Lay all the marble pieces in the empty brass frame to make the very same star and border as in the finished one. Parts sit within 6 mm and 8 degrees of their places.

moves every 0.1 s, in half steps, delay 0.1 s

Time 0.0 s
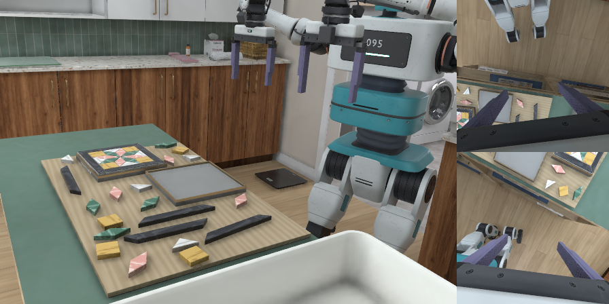C520 R521560601500600500425500566128e521504676 L562552511500600500576500435128e632497486

hold
B500500497
B500500488
B500500476
R499500502 L499500502 B500500463
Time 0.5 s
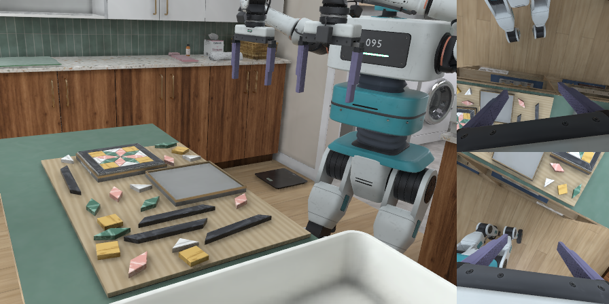C520 R521560605500600500427500568128e524504680 L559552513500600500573500432128e628497486

B500500453
L499500502 B500500444
R501500503 B500500436
L499500502 B500500429
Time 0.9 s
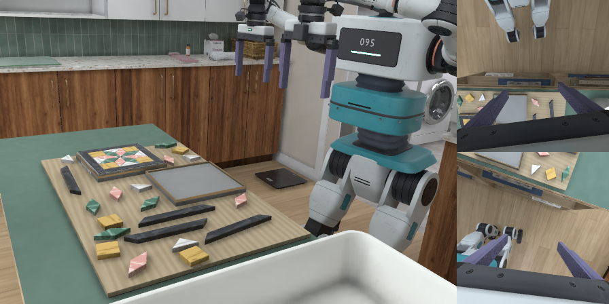C520 R524560624500600500439500579128e539505697 L546552527500600500561500421128e609498488

B500500425
B500500424
B500500424
B500500425
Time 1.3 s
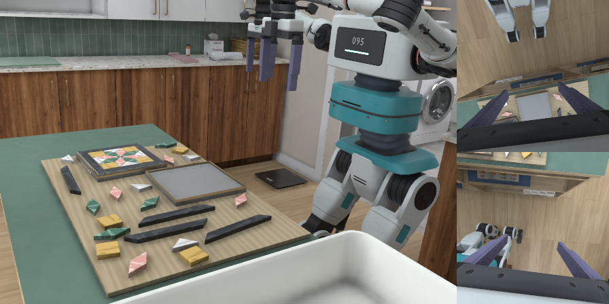C520 R533560648500600500459500591128e564506715 L533552548500600500541500409128e585497496

B500500429
B500500435
B500500443
B500500452
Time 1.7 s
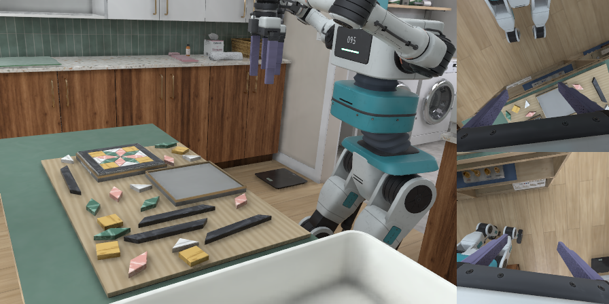C520 R546560666500600500478500598128e589506726 L525552569500600500522500402128e565497507

B500500462
R498500499 L499500497 B500500473
B500500485
R499500497 B502500495
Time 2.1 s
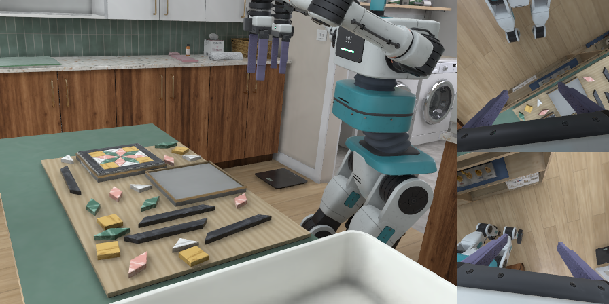C520 R552560674500600500487500599128e601505729 L523552578500600500513500401128e558497513

L501500498 B511500500
B523500501
B536500500
B547500499
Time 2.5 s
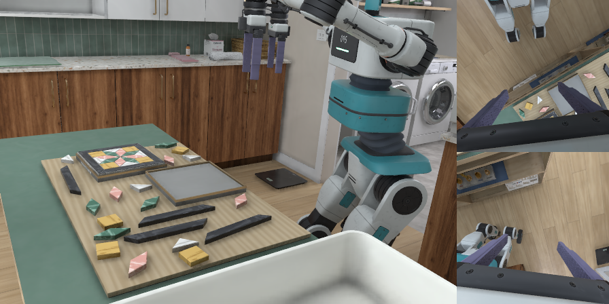C520 R543560672499600500487500599128e592504728 L514551577499600500513500401128e549497512

B555500499
B560500499
B562500499
B562500499
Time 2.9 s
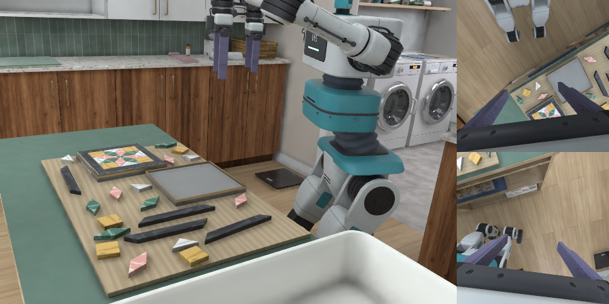C520 R518560669500600500487500599128e567504725 L488552574500600500513500401128e523497509

B560500499
B554500499
B546500499
B536500500
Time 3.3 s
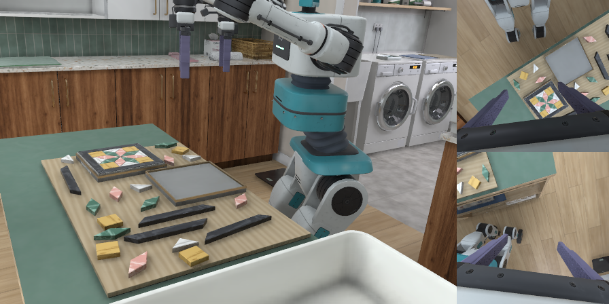C520 R494561666500600500488500599128e543504722 L464552571500600500513500401128e499498506

B524500500
B511500500
hold
hold
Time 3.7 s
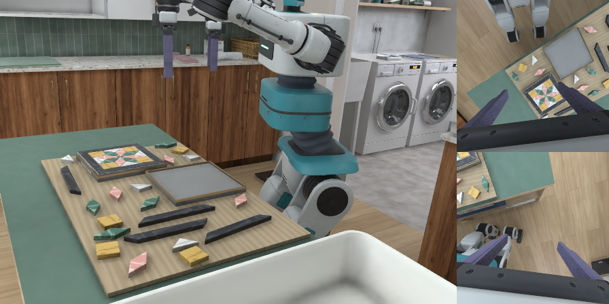C520 R487561665500600500488500599128e537504721 L458552570500600500513500401128e493498505

hold
hold
hold
hold
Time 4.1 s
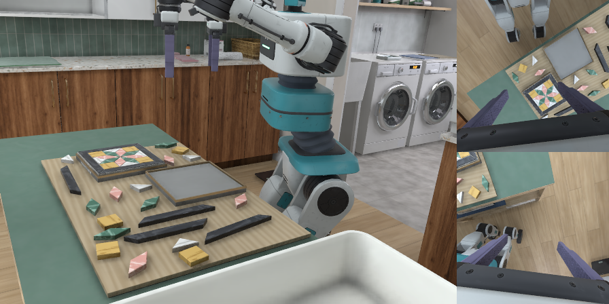C520 R488560665500600500488500599128e537504721 L458552570500600500513500401128e493498505

L504514500500502500460
L510530498500502500460
L519554495500504500460
L526574496500506500460
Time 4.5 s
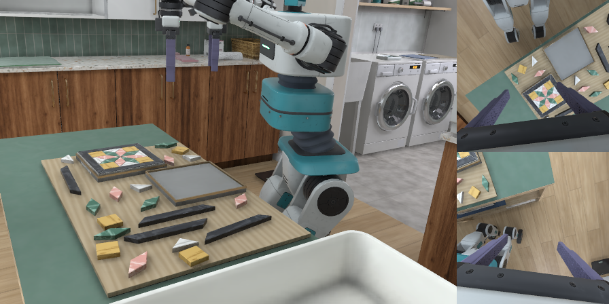C520 R488560665500600500488500599128e537504721 L460558570500600500511500401100e492500503

L530594495500508500460
L533606494500508500460
L534616493500508500460
L533618494501508498470e497552481
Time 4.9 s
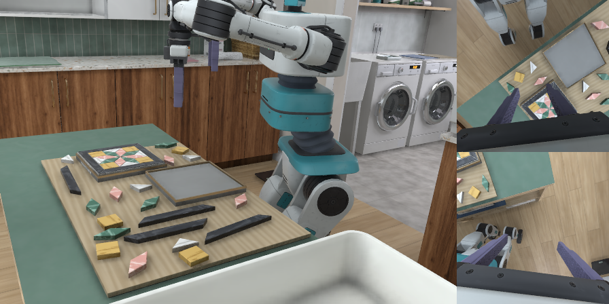C520 R488560665500600500488500599128e537504721 L467581569499600500505500400048e491511498

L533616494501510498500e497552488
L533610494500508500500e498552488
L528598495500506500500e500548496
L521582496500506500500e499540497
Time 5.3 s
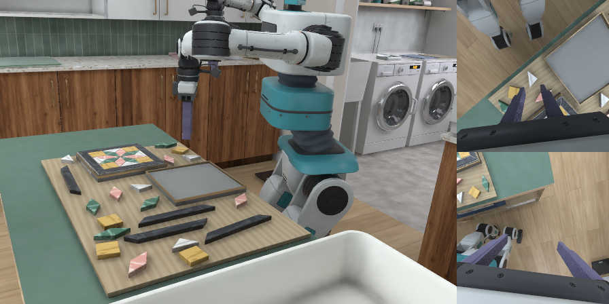C520 R488561665500600500488500599128e537505721 L474605567500600500499500400039e491522496

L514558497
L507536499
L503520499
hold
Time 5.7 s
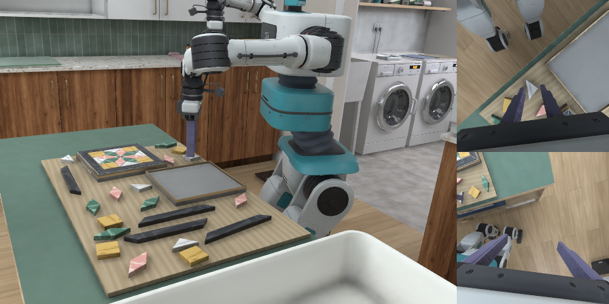C520 R488560665500600500488500599128e537504721 L476614567500600500497500400039e491527496

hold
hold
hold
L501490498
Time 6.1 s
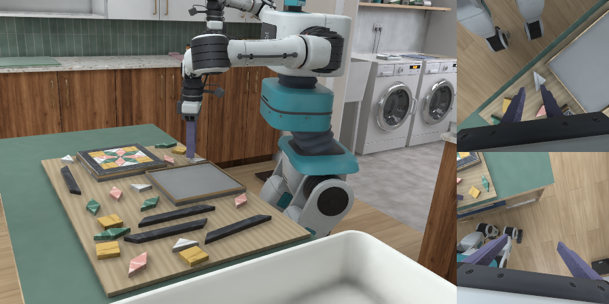C520 R488560665500600500488500599128e537504721 L476614567500600500497500400039e491527496

L506482492
L518486479500502500500
L526498470
L522510474
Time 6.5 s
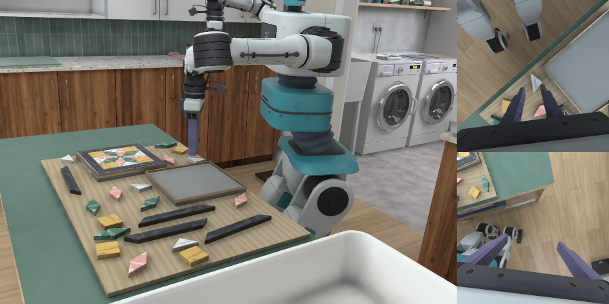C520 R488560665500600500488500599128e537504721 L479612563500600500496500400039e493526491

L512516488
L504514495
hold
hold
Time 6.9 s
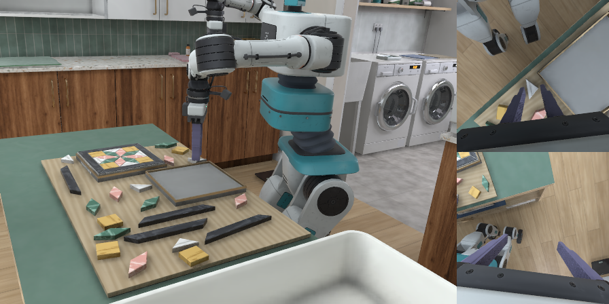C520 R488560665500600500488500599128e537504721 L481614561500600500496500400039e494527490

hold
L500508500500502500500
L500516500
L500514500
L499506502500500500485
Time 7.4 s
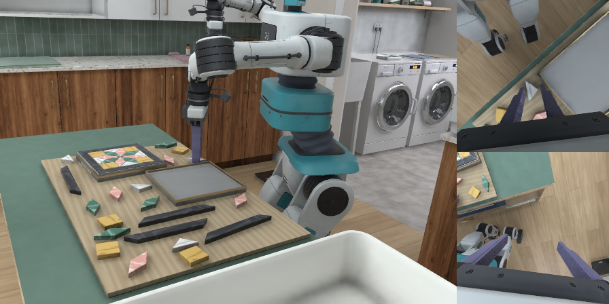C520 R488560665500600500488500599128e537504721 L481617561500600500495500400039e494528490

hold
L500500500
hold
L500498500
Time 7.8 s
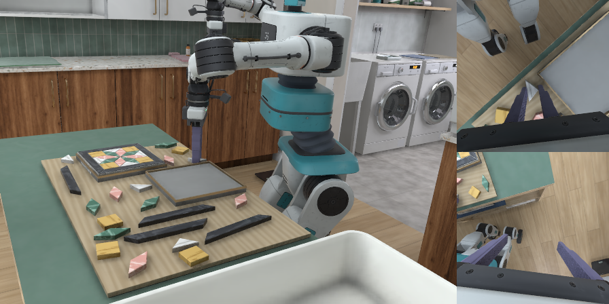C520 R488560665500600500488500599128e537504721 L481617561500600500495500400029e494528490

L499488497500498500500
L498476495500492500493
L496464483500478500504
L495458472500464500500
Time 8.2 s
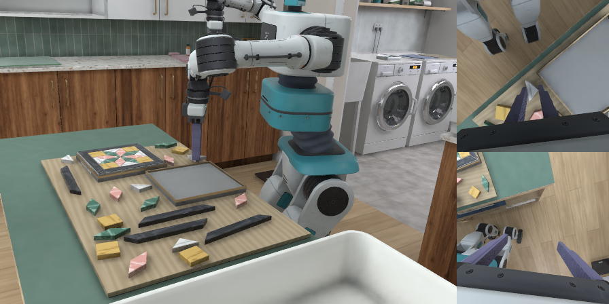C520 R488560665500600500488500599128e537504721 L480612559500600500503500400028e495526488

L491466459500450500500
L488478451500438500500
L488490447500432500500
L490496448500432500500e531492463
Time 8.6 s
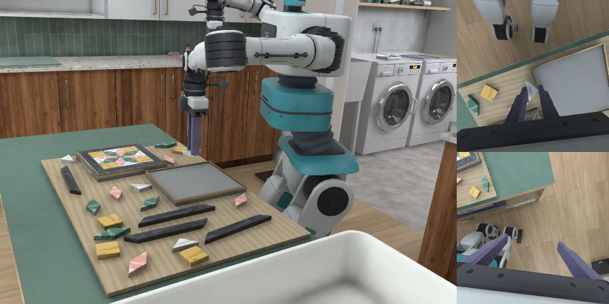C520 R488560665500600500488500599128e537504721 L478607549500600500546500411028e501524479

L489500450498434499500
L487500449498434499500
L488500447500434500500
L490500448500432500500
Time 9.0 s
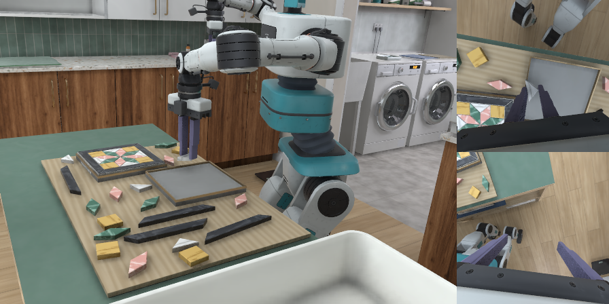C520 R488560665500600500488500599128e537505721 L475607538500600500583500445028e507523472

L489500450500432500500
L487500449498434499500
L487502449498434499500e527496477
L489502450499434502500e529496478
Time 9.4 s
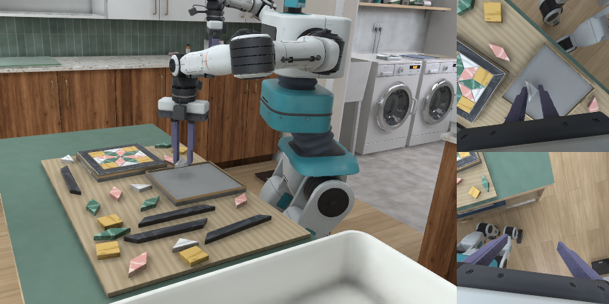C520 R488560665500600500488500599128e537504721 L472607527501600500600499493028e514524466

L488502447499432502500e532498476
L489502450500434500500
L490500457500444500500
L493502466498456499500
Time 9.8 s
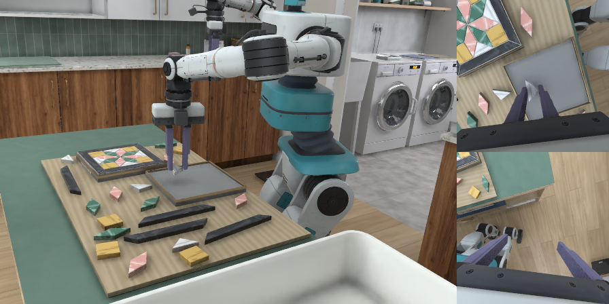C520 R488560665500600500488500599128e537504721 L470607516500600500592500540028e520524462

L493502480498474499500
L497502492499488502500
L499500497
L501500498500500500500
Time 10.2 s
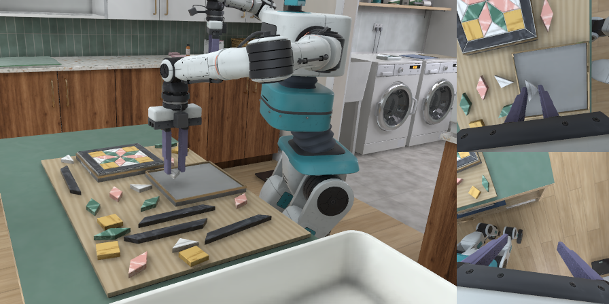C520 R488560665500600500488500599128e537504721 L469607513499600500586501552028e521524461

hold
hold
L499512502
L499524502500502500500
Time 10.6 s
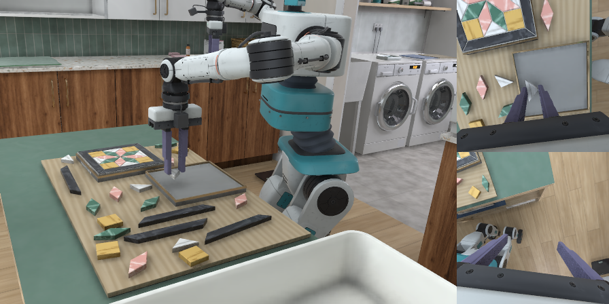C520 R488560665500600500488500599128e537504721 L469608513500600500586500551028e521525461

L500528500
L502526501
L499516502
L500508500500500500510
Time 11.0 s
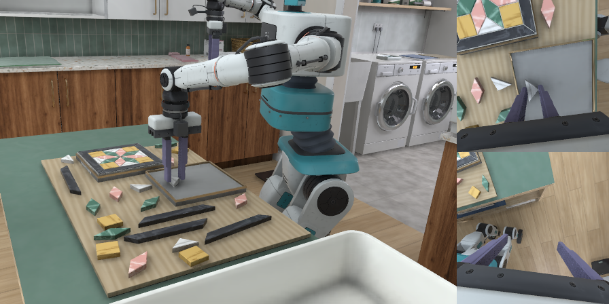C520 R488560665500600500488500599128e537504721 L469614514500600500586500551028e520527462

L500502500500500500506
hold
hold
hold
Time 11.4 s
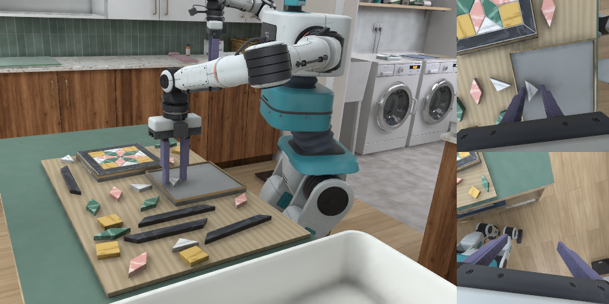C520 R488560665500600500488500599128e537504721 L469614514500600500586500551034e520527462

L500494500
L497488497500500500504
L482480486500498500500
L463478469500494500500
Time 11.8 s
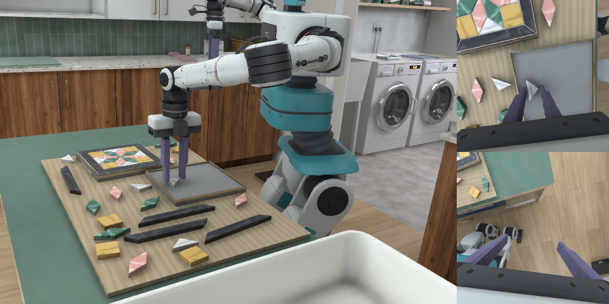C520 R488560665500600500488500599128e537504721 L468611512500600500586500551034e520526462

L437484449500490500500
L418490433500486500500e480496516
L407496422500484500500e469496522
L402500419500484500500
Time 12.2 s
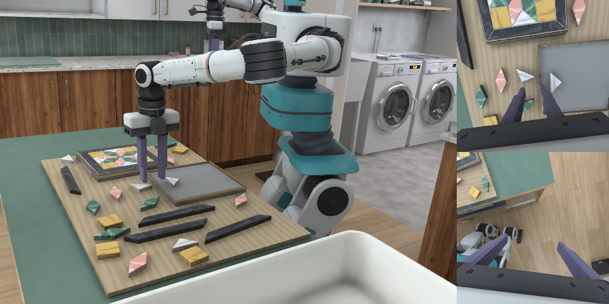C520 R488560665500600500488500599128e537504721 L451609499501600500580499559038e516525465

L404506420499484502500
L406512423499486502500
L418518433499488502500
L432522445497490501500
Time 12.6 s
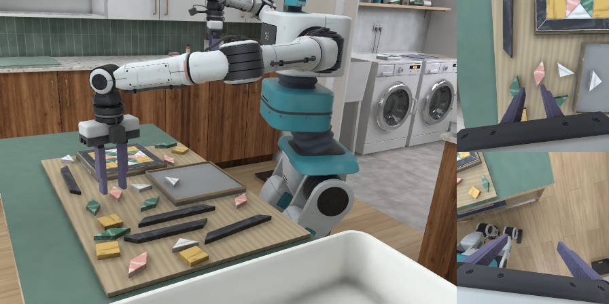C520 R488560665500600500488500599128e537504721 L431611483501600501574498568038e504529475

L458520465497492503500
L481514483
L492508492
hold
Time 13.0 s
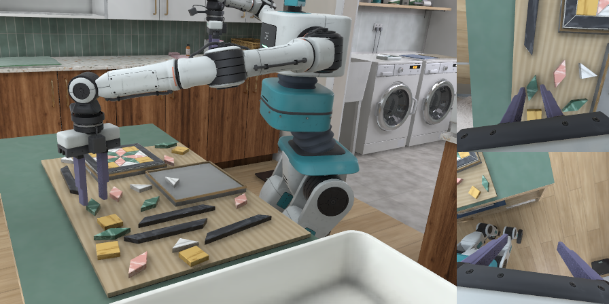C520 R488560665500600500488500599128e537504721 L425614478500600500571500570038e499532482

hold
hold
L501508498
L501516498
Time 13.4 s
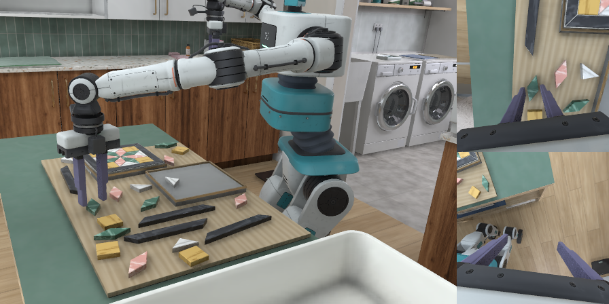C520 R488560665500600500488500599128e537504721 L425615478500600500571500570038e499533482

L500516500
L499506502500500500485
hold
hold
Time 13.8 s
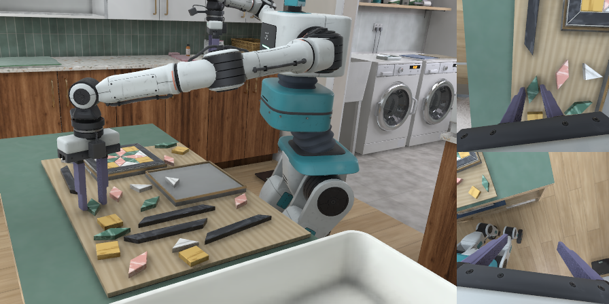C520 R488560665500600500488500599128e537504721 L425617478500600500571500570038e499534483

hold
L501500498
hold
L500498500
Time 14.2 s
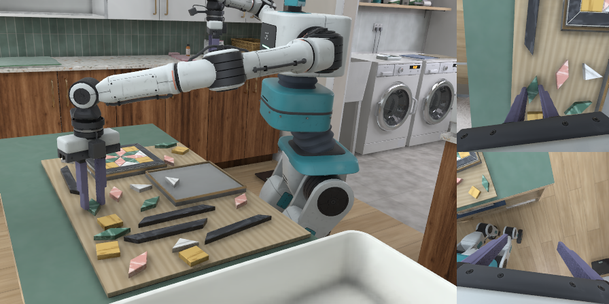C520 R488560665500600500488500599128e537504721 L425617478500600500571500570029e499534482

L503488503500502500493
L511476509500504500504
L532464527500514500500
L555460545501526498500
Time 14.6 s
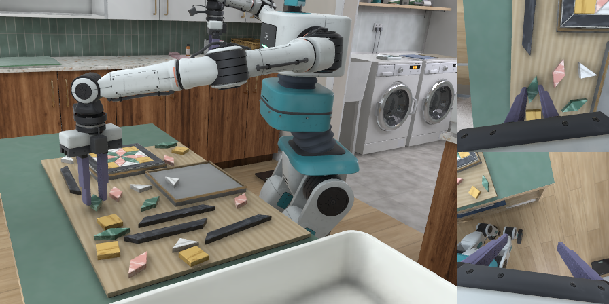C520 R487560665500600500488500599128e537504721 L428612480499600499575501566029e503530477

L574466562501536498500
L588478574503542499500
L599488583503546499500e555482456
L604496588501548498500e547484466
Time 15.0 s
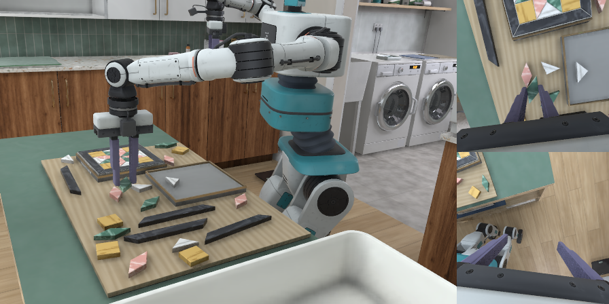C520 R488560665500600500488500599128e537504721 L447607495499600500591501541029e515525465

L606500588502550496500
L608500589502550496500
L608502589501550498500
L605502590501550498500
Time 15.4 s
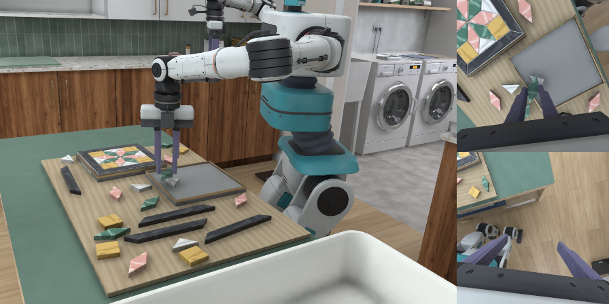C520 R488560665500600500488500599128e537504721 L470607514499600500600501505029e521524461

L595504579502546496500
L577504565501538498500e485494511
L551504543501524498500e485494511
L525502524501512498500e492498503
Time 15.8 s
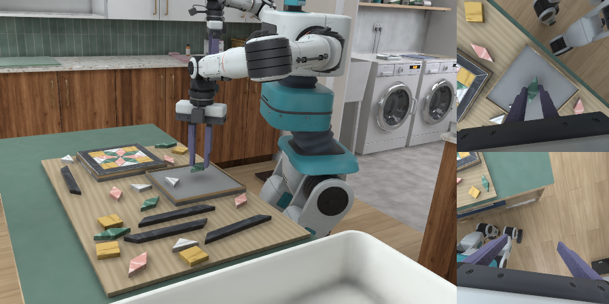C520 R488560665500600500488500599128e537504721 L487607528499600500597501477029e519523462

L509502508e497504501
hold
hold
hold
L500512500
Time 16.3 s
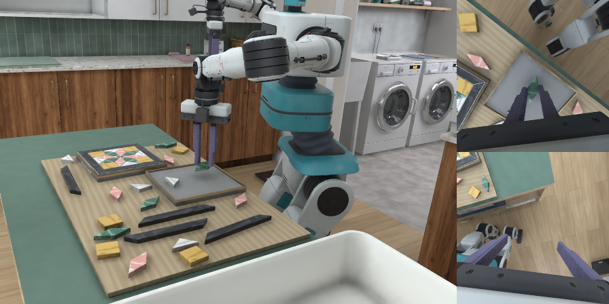C520 R488560665500600500488500599128e537504721 L488607529500600500597500476029e519524462

L499524502500502500500
L499528502
L500524500
L500516500
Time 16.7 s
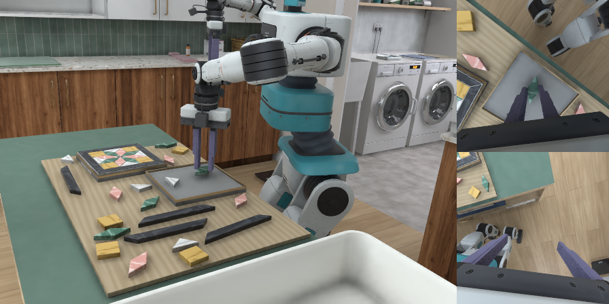C520 R488560665500600500488500599128e537504721 L488612529501600500597500475029e518526463

L500508500499500502510
L500502500500500500506
hold
hold
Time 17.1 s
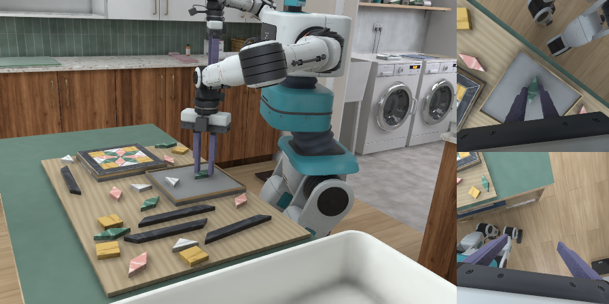C520 R488560665500600500488500599128e537504721 L488614529500600500597500475038e518527463

hold
L500494500
L497488497500498500504
L488482482
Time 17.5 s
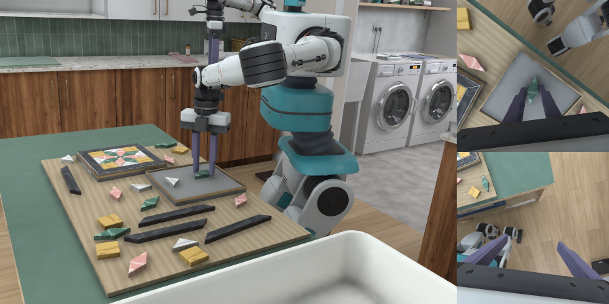C520 R488560665500600500488500599128e537504721 L488613529500600500597500475035e518526463

L474480463500496500500
L457484438500492500500
L445490416500488500500
L437496404500488500500
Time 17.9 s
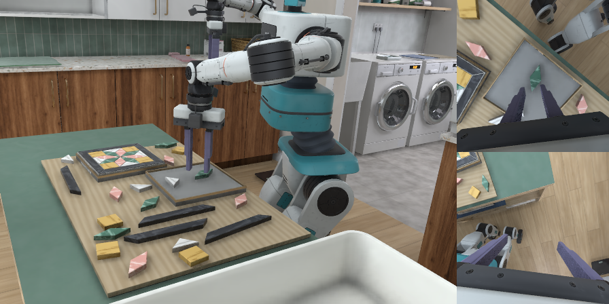C520 R488560665500600500488500599128e537504721 L481609519500600500598500480039e525525459

L434500400499488502500
L432506399499488502500e510496496
L435512403498488499500
L442518417497488501500
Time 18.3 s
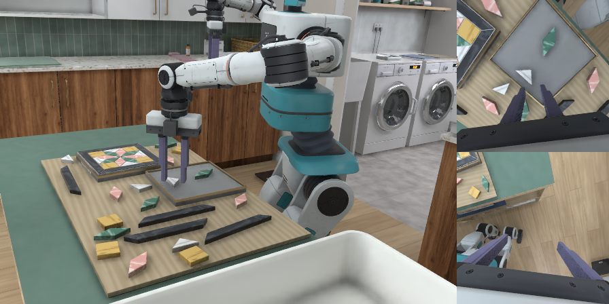C520 R488560665500600500488500599128e537504721 L466610497500600501599500489039e527525458

L456522436499492502500
L473518460499496502500
L488510482
L495506496
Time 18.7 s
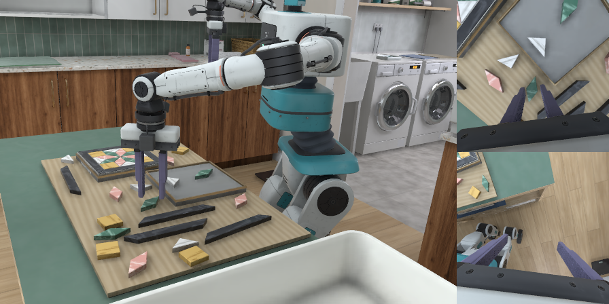C520 R488560665500600500488500599128e537504721 L458614486500600501600500494039e525527459

hold
hold
hold
hold
L500508500500498500500
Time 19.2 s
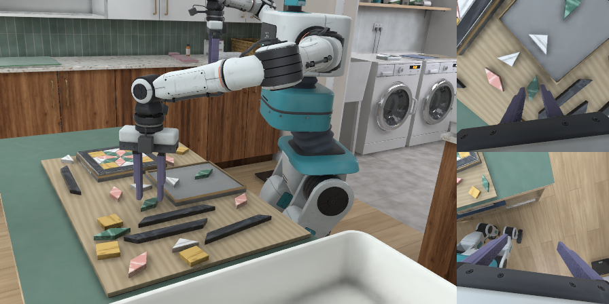C520 R488560665500600500488500599128e537504721 L458614485500600500600500494039e525527459

L502516501
L502514501
L500506500500500500485
hold
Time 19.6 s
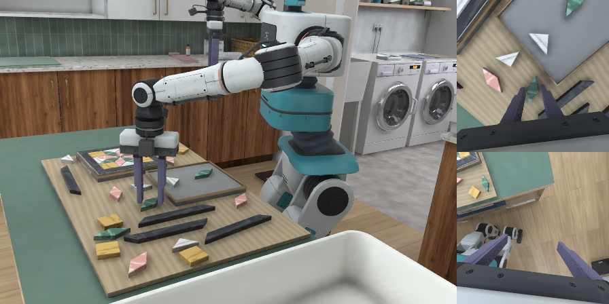C520 R488560665500600500488500599128e537504721 L458617485500600500600500495039e525528459

hold
hold
hold
hold
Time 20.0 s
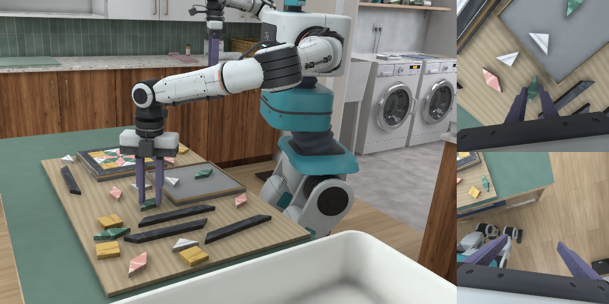C520 R488560665500600500488500599128e537504721 L458617485500600500600500495029e525528459

L500496500
L503486503500502500493
L506472511500502500504
L521460533500506500500
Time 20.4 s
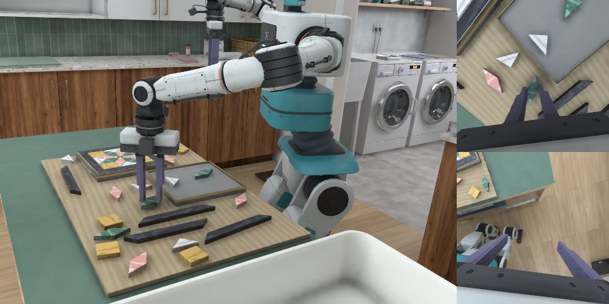C520 R488560665500600500488500599128e537504721 L458614486500600500600500494029e526527459

L537456557500512500500
L553468581500516500500
L562484596501518498500e500488500
L557496587501518498500
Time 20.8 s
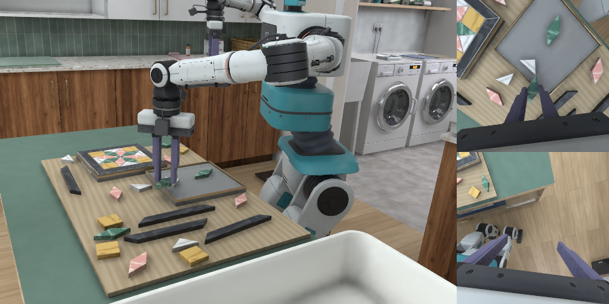C520 R488560665500600500488500599128e537504721 L469607503499600500599501483029e528524458

L545502569501514498500
L530504543501508498500
L511502520501504498500
L502502505
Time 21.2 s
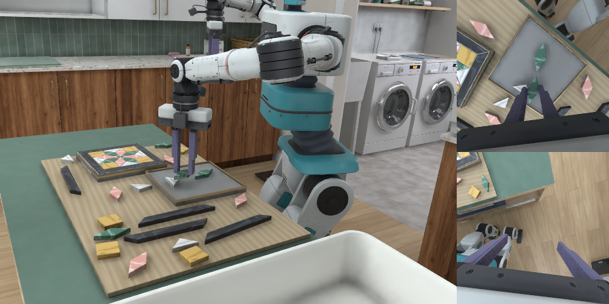C520 R488560665500600500488500599128e537504721 L476607513500600500597500476029e525524459

hold
L500500500
hold
L500502500
L500512500
L500522500
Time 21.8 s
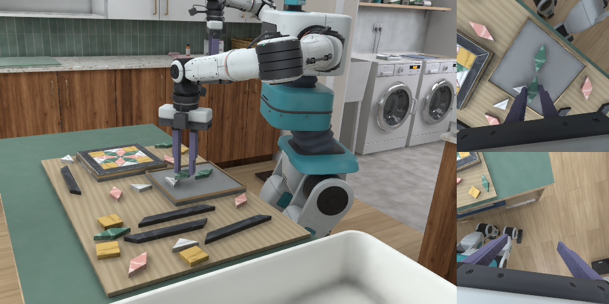C520 R488560665500600500488500599128e537504721 L476608513500600500597500476029e525524459

L500522500
L500518500
L500512500
L500506500499500502510
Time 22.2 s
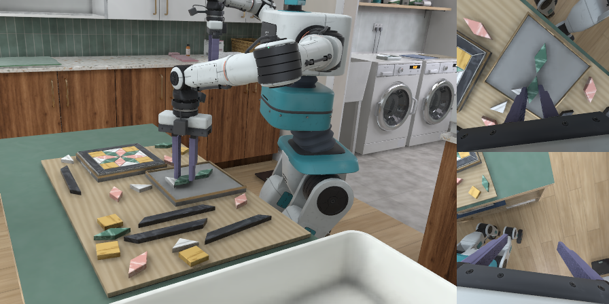C520 R488560665500600500488500599128e537504721 L476612513500600500597499476029e524526459

L500502500500500500506
L502500501
hold
L500498500
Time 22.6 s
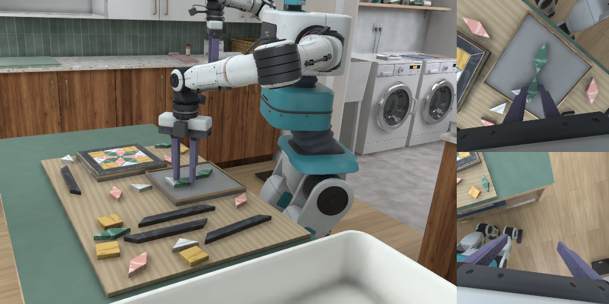C520 R488560665500600500488500599128e537504721 L476613513500600500597500476036e524526459

L497496497
L495492487500498500517
L487486464500492500500
L476484438499486502500
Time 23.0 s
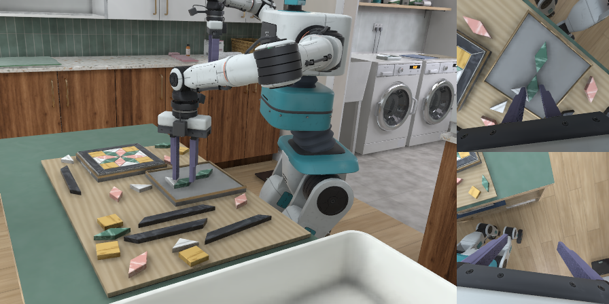C520 R488560665500600500488500599128e537504721 L475612511501600500597499477035e526525458

L468486412500482500500
L461492392500478500500
Re501500498 L460496385500476500500e521494492
L460500385500476500500
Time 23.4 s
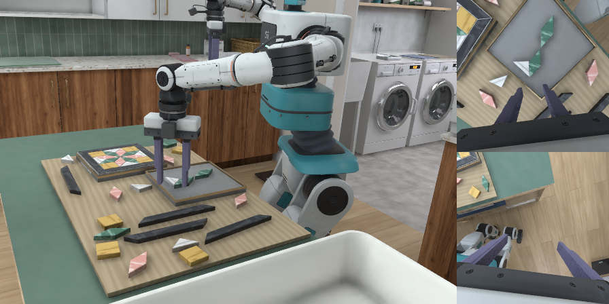C520 R488560665500600500488500599128e537504721 L468609491500600500600500492052e532525456

L457498386499476502500
L458500384497476501500
L458502384497474501500
L457502386499476502500
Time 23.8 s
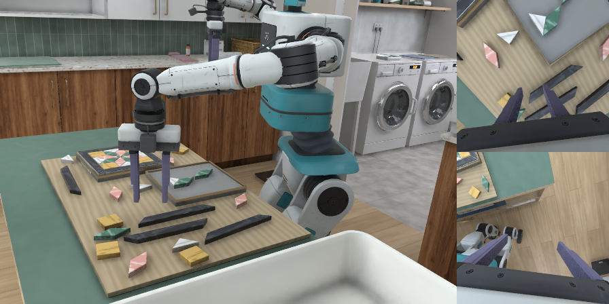C520 R488560665500600500488500599128e537504721 L458609465500600501599500510052e530526456

L459508391500478500500
L461512397497478501500
L466516412497480501500
L473518430497486501500
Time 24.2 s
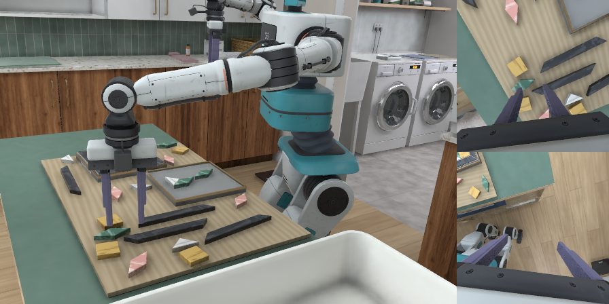C520 R487560665500600500488500599128e537504721 L450611442500600501596499528052e519529463

L477516451497490501500
L486514472497494501500
L494512489
hold
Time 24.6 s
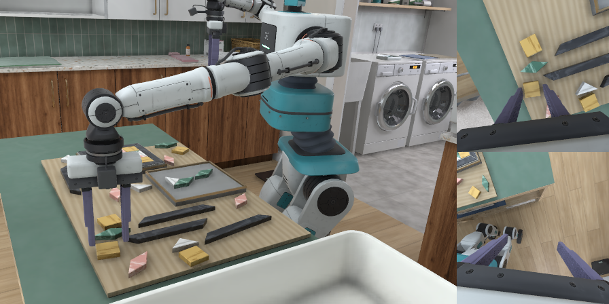C520 R487560665500600500488500599128e537504721 L446614433500600501594500534052e510533470

hold
hold
L498510499
L499518497
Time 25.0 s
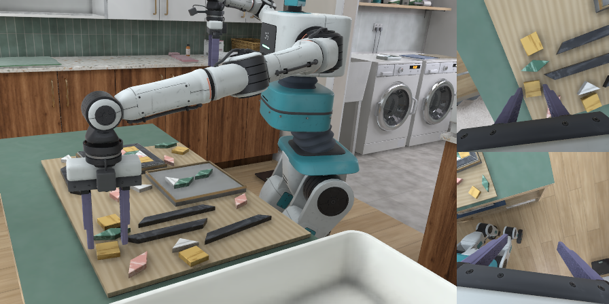C520 R488560665500600500488500599128e537504721 L446614433500600500594500534052e510534470

L498516499500498500500
L498506499500498500485
L500500500
hold
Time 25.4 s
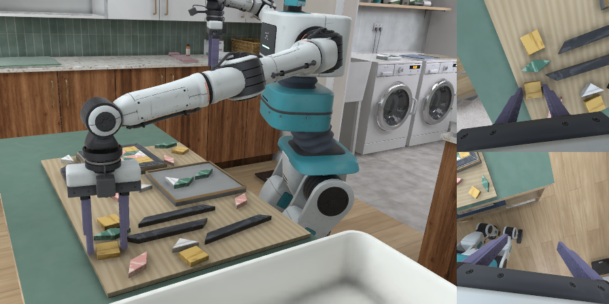C520 R488560665500600500488500599128e537504721 L446617433500600500594500535052e508536472

hold
hold
hold
L500498500
L502488505500500500493
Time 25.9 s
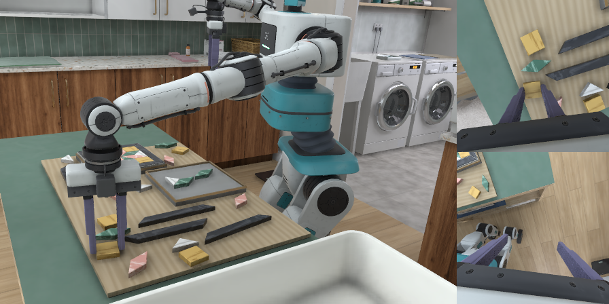C520 R488560665500600500488500599128e537504721 L446617433500600500594500535042e508535472

L504476510500500500504
L511470524500498500500
L519468543
L526468557500496500500e560462456
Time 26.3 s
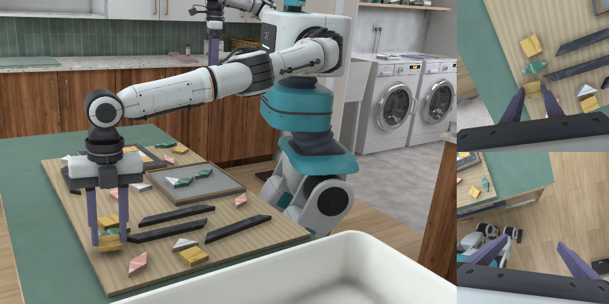C520 R487560665500600500488500599128e537504721 L447612437500600500593500536042e518530463

L534474578503494499500
L540482595503494499500
L546490606501492498500
L551496615501492498500
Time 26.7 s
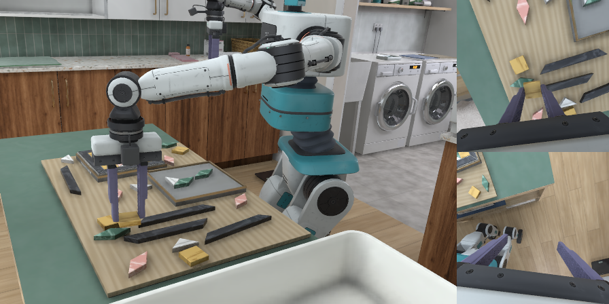C520 R488560665500600500488500599128e537504721 L455607454499600499592501540042e531524456

L553500620503492499500
L553502622503490499500
L553502622503490499500
L553502622503492499500e497492503
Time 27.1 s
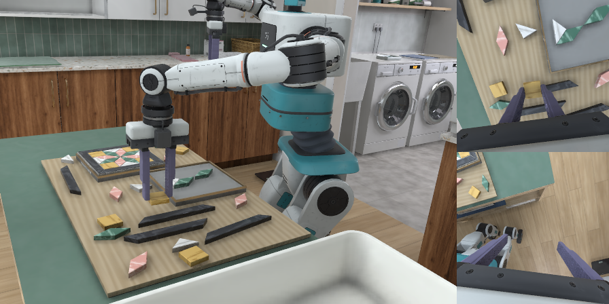C520 R488560665500600500488500599128e537504721 L467607479499600499589501546042e536524454

L547502609503494499500e487490505
L538502590501494498500e482496506
L525502558501496498500e485504505
L512502529e490504504
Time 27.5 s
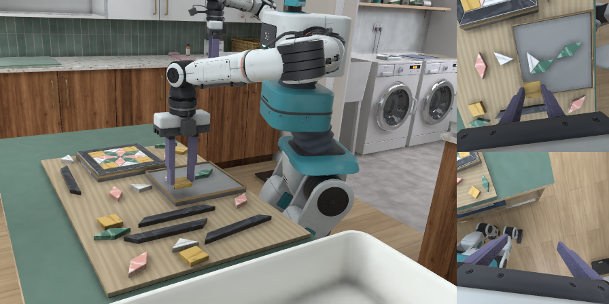C520 R488560665500600500488500599128e537504721 L477607501499600499586501551042e534523455

L504502510
hold
hold
L500512500500498500500
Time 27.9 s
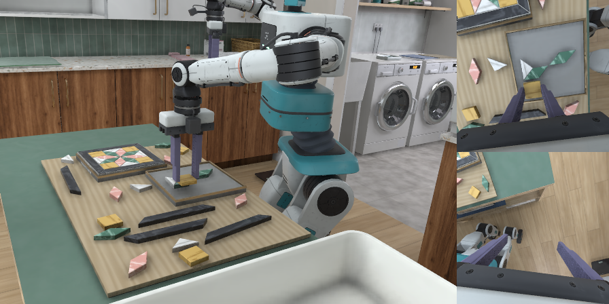C520 R488560665500600500488500599128e537504721 L478607503500600500586500551042e533524455

L500524500
L500528500
L500526500
L500516500
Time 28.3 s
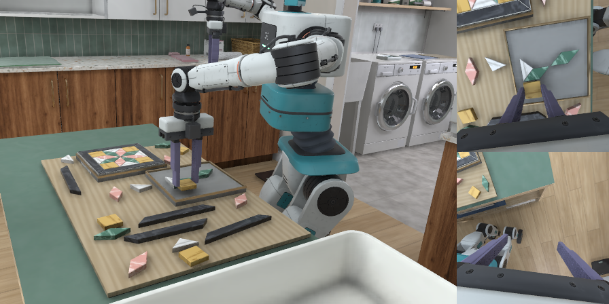C520 R488560665500600500488500599128e537504721 L477612503500600500586500552042e532525455

L497506501500500500510
L499502502500500500506
hold
hold
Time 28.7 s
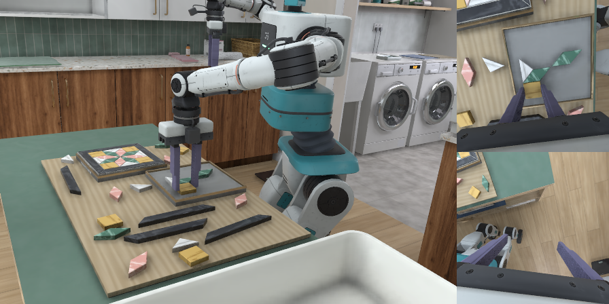C520 R488560665500600500488500599128e537504721 L477614503500600500586500552048e532526456

hold
L500494500
L497488497500500500504
L484482482500498500500
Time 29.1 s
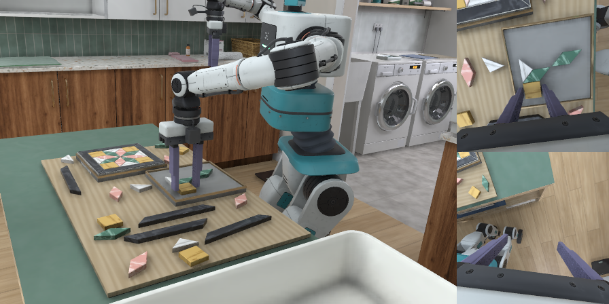C520 R488560665500600500488500599128e537504721 L477613503500600500586500552048e532525455

L468480463
L448482439500496500500
L430488420500494500500
L419496409500494500500
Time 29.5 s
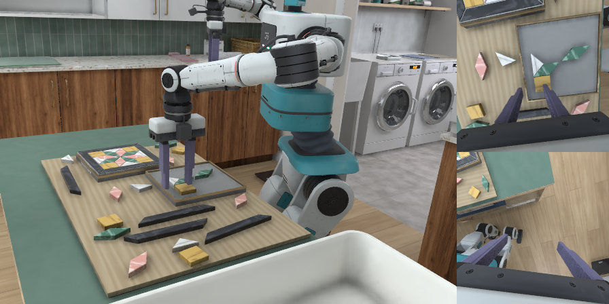C520 R488560665500600500488500599128e537504721 L468609493500600500584500554052e531525456

L416502406500494500500e462498519
L415508403499494502500e450500525
L418512407499494502500
L430518420497494501500
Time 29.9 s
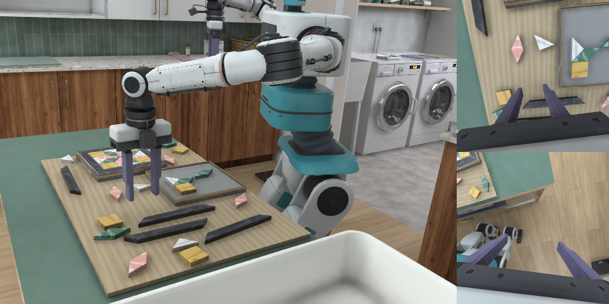C520 R488560665500600500488500599128e537504721 L450610473501600501582499558052e520526462

L442520436497496501500
L464518461
L484514482
hold
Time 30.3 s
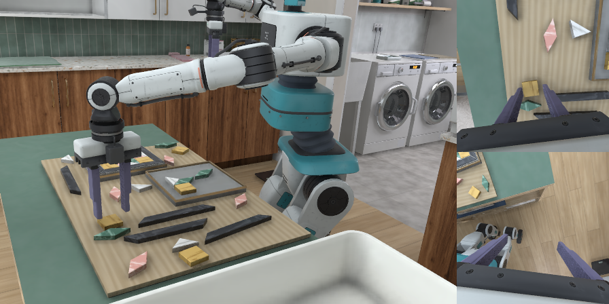C520 R487560665500600500488500599128e537504721 L440614461501600501580499560052e512529468

L498502499
hold
hold
L500510500500498500500
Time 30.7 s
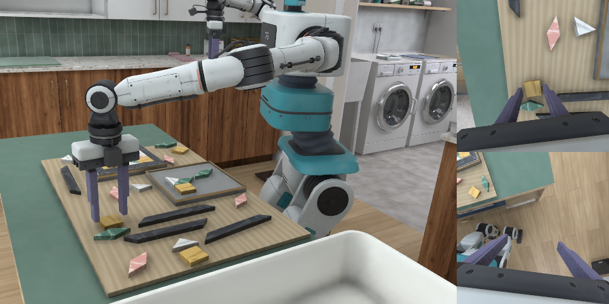C520 R488560665500600500488500599128e537504721 L440614461500600500580500560052e512529468

L500518500
L500514500
L500506500500500500485
hold
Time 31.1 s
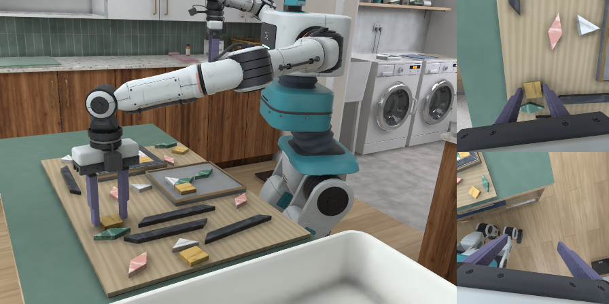C520 R488560665500600500488500599128e537504721 L439617461500600500580500560052e512530468

hold
hold
hold
hold
L502498501500500500493
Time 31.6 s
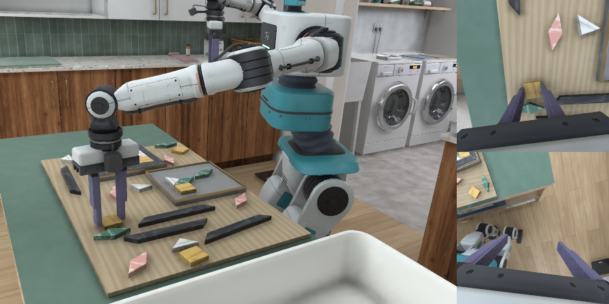C520 R488560665500600500488500599128e537504721 L439617461500600500580500560042e512531468

L503488503500500500504
L506476511
L520464535
L537456561500502500500
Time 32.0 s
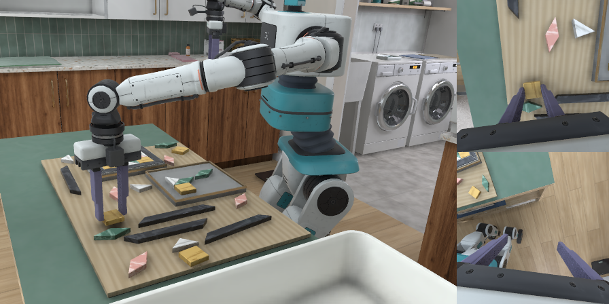C520 R487560665500600500488500599128e537504721 L442612464500600500580500560042e515528465

L552464587500504500500
L562478605501506498500
L565490612
L566496615503504499500
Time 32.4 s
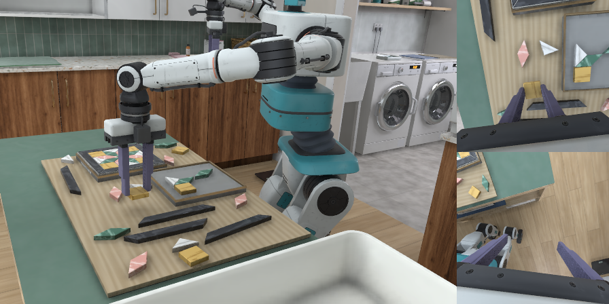C520 R488560665500600500488500599128e537504721 L454607485500600499582501558042e523524460

L566500615503506499500e505490498
L566500615
L566500617501504498500
L566502615501506498500
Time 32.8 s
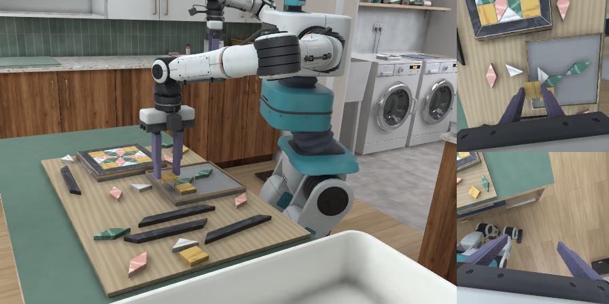C520 R488560665500600500488500599128e537504721 L469606510499600499583501555042e523522460

L567502613
L564502610503504499500
L555502595503504499500e452496536
L544504575501504498500
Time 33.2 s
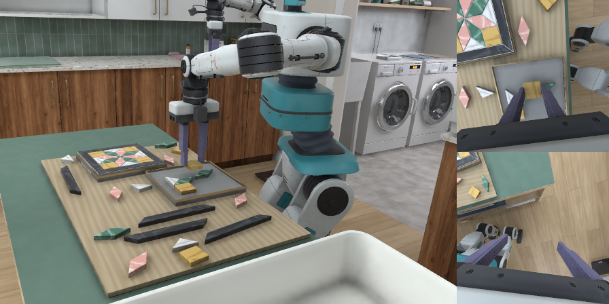C520 R488560665500600500488500599128e537504721 L483607533499600500585501552042e513522467

L526502546
L511502520
hold
hold
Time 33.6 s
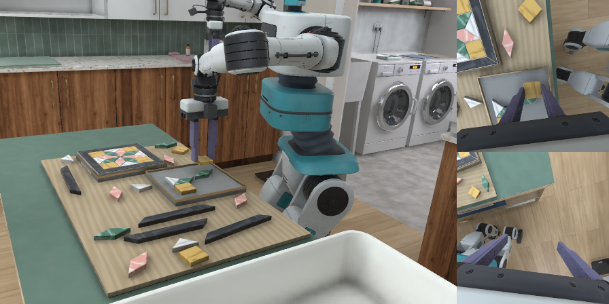C520 R488560665500600500488500599128e537504721 L487608539500600500586500551042e509522470

hold
L499510502
L498522504500502500500
L498528504
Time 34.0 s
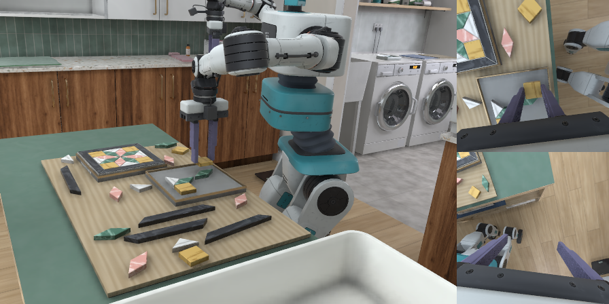C520 R488560665500600500488500599128e537504721 L487610540500600500586500551042e509524470

L500526500500498500500
L501518498
L501508498500500500510
L500500500500500500506
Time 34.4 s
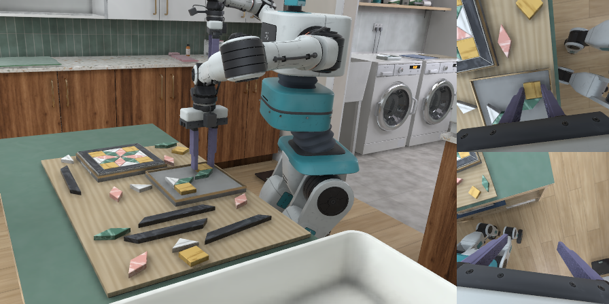C520 R488560665500600500488500599128e537504721 L487614540500600500586500551042e508526471

L500500500
hold
hold
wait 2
L500494500
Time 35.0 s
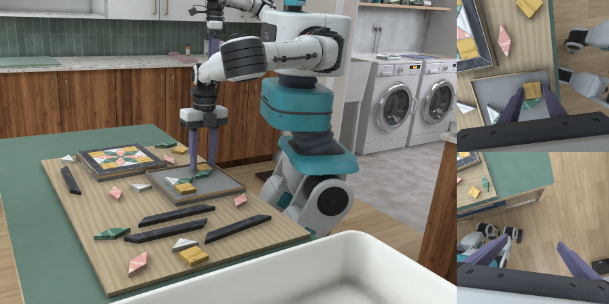C520 R488560665500600500488500599128e537504721 L487614540500600500586500552048e508526471

L497488503500502500489
L485482511500508500500
L471480522500514500500
L449484539500522500500
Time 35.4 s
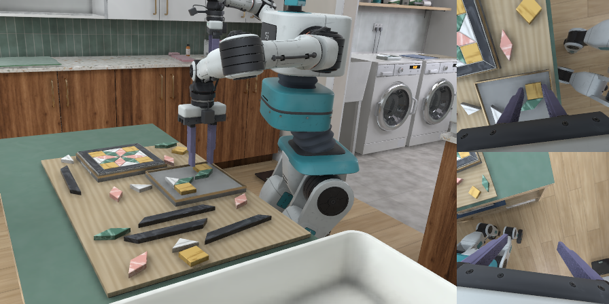C520 R488560665500600500488500599128e537504721 L483610542500600500588500547037e506524473

L431490555500528500500
L423498563500532500500
L421504562502534501500
L432510554501530503500
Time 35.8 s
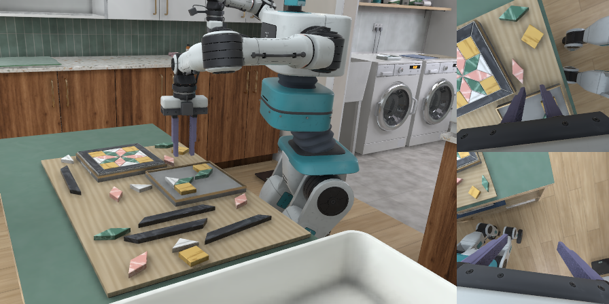C520 R488560665500600500488500599128e537504721 L467610555501600500597499525037e495525488

L445512542501524503500
L468510525501514503500
L486508512500506500500
L495504502
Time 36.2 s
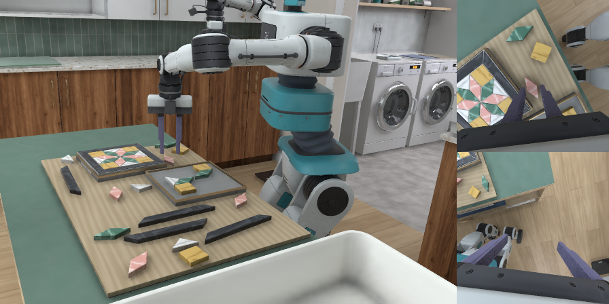C520 R488560665500600500488500599128e537504721 L460612561501600500599499513037e491527496

L498502499
L501500498501500503500
hold
L500500500
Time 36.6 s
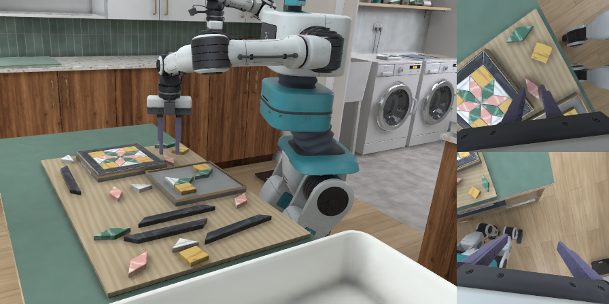C520 R488560665500600500488500599128e537504721 L460612561500600500599500512037e491527495

hold
L500502500
L500506500e499498502
L500520500e498504504
L500528500e498510506
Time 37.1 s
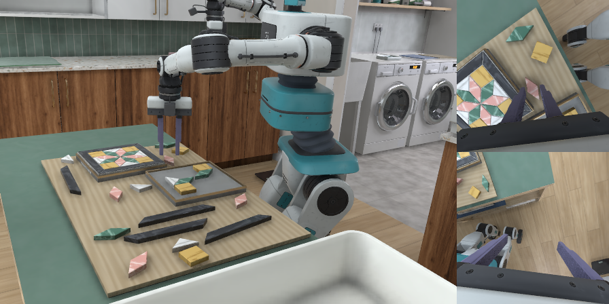C520 R488560665500600500488500599128e537504721 L459614561500600500599500513037e491527496

L500522500
L500508500500500500487
L500502500
hold
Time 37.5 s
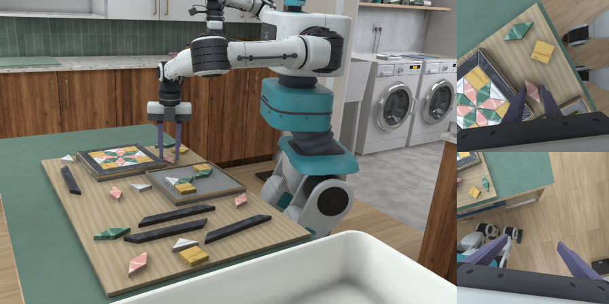C520 R488560665500600500488500599128e537504721 L460617561500600500599500513033e491529496

hold
L500498500
L503486497
L509472489500504500493
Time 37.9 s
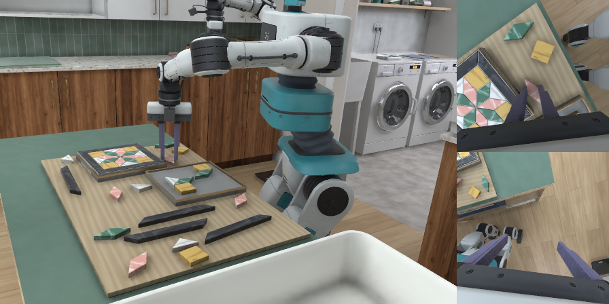C520 R487560665500600500488500599128e537504721 L460616561500600500599500513029e491528496

L526460465500514500504
L544454438500522500500
L563466414501530498500
L575484399499536497500
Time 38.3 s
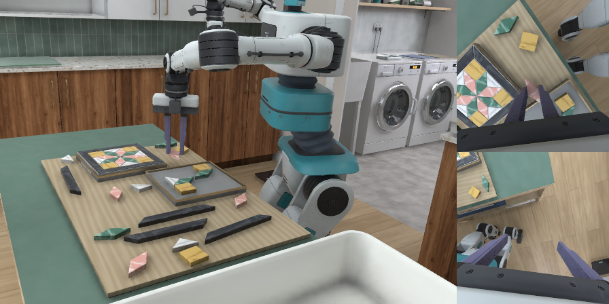C520 R488560665500600500488500599128e537504721 L468607549499600501600501497029e499523481

L569498408499534497500
L555502426499528497500
L532504455498518499500
L515504480498508499500
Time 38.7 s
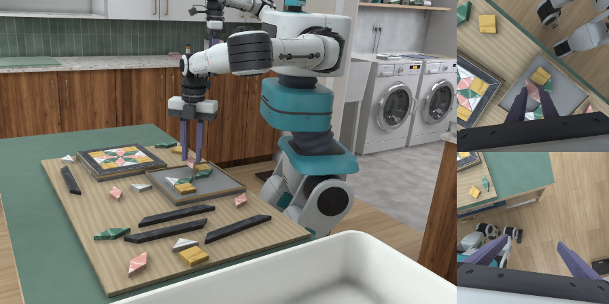C520 R488560665500600500488500599128e537504721 L480607533499600501597501476029e513523467

L505502493
hold
hold
hold
L497512501
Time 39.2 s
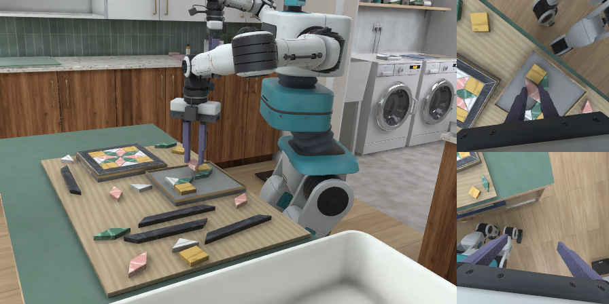C520 R488560665500600500488500599128e537504721 L481607532500600500597500475029e514523466

L497524501
L500524500e497504501
L500518500
L500510500
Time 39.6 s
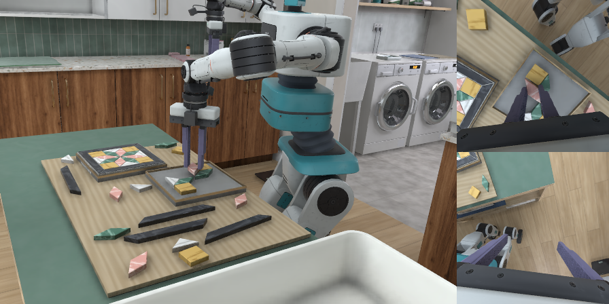C520 R488560665500600500488500599128e537504721 L481612532500600500597500476029e513524467

L502506501500500500510
L502502501500500500506
hold
hold
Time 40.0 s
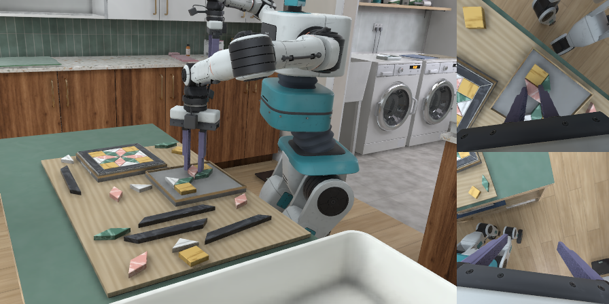C520 R488560665500600500488500599128e537504721 L481613532500600500597500476029e513524467

hold
hold
hold
L502496496
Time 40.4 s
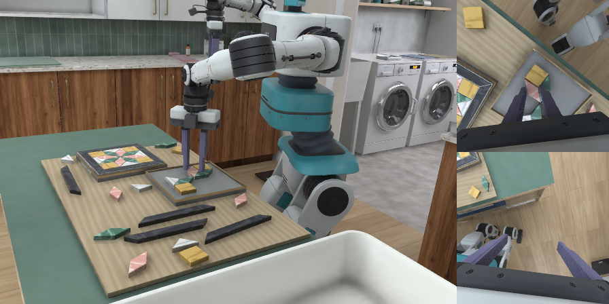C520 R488560665500600500488500599128e537504721 L481613532500600500597500476035e513524467

L508490491500498500504
L528486470500492500500
L547484446500486500500
L570488423500480500500
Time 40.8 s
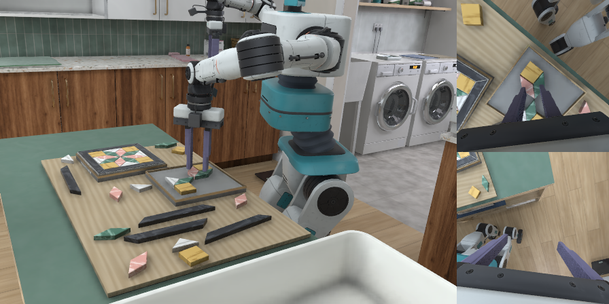C520 R487561665500600500488500599128e537504721 L486610525500600500598500481039e521524461

L583494407500474500500
L589502403500472500500
L586510404498474499500
L576518417499478497500
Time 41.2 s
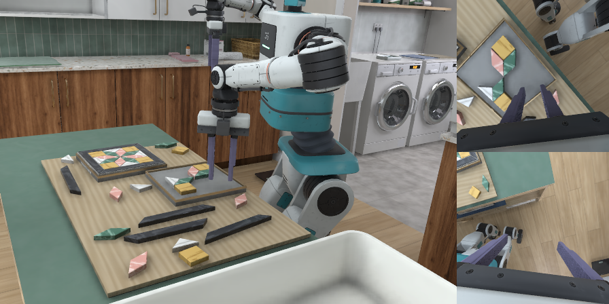C520 R488560665500600500488500599128e537504721 L504610505499600500600501501039e554526450

L560522434499482497500
L537518459
L515512480498496499500
L504508495
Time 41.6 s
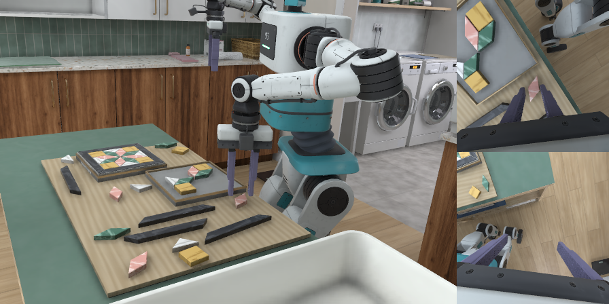C520 R488560665500600500488500599128e537504721 L513614495500600500600500509039e571528450

hold
hold
hold
L498508499
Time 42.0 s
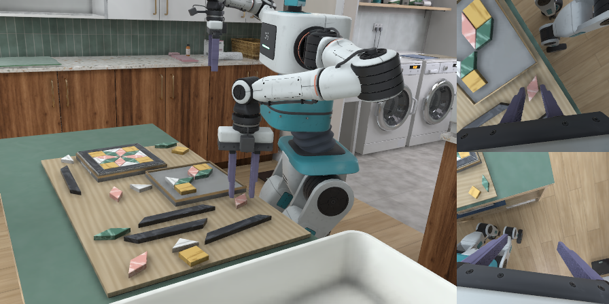C520 R488560665500600500488500599128e537504721 L513614495500600500600500509039e571528450

L498516499
L500514500
L502506501500500500485
hold
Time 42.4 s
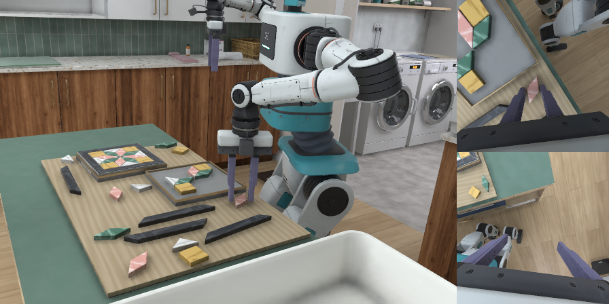C520 R488560665500600500488500599128e537504721 L513617495500600500600500509039e569528450

L500500500
hold
hold
hold
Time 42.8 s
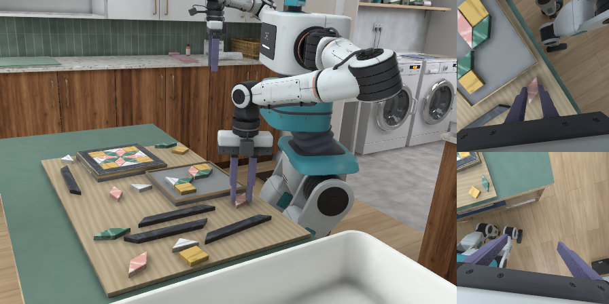C520 R488560665500600500488500599128e537504721 L513617495500600500600500509029e570528450

L498498499
L495486502500498500493
L489472506500494500504
L465460520500486500500
L438456534500474500500
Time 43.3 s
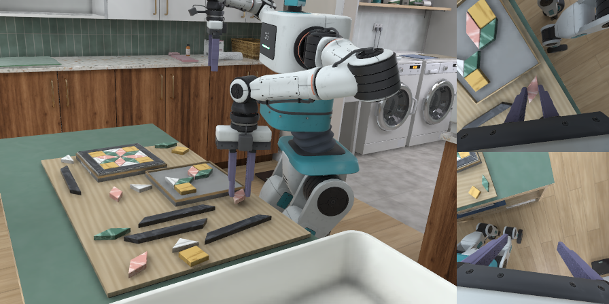C520 R488560665500600500488500599128e537504721 L510611497499600500599501515029e566527450

Re500500500 L411468545501462498500e377478504
L398484552500456500500
L405496551499460502500
L426502542501468503500
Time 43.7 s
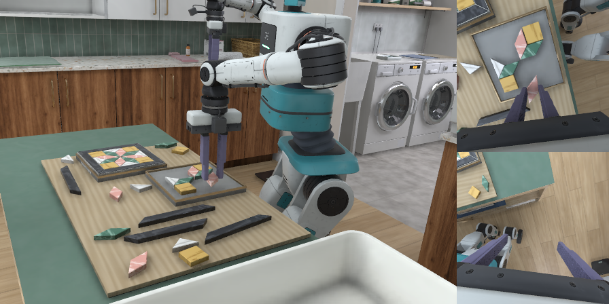C520 R487560665500600500488500599128e537504721 L490607508501600499590500543029e538523453

L453502524501480503500
L481502509502492501500
L495502502
hold
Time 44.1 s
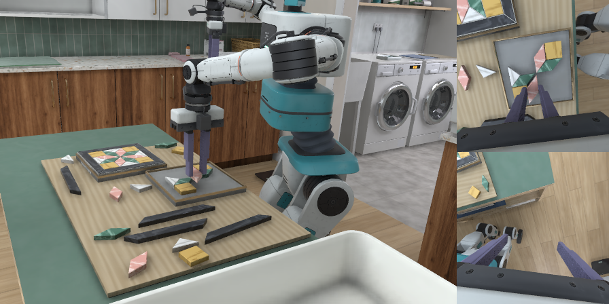C520 R488560665500600500488500599128e537504721 L483607511500600500586500551029e532523456

hold
L500500500
L500502500
L502512501
L504522500
L503524499
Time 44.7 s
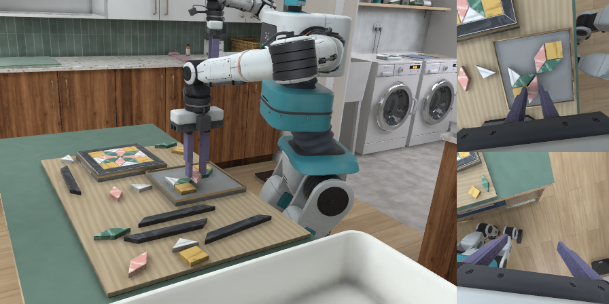C520 R488560665500600500488500599128e537504721 L484609511500600500586500551029e531524456

L498518499
L498512499
L498506499500500500510
L500502500500500500506
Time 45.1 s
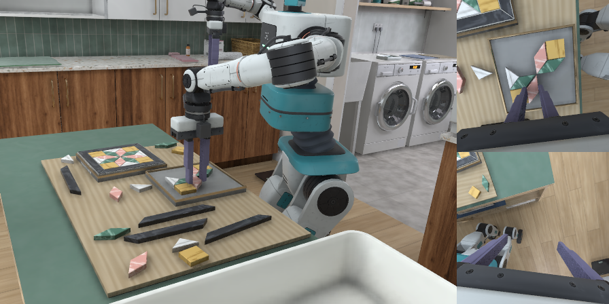C520 R488560665500600500488500599128e537504721 L484613511500600500586500551029e531525456

hold
hold
hold
hold
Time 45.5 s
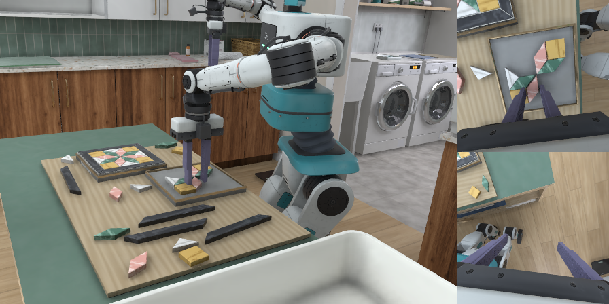C520 R488560665500600500488500599128e537504721 L484613511500600500586500551035e531525456

L498498499
L497494497500498500500
L493490491500494500504
L479486467500482500500
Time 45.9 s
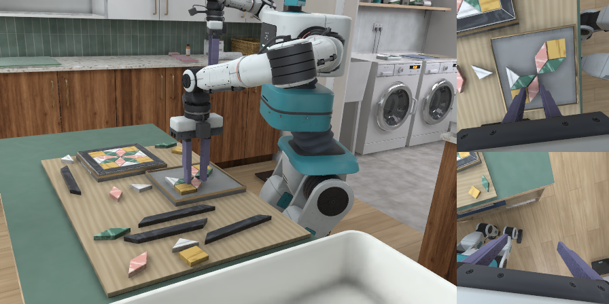C520 R488560665500600500488500599128e537504721 L483612510500600500585500553035e531525456

L464484441500468500500
L450488418500456500500e515488495
L440492401500448500500e510492496
L434496394499444502500
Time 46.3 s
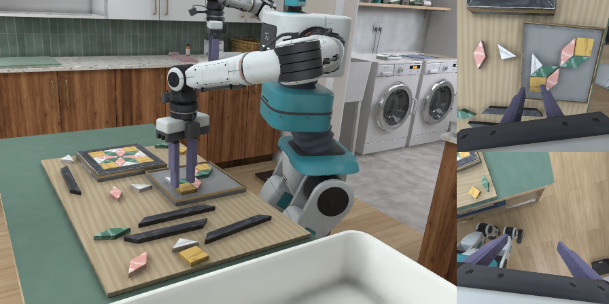C520 R488560665500600500488500599128e537504721 L472609493500600501565499576039e534523455

L434500394498442499500
L434502394498442499500
L434502394497444501500
L434506394497444501500
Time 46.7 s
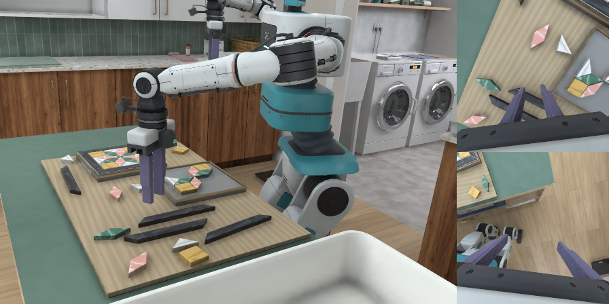C520 R488560665500600500488500599128e537504721 L458609470501600501526499596039e529524457

L435514397499446502500
L442520410497452501500
L456520429497462501500
L472516458497478501500
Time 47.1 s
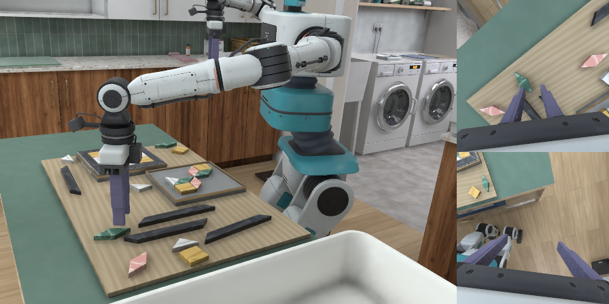C520 R487560665500600500488500599128e537504721 L446612451501600501490499600039e517528464

L486514481497490501500
hold
hold
hold
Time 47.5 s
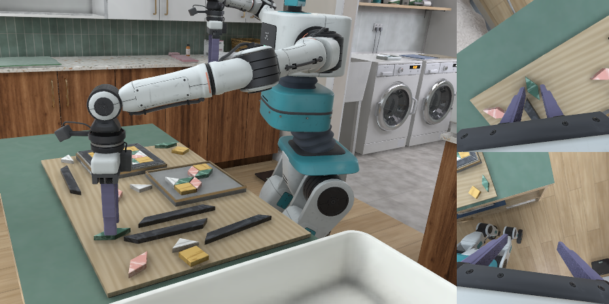C520 R488560665500600500488500599128e537504721 L444614448500600500486500599039e515530465

L501510498
L501520498
L500516500500502500500
L499506502500502500485
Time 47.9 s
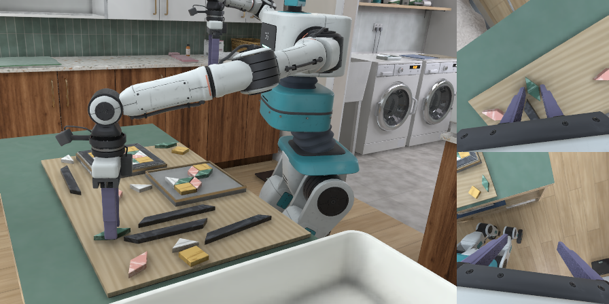C520 R488560665500600500488500599128e537504721 L444617448500600500486500599039e515531466

hold
hold
hold
hold
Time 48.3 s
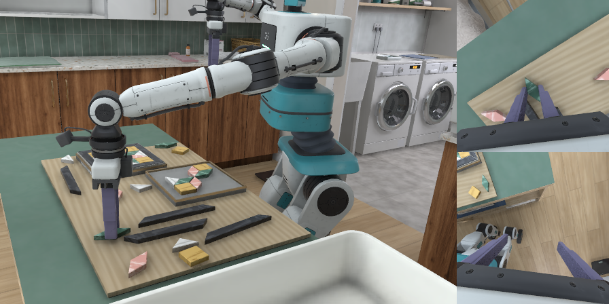C520 R488560665500600500488500599128e537504721 L444617448500600500487500599029e515531466

hold
L500498500500500500493
L503488503500502500504
L508474512500506500500
L525462534500516500500e538466473
L543458562500530500500
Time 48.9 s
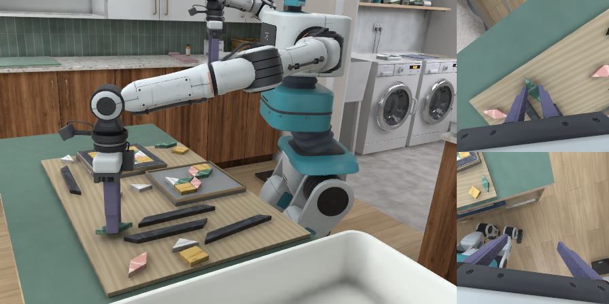C520 R487560665500600500488500599128e537504721 L446612452500600500493500600029e519527463

L560466589502544501500
L572478607503552499500
L578490613501556498500
L577496615501558498500
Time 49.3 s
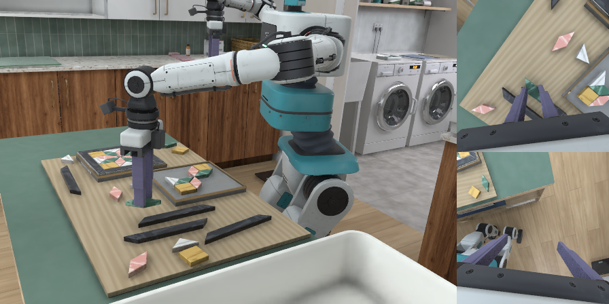C520 R488560665500600500488500599128e537504721 L461607473499600499529501596029e533523455

L577500615502558496500
L577500615503558497500
L577502615503558499500e504496500
L576504613501556498500
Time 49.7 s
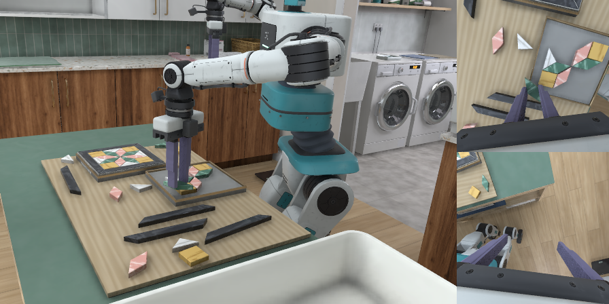C520 R488560665500600500488500599128e537504721 L478607498499600500567501574029e537523454

L565502597501548498500
L552504576501538498500
L532504546503522499500
L515502521503510499500
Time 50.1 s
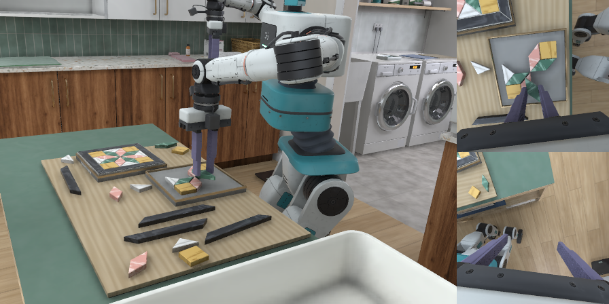C520 R488560665500600500488500599128e537504721 L490607514499600500585501553029e533523455

hold
hold
hold
L502512501
L502524501500502500500
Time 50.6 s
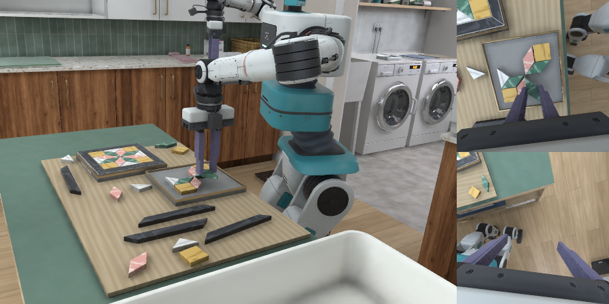C520 R488560665500600500488500599128e537504721 L490608515500600500586500551029e533524455

L502524501
L498518499500500500500
L498512499
L498506499500500500510
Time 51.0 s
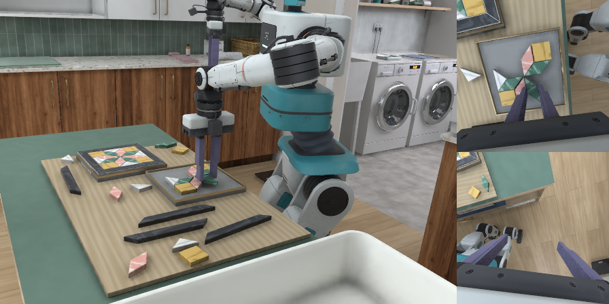C520 R488560665500600500488500599128e537504721 L490612515500600500586500551029e532525456

L499502502500500500506
L499500502
hold
hold
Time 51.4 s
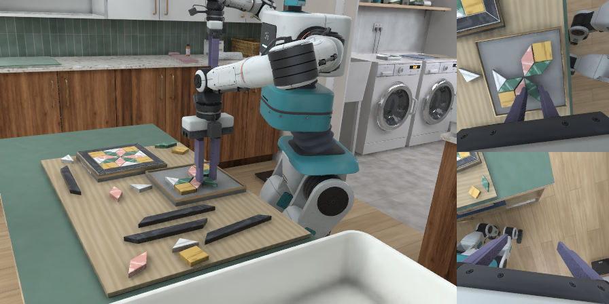C520 R488560665500600500488500599128e537504721 L490613515500600500586500551034e532525456

hold
L501498498
L500494496
L500490489500498500517
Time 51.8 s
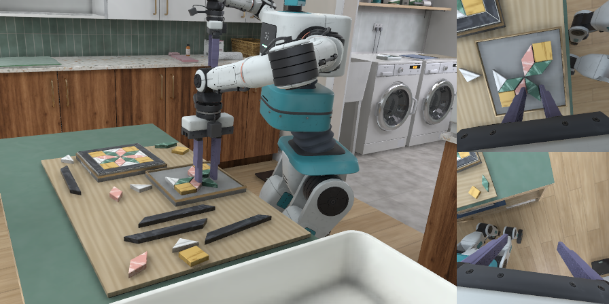C520 R488560665500600500488500599128e537504721 L490613515500600500586500551035e532525455

L500486463
L500484433500498500500
L499488406500496500500
L497494388500494500500
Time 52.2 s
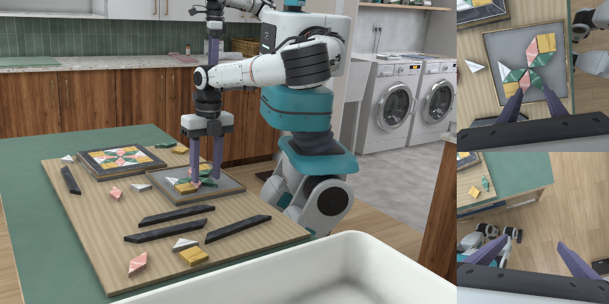C520 R488560665500600500488500599128e537504721 L490610505500600501585500552052e544525452

L498496382498492499500
L499498380498494499500
L499500380500494500500
L499502380500494500500
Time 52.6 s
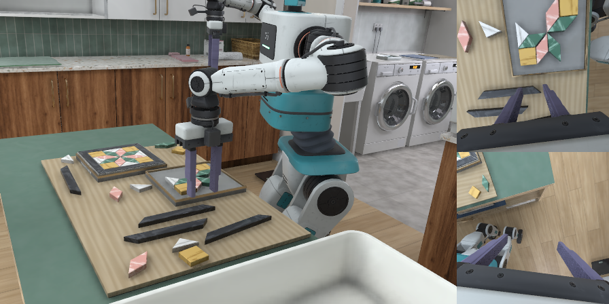C520 R488560665500600500488500599128e537504721 L489609479500600501583499556052e558526450

L497502379497494501500
L499502380497494501500
L499506380497494501500
L497512384498494499500
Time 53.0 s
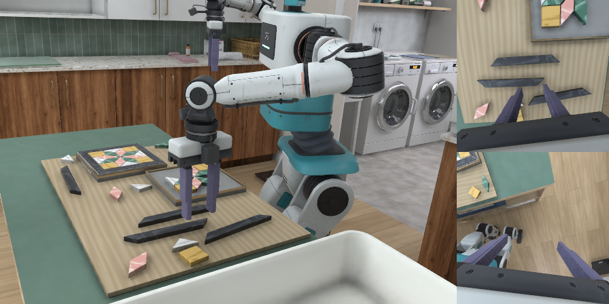C520 R488560665500600500488500599128e537504721 L489609452500600501580500560052e562526450

L497518399498494499500
L498520423
Re502500501 L498516454497498501500e485494500
L498512480
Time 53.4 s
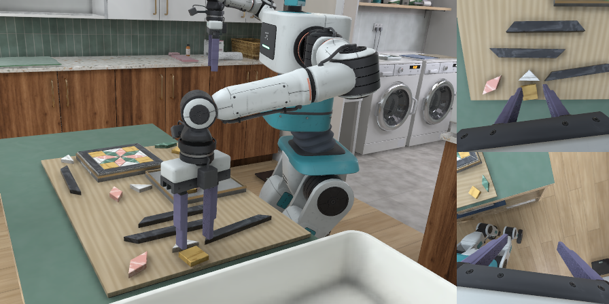C520 R488560665500600500488500599128e537504721 L488613432500600501577499563052e558526450

hold
L503504499
hold
hold
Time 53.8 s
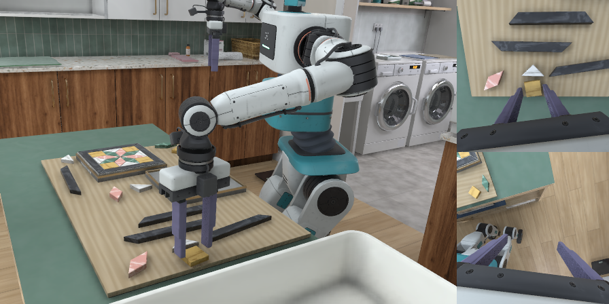C520 R488560665500600500488500599128e537504721 L488614431500600500577500563052e558526450

L499510502
L499518502
L500514500
L500504500500500500485
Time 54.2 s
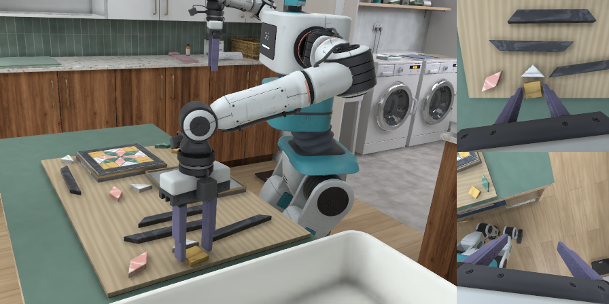C520 R488560665500600500488500599128e537504721 L488617431500600500577500564052e557526450

hold
L499500502
hold
hold
hold
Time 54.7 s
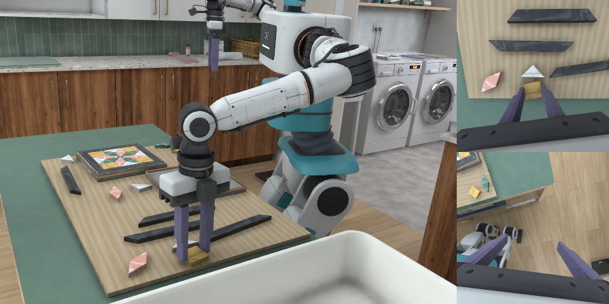C520 R488560665500600500488500599128e537504721 L488617431500600500577500563042e557526450

L500498500
L500488500500500500493
L500476504500498500504
L503464523500490500500
L506458546500478500500
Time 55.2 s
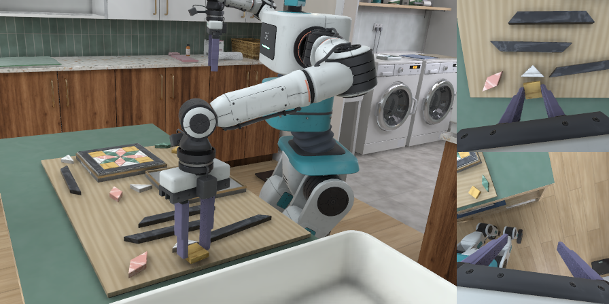C520 R488560665500600500488500599128e537504721 L488613432500600500576500565042e559526450

L510464578500462500500
L515478608501448498500
L517490624501440498500
L517498629503438499500
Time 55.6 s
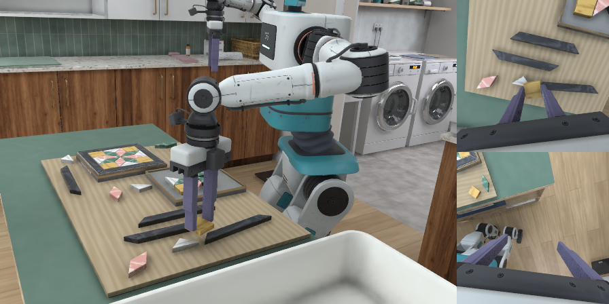C520 R488560665500600500488500599128e537504721 L491607451500600499552501585042e565526450

L517500629502438501500
L516500631502438501500
L516502631503436499500
L516502631503436499500
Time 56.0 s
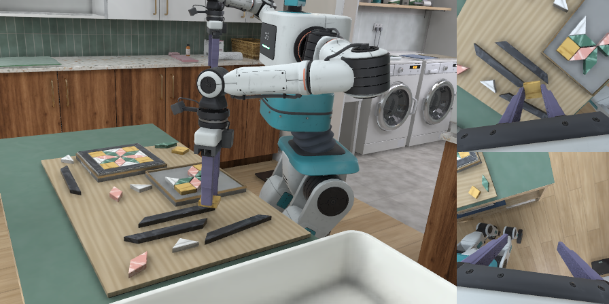C520 R488560665500600500488500599128e537504721 L495607479499600499509501600042e561526450

Re502500501 L517502629503438499500e431488503
L516502626502440501500
L512502609502446501500
L513504586503458499500
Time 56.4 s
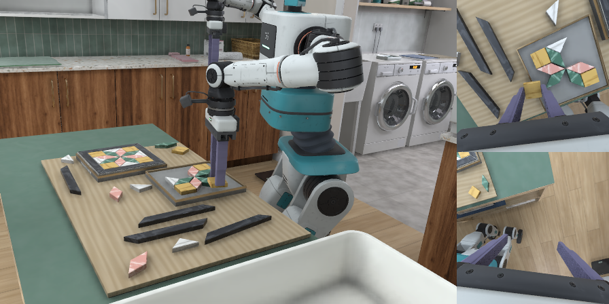C520 R488560665500600500488500599128e537504721 L499607507499600499464501593042e545524452

L509502551503474499500
L501500522500488500500
L500500506500494500500
hold
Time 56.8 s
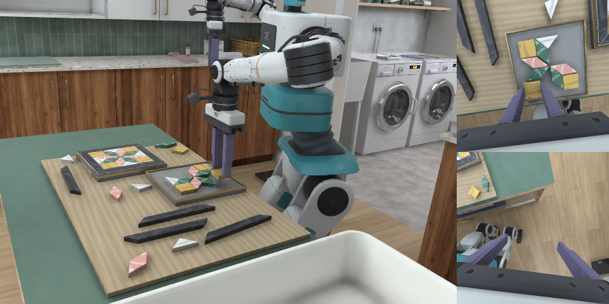C520 R488560665500600500488500599128e537504721 L500607516500600500449500586042e538524453

L500500500
hold
L500502500
L502512501
L502524501
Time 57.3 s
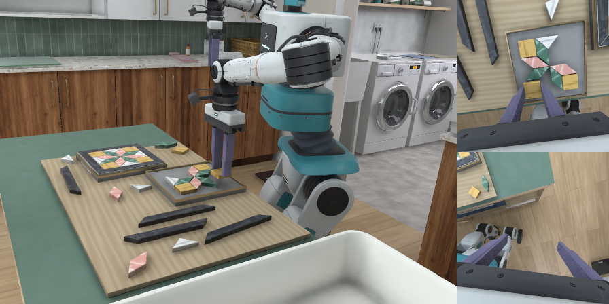C520 R488560665500600500488500599128e537504721 L500608516500600500448500586042e538525453

L500528500
L498524499500502500500
L500516500
L500508500500500500510
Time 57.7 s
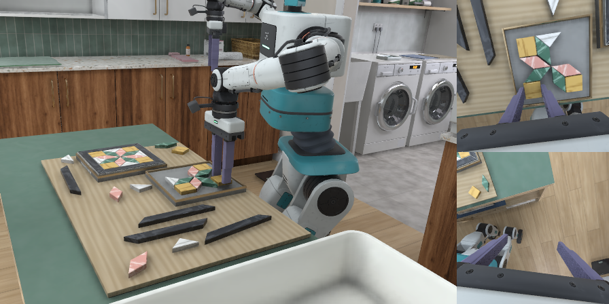C520 R488560665500600500488500599128e537504721 L500613516500600500449500586042e536526454

L500502500500500500506
hold
hold
hold
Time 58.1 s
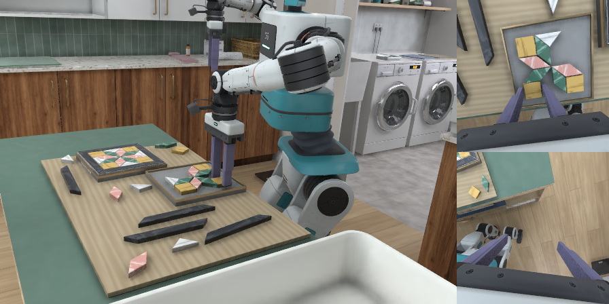C520 R488560665500600500488500599128e537504721 L500614517500600500449500586049e536527454

L500494500
L498488495500498500491
L492482479
L482480455500496500500
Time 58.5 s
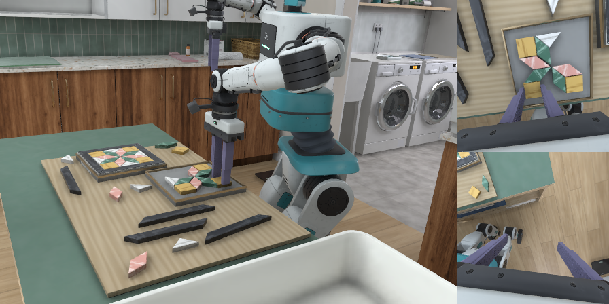C520 R488560665500600500488500599128e537504721 L500612516500600500449500586039e539526453

L470482422500490500500
L461490397500488500500
L456496384500486500500e551496491
L451498379500486500500e535496495
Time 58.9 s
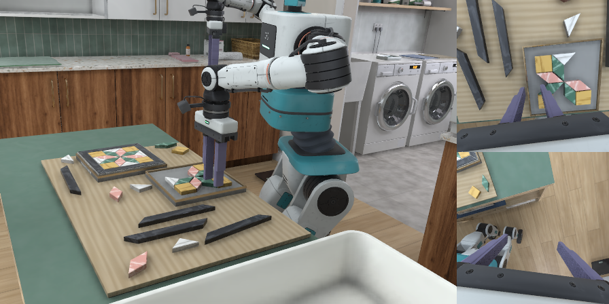C520 R488560665500600500488500599128e537504721 L493609497500600500443500582039e550525450

L452500378500486500500e520498500
L452500378497486501500e506500500
L452500378497486501500e490498502
L452500378497486501500e481496505
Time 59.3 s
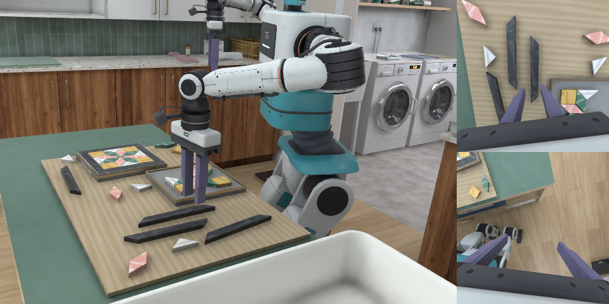C520 R488560665500600500488500599128e537504721 L482609471500600501434500575039e552525450

L452500378497486501500
L454502378498486499500
L453508380498486499500
L453512385497488501500
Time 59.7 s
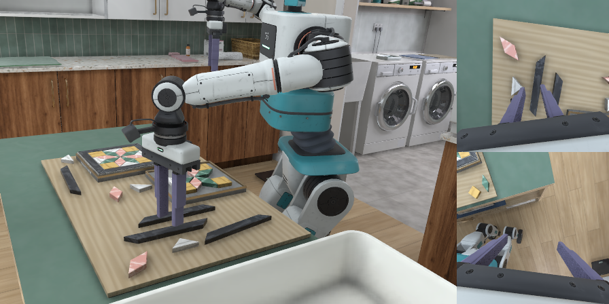C520 R488560665500600500488500599128e537504721 L472609444501600501426500567039e542525452

L460518400497490501500
L467520419497490501500
L476518449
L488514477497498501500
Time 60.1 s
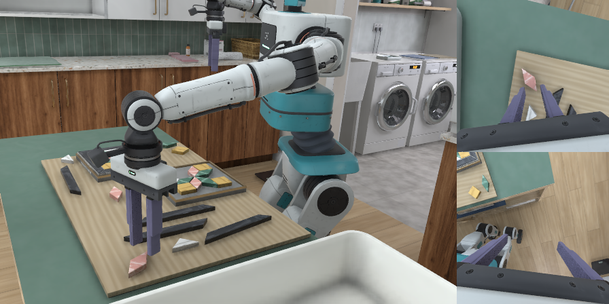C520 R487560665500600500488500599128e537504721 L464613424500600501421500561039e527529458

L494510493
hold
hold
hold
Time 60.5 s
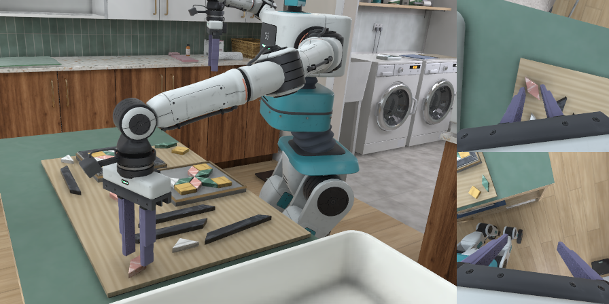C520 R488560665500600500488500599128e537504721 L463614422500600500421500561039e526530458

L502508501
L502518501
hold
L500504500500500500485
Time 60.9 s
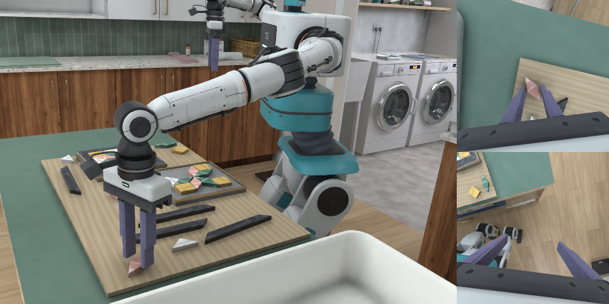C520 R488560665500600500488500599128e537504721 L463617422500600500421500561039e526531459

hold
hold
hold
hold
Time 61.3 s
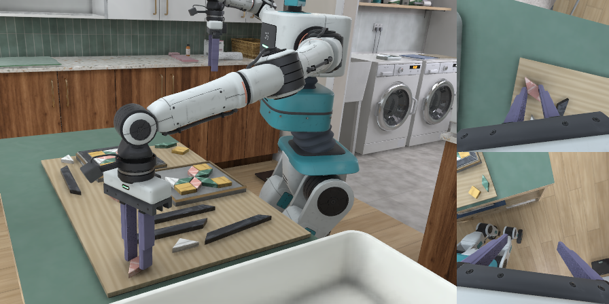C520 R488560665500600500488500599128e537504721 L463617422500600500421500561029e526531458

hold
L500500500500500500493
L500490504500500500504
L502476512500504500500
L504462536500514500500
L504458567500522500500
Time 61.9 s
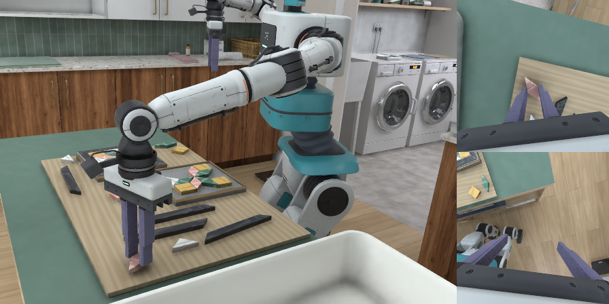C520 R488560665500600500488500599128e537504721 L463613424500600500422500563029e530528456

Re500500500 L506466594500532500500e546472483
L509478612503538499500e538478488
L511490622503540499500
L511498622503542499500
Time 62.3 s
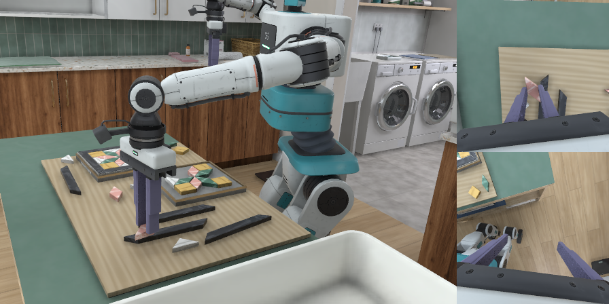C520 R488560665500600500488500599128e537504721 L465607445500600499440501580029e539523453

L511500622503542499500
L511500622503542499500
L509500621501542498500
L509500621501540498500e469490511
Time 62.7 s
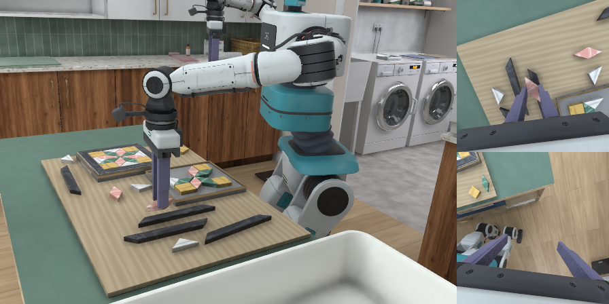C520 R488560665500600500488500599128e537504721 L468607472499600499469500595029e538523453

L509502621503540499500
L509500621503542499500
L509500621503542499500
L509502617502540501500
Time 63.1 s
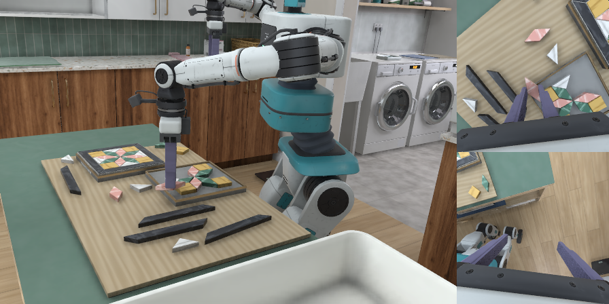C520 R488560665500600500488500599128e537504721 L470607498500600499500501600029e528522457

L509502602502534501500
L508502579500526500500
L504502547501516498500
L500502520e485494511
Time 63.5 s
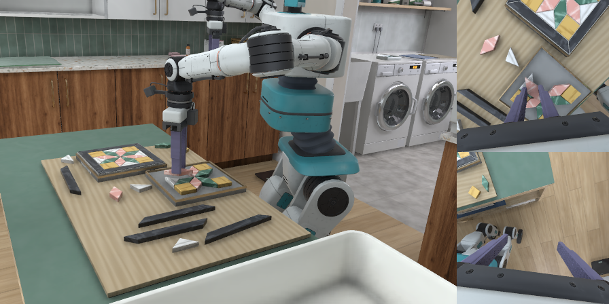C520 R488560665500600500488500599128e537504721 L472607518500600499523501597029e518522463

L500502506502502501500
hold
hold
hold
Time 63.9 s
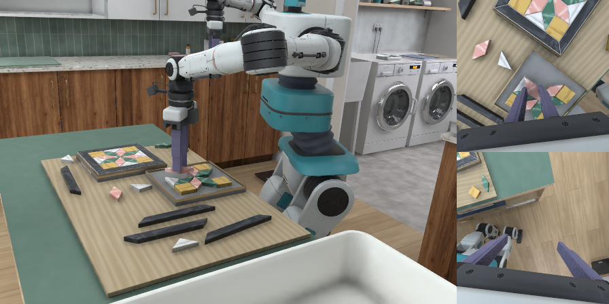C520 R488560665500600500488500599128e537504721 L472608520500600500525500597029e518521463

hold
L500510500
L499522502
L500524500
L501518498
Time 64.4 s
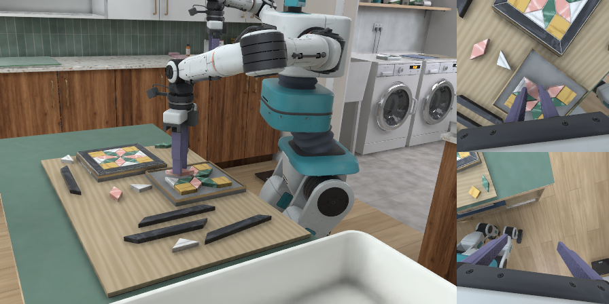C520 R488560665500600500488500599128e537504721 L472611520500600500525500597029e517523464

L501512498
L501506498500500500510
L500502500500500500506
hold
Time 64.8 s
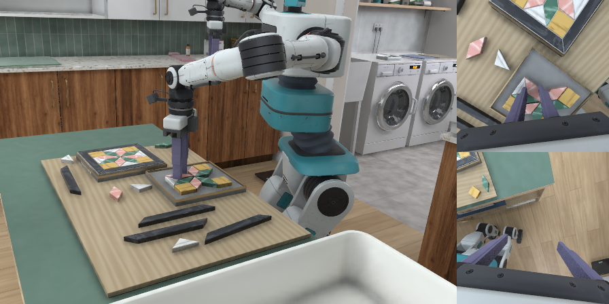C520 R488560665500600500488500599128e537504721 L472613519500600500525500597029e517523464

hold
hold
hold
L500498500
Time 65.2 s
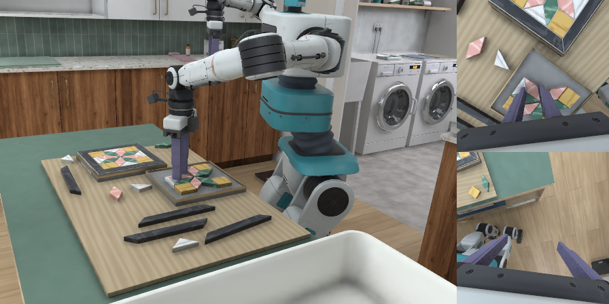C520 R488560665500600500488500599128e537504721 L472613520500600500525500597035e517523464

L496494498500498500500
L490490493500496500504
L470486483500490500500
L449484472500484500500
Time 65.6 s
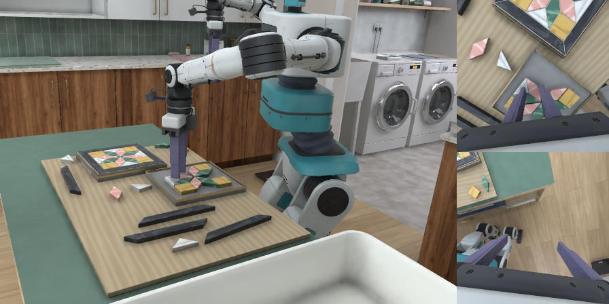C520 R488560665500600500488500599128e537504721 L469611518500600500521500598039e517523464

L429490461500476500500
L417500456500472500500
L422512458500474500500
L439520465499480502500
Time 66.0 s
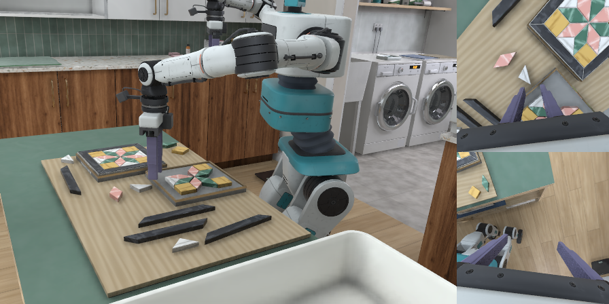C520 R488560665500600500488500599128e537504721 L452611509501600500502500600039e512524468

L464522478499488502500e483504515
L482516490
L494508498499498502500
L500504500
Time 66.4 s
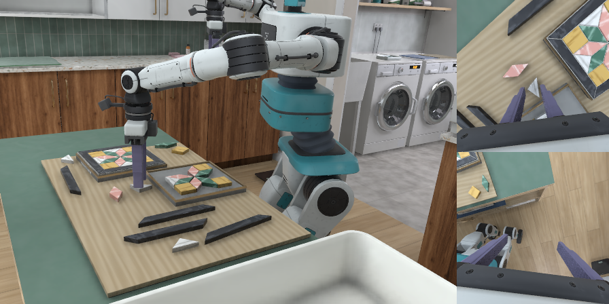C520 R488560665500600500488500599128e537504721 L447614506500600500496500600039e509525470

hold
hold
L500510500
L500518500
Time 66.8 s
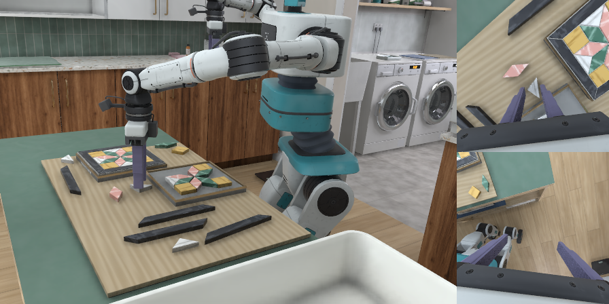C520 R488560665500600500488500599128e537504721 L447615506500600500496500600039e509525470

L502514501
L500504500500502500485
L500500500
hold
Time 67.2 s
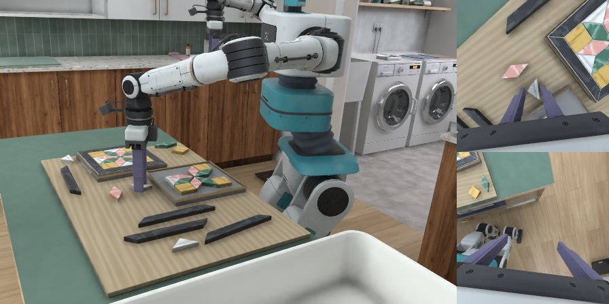C520 R488560665500600500488500599128e537504721 L448617506500600500497500600029e509526470

hold
L500498500
L500488500500500500494
L504476502500502500500
L520464509500512500500
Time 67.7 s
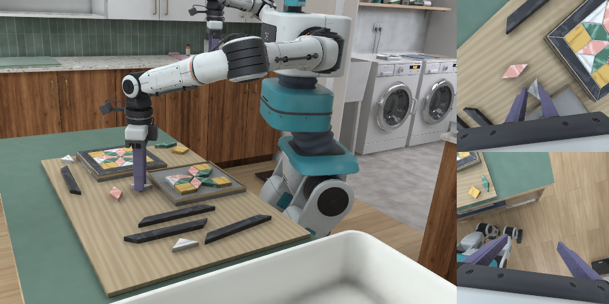C520 R488560665500600500488500599128e537504721 L448615506500600500497500600028e510525469

L540458519500524500500
L565464532500542500500
L588478544501558498500
L601490549499566497500
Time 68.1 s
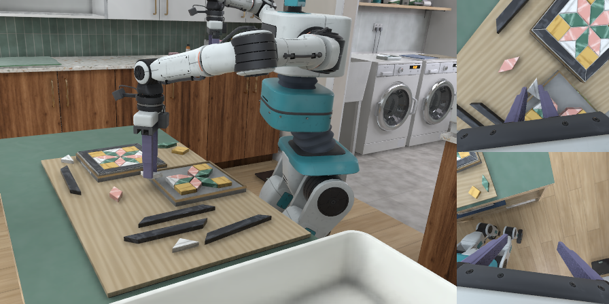C520 R488560665500600500488500599128e537504721 L459607512499600500521500598028e516522464

L607498550499568497500
L607502550501570498500e523494486
L603504550501568498500
L590504545501558498500
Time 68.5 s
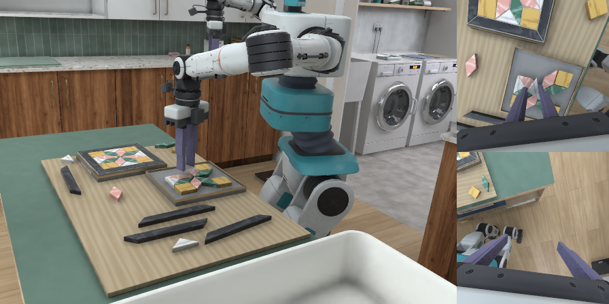C520 R488560665500600500488500599128e537504721 L481607522499600500567501574028e521521461

L572504535501544498500
L543502521501528498500
L518502508501512498500
hold
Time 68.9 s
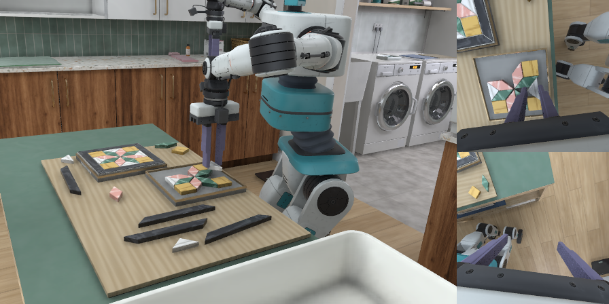C520 R488560665500600500488500599128e537504721 L495607528499600500586501552028e522522461

L499500502501500498500
L499500502
hold
L500502500
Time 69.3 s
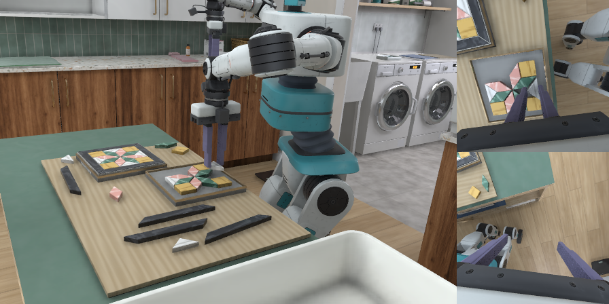C520 R488560665500600500488500599128e537504721 L495607529500600500586500551028e522522461

L500512500
L502522501500502500500
L502524501
L500520500
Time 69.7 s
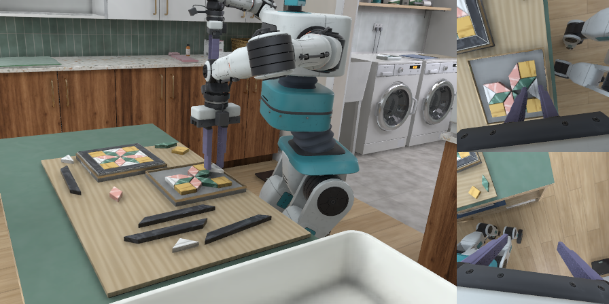C520 R488560665500600500488500599128e537504721 L495611529500600500586499551028e521523461

L498512499
L500504500499500502510
L500500500499500502506
L500500500
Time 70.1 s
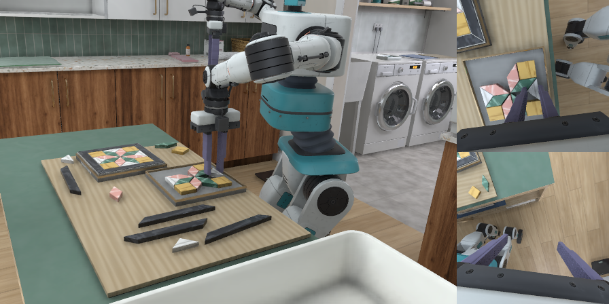C520 R488560665500600500488500599128e537504721 L495613529500600500586500551028e521524461

hold
hold
L500496496500498500500
L498490488500492500504
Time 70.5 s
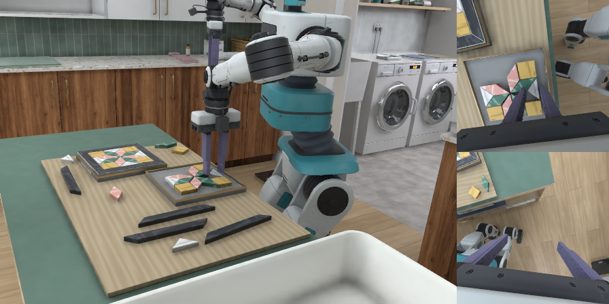C520 R488560665500600500488500599128e537504721 L495613529500600500586500551034e521524461

L494486463500480500500
L490484431500466500500e566492467
L488486401500450500500e587492463
L484492385500440500500
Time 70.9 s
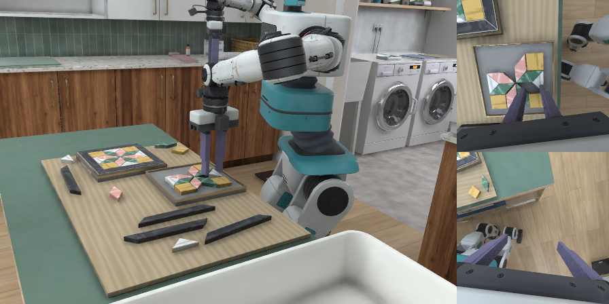C520 R488561665500600500488500599128e537504721 L493610518500600500575500566038e534523455

L482496377501436498500
L483500376498436499500
L483500376498436499500
L483500376498436499500
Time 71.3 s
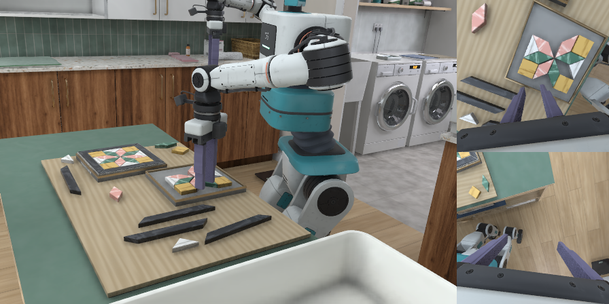C520 R488560665500600500488500599128e537504721 L489609491500600501535499594038e552525450

L483500376498438499500
L481502375497438501500
L481508377497436501500
L482514379497438501500
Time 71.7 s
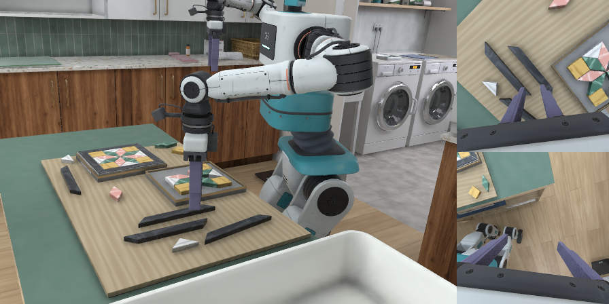C520 R488560665500600500488500599128e537504721 L485609464500600501487499599038e557526450

L485516396497448501500
Re498500499 L489518419497458501500e480494500
L490516452497474501500
L494512478497490501500
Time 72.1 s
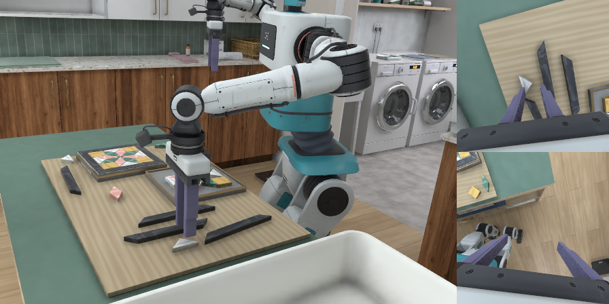C520 R488560665500600500488500599128e537504721 L482613443500600500452500588038e554525450

L499508493
L499502497500500500500
hold
hold
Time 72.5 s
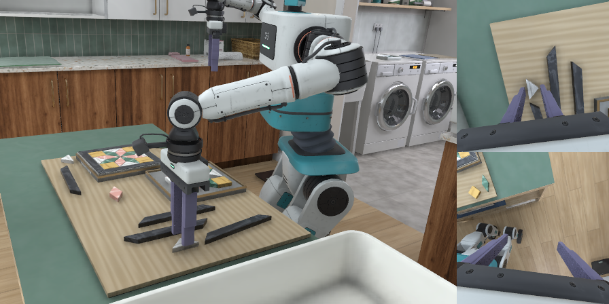C520 R488560665500600500488500599128e537504721 L482614441500600500450500587038e553525450

hold
hold
L501510503
L501518503
L502514501
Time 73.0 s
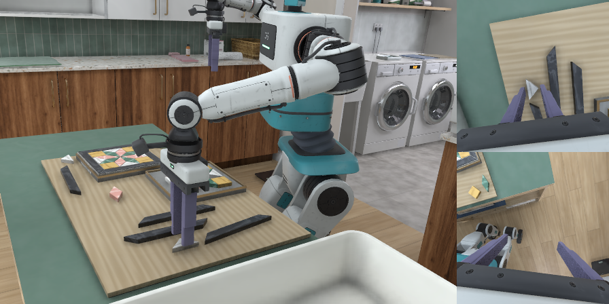C520 R488560665500600500488500599128e537504721 L482616442500600500450500587038e553526450

L500504500500500500485
hold
hold
hold
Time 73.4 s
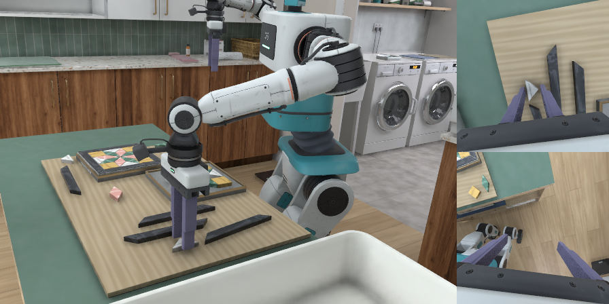C520 R488560665500600500488500599128e537504721 L482617442500600500450500587029e553526450

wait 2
L500498500500500500493
L500490504500500500504
L502476512
L503464534
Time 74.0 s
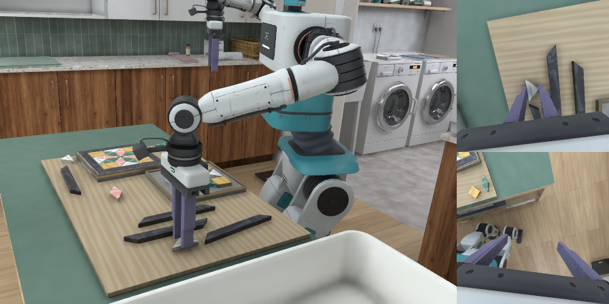C520 R488560665500600500488500599128e537504721 L482615443500600500450500587028e554525450

L507458561
L511466587
L513478603
L511490611
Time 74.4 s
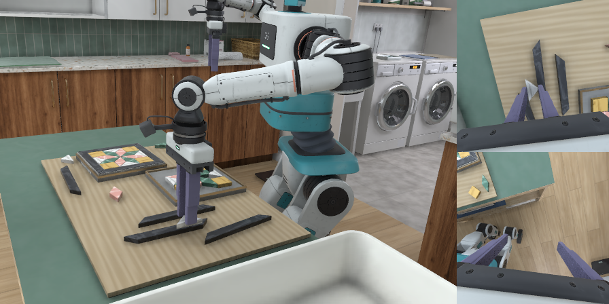C520 R488560665500600500488500599128e537504721 L484607457500600499450500587028e557525450

L511498613
L513500614501498498500
L513500612
L511502611e453488508
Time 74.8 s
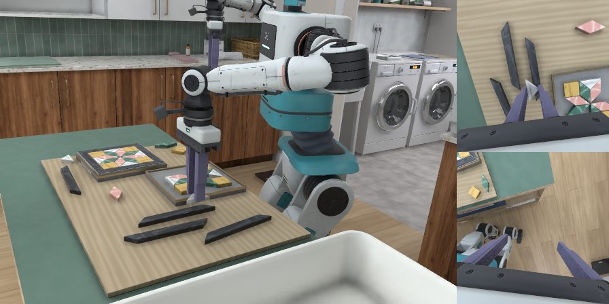C520 R488560665500600500488500599128e537504721 L487607482500600499449501586028e552525450

L510504609
L510502595
L507502575
L505502545
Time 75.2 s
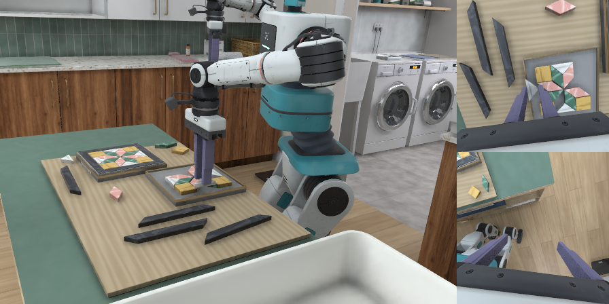C520 R488560665500600500488500599128e537504721 L489607504500600499449501586028e539523453

L502502520502498501500
hold
hold
hold
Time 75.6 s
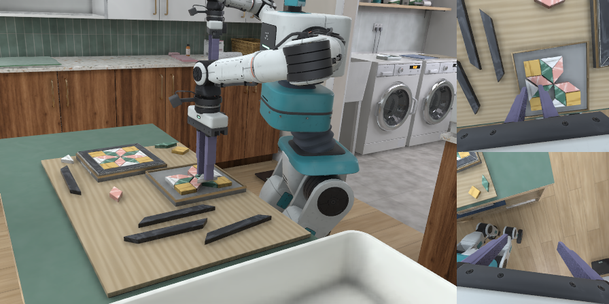C520 R488560665500600500488500599128e537504721 L490607508500600500448500586028e538523453

L503508499
L503516497500502500500
L503516499
L500512500
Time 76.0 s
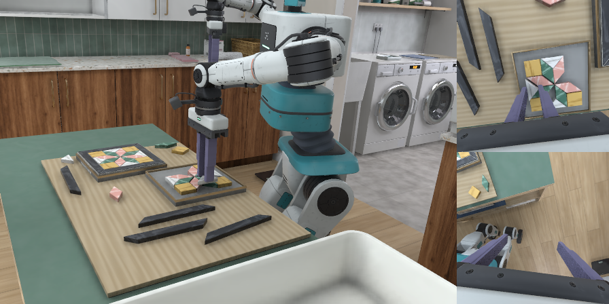C520 R488560665500600500488500599128e537504721 L490610508500600500449500586028e538524453

L500512500
L499514502
L499510502
L499506502500500500510
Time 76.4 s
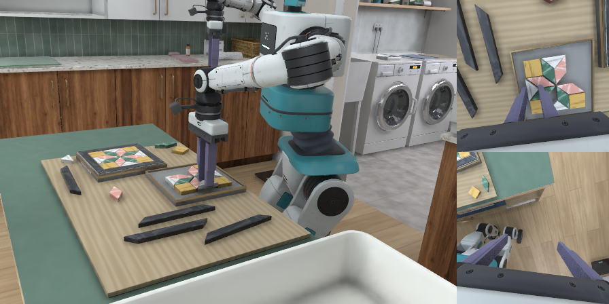C520 R488560665500600500488500599128e537504721 L490612508500600500449500586028e537525454

L500502500500500500506
hold
hold
hold
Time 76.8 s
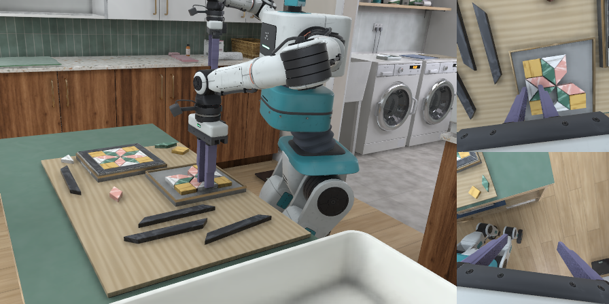C520 R488560665500600500488500599128e537504721 L490613508500600500449500586034e537525454

hold
L498498499
L497496497
L495492491500500500497
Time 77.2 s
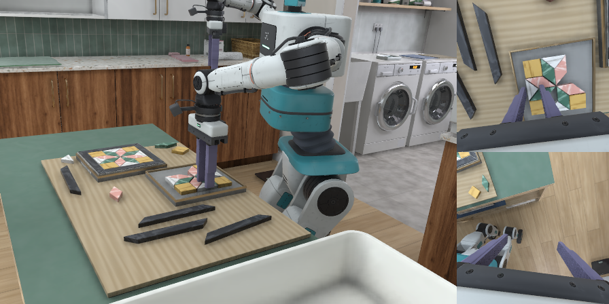C520 R488560665500600500488500599128e537504721 L490613508500600500449500586034e537525454

L488486471
L481484448500498500500
L471488425
L464492411e526496494
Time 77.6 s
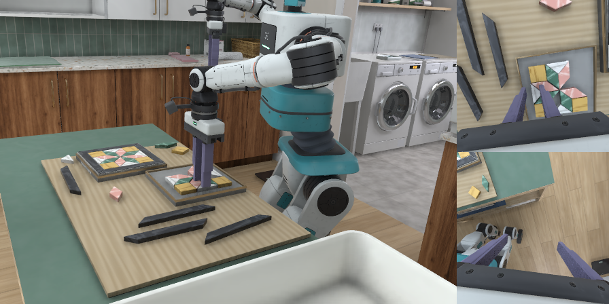C520 R488560665500600500488500599128e537504721 L487610500500600500449500586031e543524452

L460500405e516492498
L461510407
L468518421
L475520437500498500500
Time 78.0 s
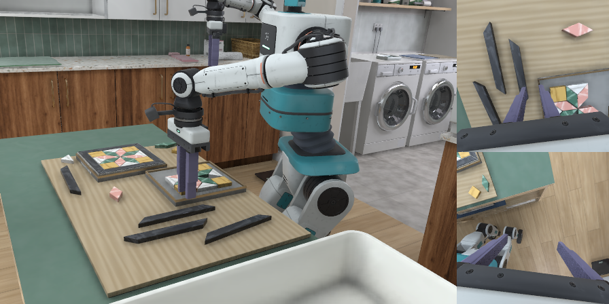C520 R488560665500600500488500599128e537504721 L478611480500600500448500586031e545524452

L483518463
L492514483497500501500
L500508496
hold
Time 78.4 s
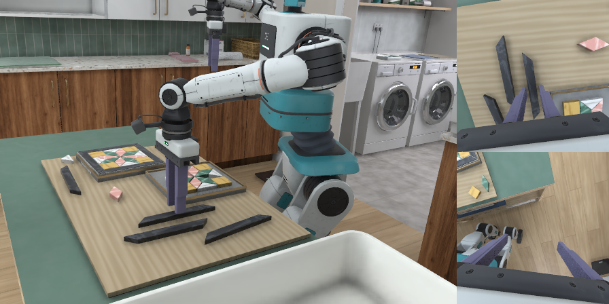C520 R488560665500600500488500599128e537504721 L475614473500600500448500585031e543524452

hold
hold
L500510500
L500518500
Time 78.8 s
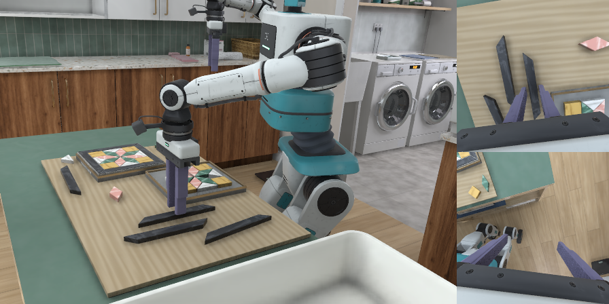C520 R488560665500600500488500599128e537504721 L475614473500600500448500585031e543525452

L502514501
L499504502500498500485
hold
L500500500
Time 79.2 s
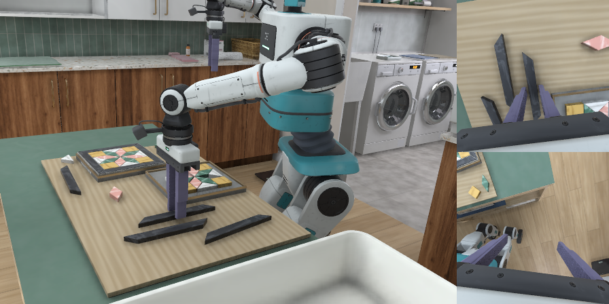C520 R488560665500600500488500599128e537504721 L475617473500600500447500585031e543525452

hold
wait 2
L502498501500500500493
L503486503500500500504
L506472511
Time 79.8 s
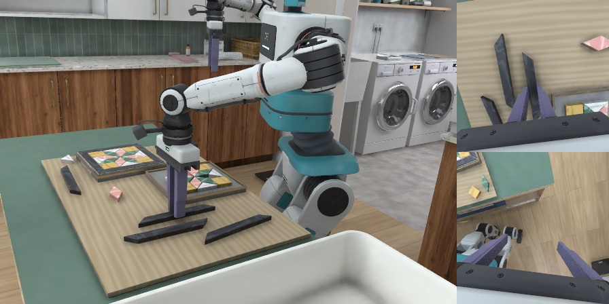C520 R488560665500600500488500599128e537504721 L475617473500600500447500585022e544525452

L520458535500502500500
L537454561
L552466587
L559482601
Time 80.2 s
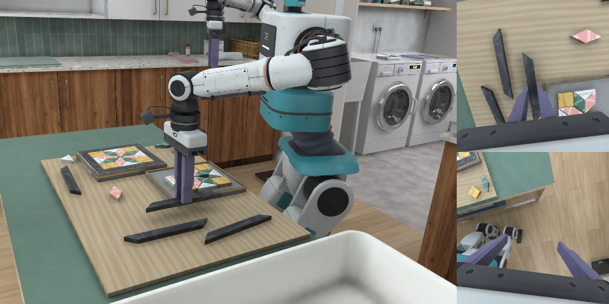C520 R488560665500600500488500599128e537504721 L481608483499600499448500585022e548524451

L556496593501502498500
L544502575
L528504547e491494501
L513502521
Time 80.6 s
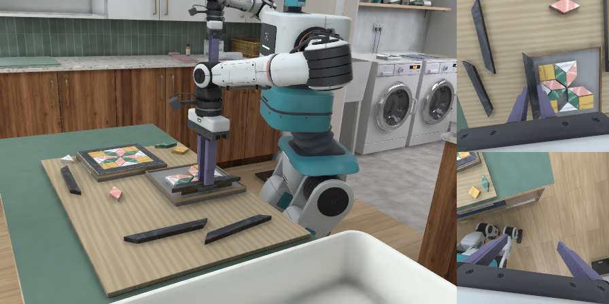C520 R488560665500600500488500599128e537504721 L492607501500600499449501586022e546524451

hold
hold
hold
L500512500
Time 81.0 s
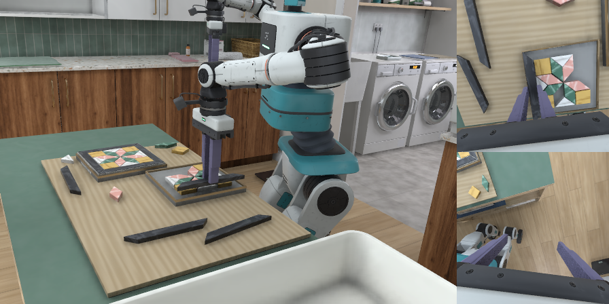C520 R488560665500600500488500599128e537504721 L493607502500600500449500586022e546523451

L500524500500498500500
L500524500
L500518500
L500510500
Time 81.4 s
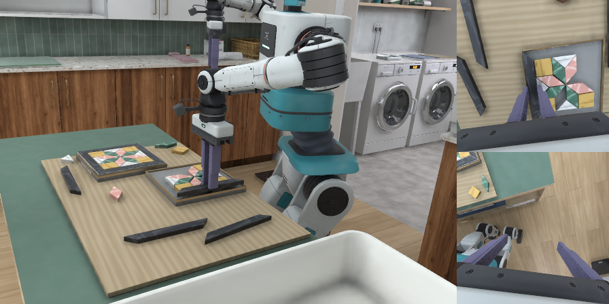C520 R488560665500600500488500599128e537504721 L493612502500600500448500585022e545525452

L500506500500500500510
L500502500500500500506
hold
hold
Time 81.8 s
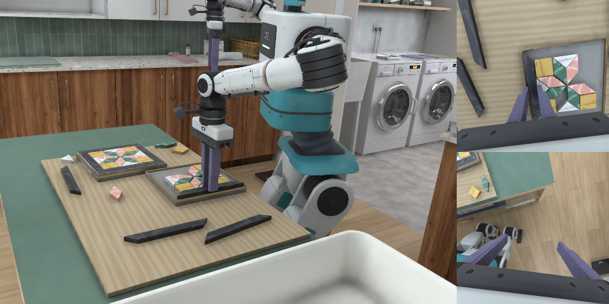C520 R488560665500600500488500599128e537504721 L493613502500600500448500585032e544525452

hold
L502496496
L505490487500500500504
L515486465500498500500
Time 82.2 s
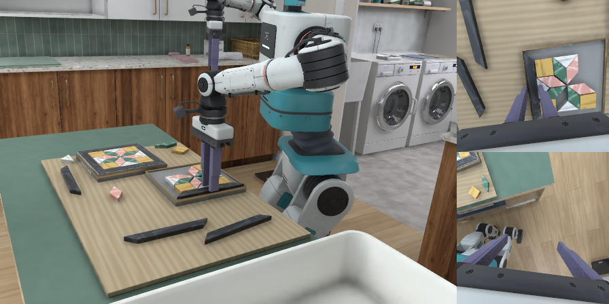C520 R487560665500600500488500599128e537504721 L494612501500600500448500585028e546525451

L525484441500494500500
L536486415500490500500
L544492397500490500500
L546502391500490500500
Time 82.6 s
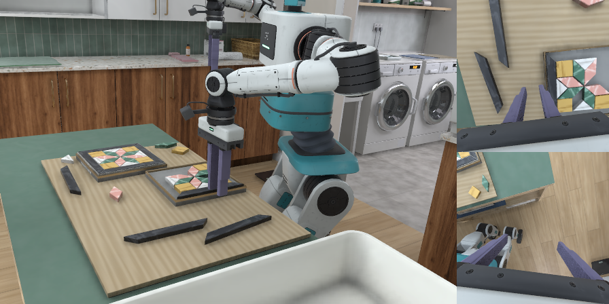C520 R488560665500600500488500599128e537504721 L501609484500600500443500582032e566527450

L545512393500490500500
L539518408498490499500e567516515
L531520426498492499500
L519518456
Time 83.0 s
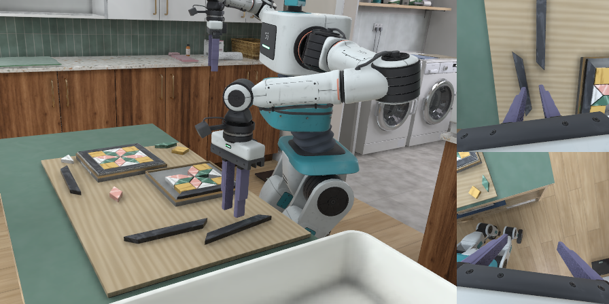C520 R488560665500600500488500599128e537504721 L509612464500600501437499578032e582530452

L509514480
hold
L500502500
hold
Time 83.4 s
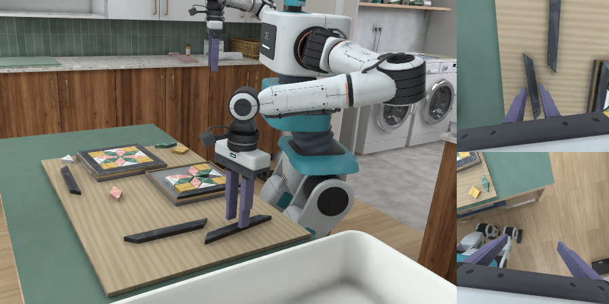C520 R488560665500600500488500599128e537504721 L510614461500600500437500578032e583530453

hold
L500510500500498500500
L499518502
L500514500
L500504500500500500485
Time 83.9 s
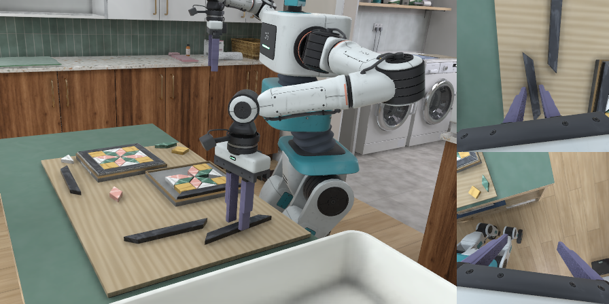C520 R488560665500600500488500599128e537504721 L510617461500600500437500577032e582529452

L500500500
hold
hold
hold
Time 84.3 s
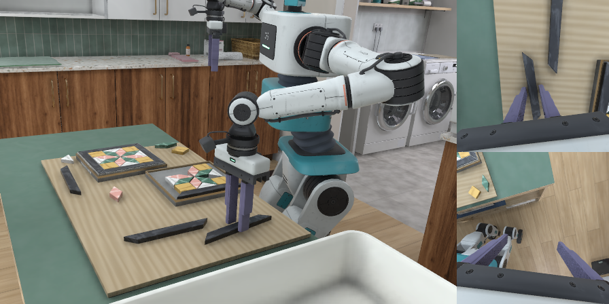C520 R488560665500600500488500599128e537504721 L510617461500600500437500577022e582529452

hold
L500498500500500500493
L497488503500502500500
L492476508500508500504
L480464522500522500500
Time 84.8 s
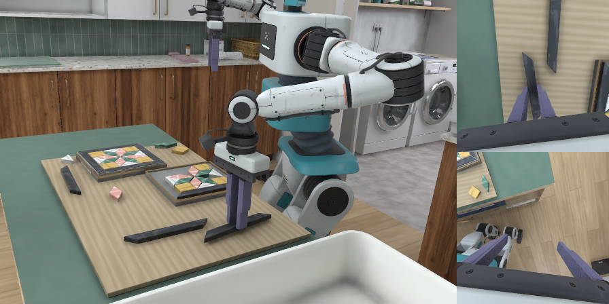C520 R488560665500600500488500599128e537504721 L509614462500600500439500579022e582529452

L463456536500538500500
L447464554500554500500
L436478564500566500500
L434490570500570500500
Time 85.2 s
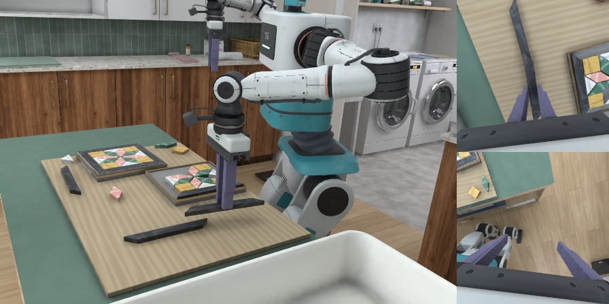C520 R488560665500600500488500599128e537504721 L499607473500600500473500596022e569527450

L434496570500570500500
L432498569502570501500e404482507
L432500569502570501500e402482511
L433500567501570503500e405484519
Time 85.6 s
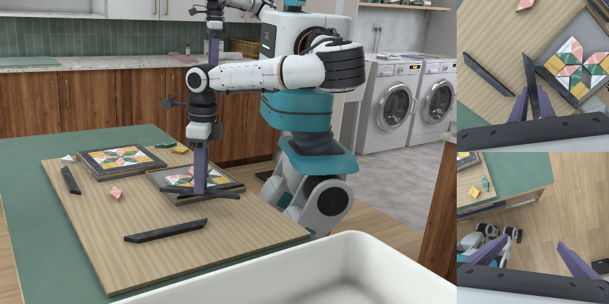C520 R488560665500600500488500599128e537504721 L484607488501600500526500597022e547523451

L434500570502570501500e404486527
L432498569502570501500
L435500566499568502500
L444502556499558502500
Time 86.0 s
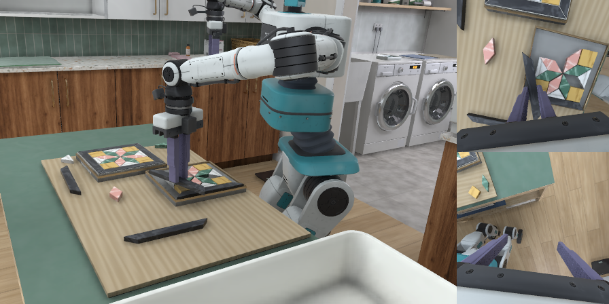C520 R488560665500600500488500599128e537504721 L470607503500600500571500570022e527521458

L454502546502546501500
L473500528502528501500
L489500511499512502500
L497500501
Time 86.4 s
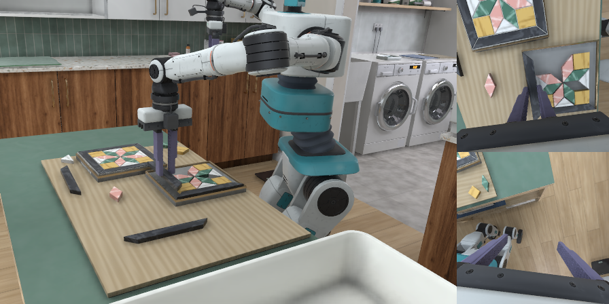C520 R488560665500600500488500599128e537504721 L463607510500600500586500551022e519521463

hold
hold
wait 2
L500510500
L500522500
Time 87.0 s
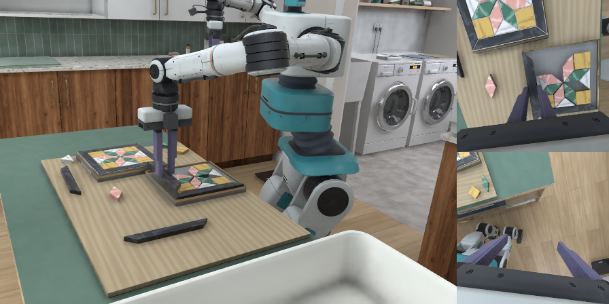C520 R488560665500600500488500599128e537504721 L463608510500600500586500552022e519522463

L500524500
L500518500
L500512500
L500506500500500500510
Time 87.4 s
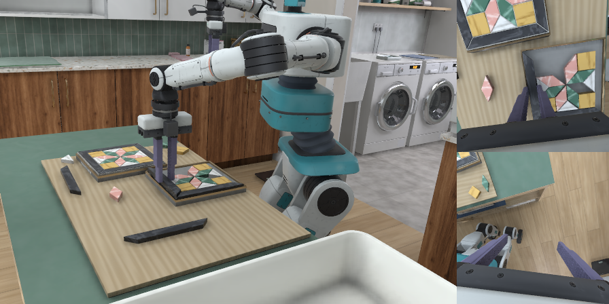C520 R488560665500600500488500599128e537504721 L463613510500600500586500551022e518523463

L500500500500500500506
hold
hold
hold
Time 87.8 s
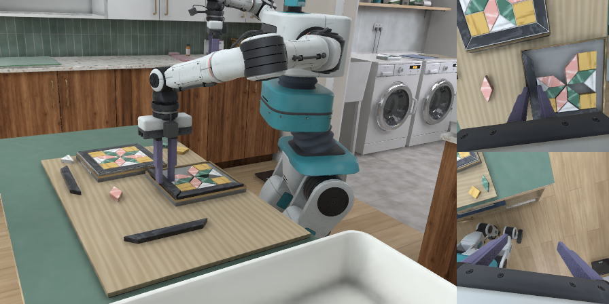C520 R488560665500600500488500599128e537504721 L463613510500600500586500551028e518523463

L500500500
hold
L496496498
L489490495500498500511
L466484483500492500500
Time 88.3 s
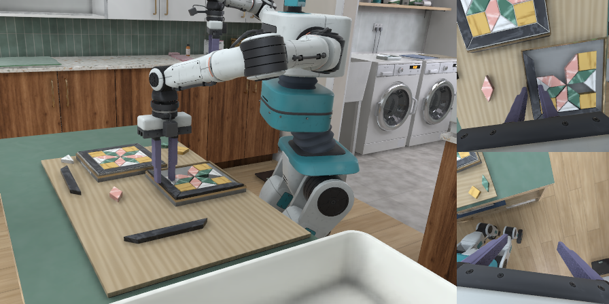C520 R488560665500600500488500599128e537504721 L462612509500600500585500552028e518523463

L440484472500486500500e478488517
L414490461502482501500
L400498453500478500500
L408512457500480500500
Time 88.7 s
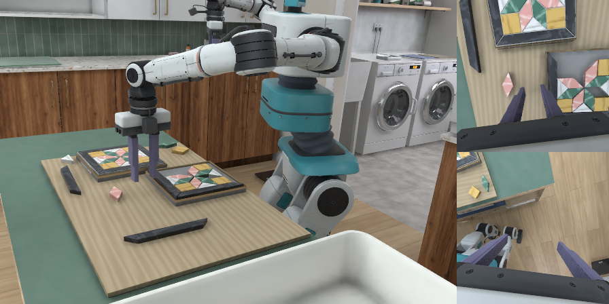C520 R488560665500600500488500599128e537504721 L445609501500600500578500563039e510523469

L425522466499484502500
L457524478499490502500
L481518490
L493510497
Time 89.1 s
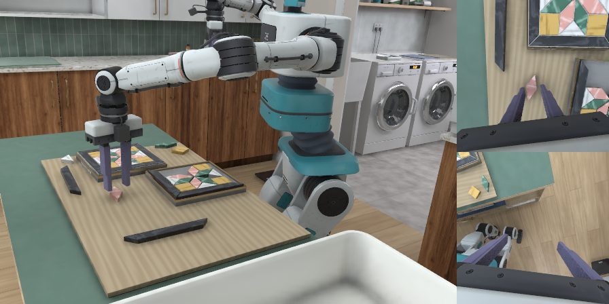C520 R488560665500600500488500599128e537504721 L434614496500600501572499569039e504527476

hold
L500502500
hold
hold
hold
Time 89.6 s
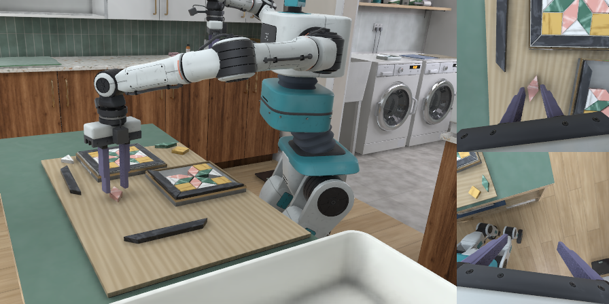C520 R488560665500600500488500599128e537504721 L434614496500600500573500569039e504527476

L502510501500498500500
L502518501
L502514501
L500504500500500500485
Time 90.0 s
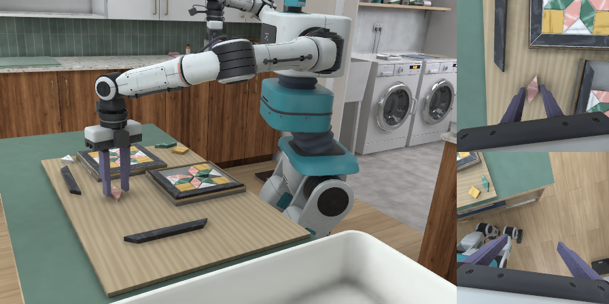C520 R488560665500600500488500599128e537504721 L434617497500600500572500569039e504528476

hold
hold
hold
hold
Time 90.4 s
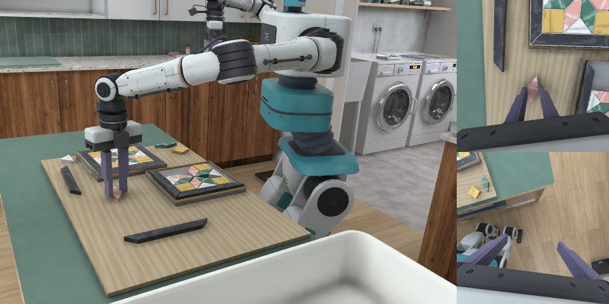C520 R488560665500600500488500599128e537504721 L434617497500600500572500569029e504528476

hold
L500498500500500500493
L502488501500498500504
L509476504500494500500
L531464513500480500500
L554458525500464500500
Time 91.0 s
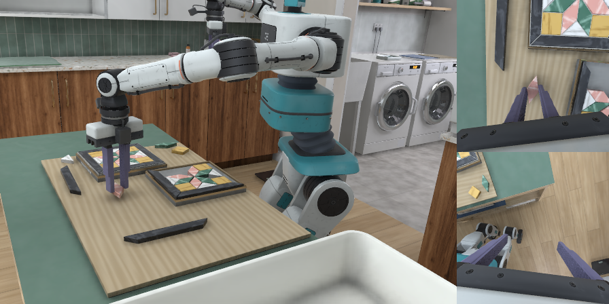C520 R487560665500600500488500599128e537504721 L437612498500600500567500574029e506525473

L575464534500450500500
L591478541501440498500
L597490543502434496500e545482467
L598498546502434496500e537486474
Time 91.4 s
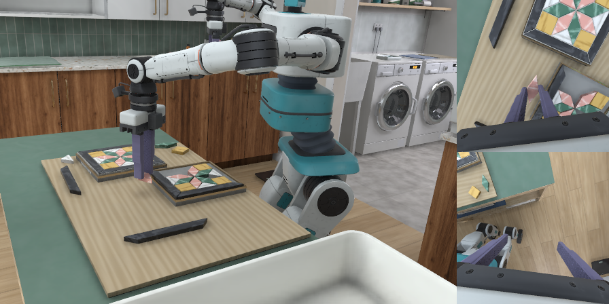C520 R488560665500600500488500599128e537504721 L456607506499600500530500595029e516520465

L598500546501434498500
L598502546501434498500
L598502546501434498500
L594502544501436498500
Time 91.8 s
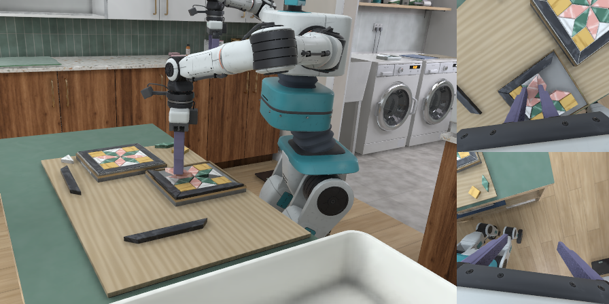C520 R488560665500600500488500599128e537504721 L477607516499600500481500598029e524520460

L582502537501444498500
L566504530501456498500e508498497
L541504517501472498500
L517502507501488498500
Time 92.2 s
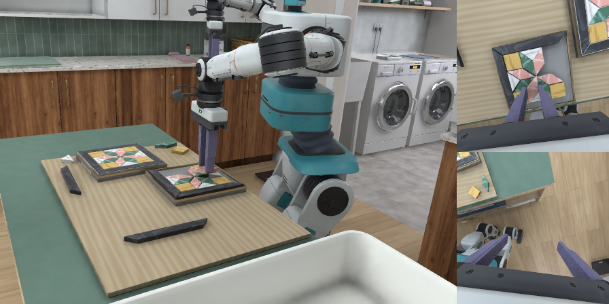C520 R488560665500600500488500599128e537504721 L491607522499600500450500587029e526520458

L506500502501496498500
hold
hold
hold
L500512500
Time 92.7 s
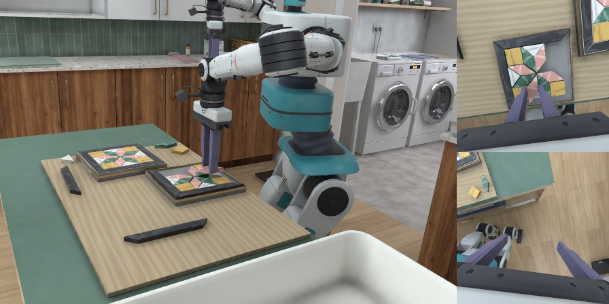C520 R488560665500600500488500599128e537504721 L492607523500600500449500586029e526520458

L502524501
L502524501
L498518499
L500512500
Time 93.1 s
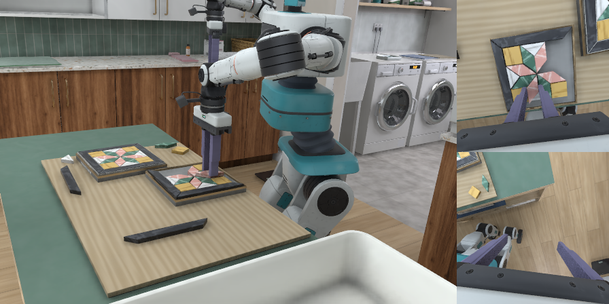C520 R488560665500600500488500599128e537504721 L492612523500600500449500586029e526522459

L500506500500500500510
L499502502500500500506
hold
hold
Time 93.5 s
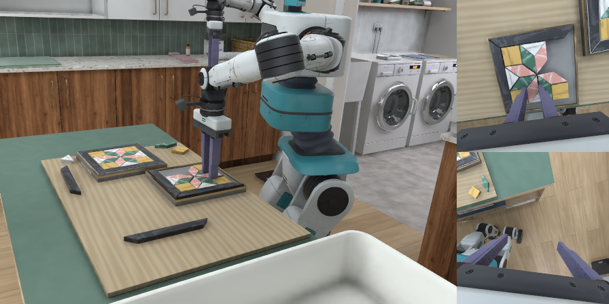C520 R488560665500600500488500599128e537504721 L492613523500600500449500586029e525523459

hold
hold
L499498497
L498494495
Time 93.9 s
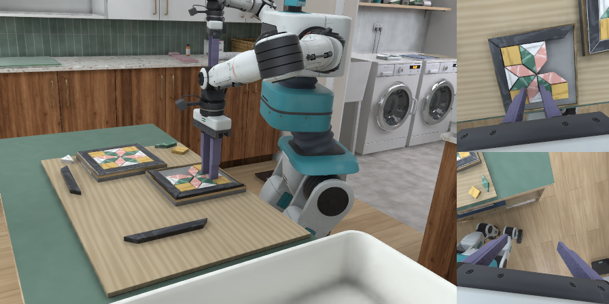C520 R488560665500600500488500599128e537504721 L492613523500600500449500586035e525523459

L497490488500500500497
L491486464
L483484437
L477488410
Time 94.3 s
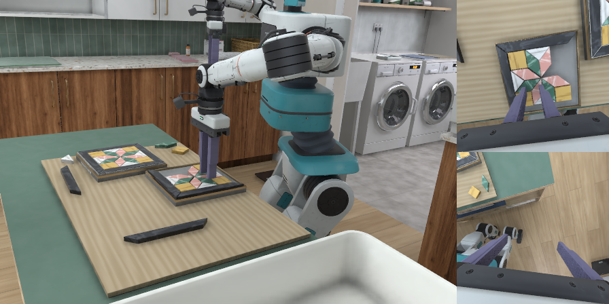C520 R488560665500600500488500599128e537504721 L490610515500600500449500586032e532522456

L472492392
L469496383
L469500383e546500489
L469502383497502501500e534500493
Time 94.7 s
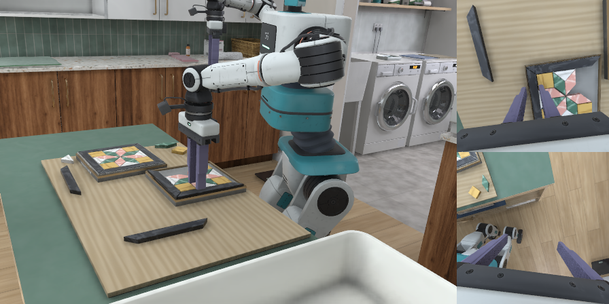C520 R488560665500600500488500599128e537504721 L483609490500600501449499586032e545523451

L469502383e523498497
L471506384
L470512387
L474518402
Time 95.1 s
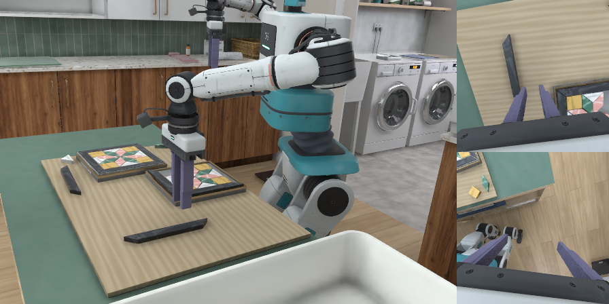C520 R488560665500600500488500599128e537504721 L477610465500600501449500586032e548523451

L478520423
L487516453
L495512481
L498506495
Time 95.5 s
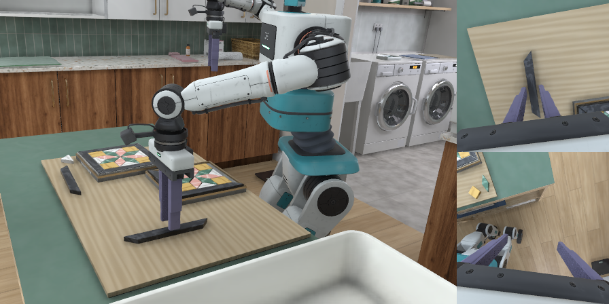C520 R488560665500600500488500599128e537504721 L474614454500600500450500586032e545524451

hold
hold
hold
L499510502500502500500
L501518503
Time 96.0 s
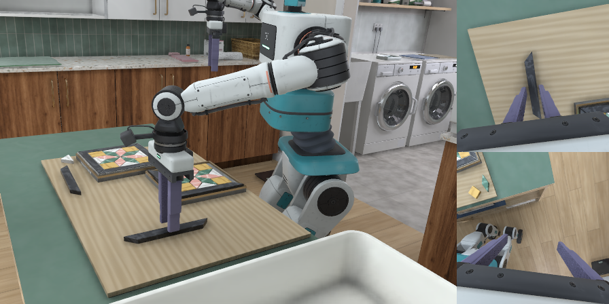C520 R488560665500600500488500599128e537504721 L473615454500600500450500587032e545525451

L502514501
L500506500500500500485
hold
hold
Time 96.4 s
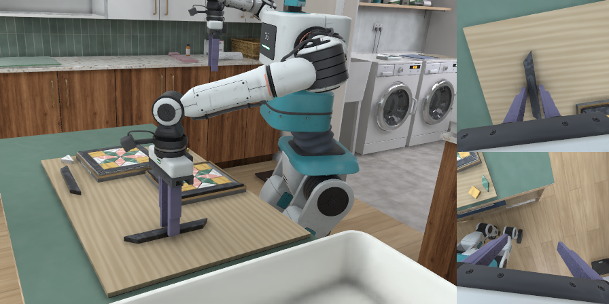C520 R488560665500600500488500599128e537504721 L474617454500600500450500587028e544525452

hold
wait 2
L500498500500500500493
L503488503500502500500
L503474512500506500504
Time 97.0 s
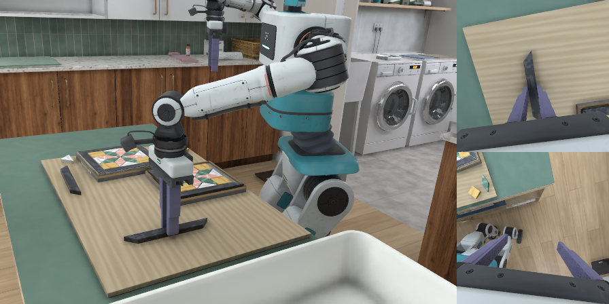C520 R487560665500600500488500599128e537504721 L474616454500600500451500587022e545525451

L511462535500520500500
L519456562500534500500
L529464586500548500500
L536478604501558498500
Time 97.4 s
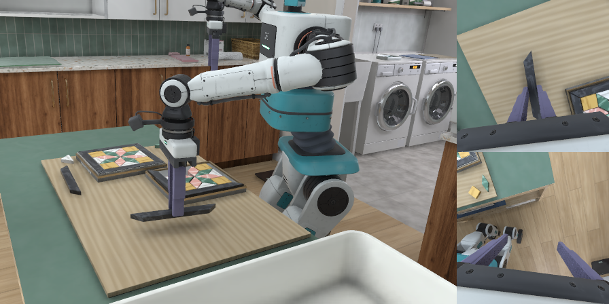C520 R488560665500600500488500599128e537504721 L478608466500600499473501596022e550524451

L537490611501564498500
L537496613503564499500e490494502
L537500613503564499500e476490505
L537500613503564499500e467490506
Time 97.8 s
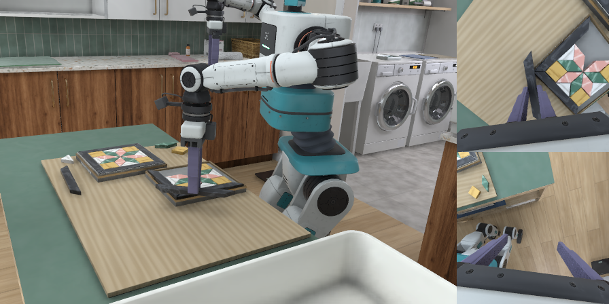C520 R488560665500600500488500599128e537504721 L486607491500600499521501598022e548523451

L537500611501564498500e452492510
L539500612501562498500e439490515
L537500613503562499500e427490523
L536502609503562499500e420492531
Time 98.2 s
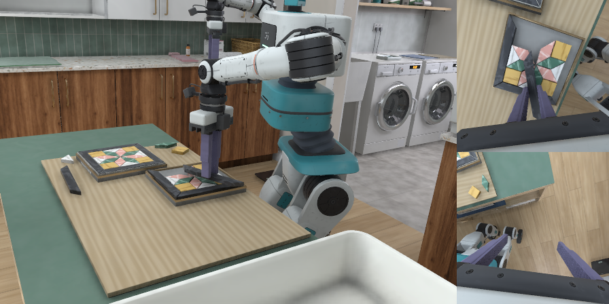C520 R488560665500600500488500599128e537504721 L495607515500600499564501577022e534521455

L532502594503554499500e421494538
L525502574502542501500
L514502545502524501500
L507502520501510498500
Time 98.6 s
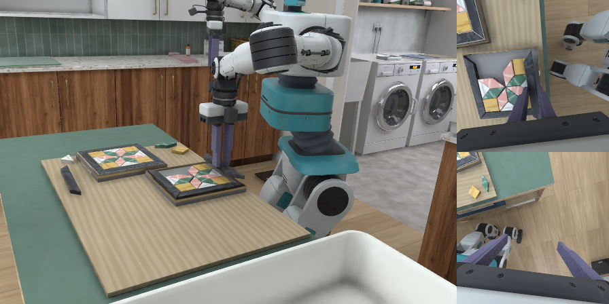C520 R488560665500600500488500599128e537504721 L500607531499600500585501552022e520520462

hold
hold
hold
L500510500
L499522502
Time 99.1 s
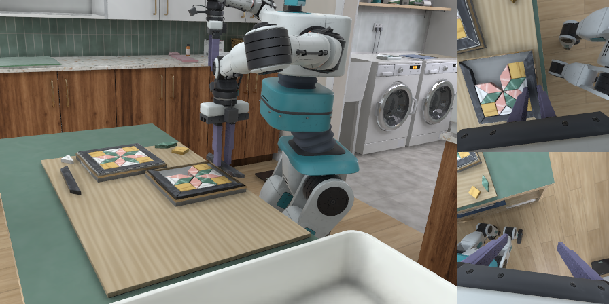C520 R488560665500600500488500599128e537504721 L501608532500600500586500551022e519520462

L499524502
L500518500
L500510500
L502506501500500500510
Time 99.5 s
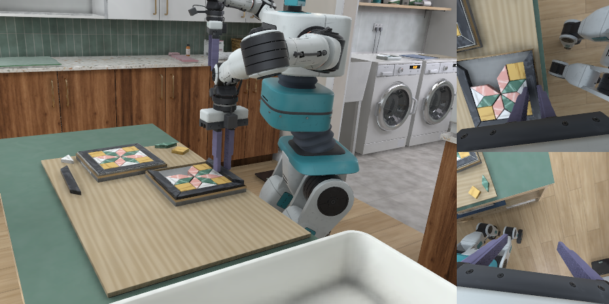C520 R488560665500600500488500599128e537504721 L501612532500600500586500551022e518523463

L500502500500500500506
hold
hold
hold
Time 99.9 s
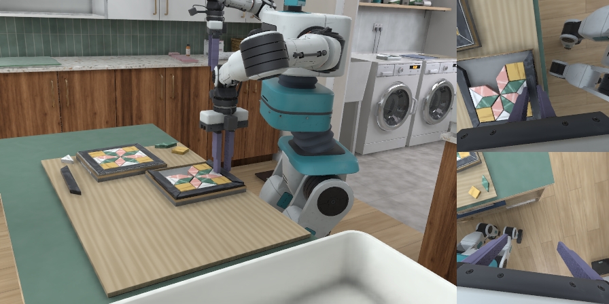C520 R488560665500600500488500599128e537504721 L501613532500600500586500551028e518523463

hold
L502496501
L502468501
L500442500500500500505
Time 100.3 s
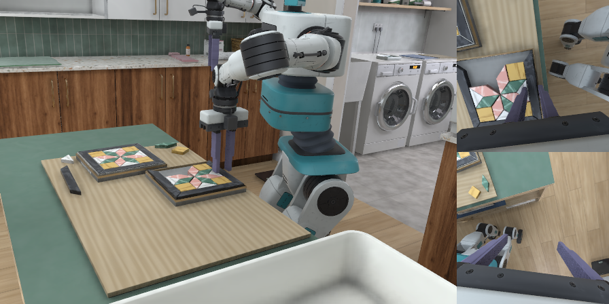C520 R488560665500600500488500599128e537504721 L501612532501600500586500551028e519521463

L498442499
L501456498500500500500e510474498
L500476500
L500494500
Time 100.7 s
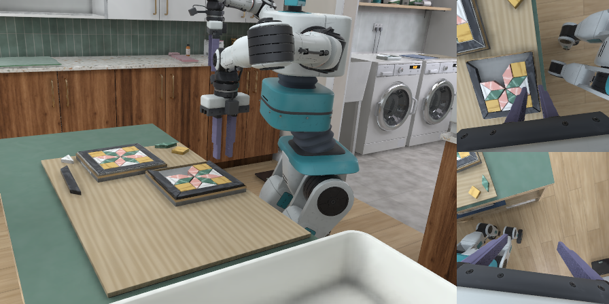C520 R488560665500600500488500599128e537504721 L501600532500600500586500551033e521516462

hold
hold
L500500500
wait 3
B500500497
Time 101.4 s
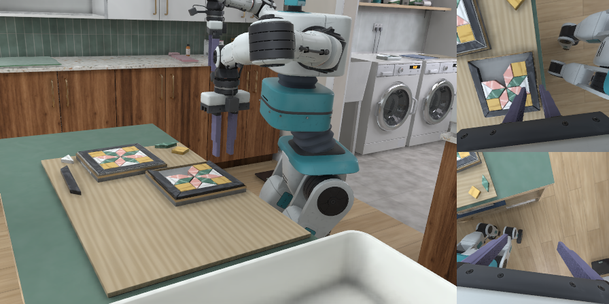C520 R488560665500600500488500599128e537504721 L501600532500600500586500551033e521516462

B500500487
B500500474
R501500503 L499500502 B500500460
B500500448
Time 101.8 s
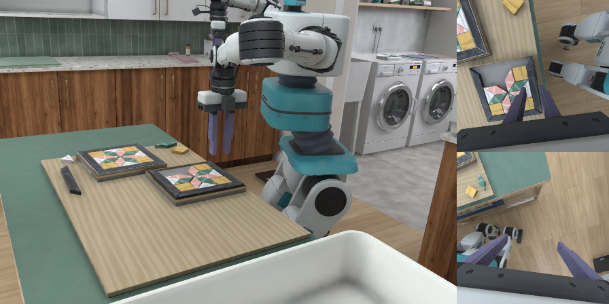C520 R493560671500600500495500600128e547504723 L497600537500600500589500545033e512516465

B500500439
B500500432
R502500501 L500500500500502500500 B499500428
B500500427
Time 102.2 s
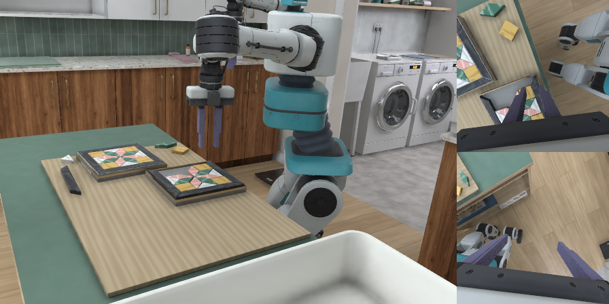C520 R512560684500600500515500599128e574505724 L488600552500600500597500526033e488516479

B500500428
B500500432
B500500440
B500500449
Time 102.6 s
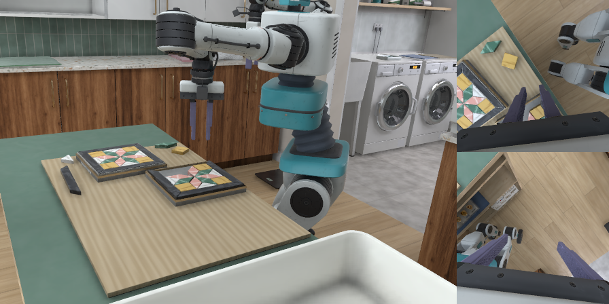C520 R533560694500600500535500594128e602505720 L482600569500600500600500505033e467516498

R498500499 B500500460
B500500473
B500500487
R498500499 L501500498
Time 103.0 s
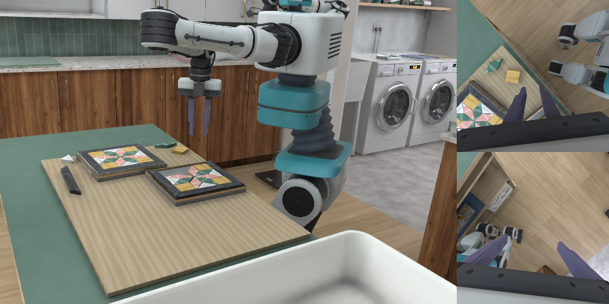C520 R542560696500600500543500590128e614505716 L481600577500600500600500496033e460516507

L501500498500498500500
hold
hold
L491500505500506500519
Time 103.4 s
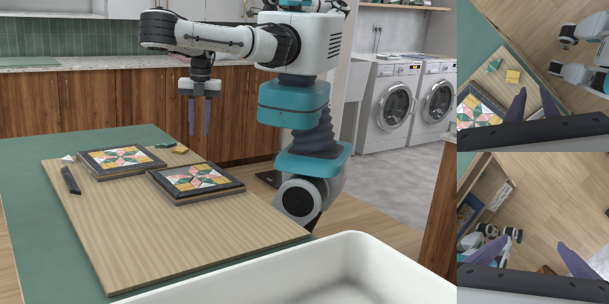C520 R542560696500600500543500590128e613504716 L481600577500600500600500497033e460516507

L477500512500516500500
L458500521500528500500
L444504529500538500500
L444526529500538500500
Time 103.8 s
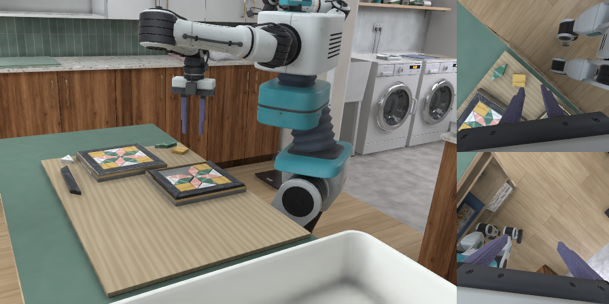C520 R542560696500600500543500590128e613504716 L473601581500600500597500477052e458517509

L452552525502532501500
L470564515502520501500
L487558505e493518517
L497536501499502502500e495508513
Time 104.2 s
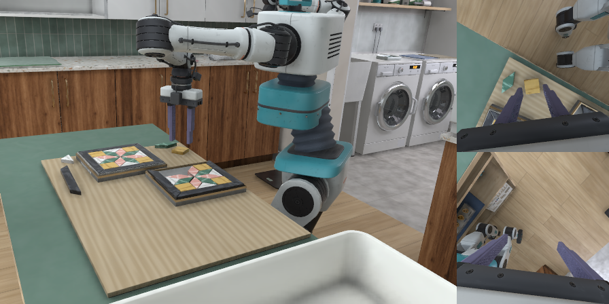C520 R542560696500600500543500590128e613504716 L466613585501600500593499462052e456521514

hold
hold
hold
hold
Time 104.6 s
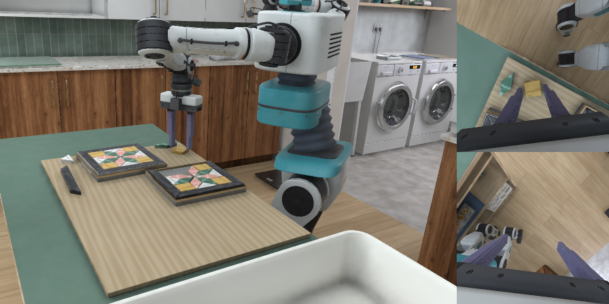C520 R542560696500600500543500590128e613504716 L466614585500600499592500462052e456522515

L500508500
L500516500
L500514500
L500506500500500500485
hold
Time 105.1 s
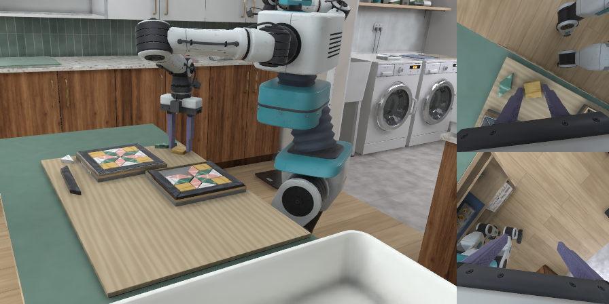C520 R542560696500600500543500590128e613504716 L466617585500600499593500462052e456523515

hold
hold
L500498500
L502488496500498500493
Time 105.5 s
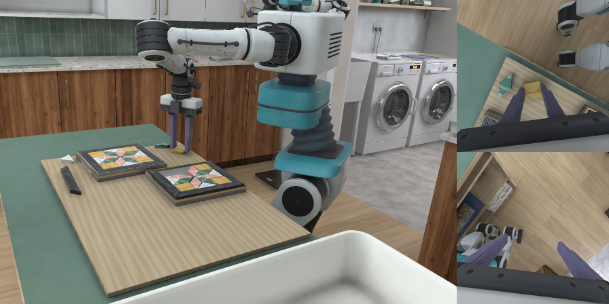C520 R542560696500600500543500590128e613504716 L466617585500600499593500462042e456523515

L500476489502494501504
L499464462502484501500
L498458432501470498500
L497466403499458497500
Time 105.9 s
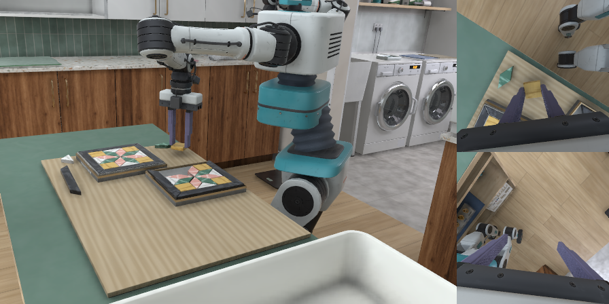C520 R542561696500600500543500590128e613504716 L466610577500600501597500474042e460521504

L496478386498448499500
L499490378498444499500
L500498376498444499500
L498502377497446501500
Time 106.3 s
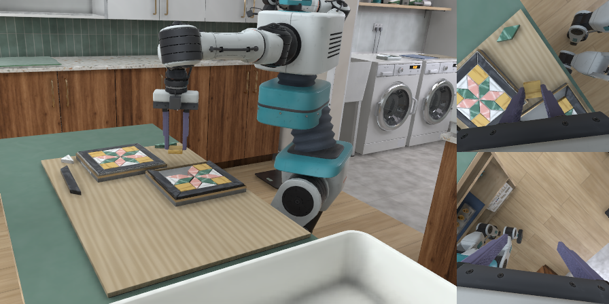C520 R542560696500600500543500590128e613504716 L465607551500600501599500514042e481524479

L496502381497446501500
L499504395498454499500e608526450
L498504417498464499500e586524467
L497502451498478499500e548516484
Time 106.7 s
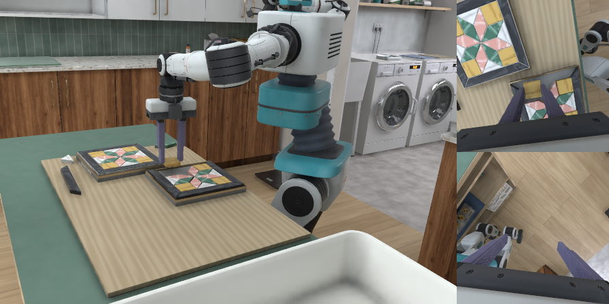C520 R542560696500600500543500590128e613504716 L464607529500600501588500547042e505530466

L499500478498490499500
L499502493
hold
hold
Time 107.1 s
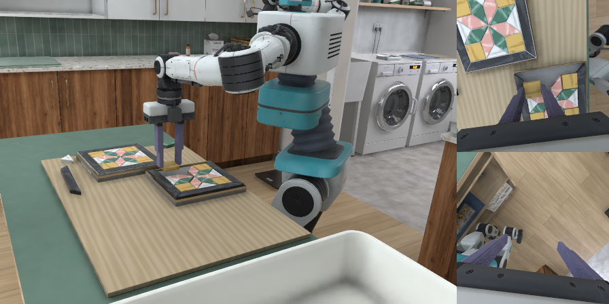C520 R542560696500600500543500590128e613504716 L464608526500600500586500551042e508531465

hold
L501510503
L501522503
L500524500500498500500
L499518497
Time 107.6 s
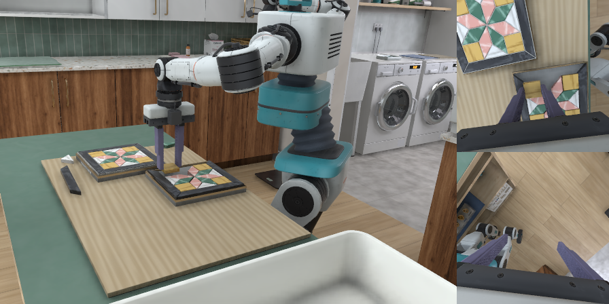C520 R542560696500600500543500590128e613504716 L464611526501600500586500551042e506530466

L501510498
L500504500500500500510
L498502499499500502506
hold
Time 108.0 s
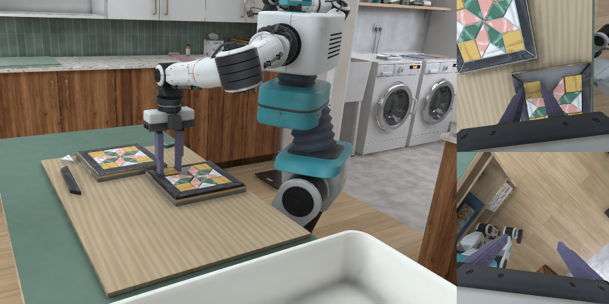C520 R542560696500600500543500590128e613504716 L464613526500600500586500552042e506530466

L500500500500500500500
L500498500
L497494501
L488490503500500500490
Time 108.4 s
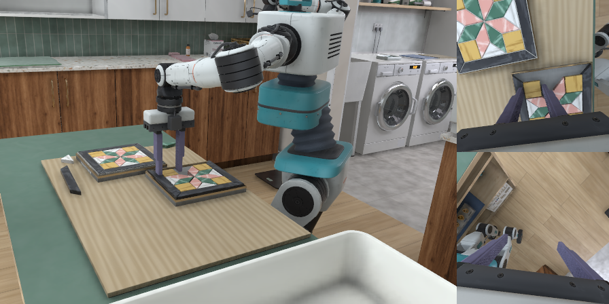C520 R542560696500600500543500590128e613504716 L464613526500600500586500552048e506530466

L463488510
L437486521
L410488529
L392492535
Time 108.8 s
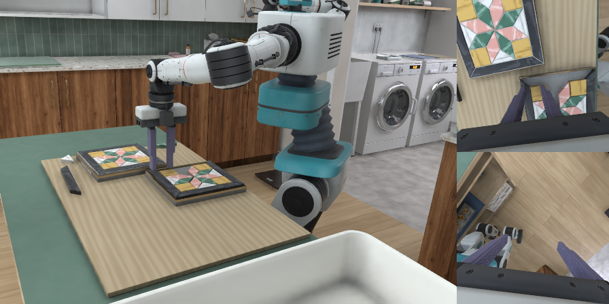C520 R542560696500600500543500590128e613504716 L454610529500600500586500552038e494527470

L387496537500498500500
L385498536e414476565
L385500536e418476572
L383498535
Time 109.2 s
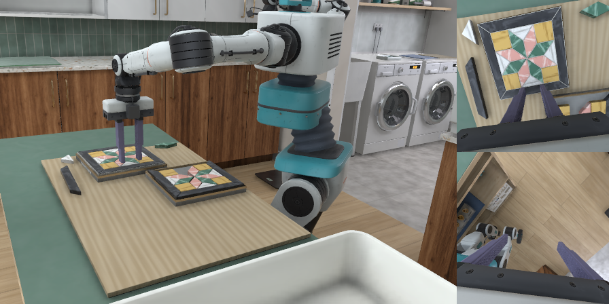C520 R542560696500600500543500590128e613504716 L429609537501600500585499553038e474522485

L384500533
L386502534501498503500
L390504534
L395506532
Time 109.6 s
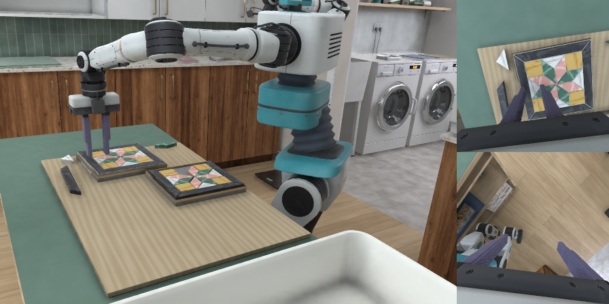C520 R542560696500600500543500590128e613504716 L404609545501600500585499553038e460522505

L407510526
L420512520
L446510514
L474510506
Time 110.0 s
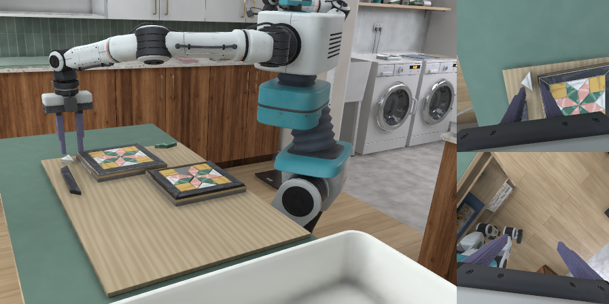C520 R542560696500600500543500590128e613504716 L385611551501600501585499553038e453528526

L490506498
hold
hold
L498500499
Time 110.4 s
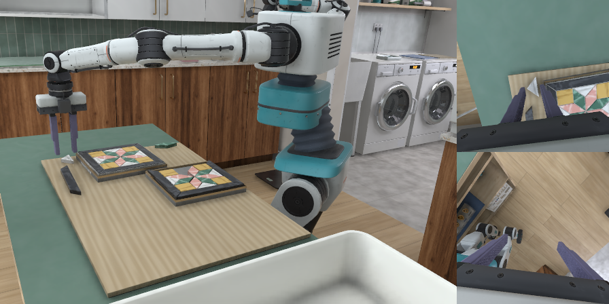C520 R542560696500600500543500590128e613504716 L383612552500600500585500553038e453529528

hold
hold
L501502498500498500500
L499506497
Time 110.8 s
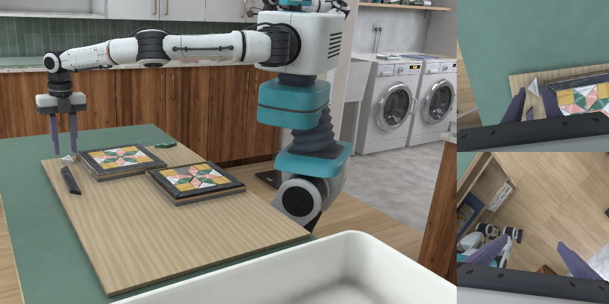C520 R542560696500600500543500590128e613504716 L383612552500600500584500554038e453529528

L499518497
L500530500
L500524500
L500508500500500500486
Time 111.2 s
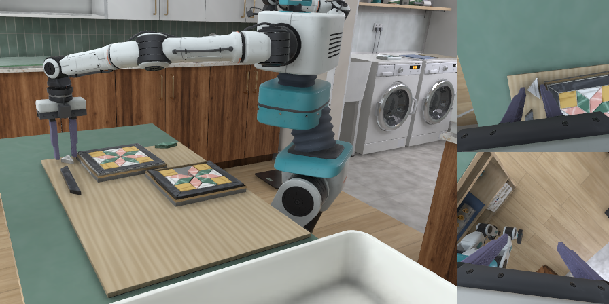C520 R542560696500600500543500590128e613504716 L383617551500600500584500554038e453532530

hold
hold
hold
hold
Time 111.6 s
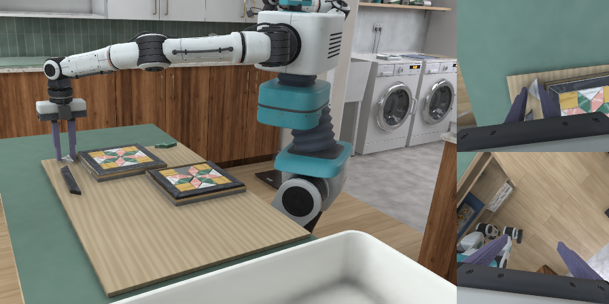C520 R542560696500600500543500590128e613504716 L383617551500600500584500554028e453532529

hold
L500498500500500500494
L500488500
L504476500500498500500
L519464495500490500500
L541458491500480500500
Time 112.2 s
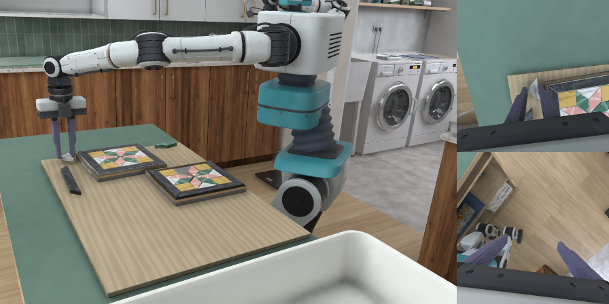C520 R542560696500600500543500590128e613504716 L384613551500600500583500555028e453528525

L566466487500468500500e527452410
L587480485501458498500
L603490483501452498500
L612496482501448498500
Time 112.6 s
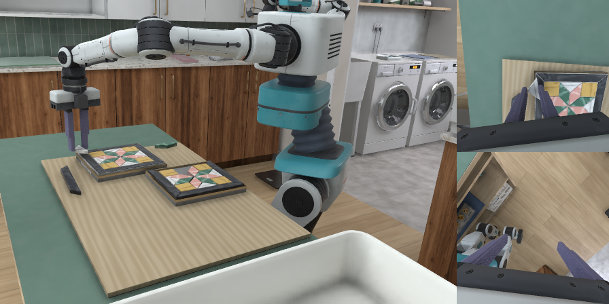C520 R542561696500600500543500590128e613504716 L399607548499600500566501575028e461520504

L620500479500444496500
L622500480500442496500
L622500480501442498500
L620502477501442498500
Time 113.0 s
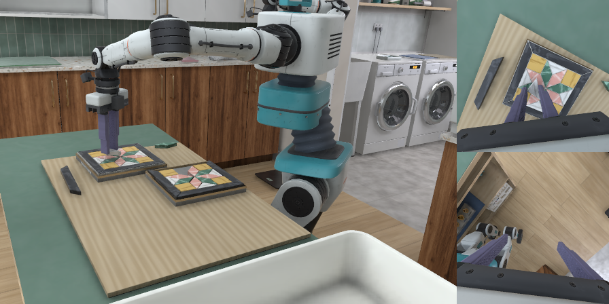C520 R542560696500600500543500590128e613504716 L425607544499600500530500596028e474521486

L620502477499442497500
L620500477499442497500
L620500477499442497500
L620502477499442497500
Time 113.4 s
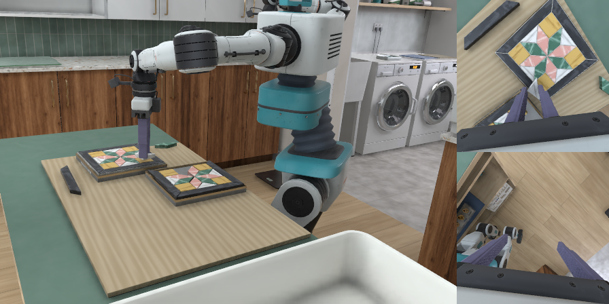C520 R542560696500600500543500590128e613504716 L451607539499600500486500599028e490526473

L606504480499448497500
L588504483499458497500e565522475
L561504489499470497500
L530502495501484498500
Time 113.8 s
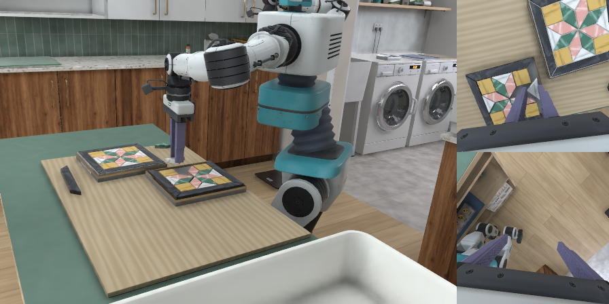C520 R542560696500600500543500590128e613504716 L472607535499600500453500588028e504531466

L512502497
hold
hold
L498502499
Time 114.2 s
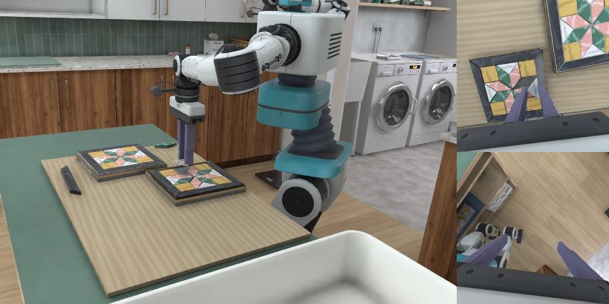C520 R542560696500600500543500590128e613504716 L475607534500600500449500586028e506531466

L497510501
L497516503
L497514503500498500500
L497510501
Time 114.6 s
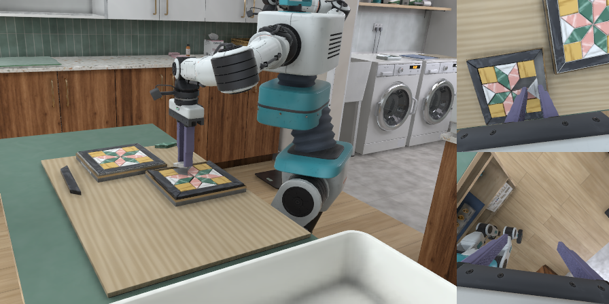C520 R542560696500600500543500590128e613504716 L474610534500600500448500586028e504531466

L501510498
L503514499500502500500
L503512499
L501506498500500500510
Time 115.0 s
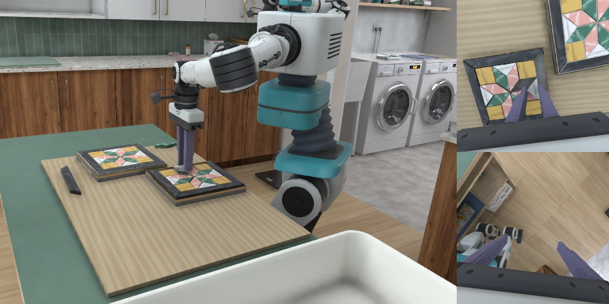C520 R542560696500600500543500590128e613504716 L474613534500600500449500586028e503530467

L498502499500500500506
L500500500
hold
hold
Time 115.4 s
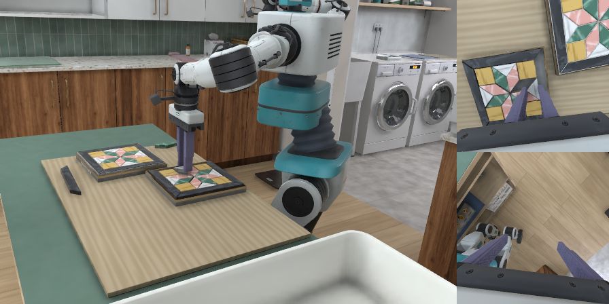C520 R542560696500600500543500590128e613504716 L474613534500600500449500586034e504530467

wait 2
L498496504
L495490513500502500505
L485486541500508500500
L474484572500516500500
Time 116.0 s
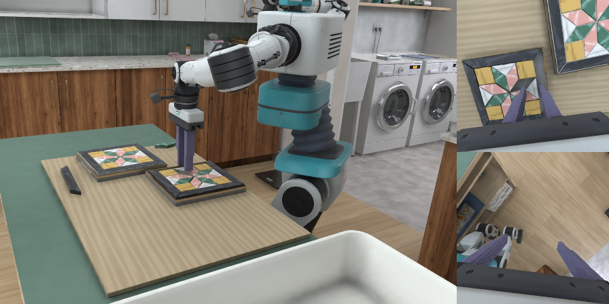C520 R542560696500600500543500590128e613504716 L474611536500600500450500587034e498529469

L462486599500522500500
L456492618500526500500e360452606
L452496628500528500500e372454628
L454500630502528501500e397468635
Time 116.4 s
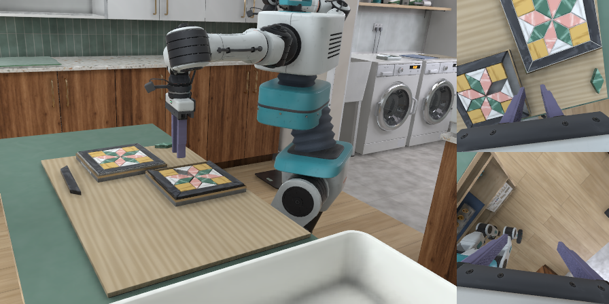C520 R542560696500600500543500590128e613504716 L465609559500600499466501594039e469519491

L454506630502528501500e420484631
L455512627502526501500e439496624
L460518609502522501500e458504608
L468520586502518501500
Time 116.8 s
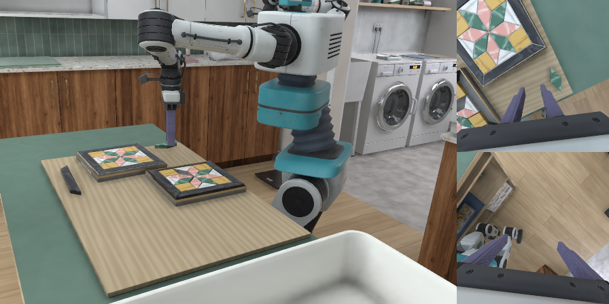C520 R542560696500600500543500590128e613504716 L456611586500600499485501599039e455517519

L478518552502512501500
L491512522
L496506505
hold
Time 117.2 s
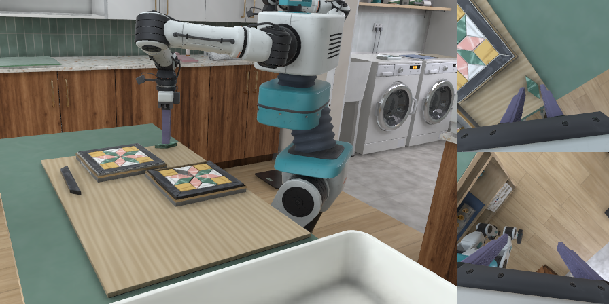C520 R542560696500600500543500590128e613504716 L452614596500600499492501600039e453519527

hold
hold
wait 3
L501500498
hold
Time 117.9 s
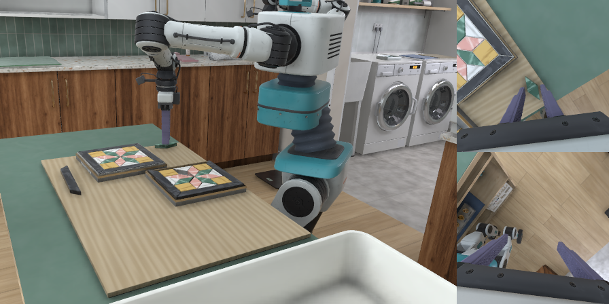C520 R542560696500600500543500590128e613504716 L452614596500600500492500600039e453519526

hold
hold
L498510499500502500500
L498518499
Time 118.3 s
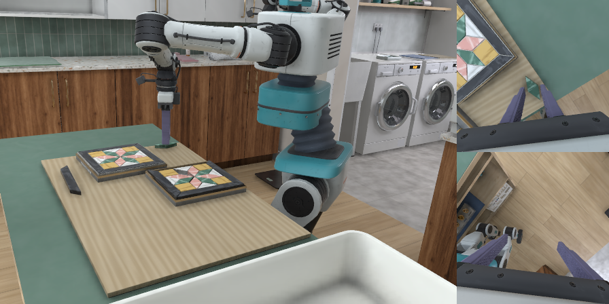C520 R542560696500600500543500590128e613504716 L452615596500600500492500600039e453520526

L500514500
L499504502500500500485
hold
L500500500
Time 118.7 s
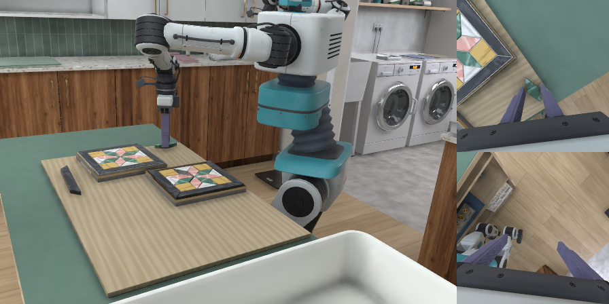C520 R542560696500600500543500590128e613504716 L452617596500600499493501600039e453521527

hold
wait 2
L500498500500500500493
L502488496500502500504
L505476489502506501500
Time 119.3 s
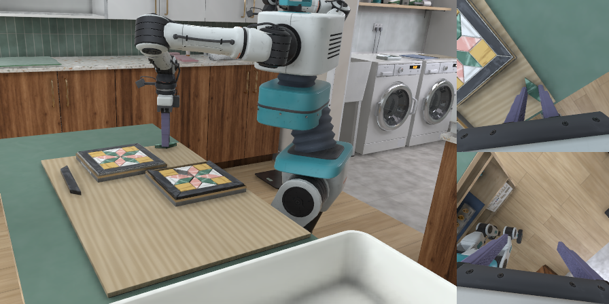C520 R542560696500600500543500590128e613504716 L452616596500600499493501600029e453520526

L511464463500516500500
L521458435500528500500
L529466410500542500500
L535480391498550499500
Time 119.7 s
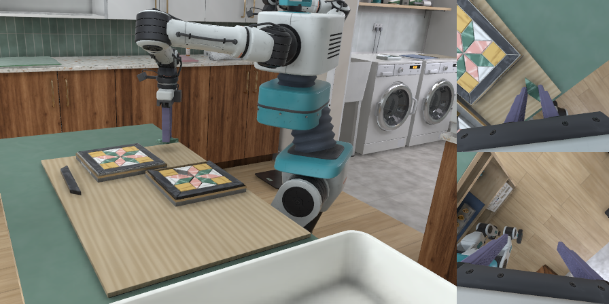C520 R542561696500600500543500590128e613504716 L455608586499600501509499600029e458517511

L538490384499552497500e563502383
L539498382499554497500
L538500384498554499500
L538502384498554499500
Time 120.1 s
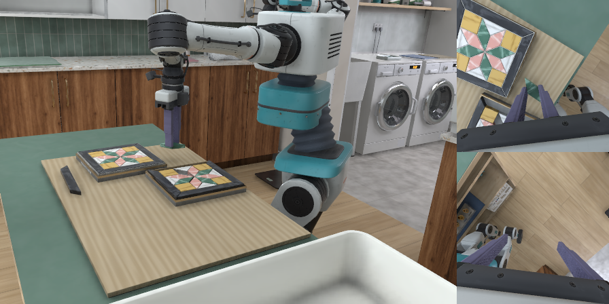C520 R542560696500600500543500590128e613504716 L463607561500600501548499588029e475520485

L538502384498554499500
L538502386498552499500
L532504398498544499500
L525504420496536498500
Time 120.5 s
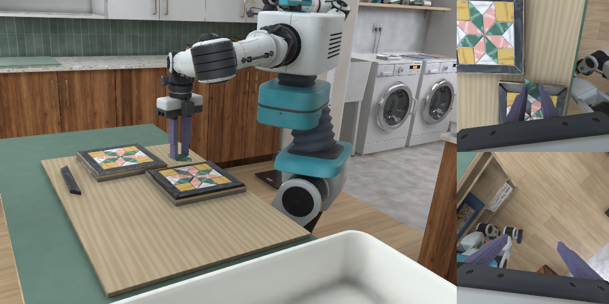C520 R542560696500600500543500590128e613504716 L471607536500600502578499563029e505531466

L515502450496522500500e565524486
L505502478497510501500
L500502494
hold
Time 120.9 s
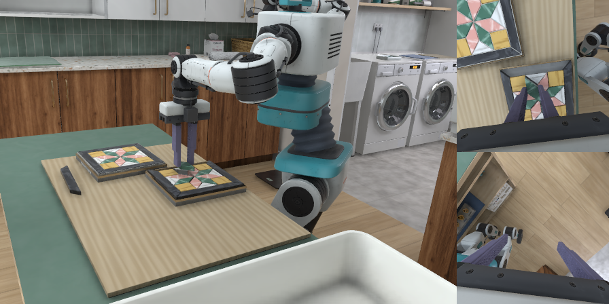C520 R542560696500600500543500590128e613504716 L474607527500600500586500551029e515535464

hold
L498512499
L498522499
L498522499
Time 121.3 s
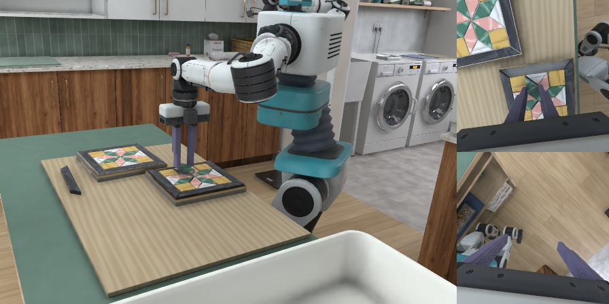C520 R542560696500600500543500590128e613504716 L474610527500600500586500551029e514534464

L499518502
L499512502
L500506500500500500510
L500502500500500500506
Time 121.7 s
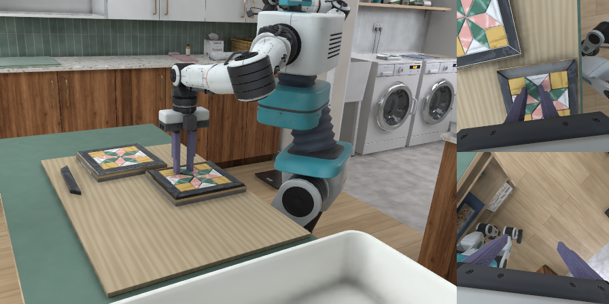C520 R542560696500600500543500590128e613504716 L474613527500600500586500551029e513534464

L500500500
hold
hold
hold
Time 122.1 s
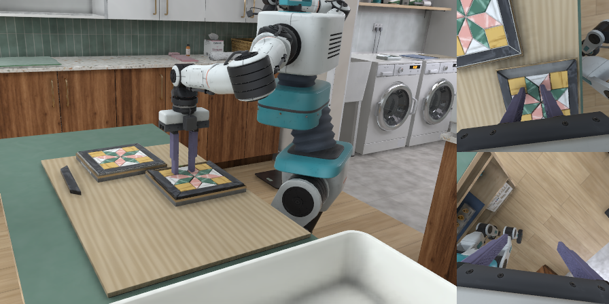C520 R542560696500600500543500590128e613504716 L474613527500600500586500551035e513534464

L500498500
L496496498
L487492499500500500497
L459486494
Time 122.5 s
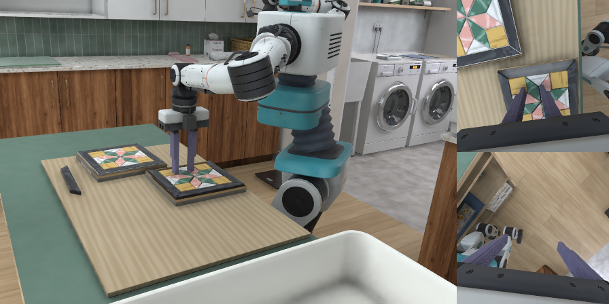C520 R542560696500600500543500590128e613504716 L473612527500600500586500551032e512533464

L429484487
L403488483
L382492481500502500500
L372496478
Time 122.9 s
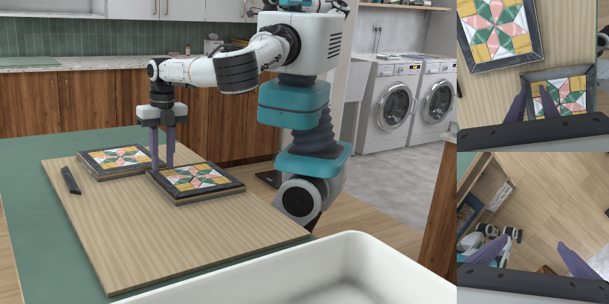C520 R542560696500600500543500590128e613504716 L453609524500600500586500551032e501530468

L371498480500502500500
L372500478
L372502478499502502500e427472549
L372508478e423472559
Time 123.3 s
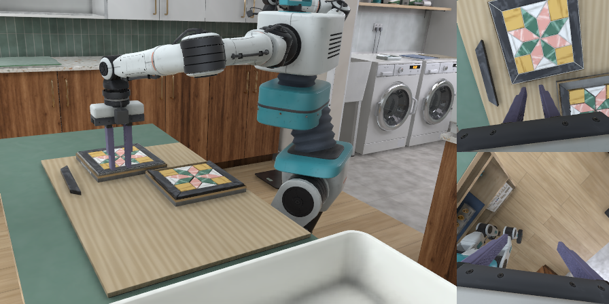C520 R542560696500600500543500590128e613504716 L425609520501600500587499550032e483524477

L375512477498502504500e424476568
L391518480
L416520484499502502500
L450520490
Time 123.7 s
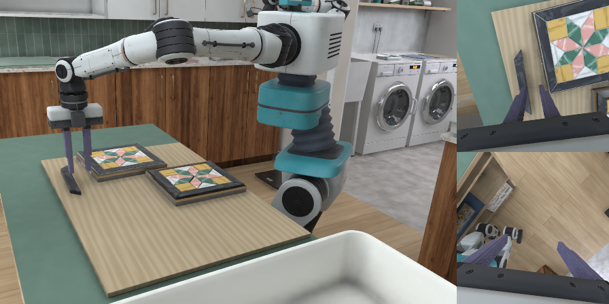C520 R542560696500600500543500590128e613504716 L401612516501600500587499549032e468521492

L477514492
L493508497
hold
hold
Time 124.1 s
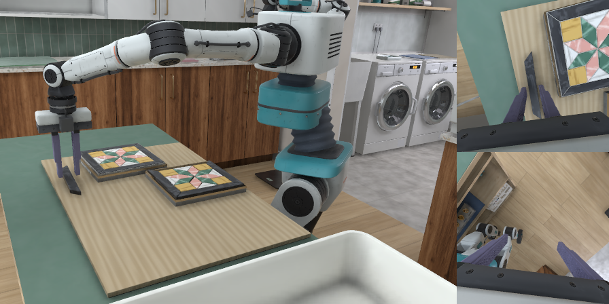C520 R542560696500600500543500590128e613504716 L398614515500600500588500548032e466523495

hold
L501510498
L502518496
L501514498
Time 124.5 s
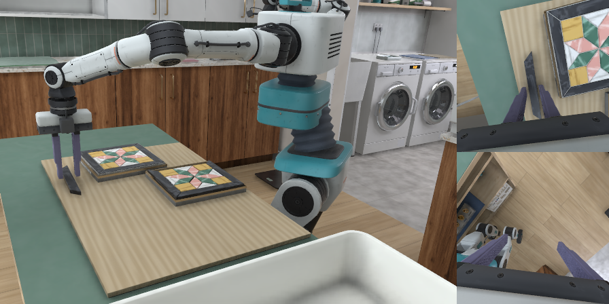C520 R542560696500600500543500590128e613504716 L398616515500600500587500548032e466523495

L500506500500500500485
hold
hold
hold
hold
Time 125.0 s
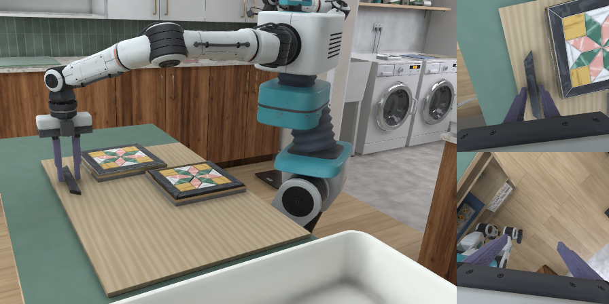C520 R542560696500600500543500590128e613504716 L398617515500600500587500548023e466524495

hold
L500498500
L504488502500498500493
L511474505500492500500
L532462511500480500504
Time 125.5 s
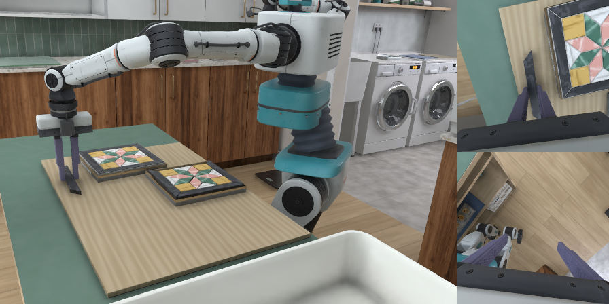C520 R541560696500600500543500590128e613504716 L399615515500600500587500550022e467522494

L557456520500464500500
L582466528500450500500
L597478532501440498500
L604490536501434498500
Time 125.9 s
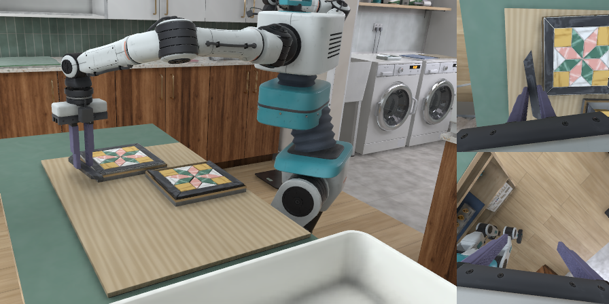C520 R542560696500600500543500590128e613504716 L413608520499600499568501573022e477521482

L604496537501432498500
L604498537501434498500
L604500537501434498500
L604500537501434498500
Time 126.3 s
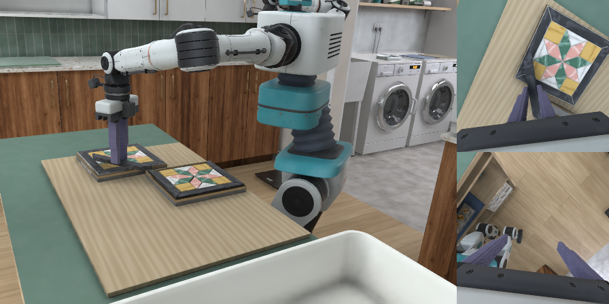C520 R542560696500600500543500590128e613504716 L435607528499600499525501597022e488525474

L606502536501434498500
L606502536501434498500
L603502535501434498500
L587502530501442498500
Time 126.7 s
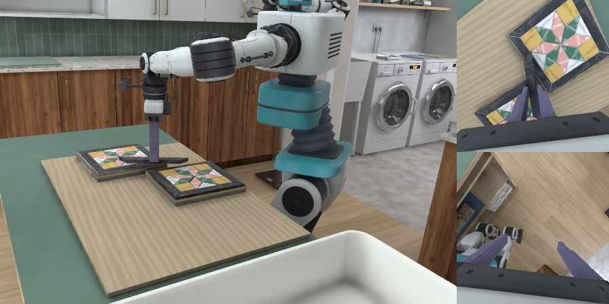C520 R542560696500600500543500590128e613504716 L458607535499600500476500597022e495528470

L568502524501456498500
L541502515501474498500
L517502507501488498500
L506500502
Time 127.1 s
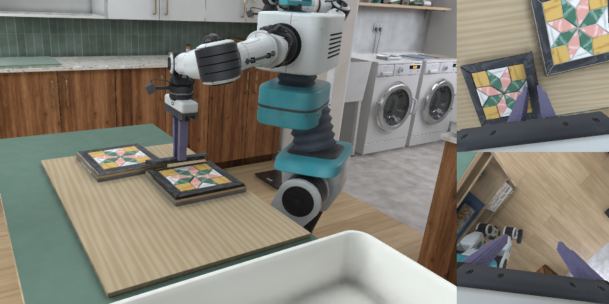C520 R542560696500600500543500590128e613504716 L471607539499600500450500586022e496528470

L502500501
L500500500500500500500
hold
hold
L499510502
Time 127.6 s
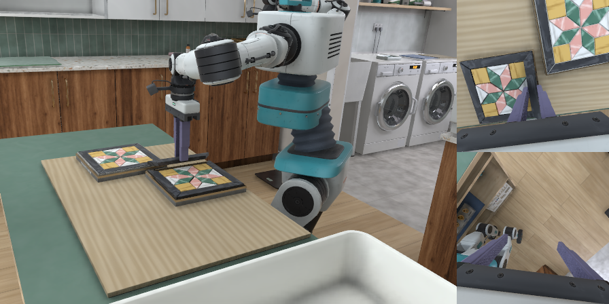C520 R542560696500600500543500590128e613504716 L471608540500600500449500586022e496528470

L499522502
L500524500
L500518500
L500510500
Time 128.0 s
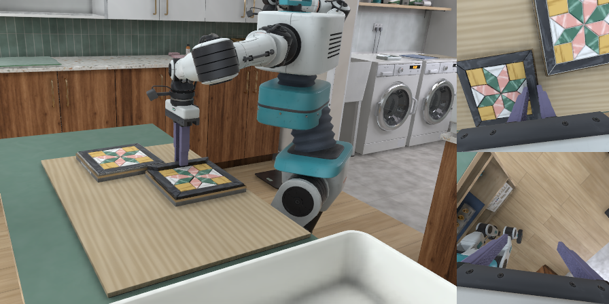C520 R542560696500600500543500590128e613504716 L471612540500600500449500586022e494528470

L500506500500498500510
L500502500500500500506
L500500500500500500500
hold
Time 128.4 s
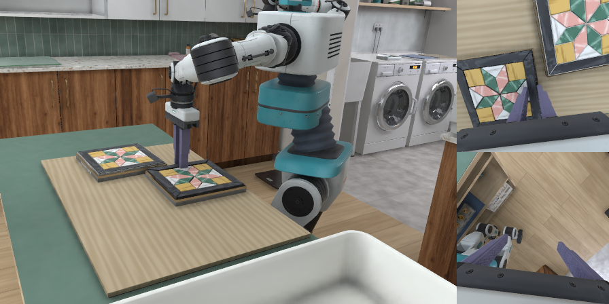C520 R542560696500600500543500590128e613504716 L471613540500600500449500586032e494528471

hold
hold
L500496500
L498478504
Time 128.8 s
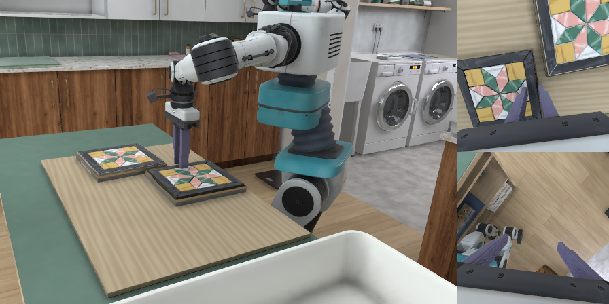C520 R542560696500600500543500590128e613504716 L471613540500600500448500586028e494528471

L496454514500500500540
L488430538500500500540
L481414566500500500540
L471416594500500500540
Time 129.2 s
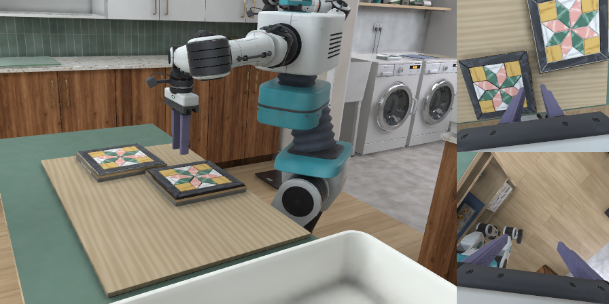C520 R542560696500600500543500590128e613504716 L469598548500600500448500586062e486524475

L468432612500500500540
L466462622500500500540
L466486622501500498540e414458620
L466498616501500498532e433468617
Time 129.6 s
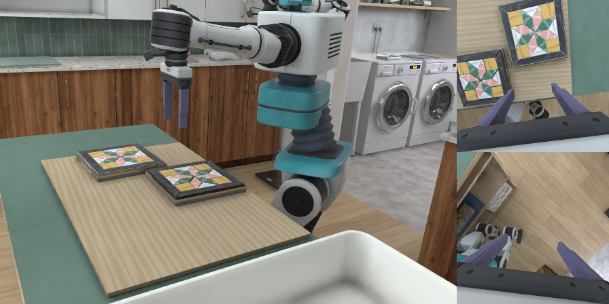C520 R542560696500600500543500590128e613504716 L462589573500600499448501586114e464513499

L468502606502500501500
L477502579
L486502548
L491502520
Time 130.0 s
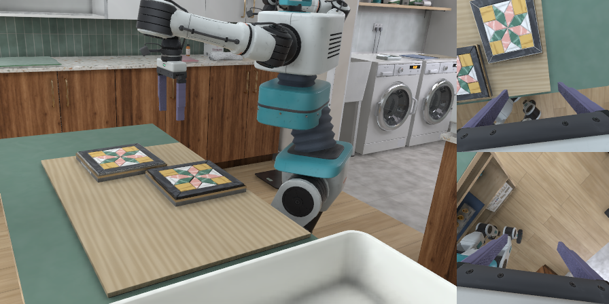C520 R542561696500600500543500590128e613504716 L457589591500600499448501586128e457510517

L496502505
hold
hold
hold
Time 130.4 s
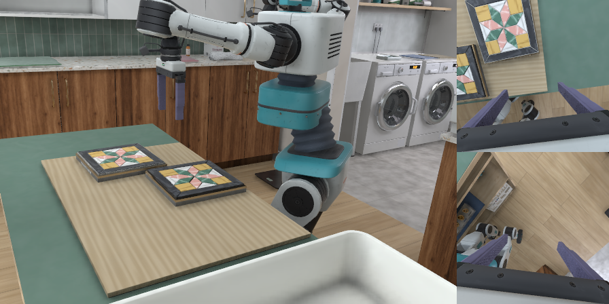C520 R542560696500600500543500590128e613504716 L456589592500600500448500586128e457510518

hold
hold
hold
hold
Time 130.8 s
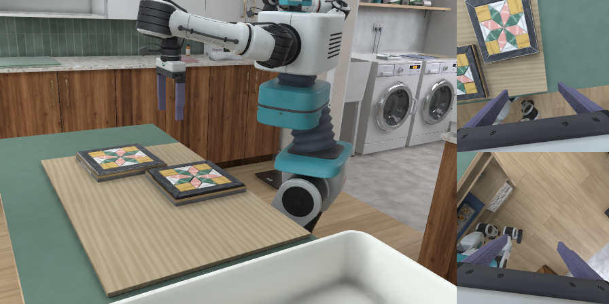C520 R542560696500600500543500590128e613504716 L456589592500600500448500586128e457510517

hold
hold
hold
hold
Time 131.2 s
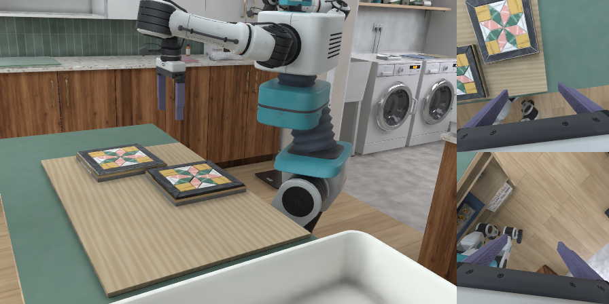C520 R542560696500600500543500590128e613504716 L456589592500600500448500586128e457510517

done
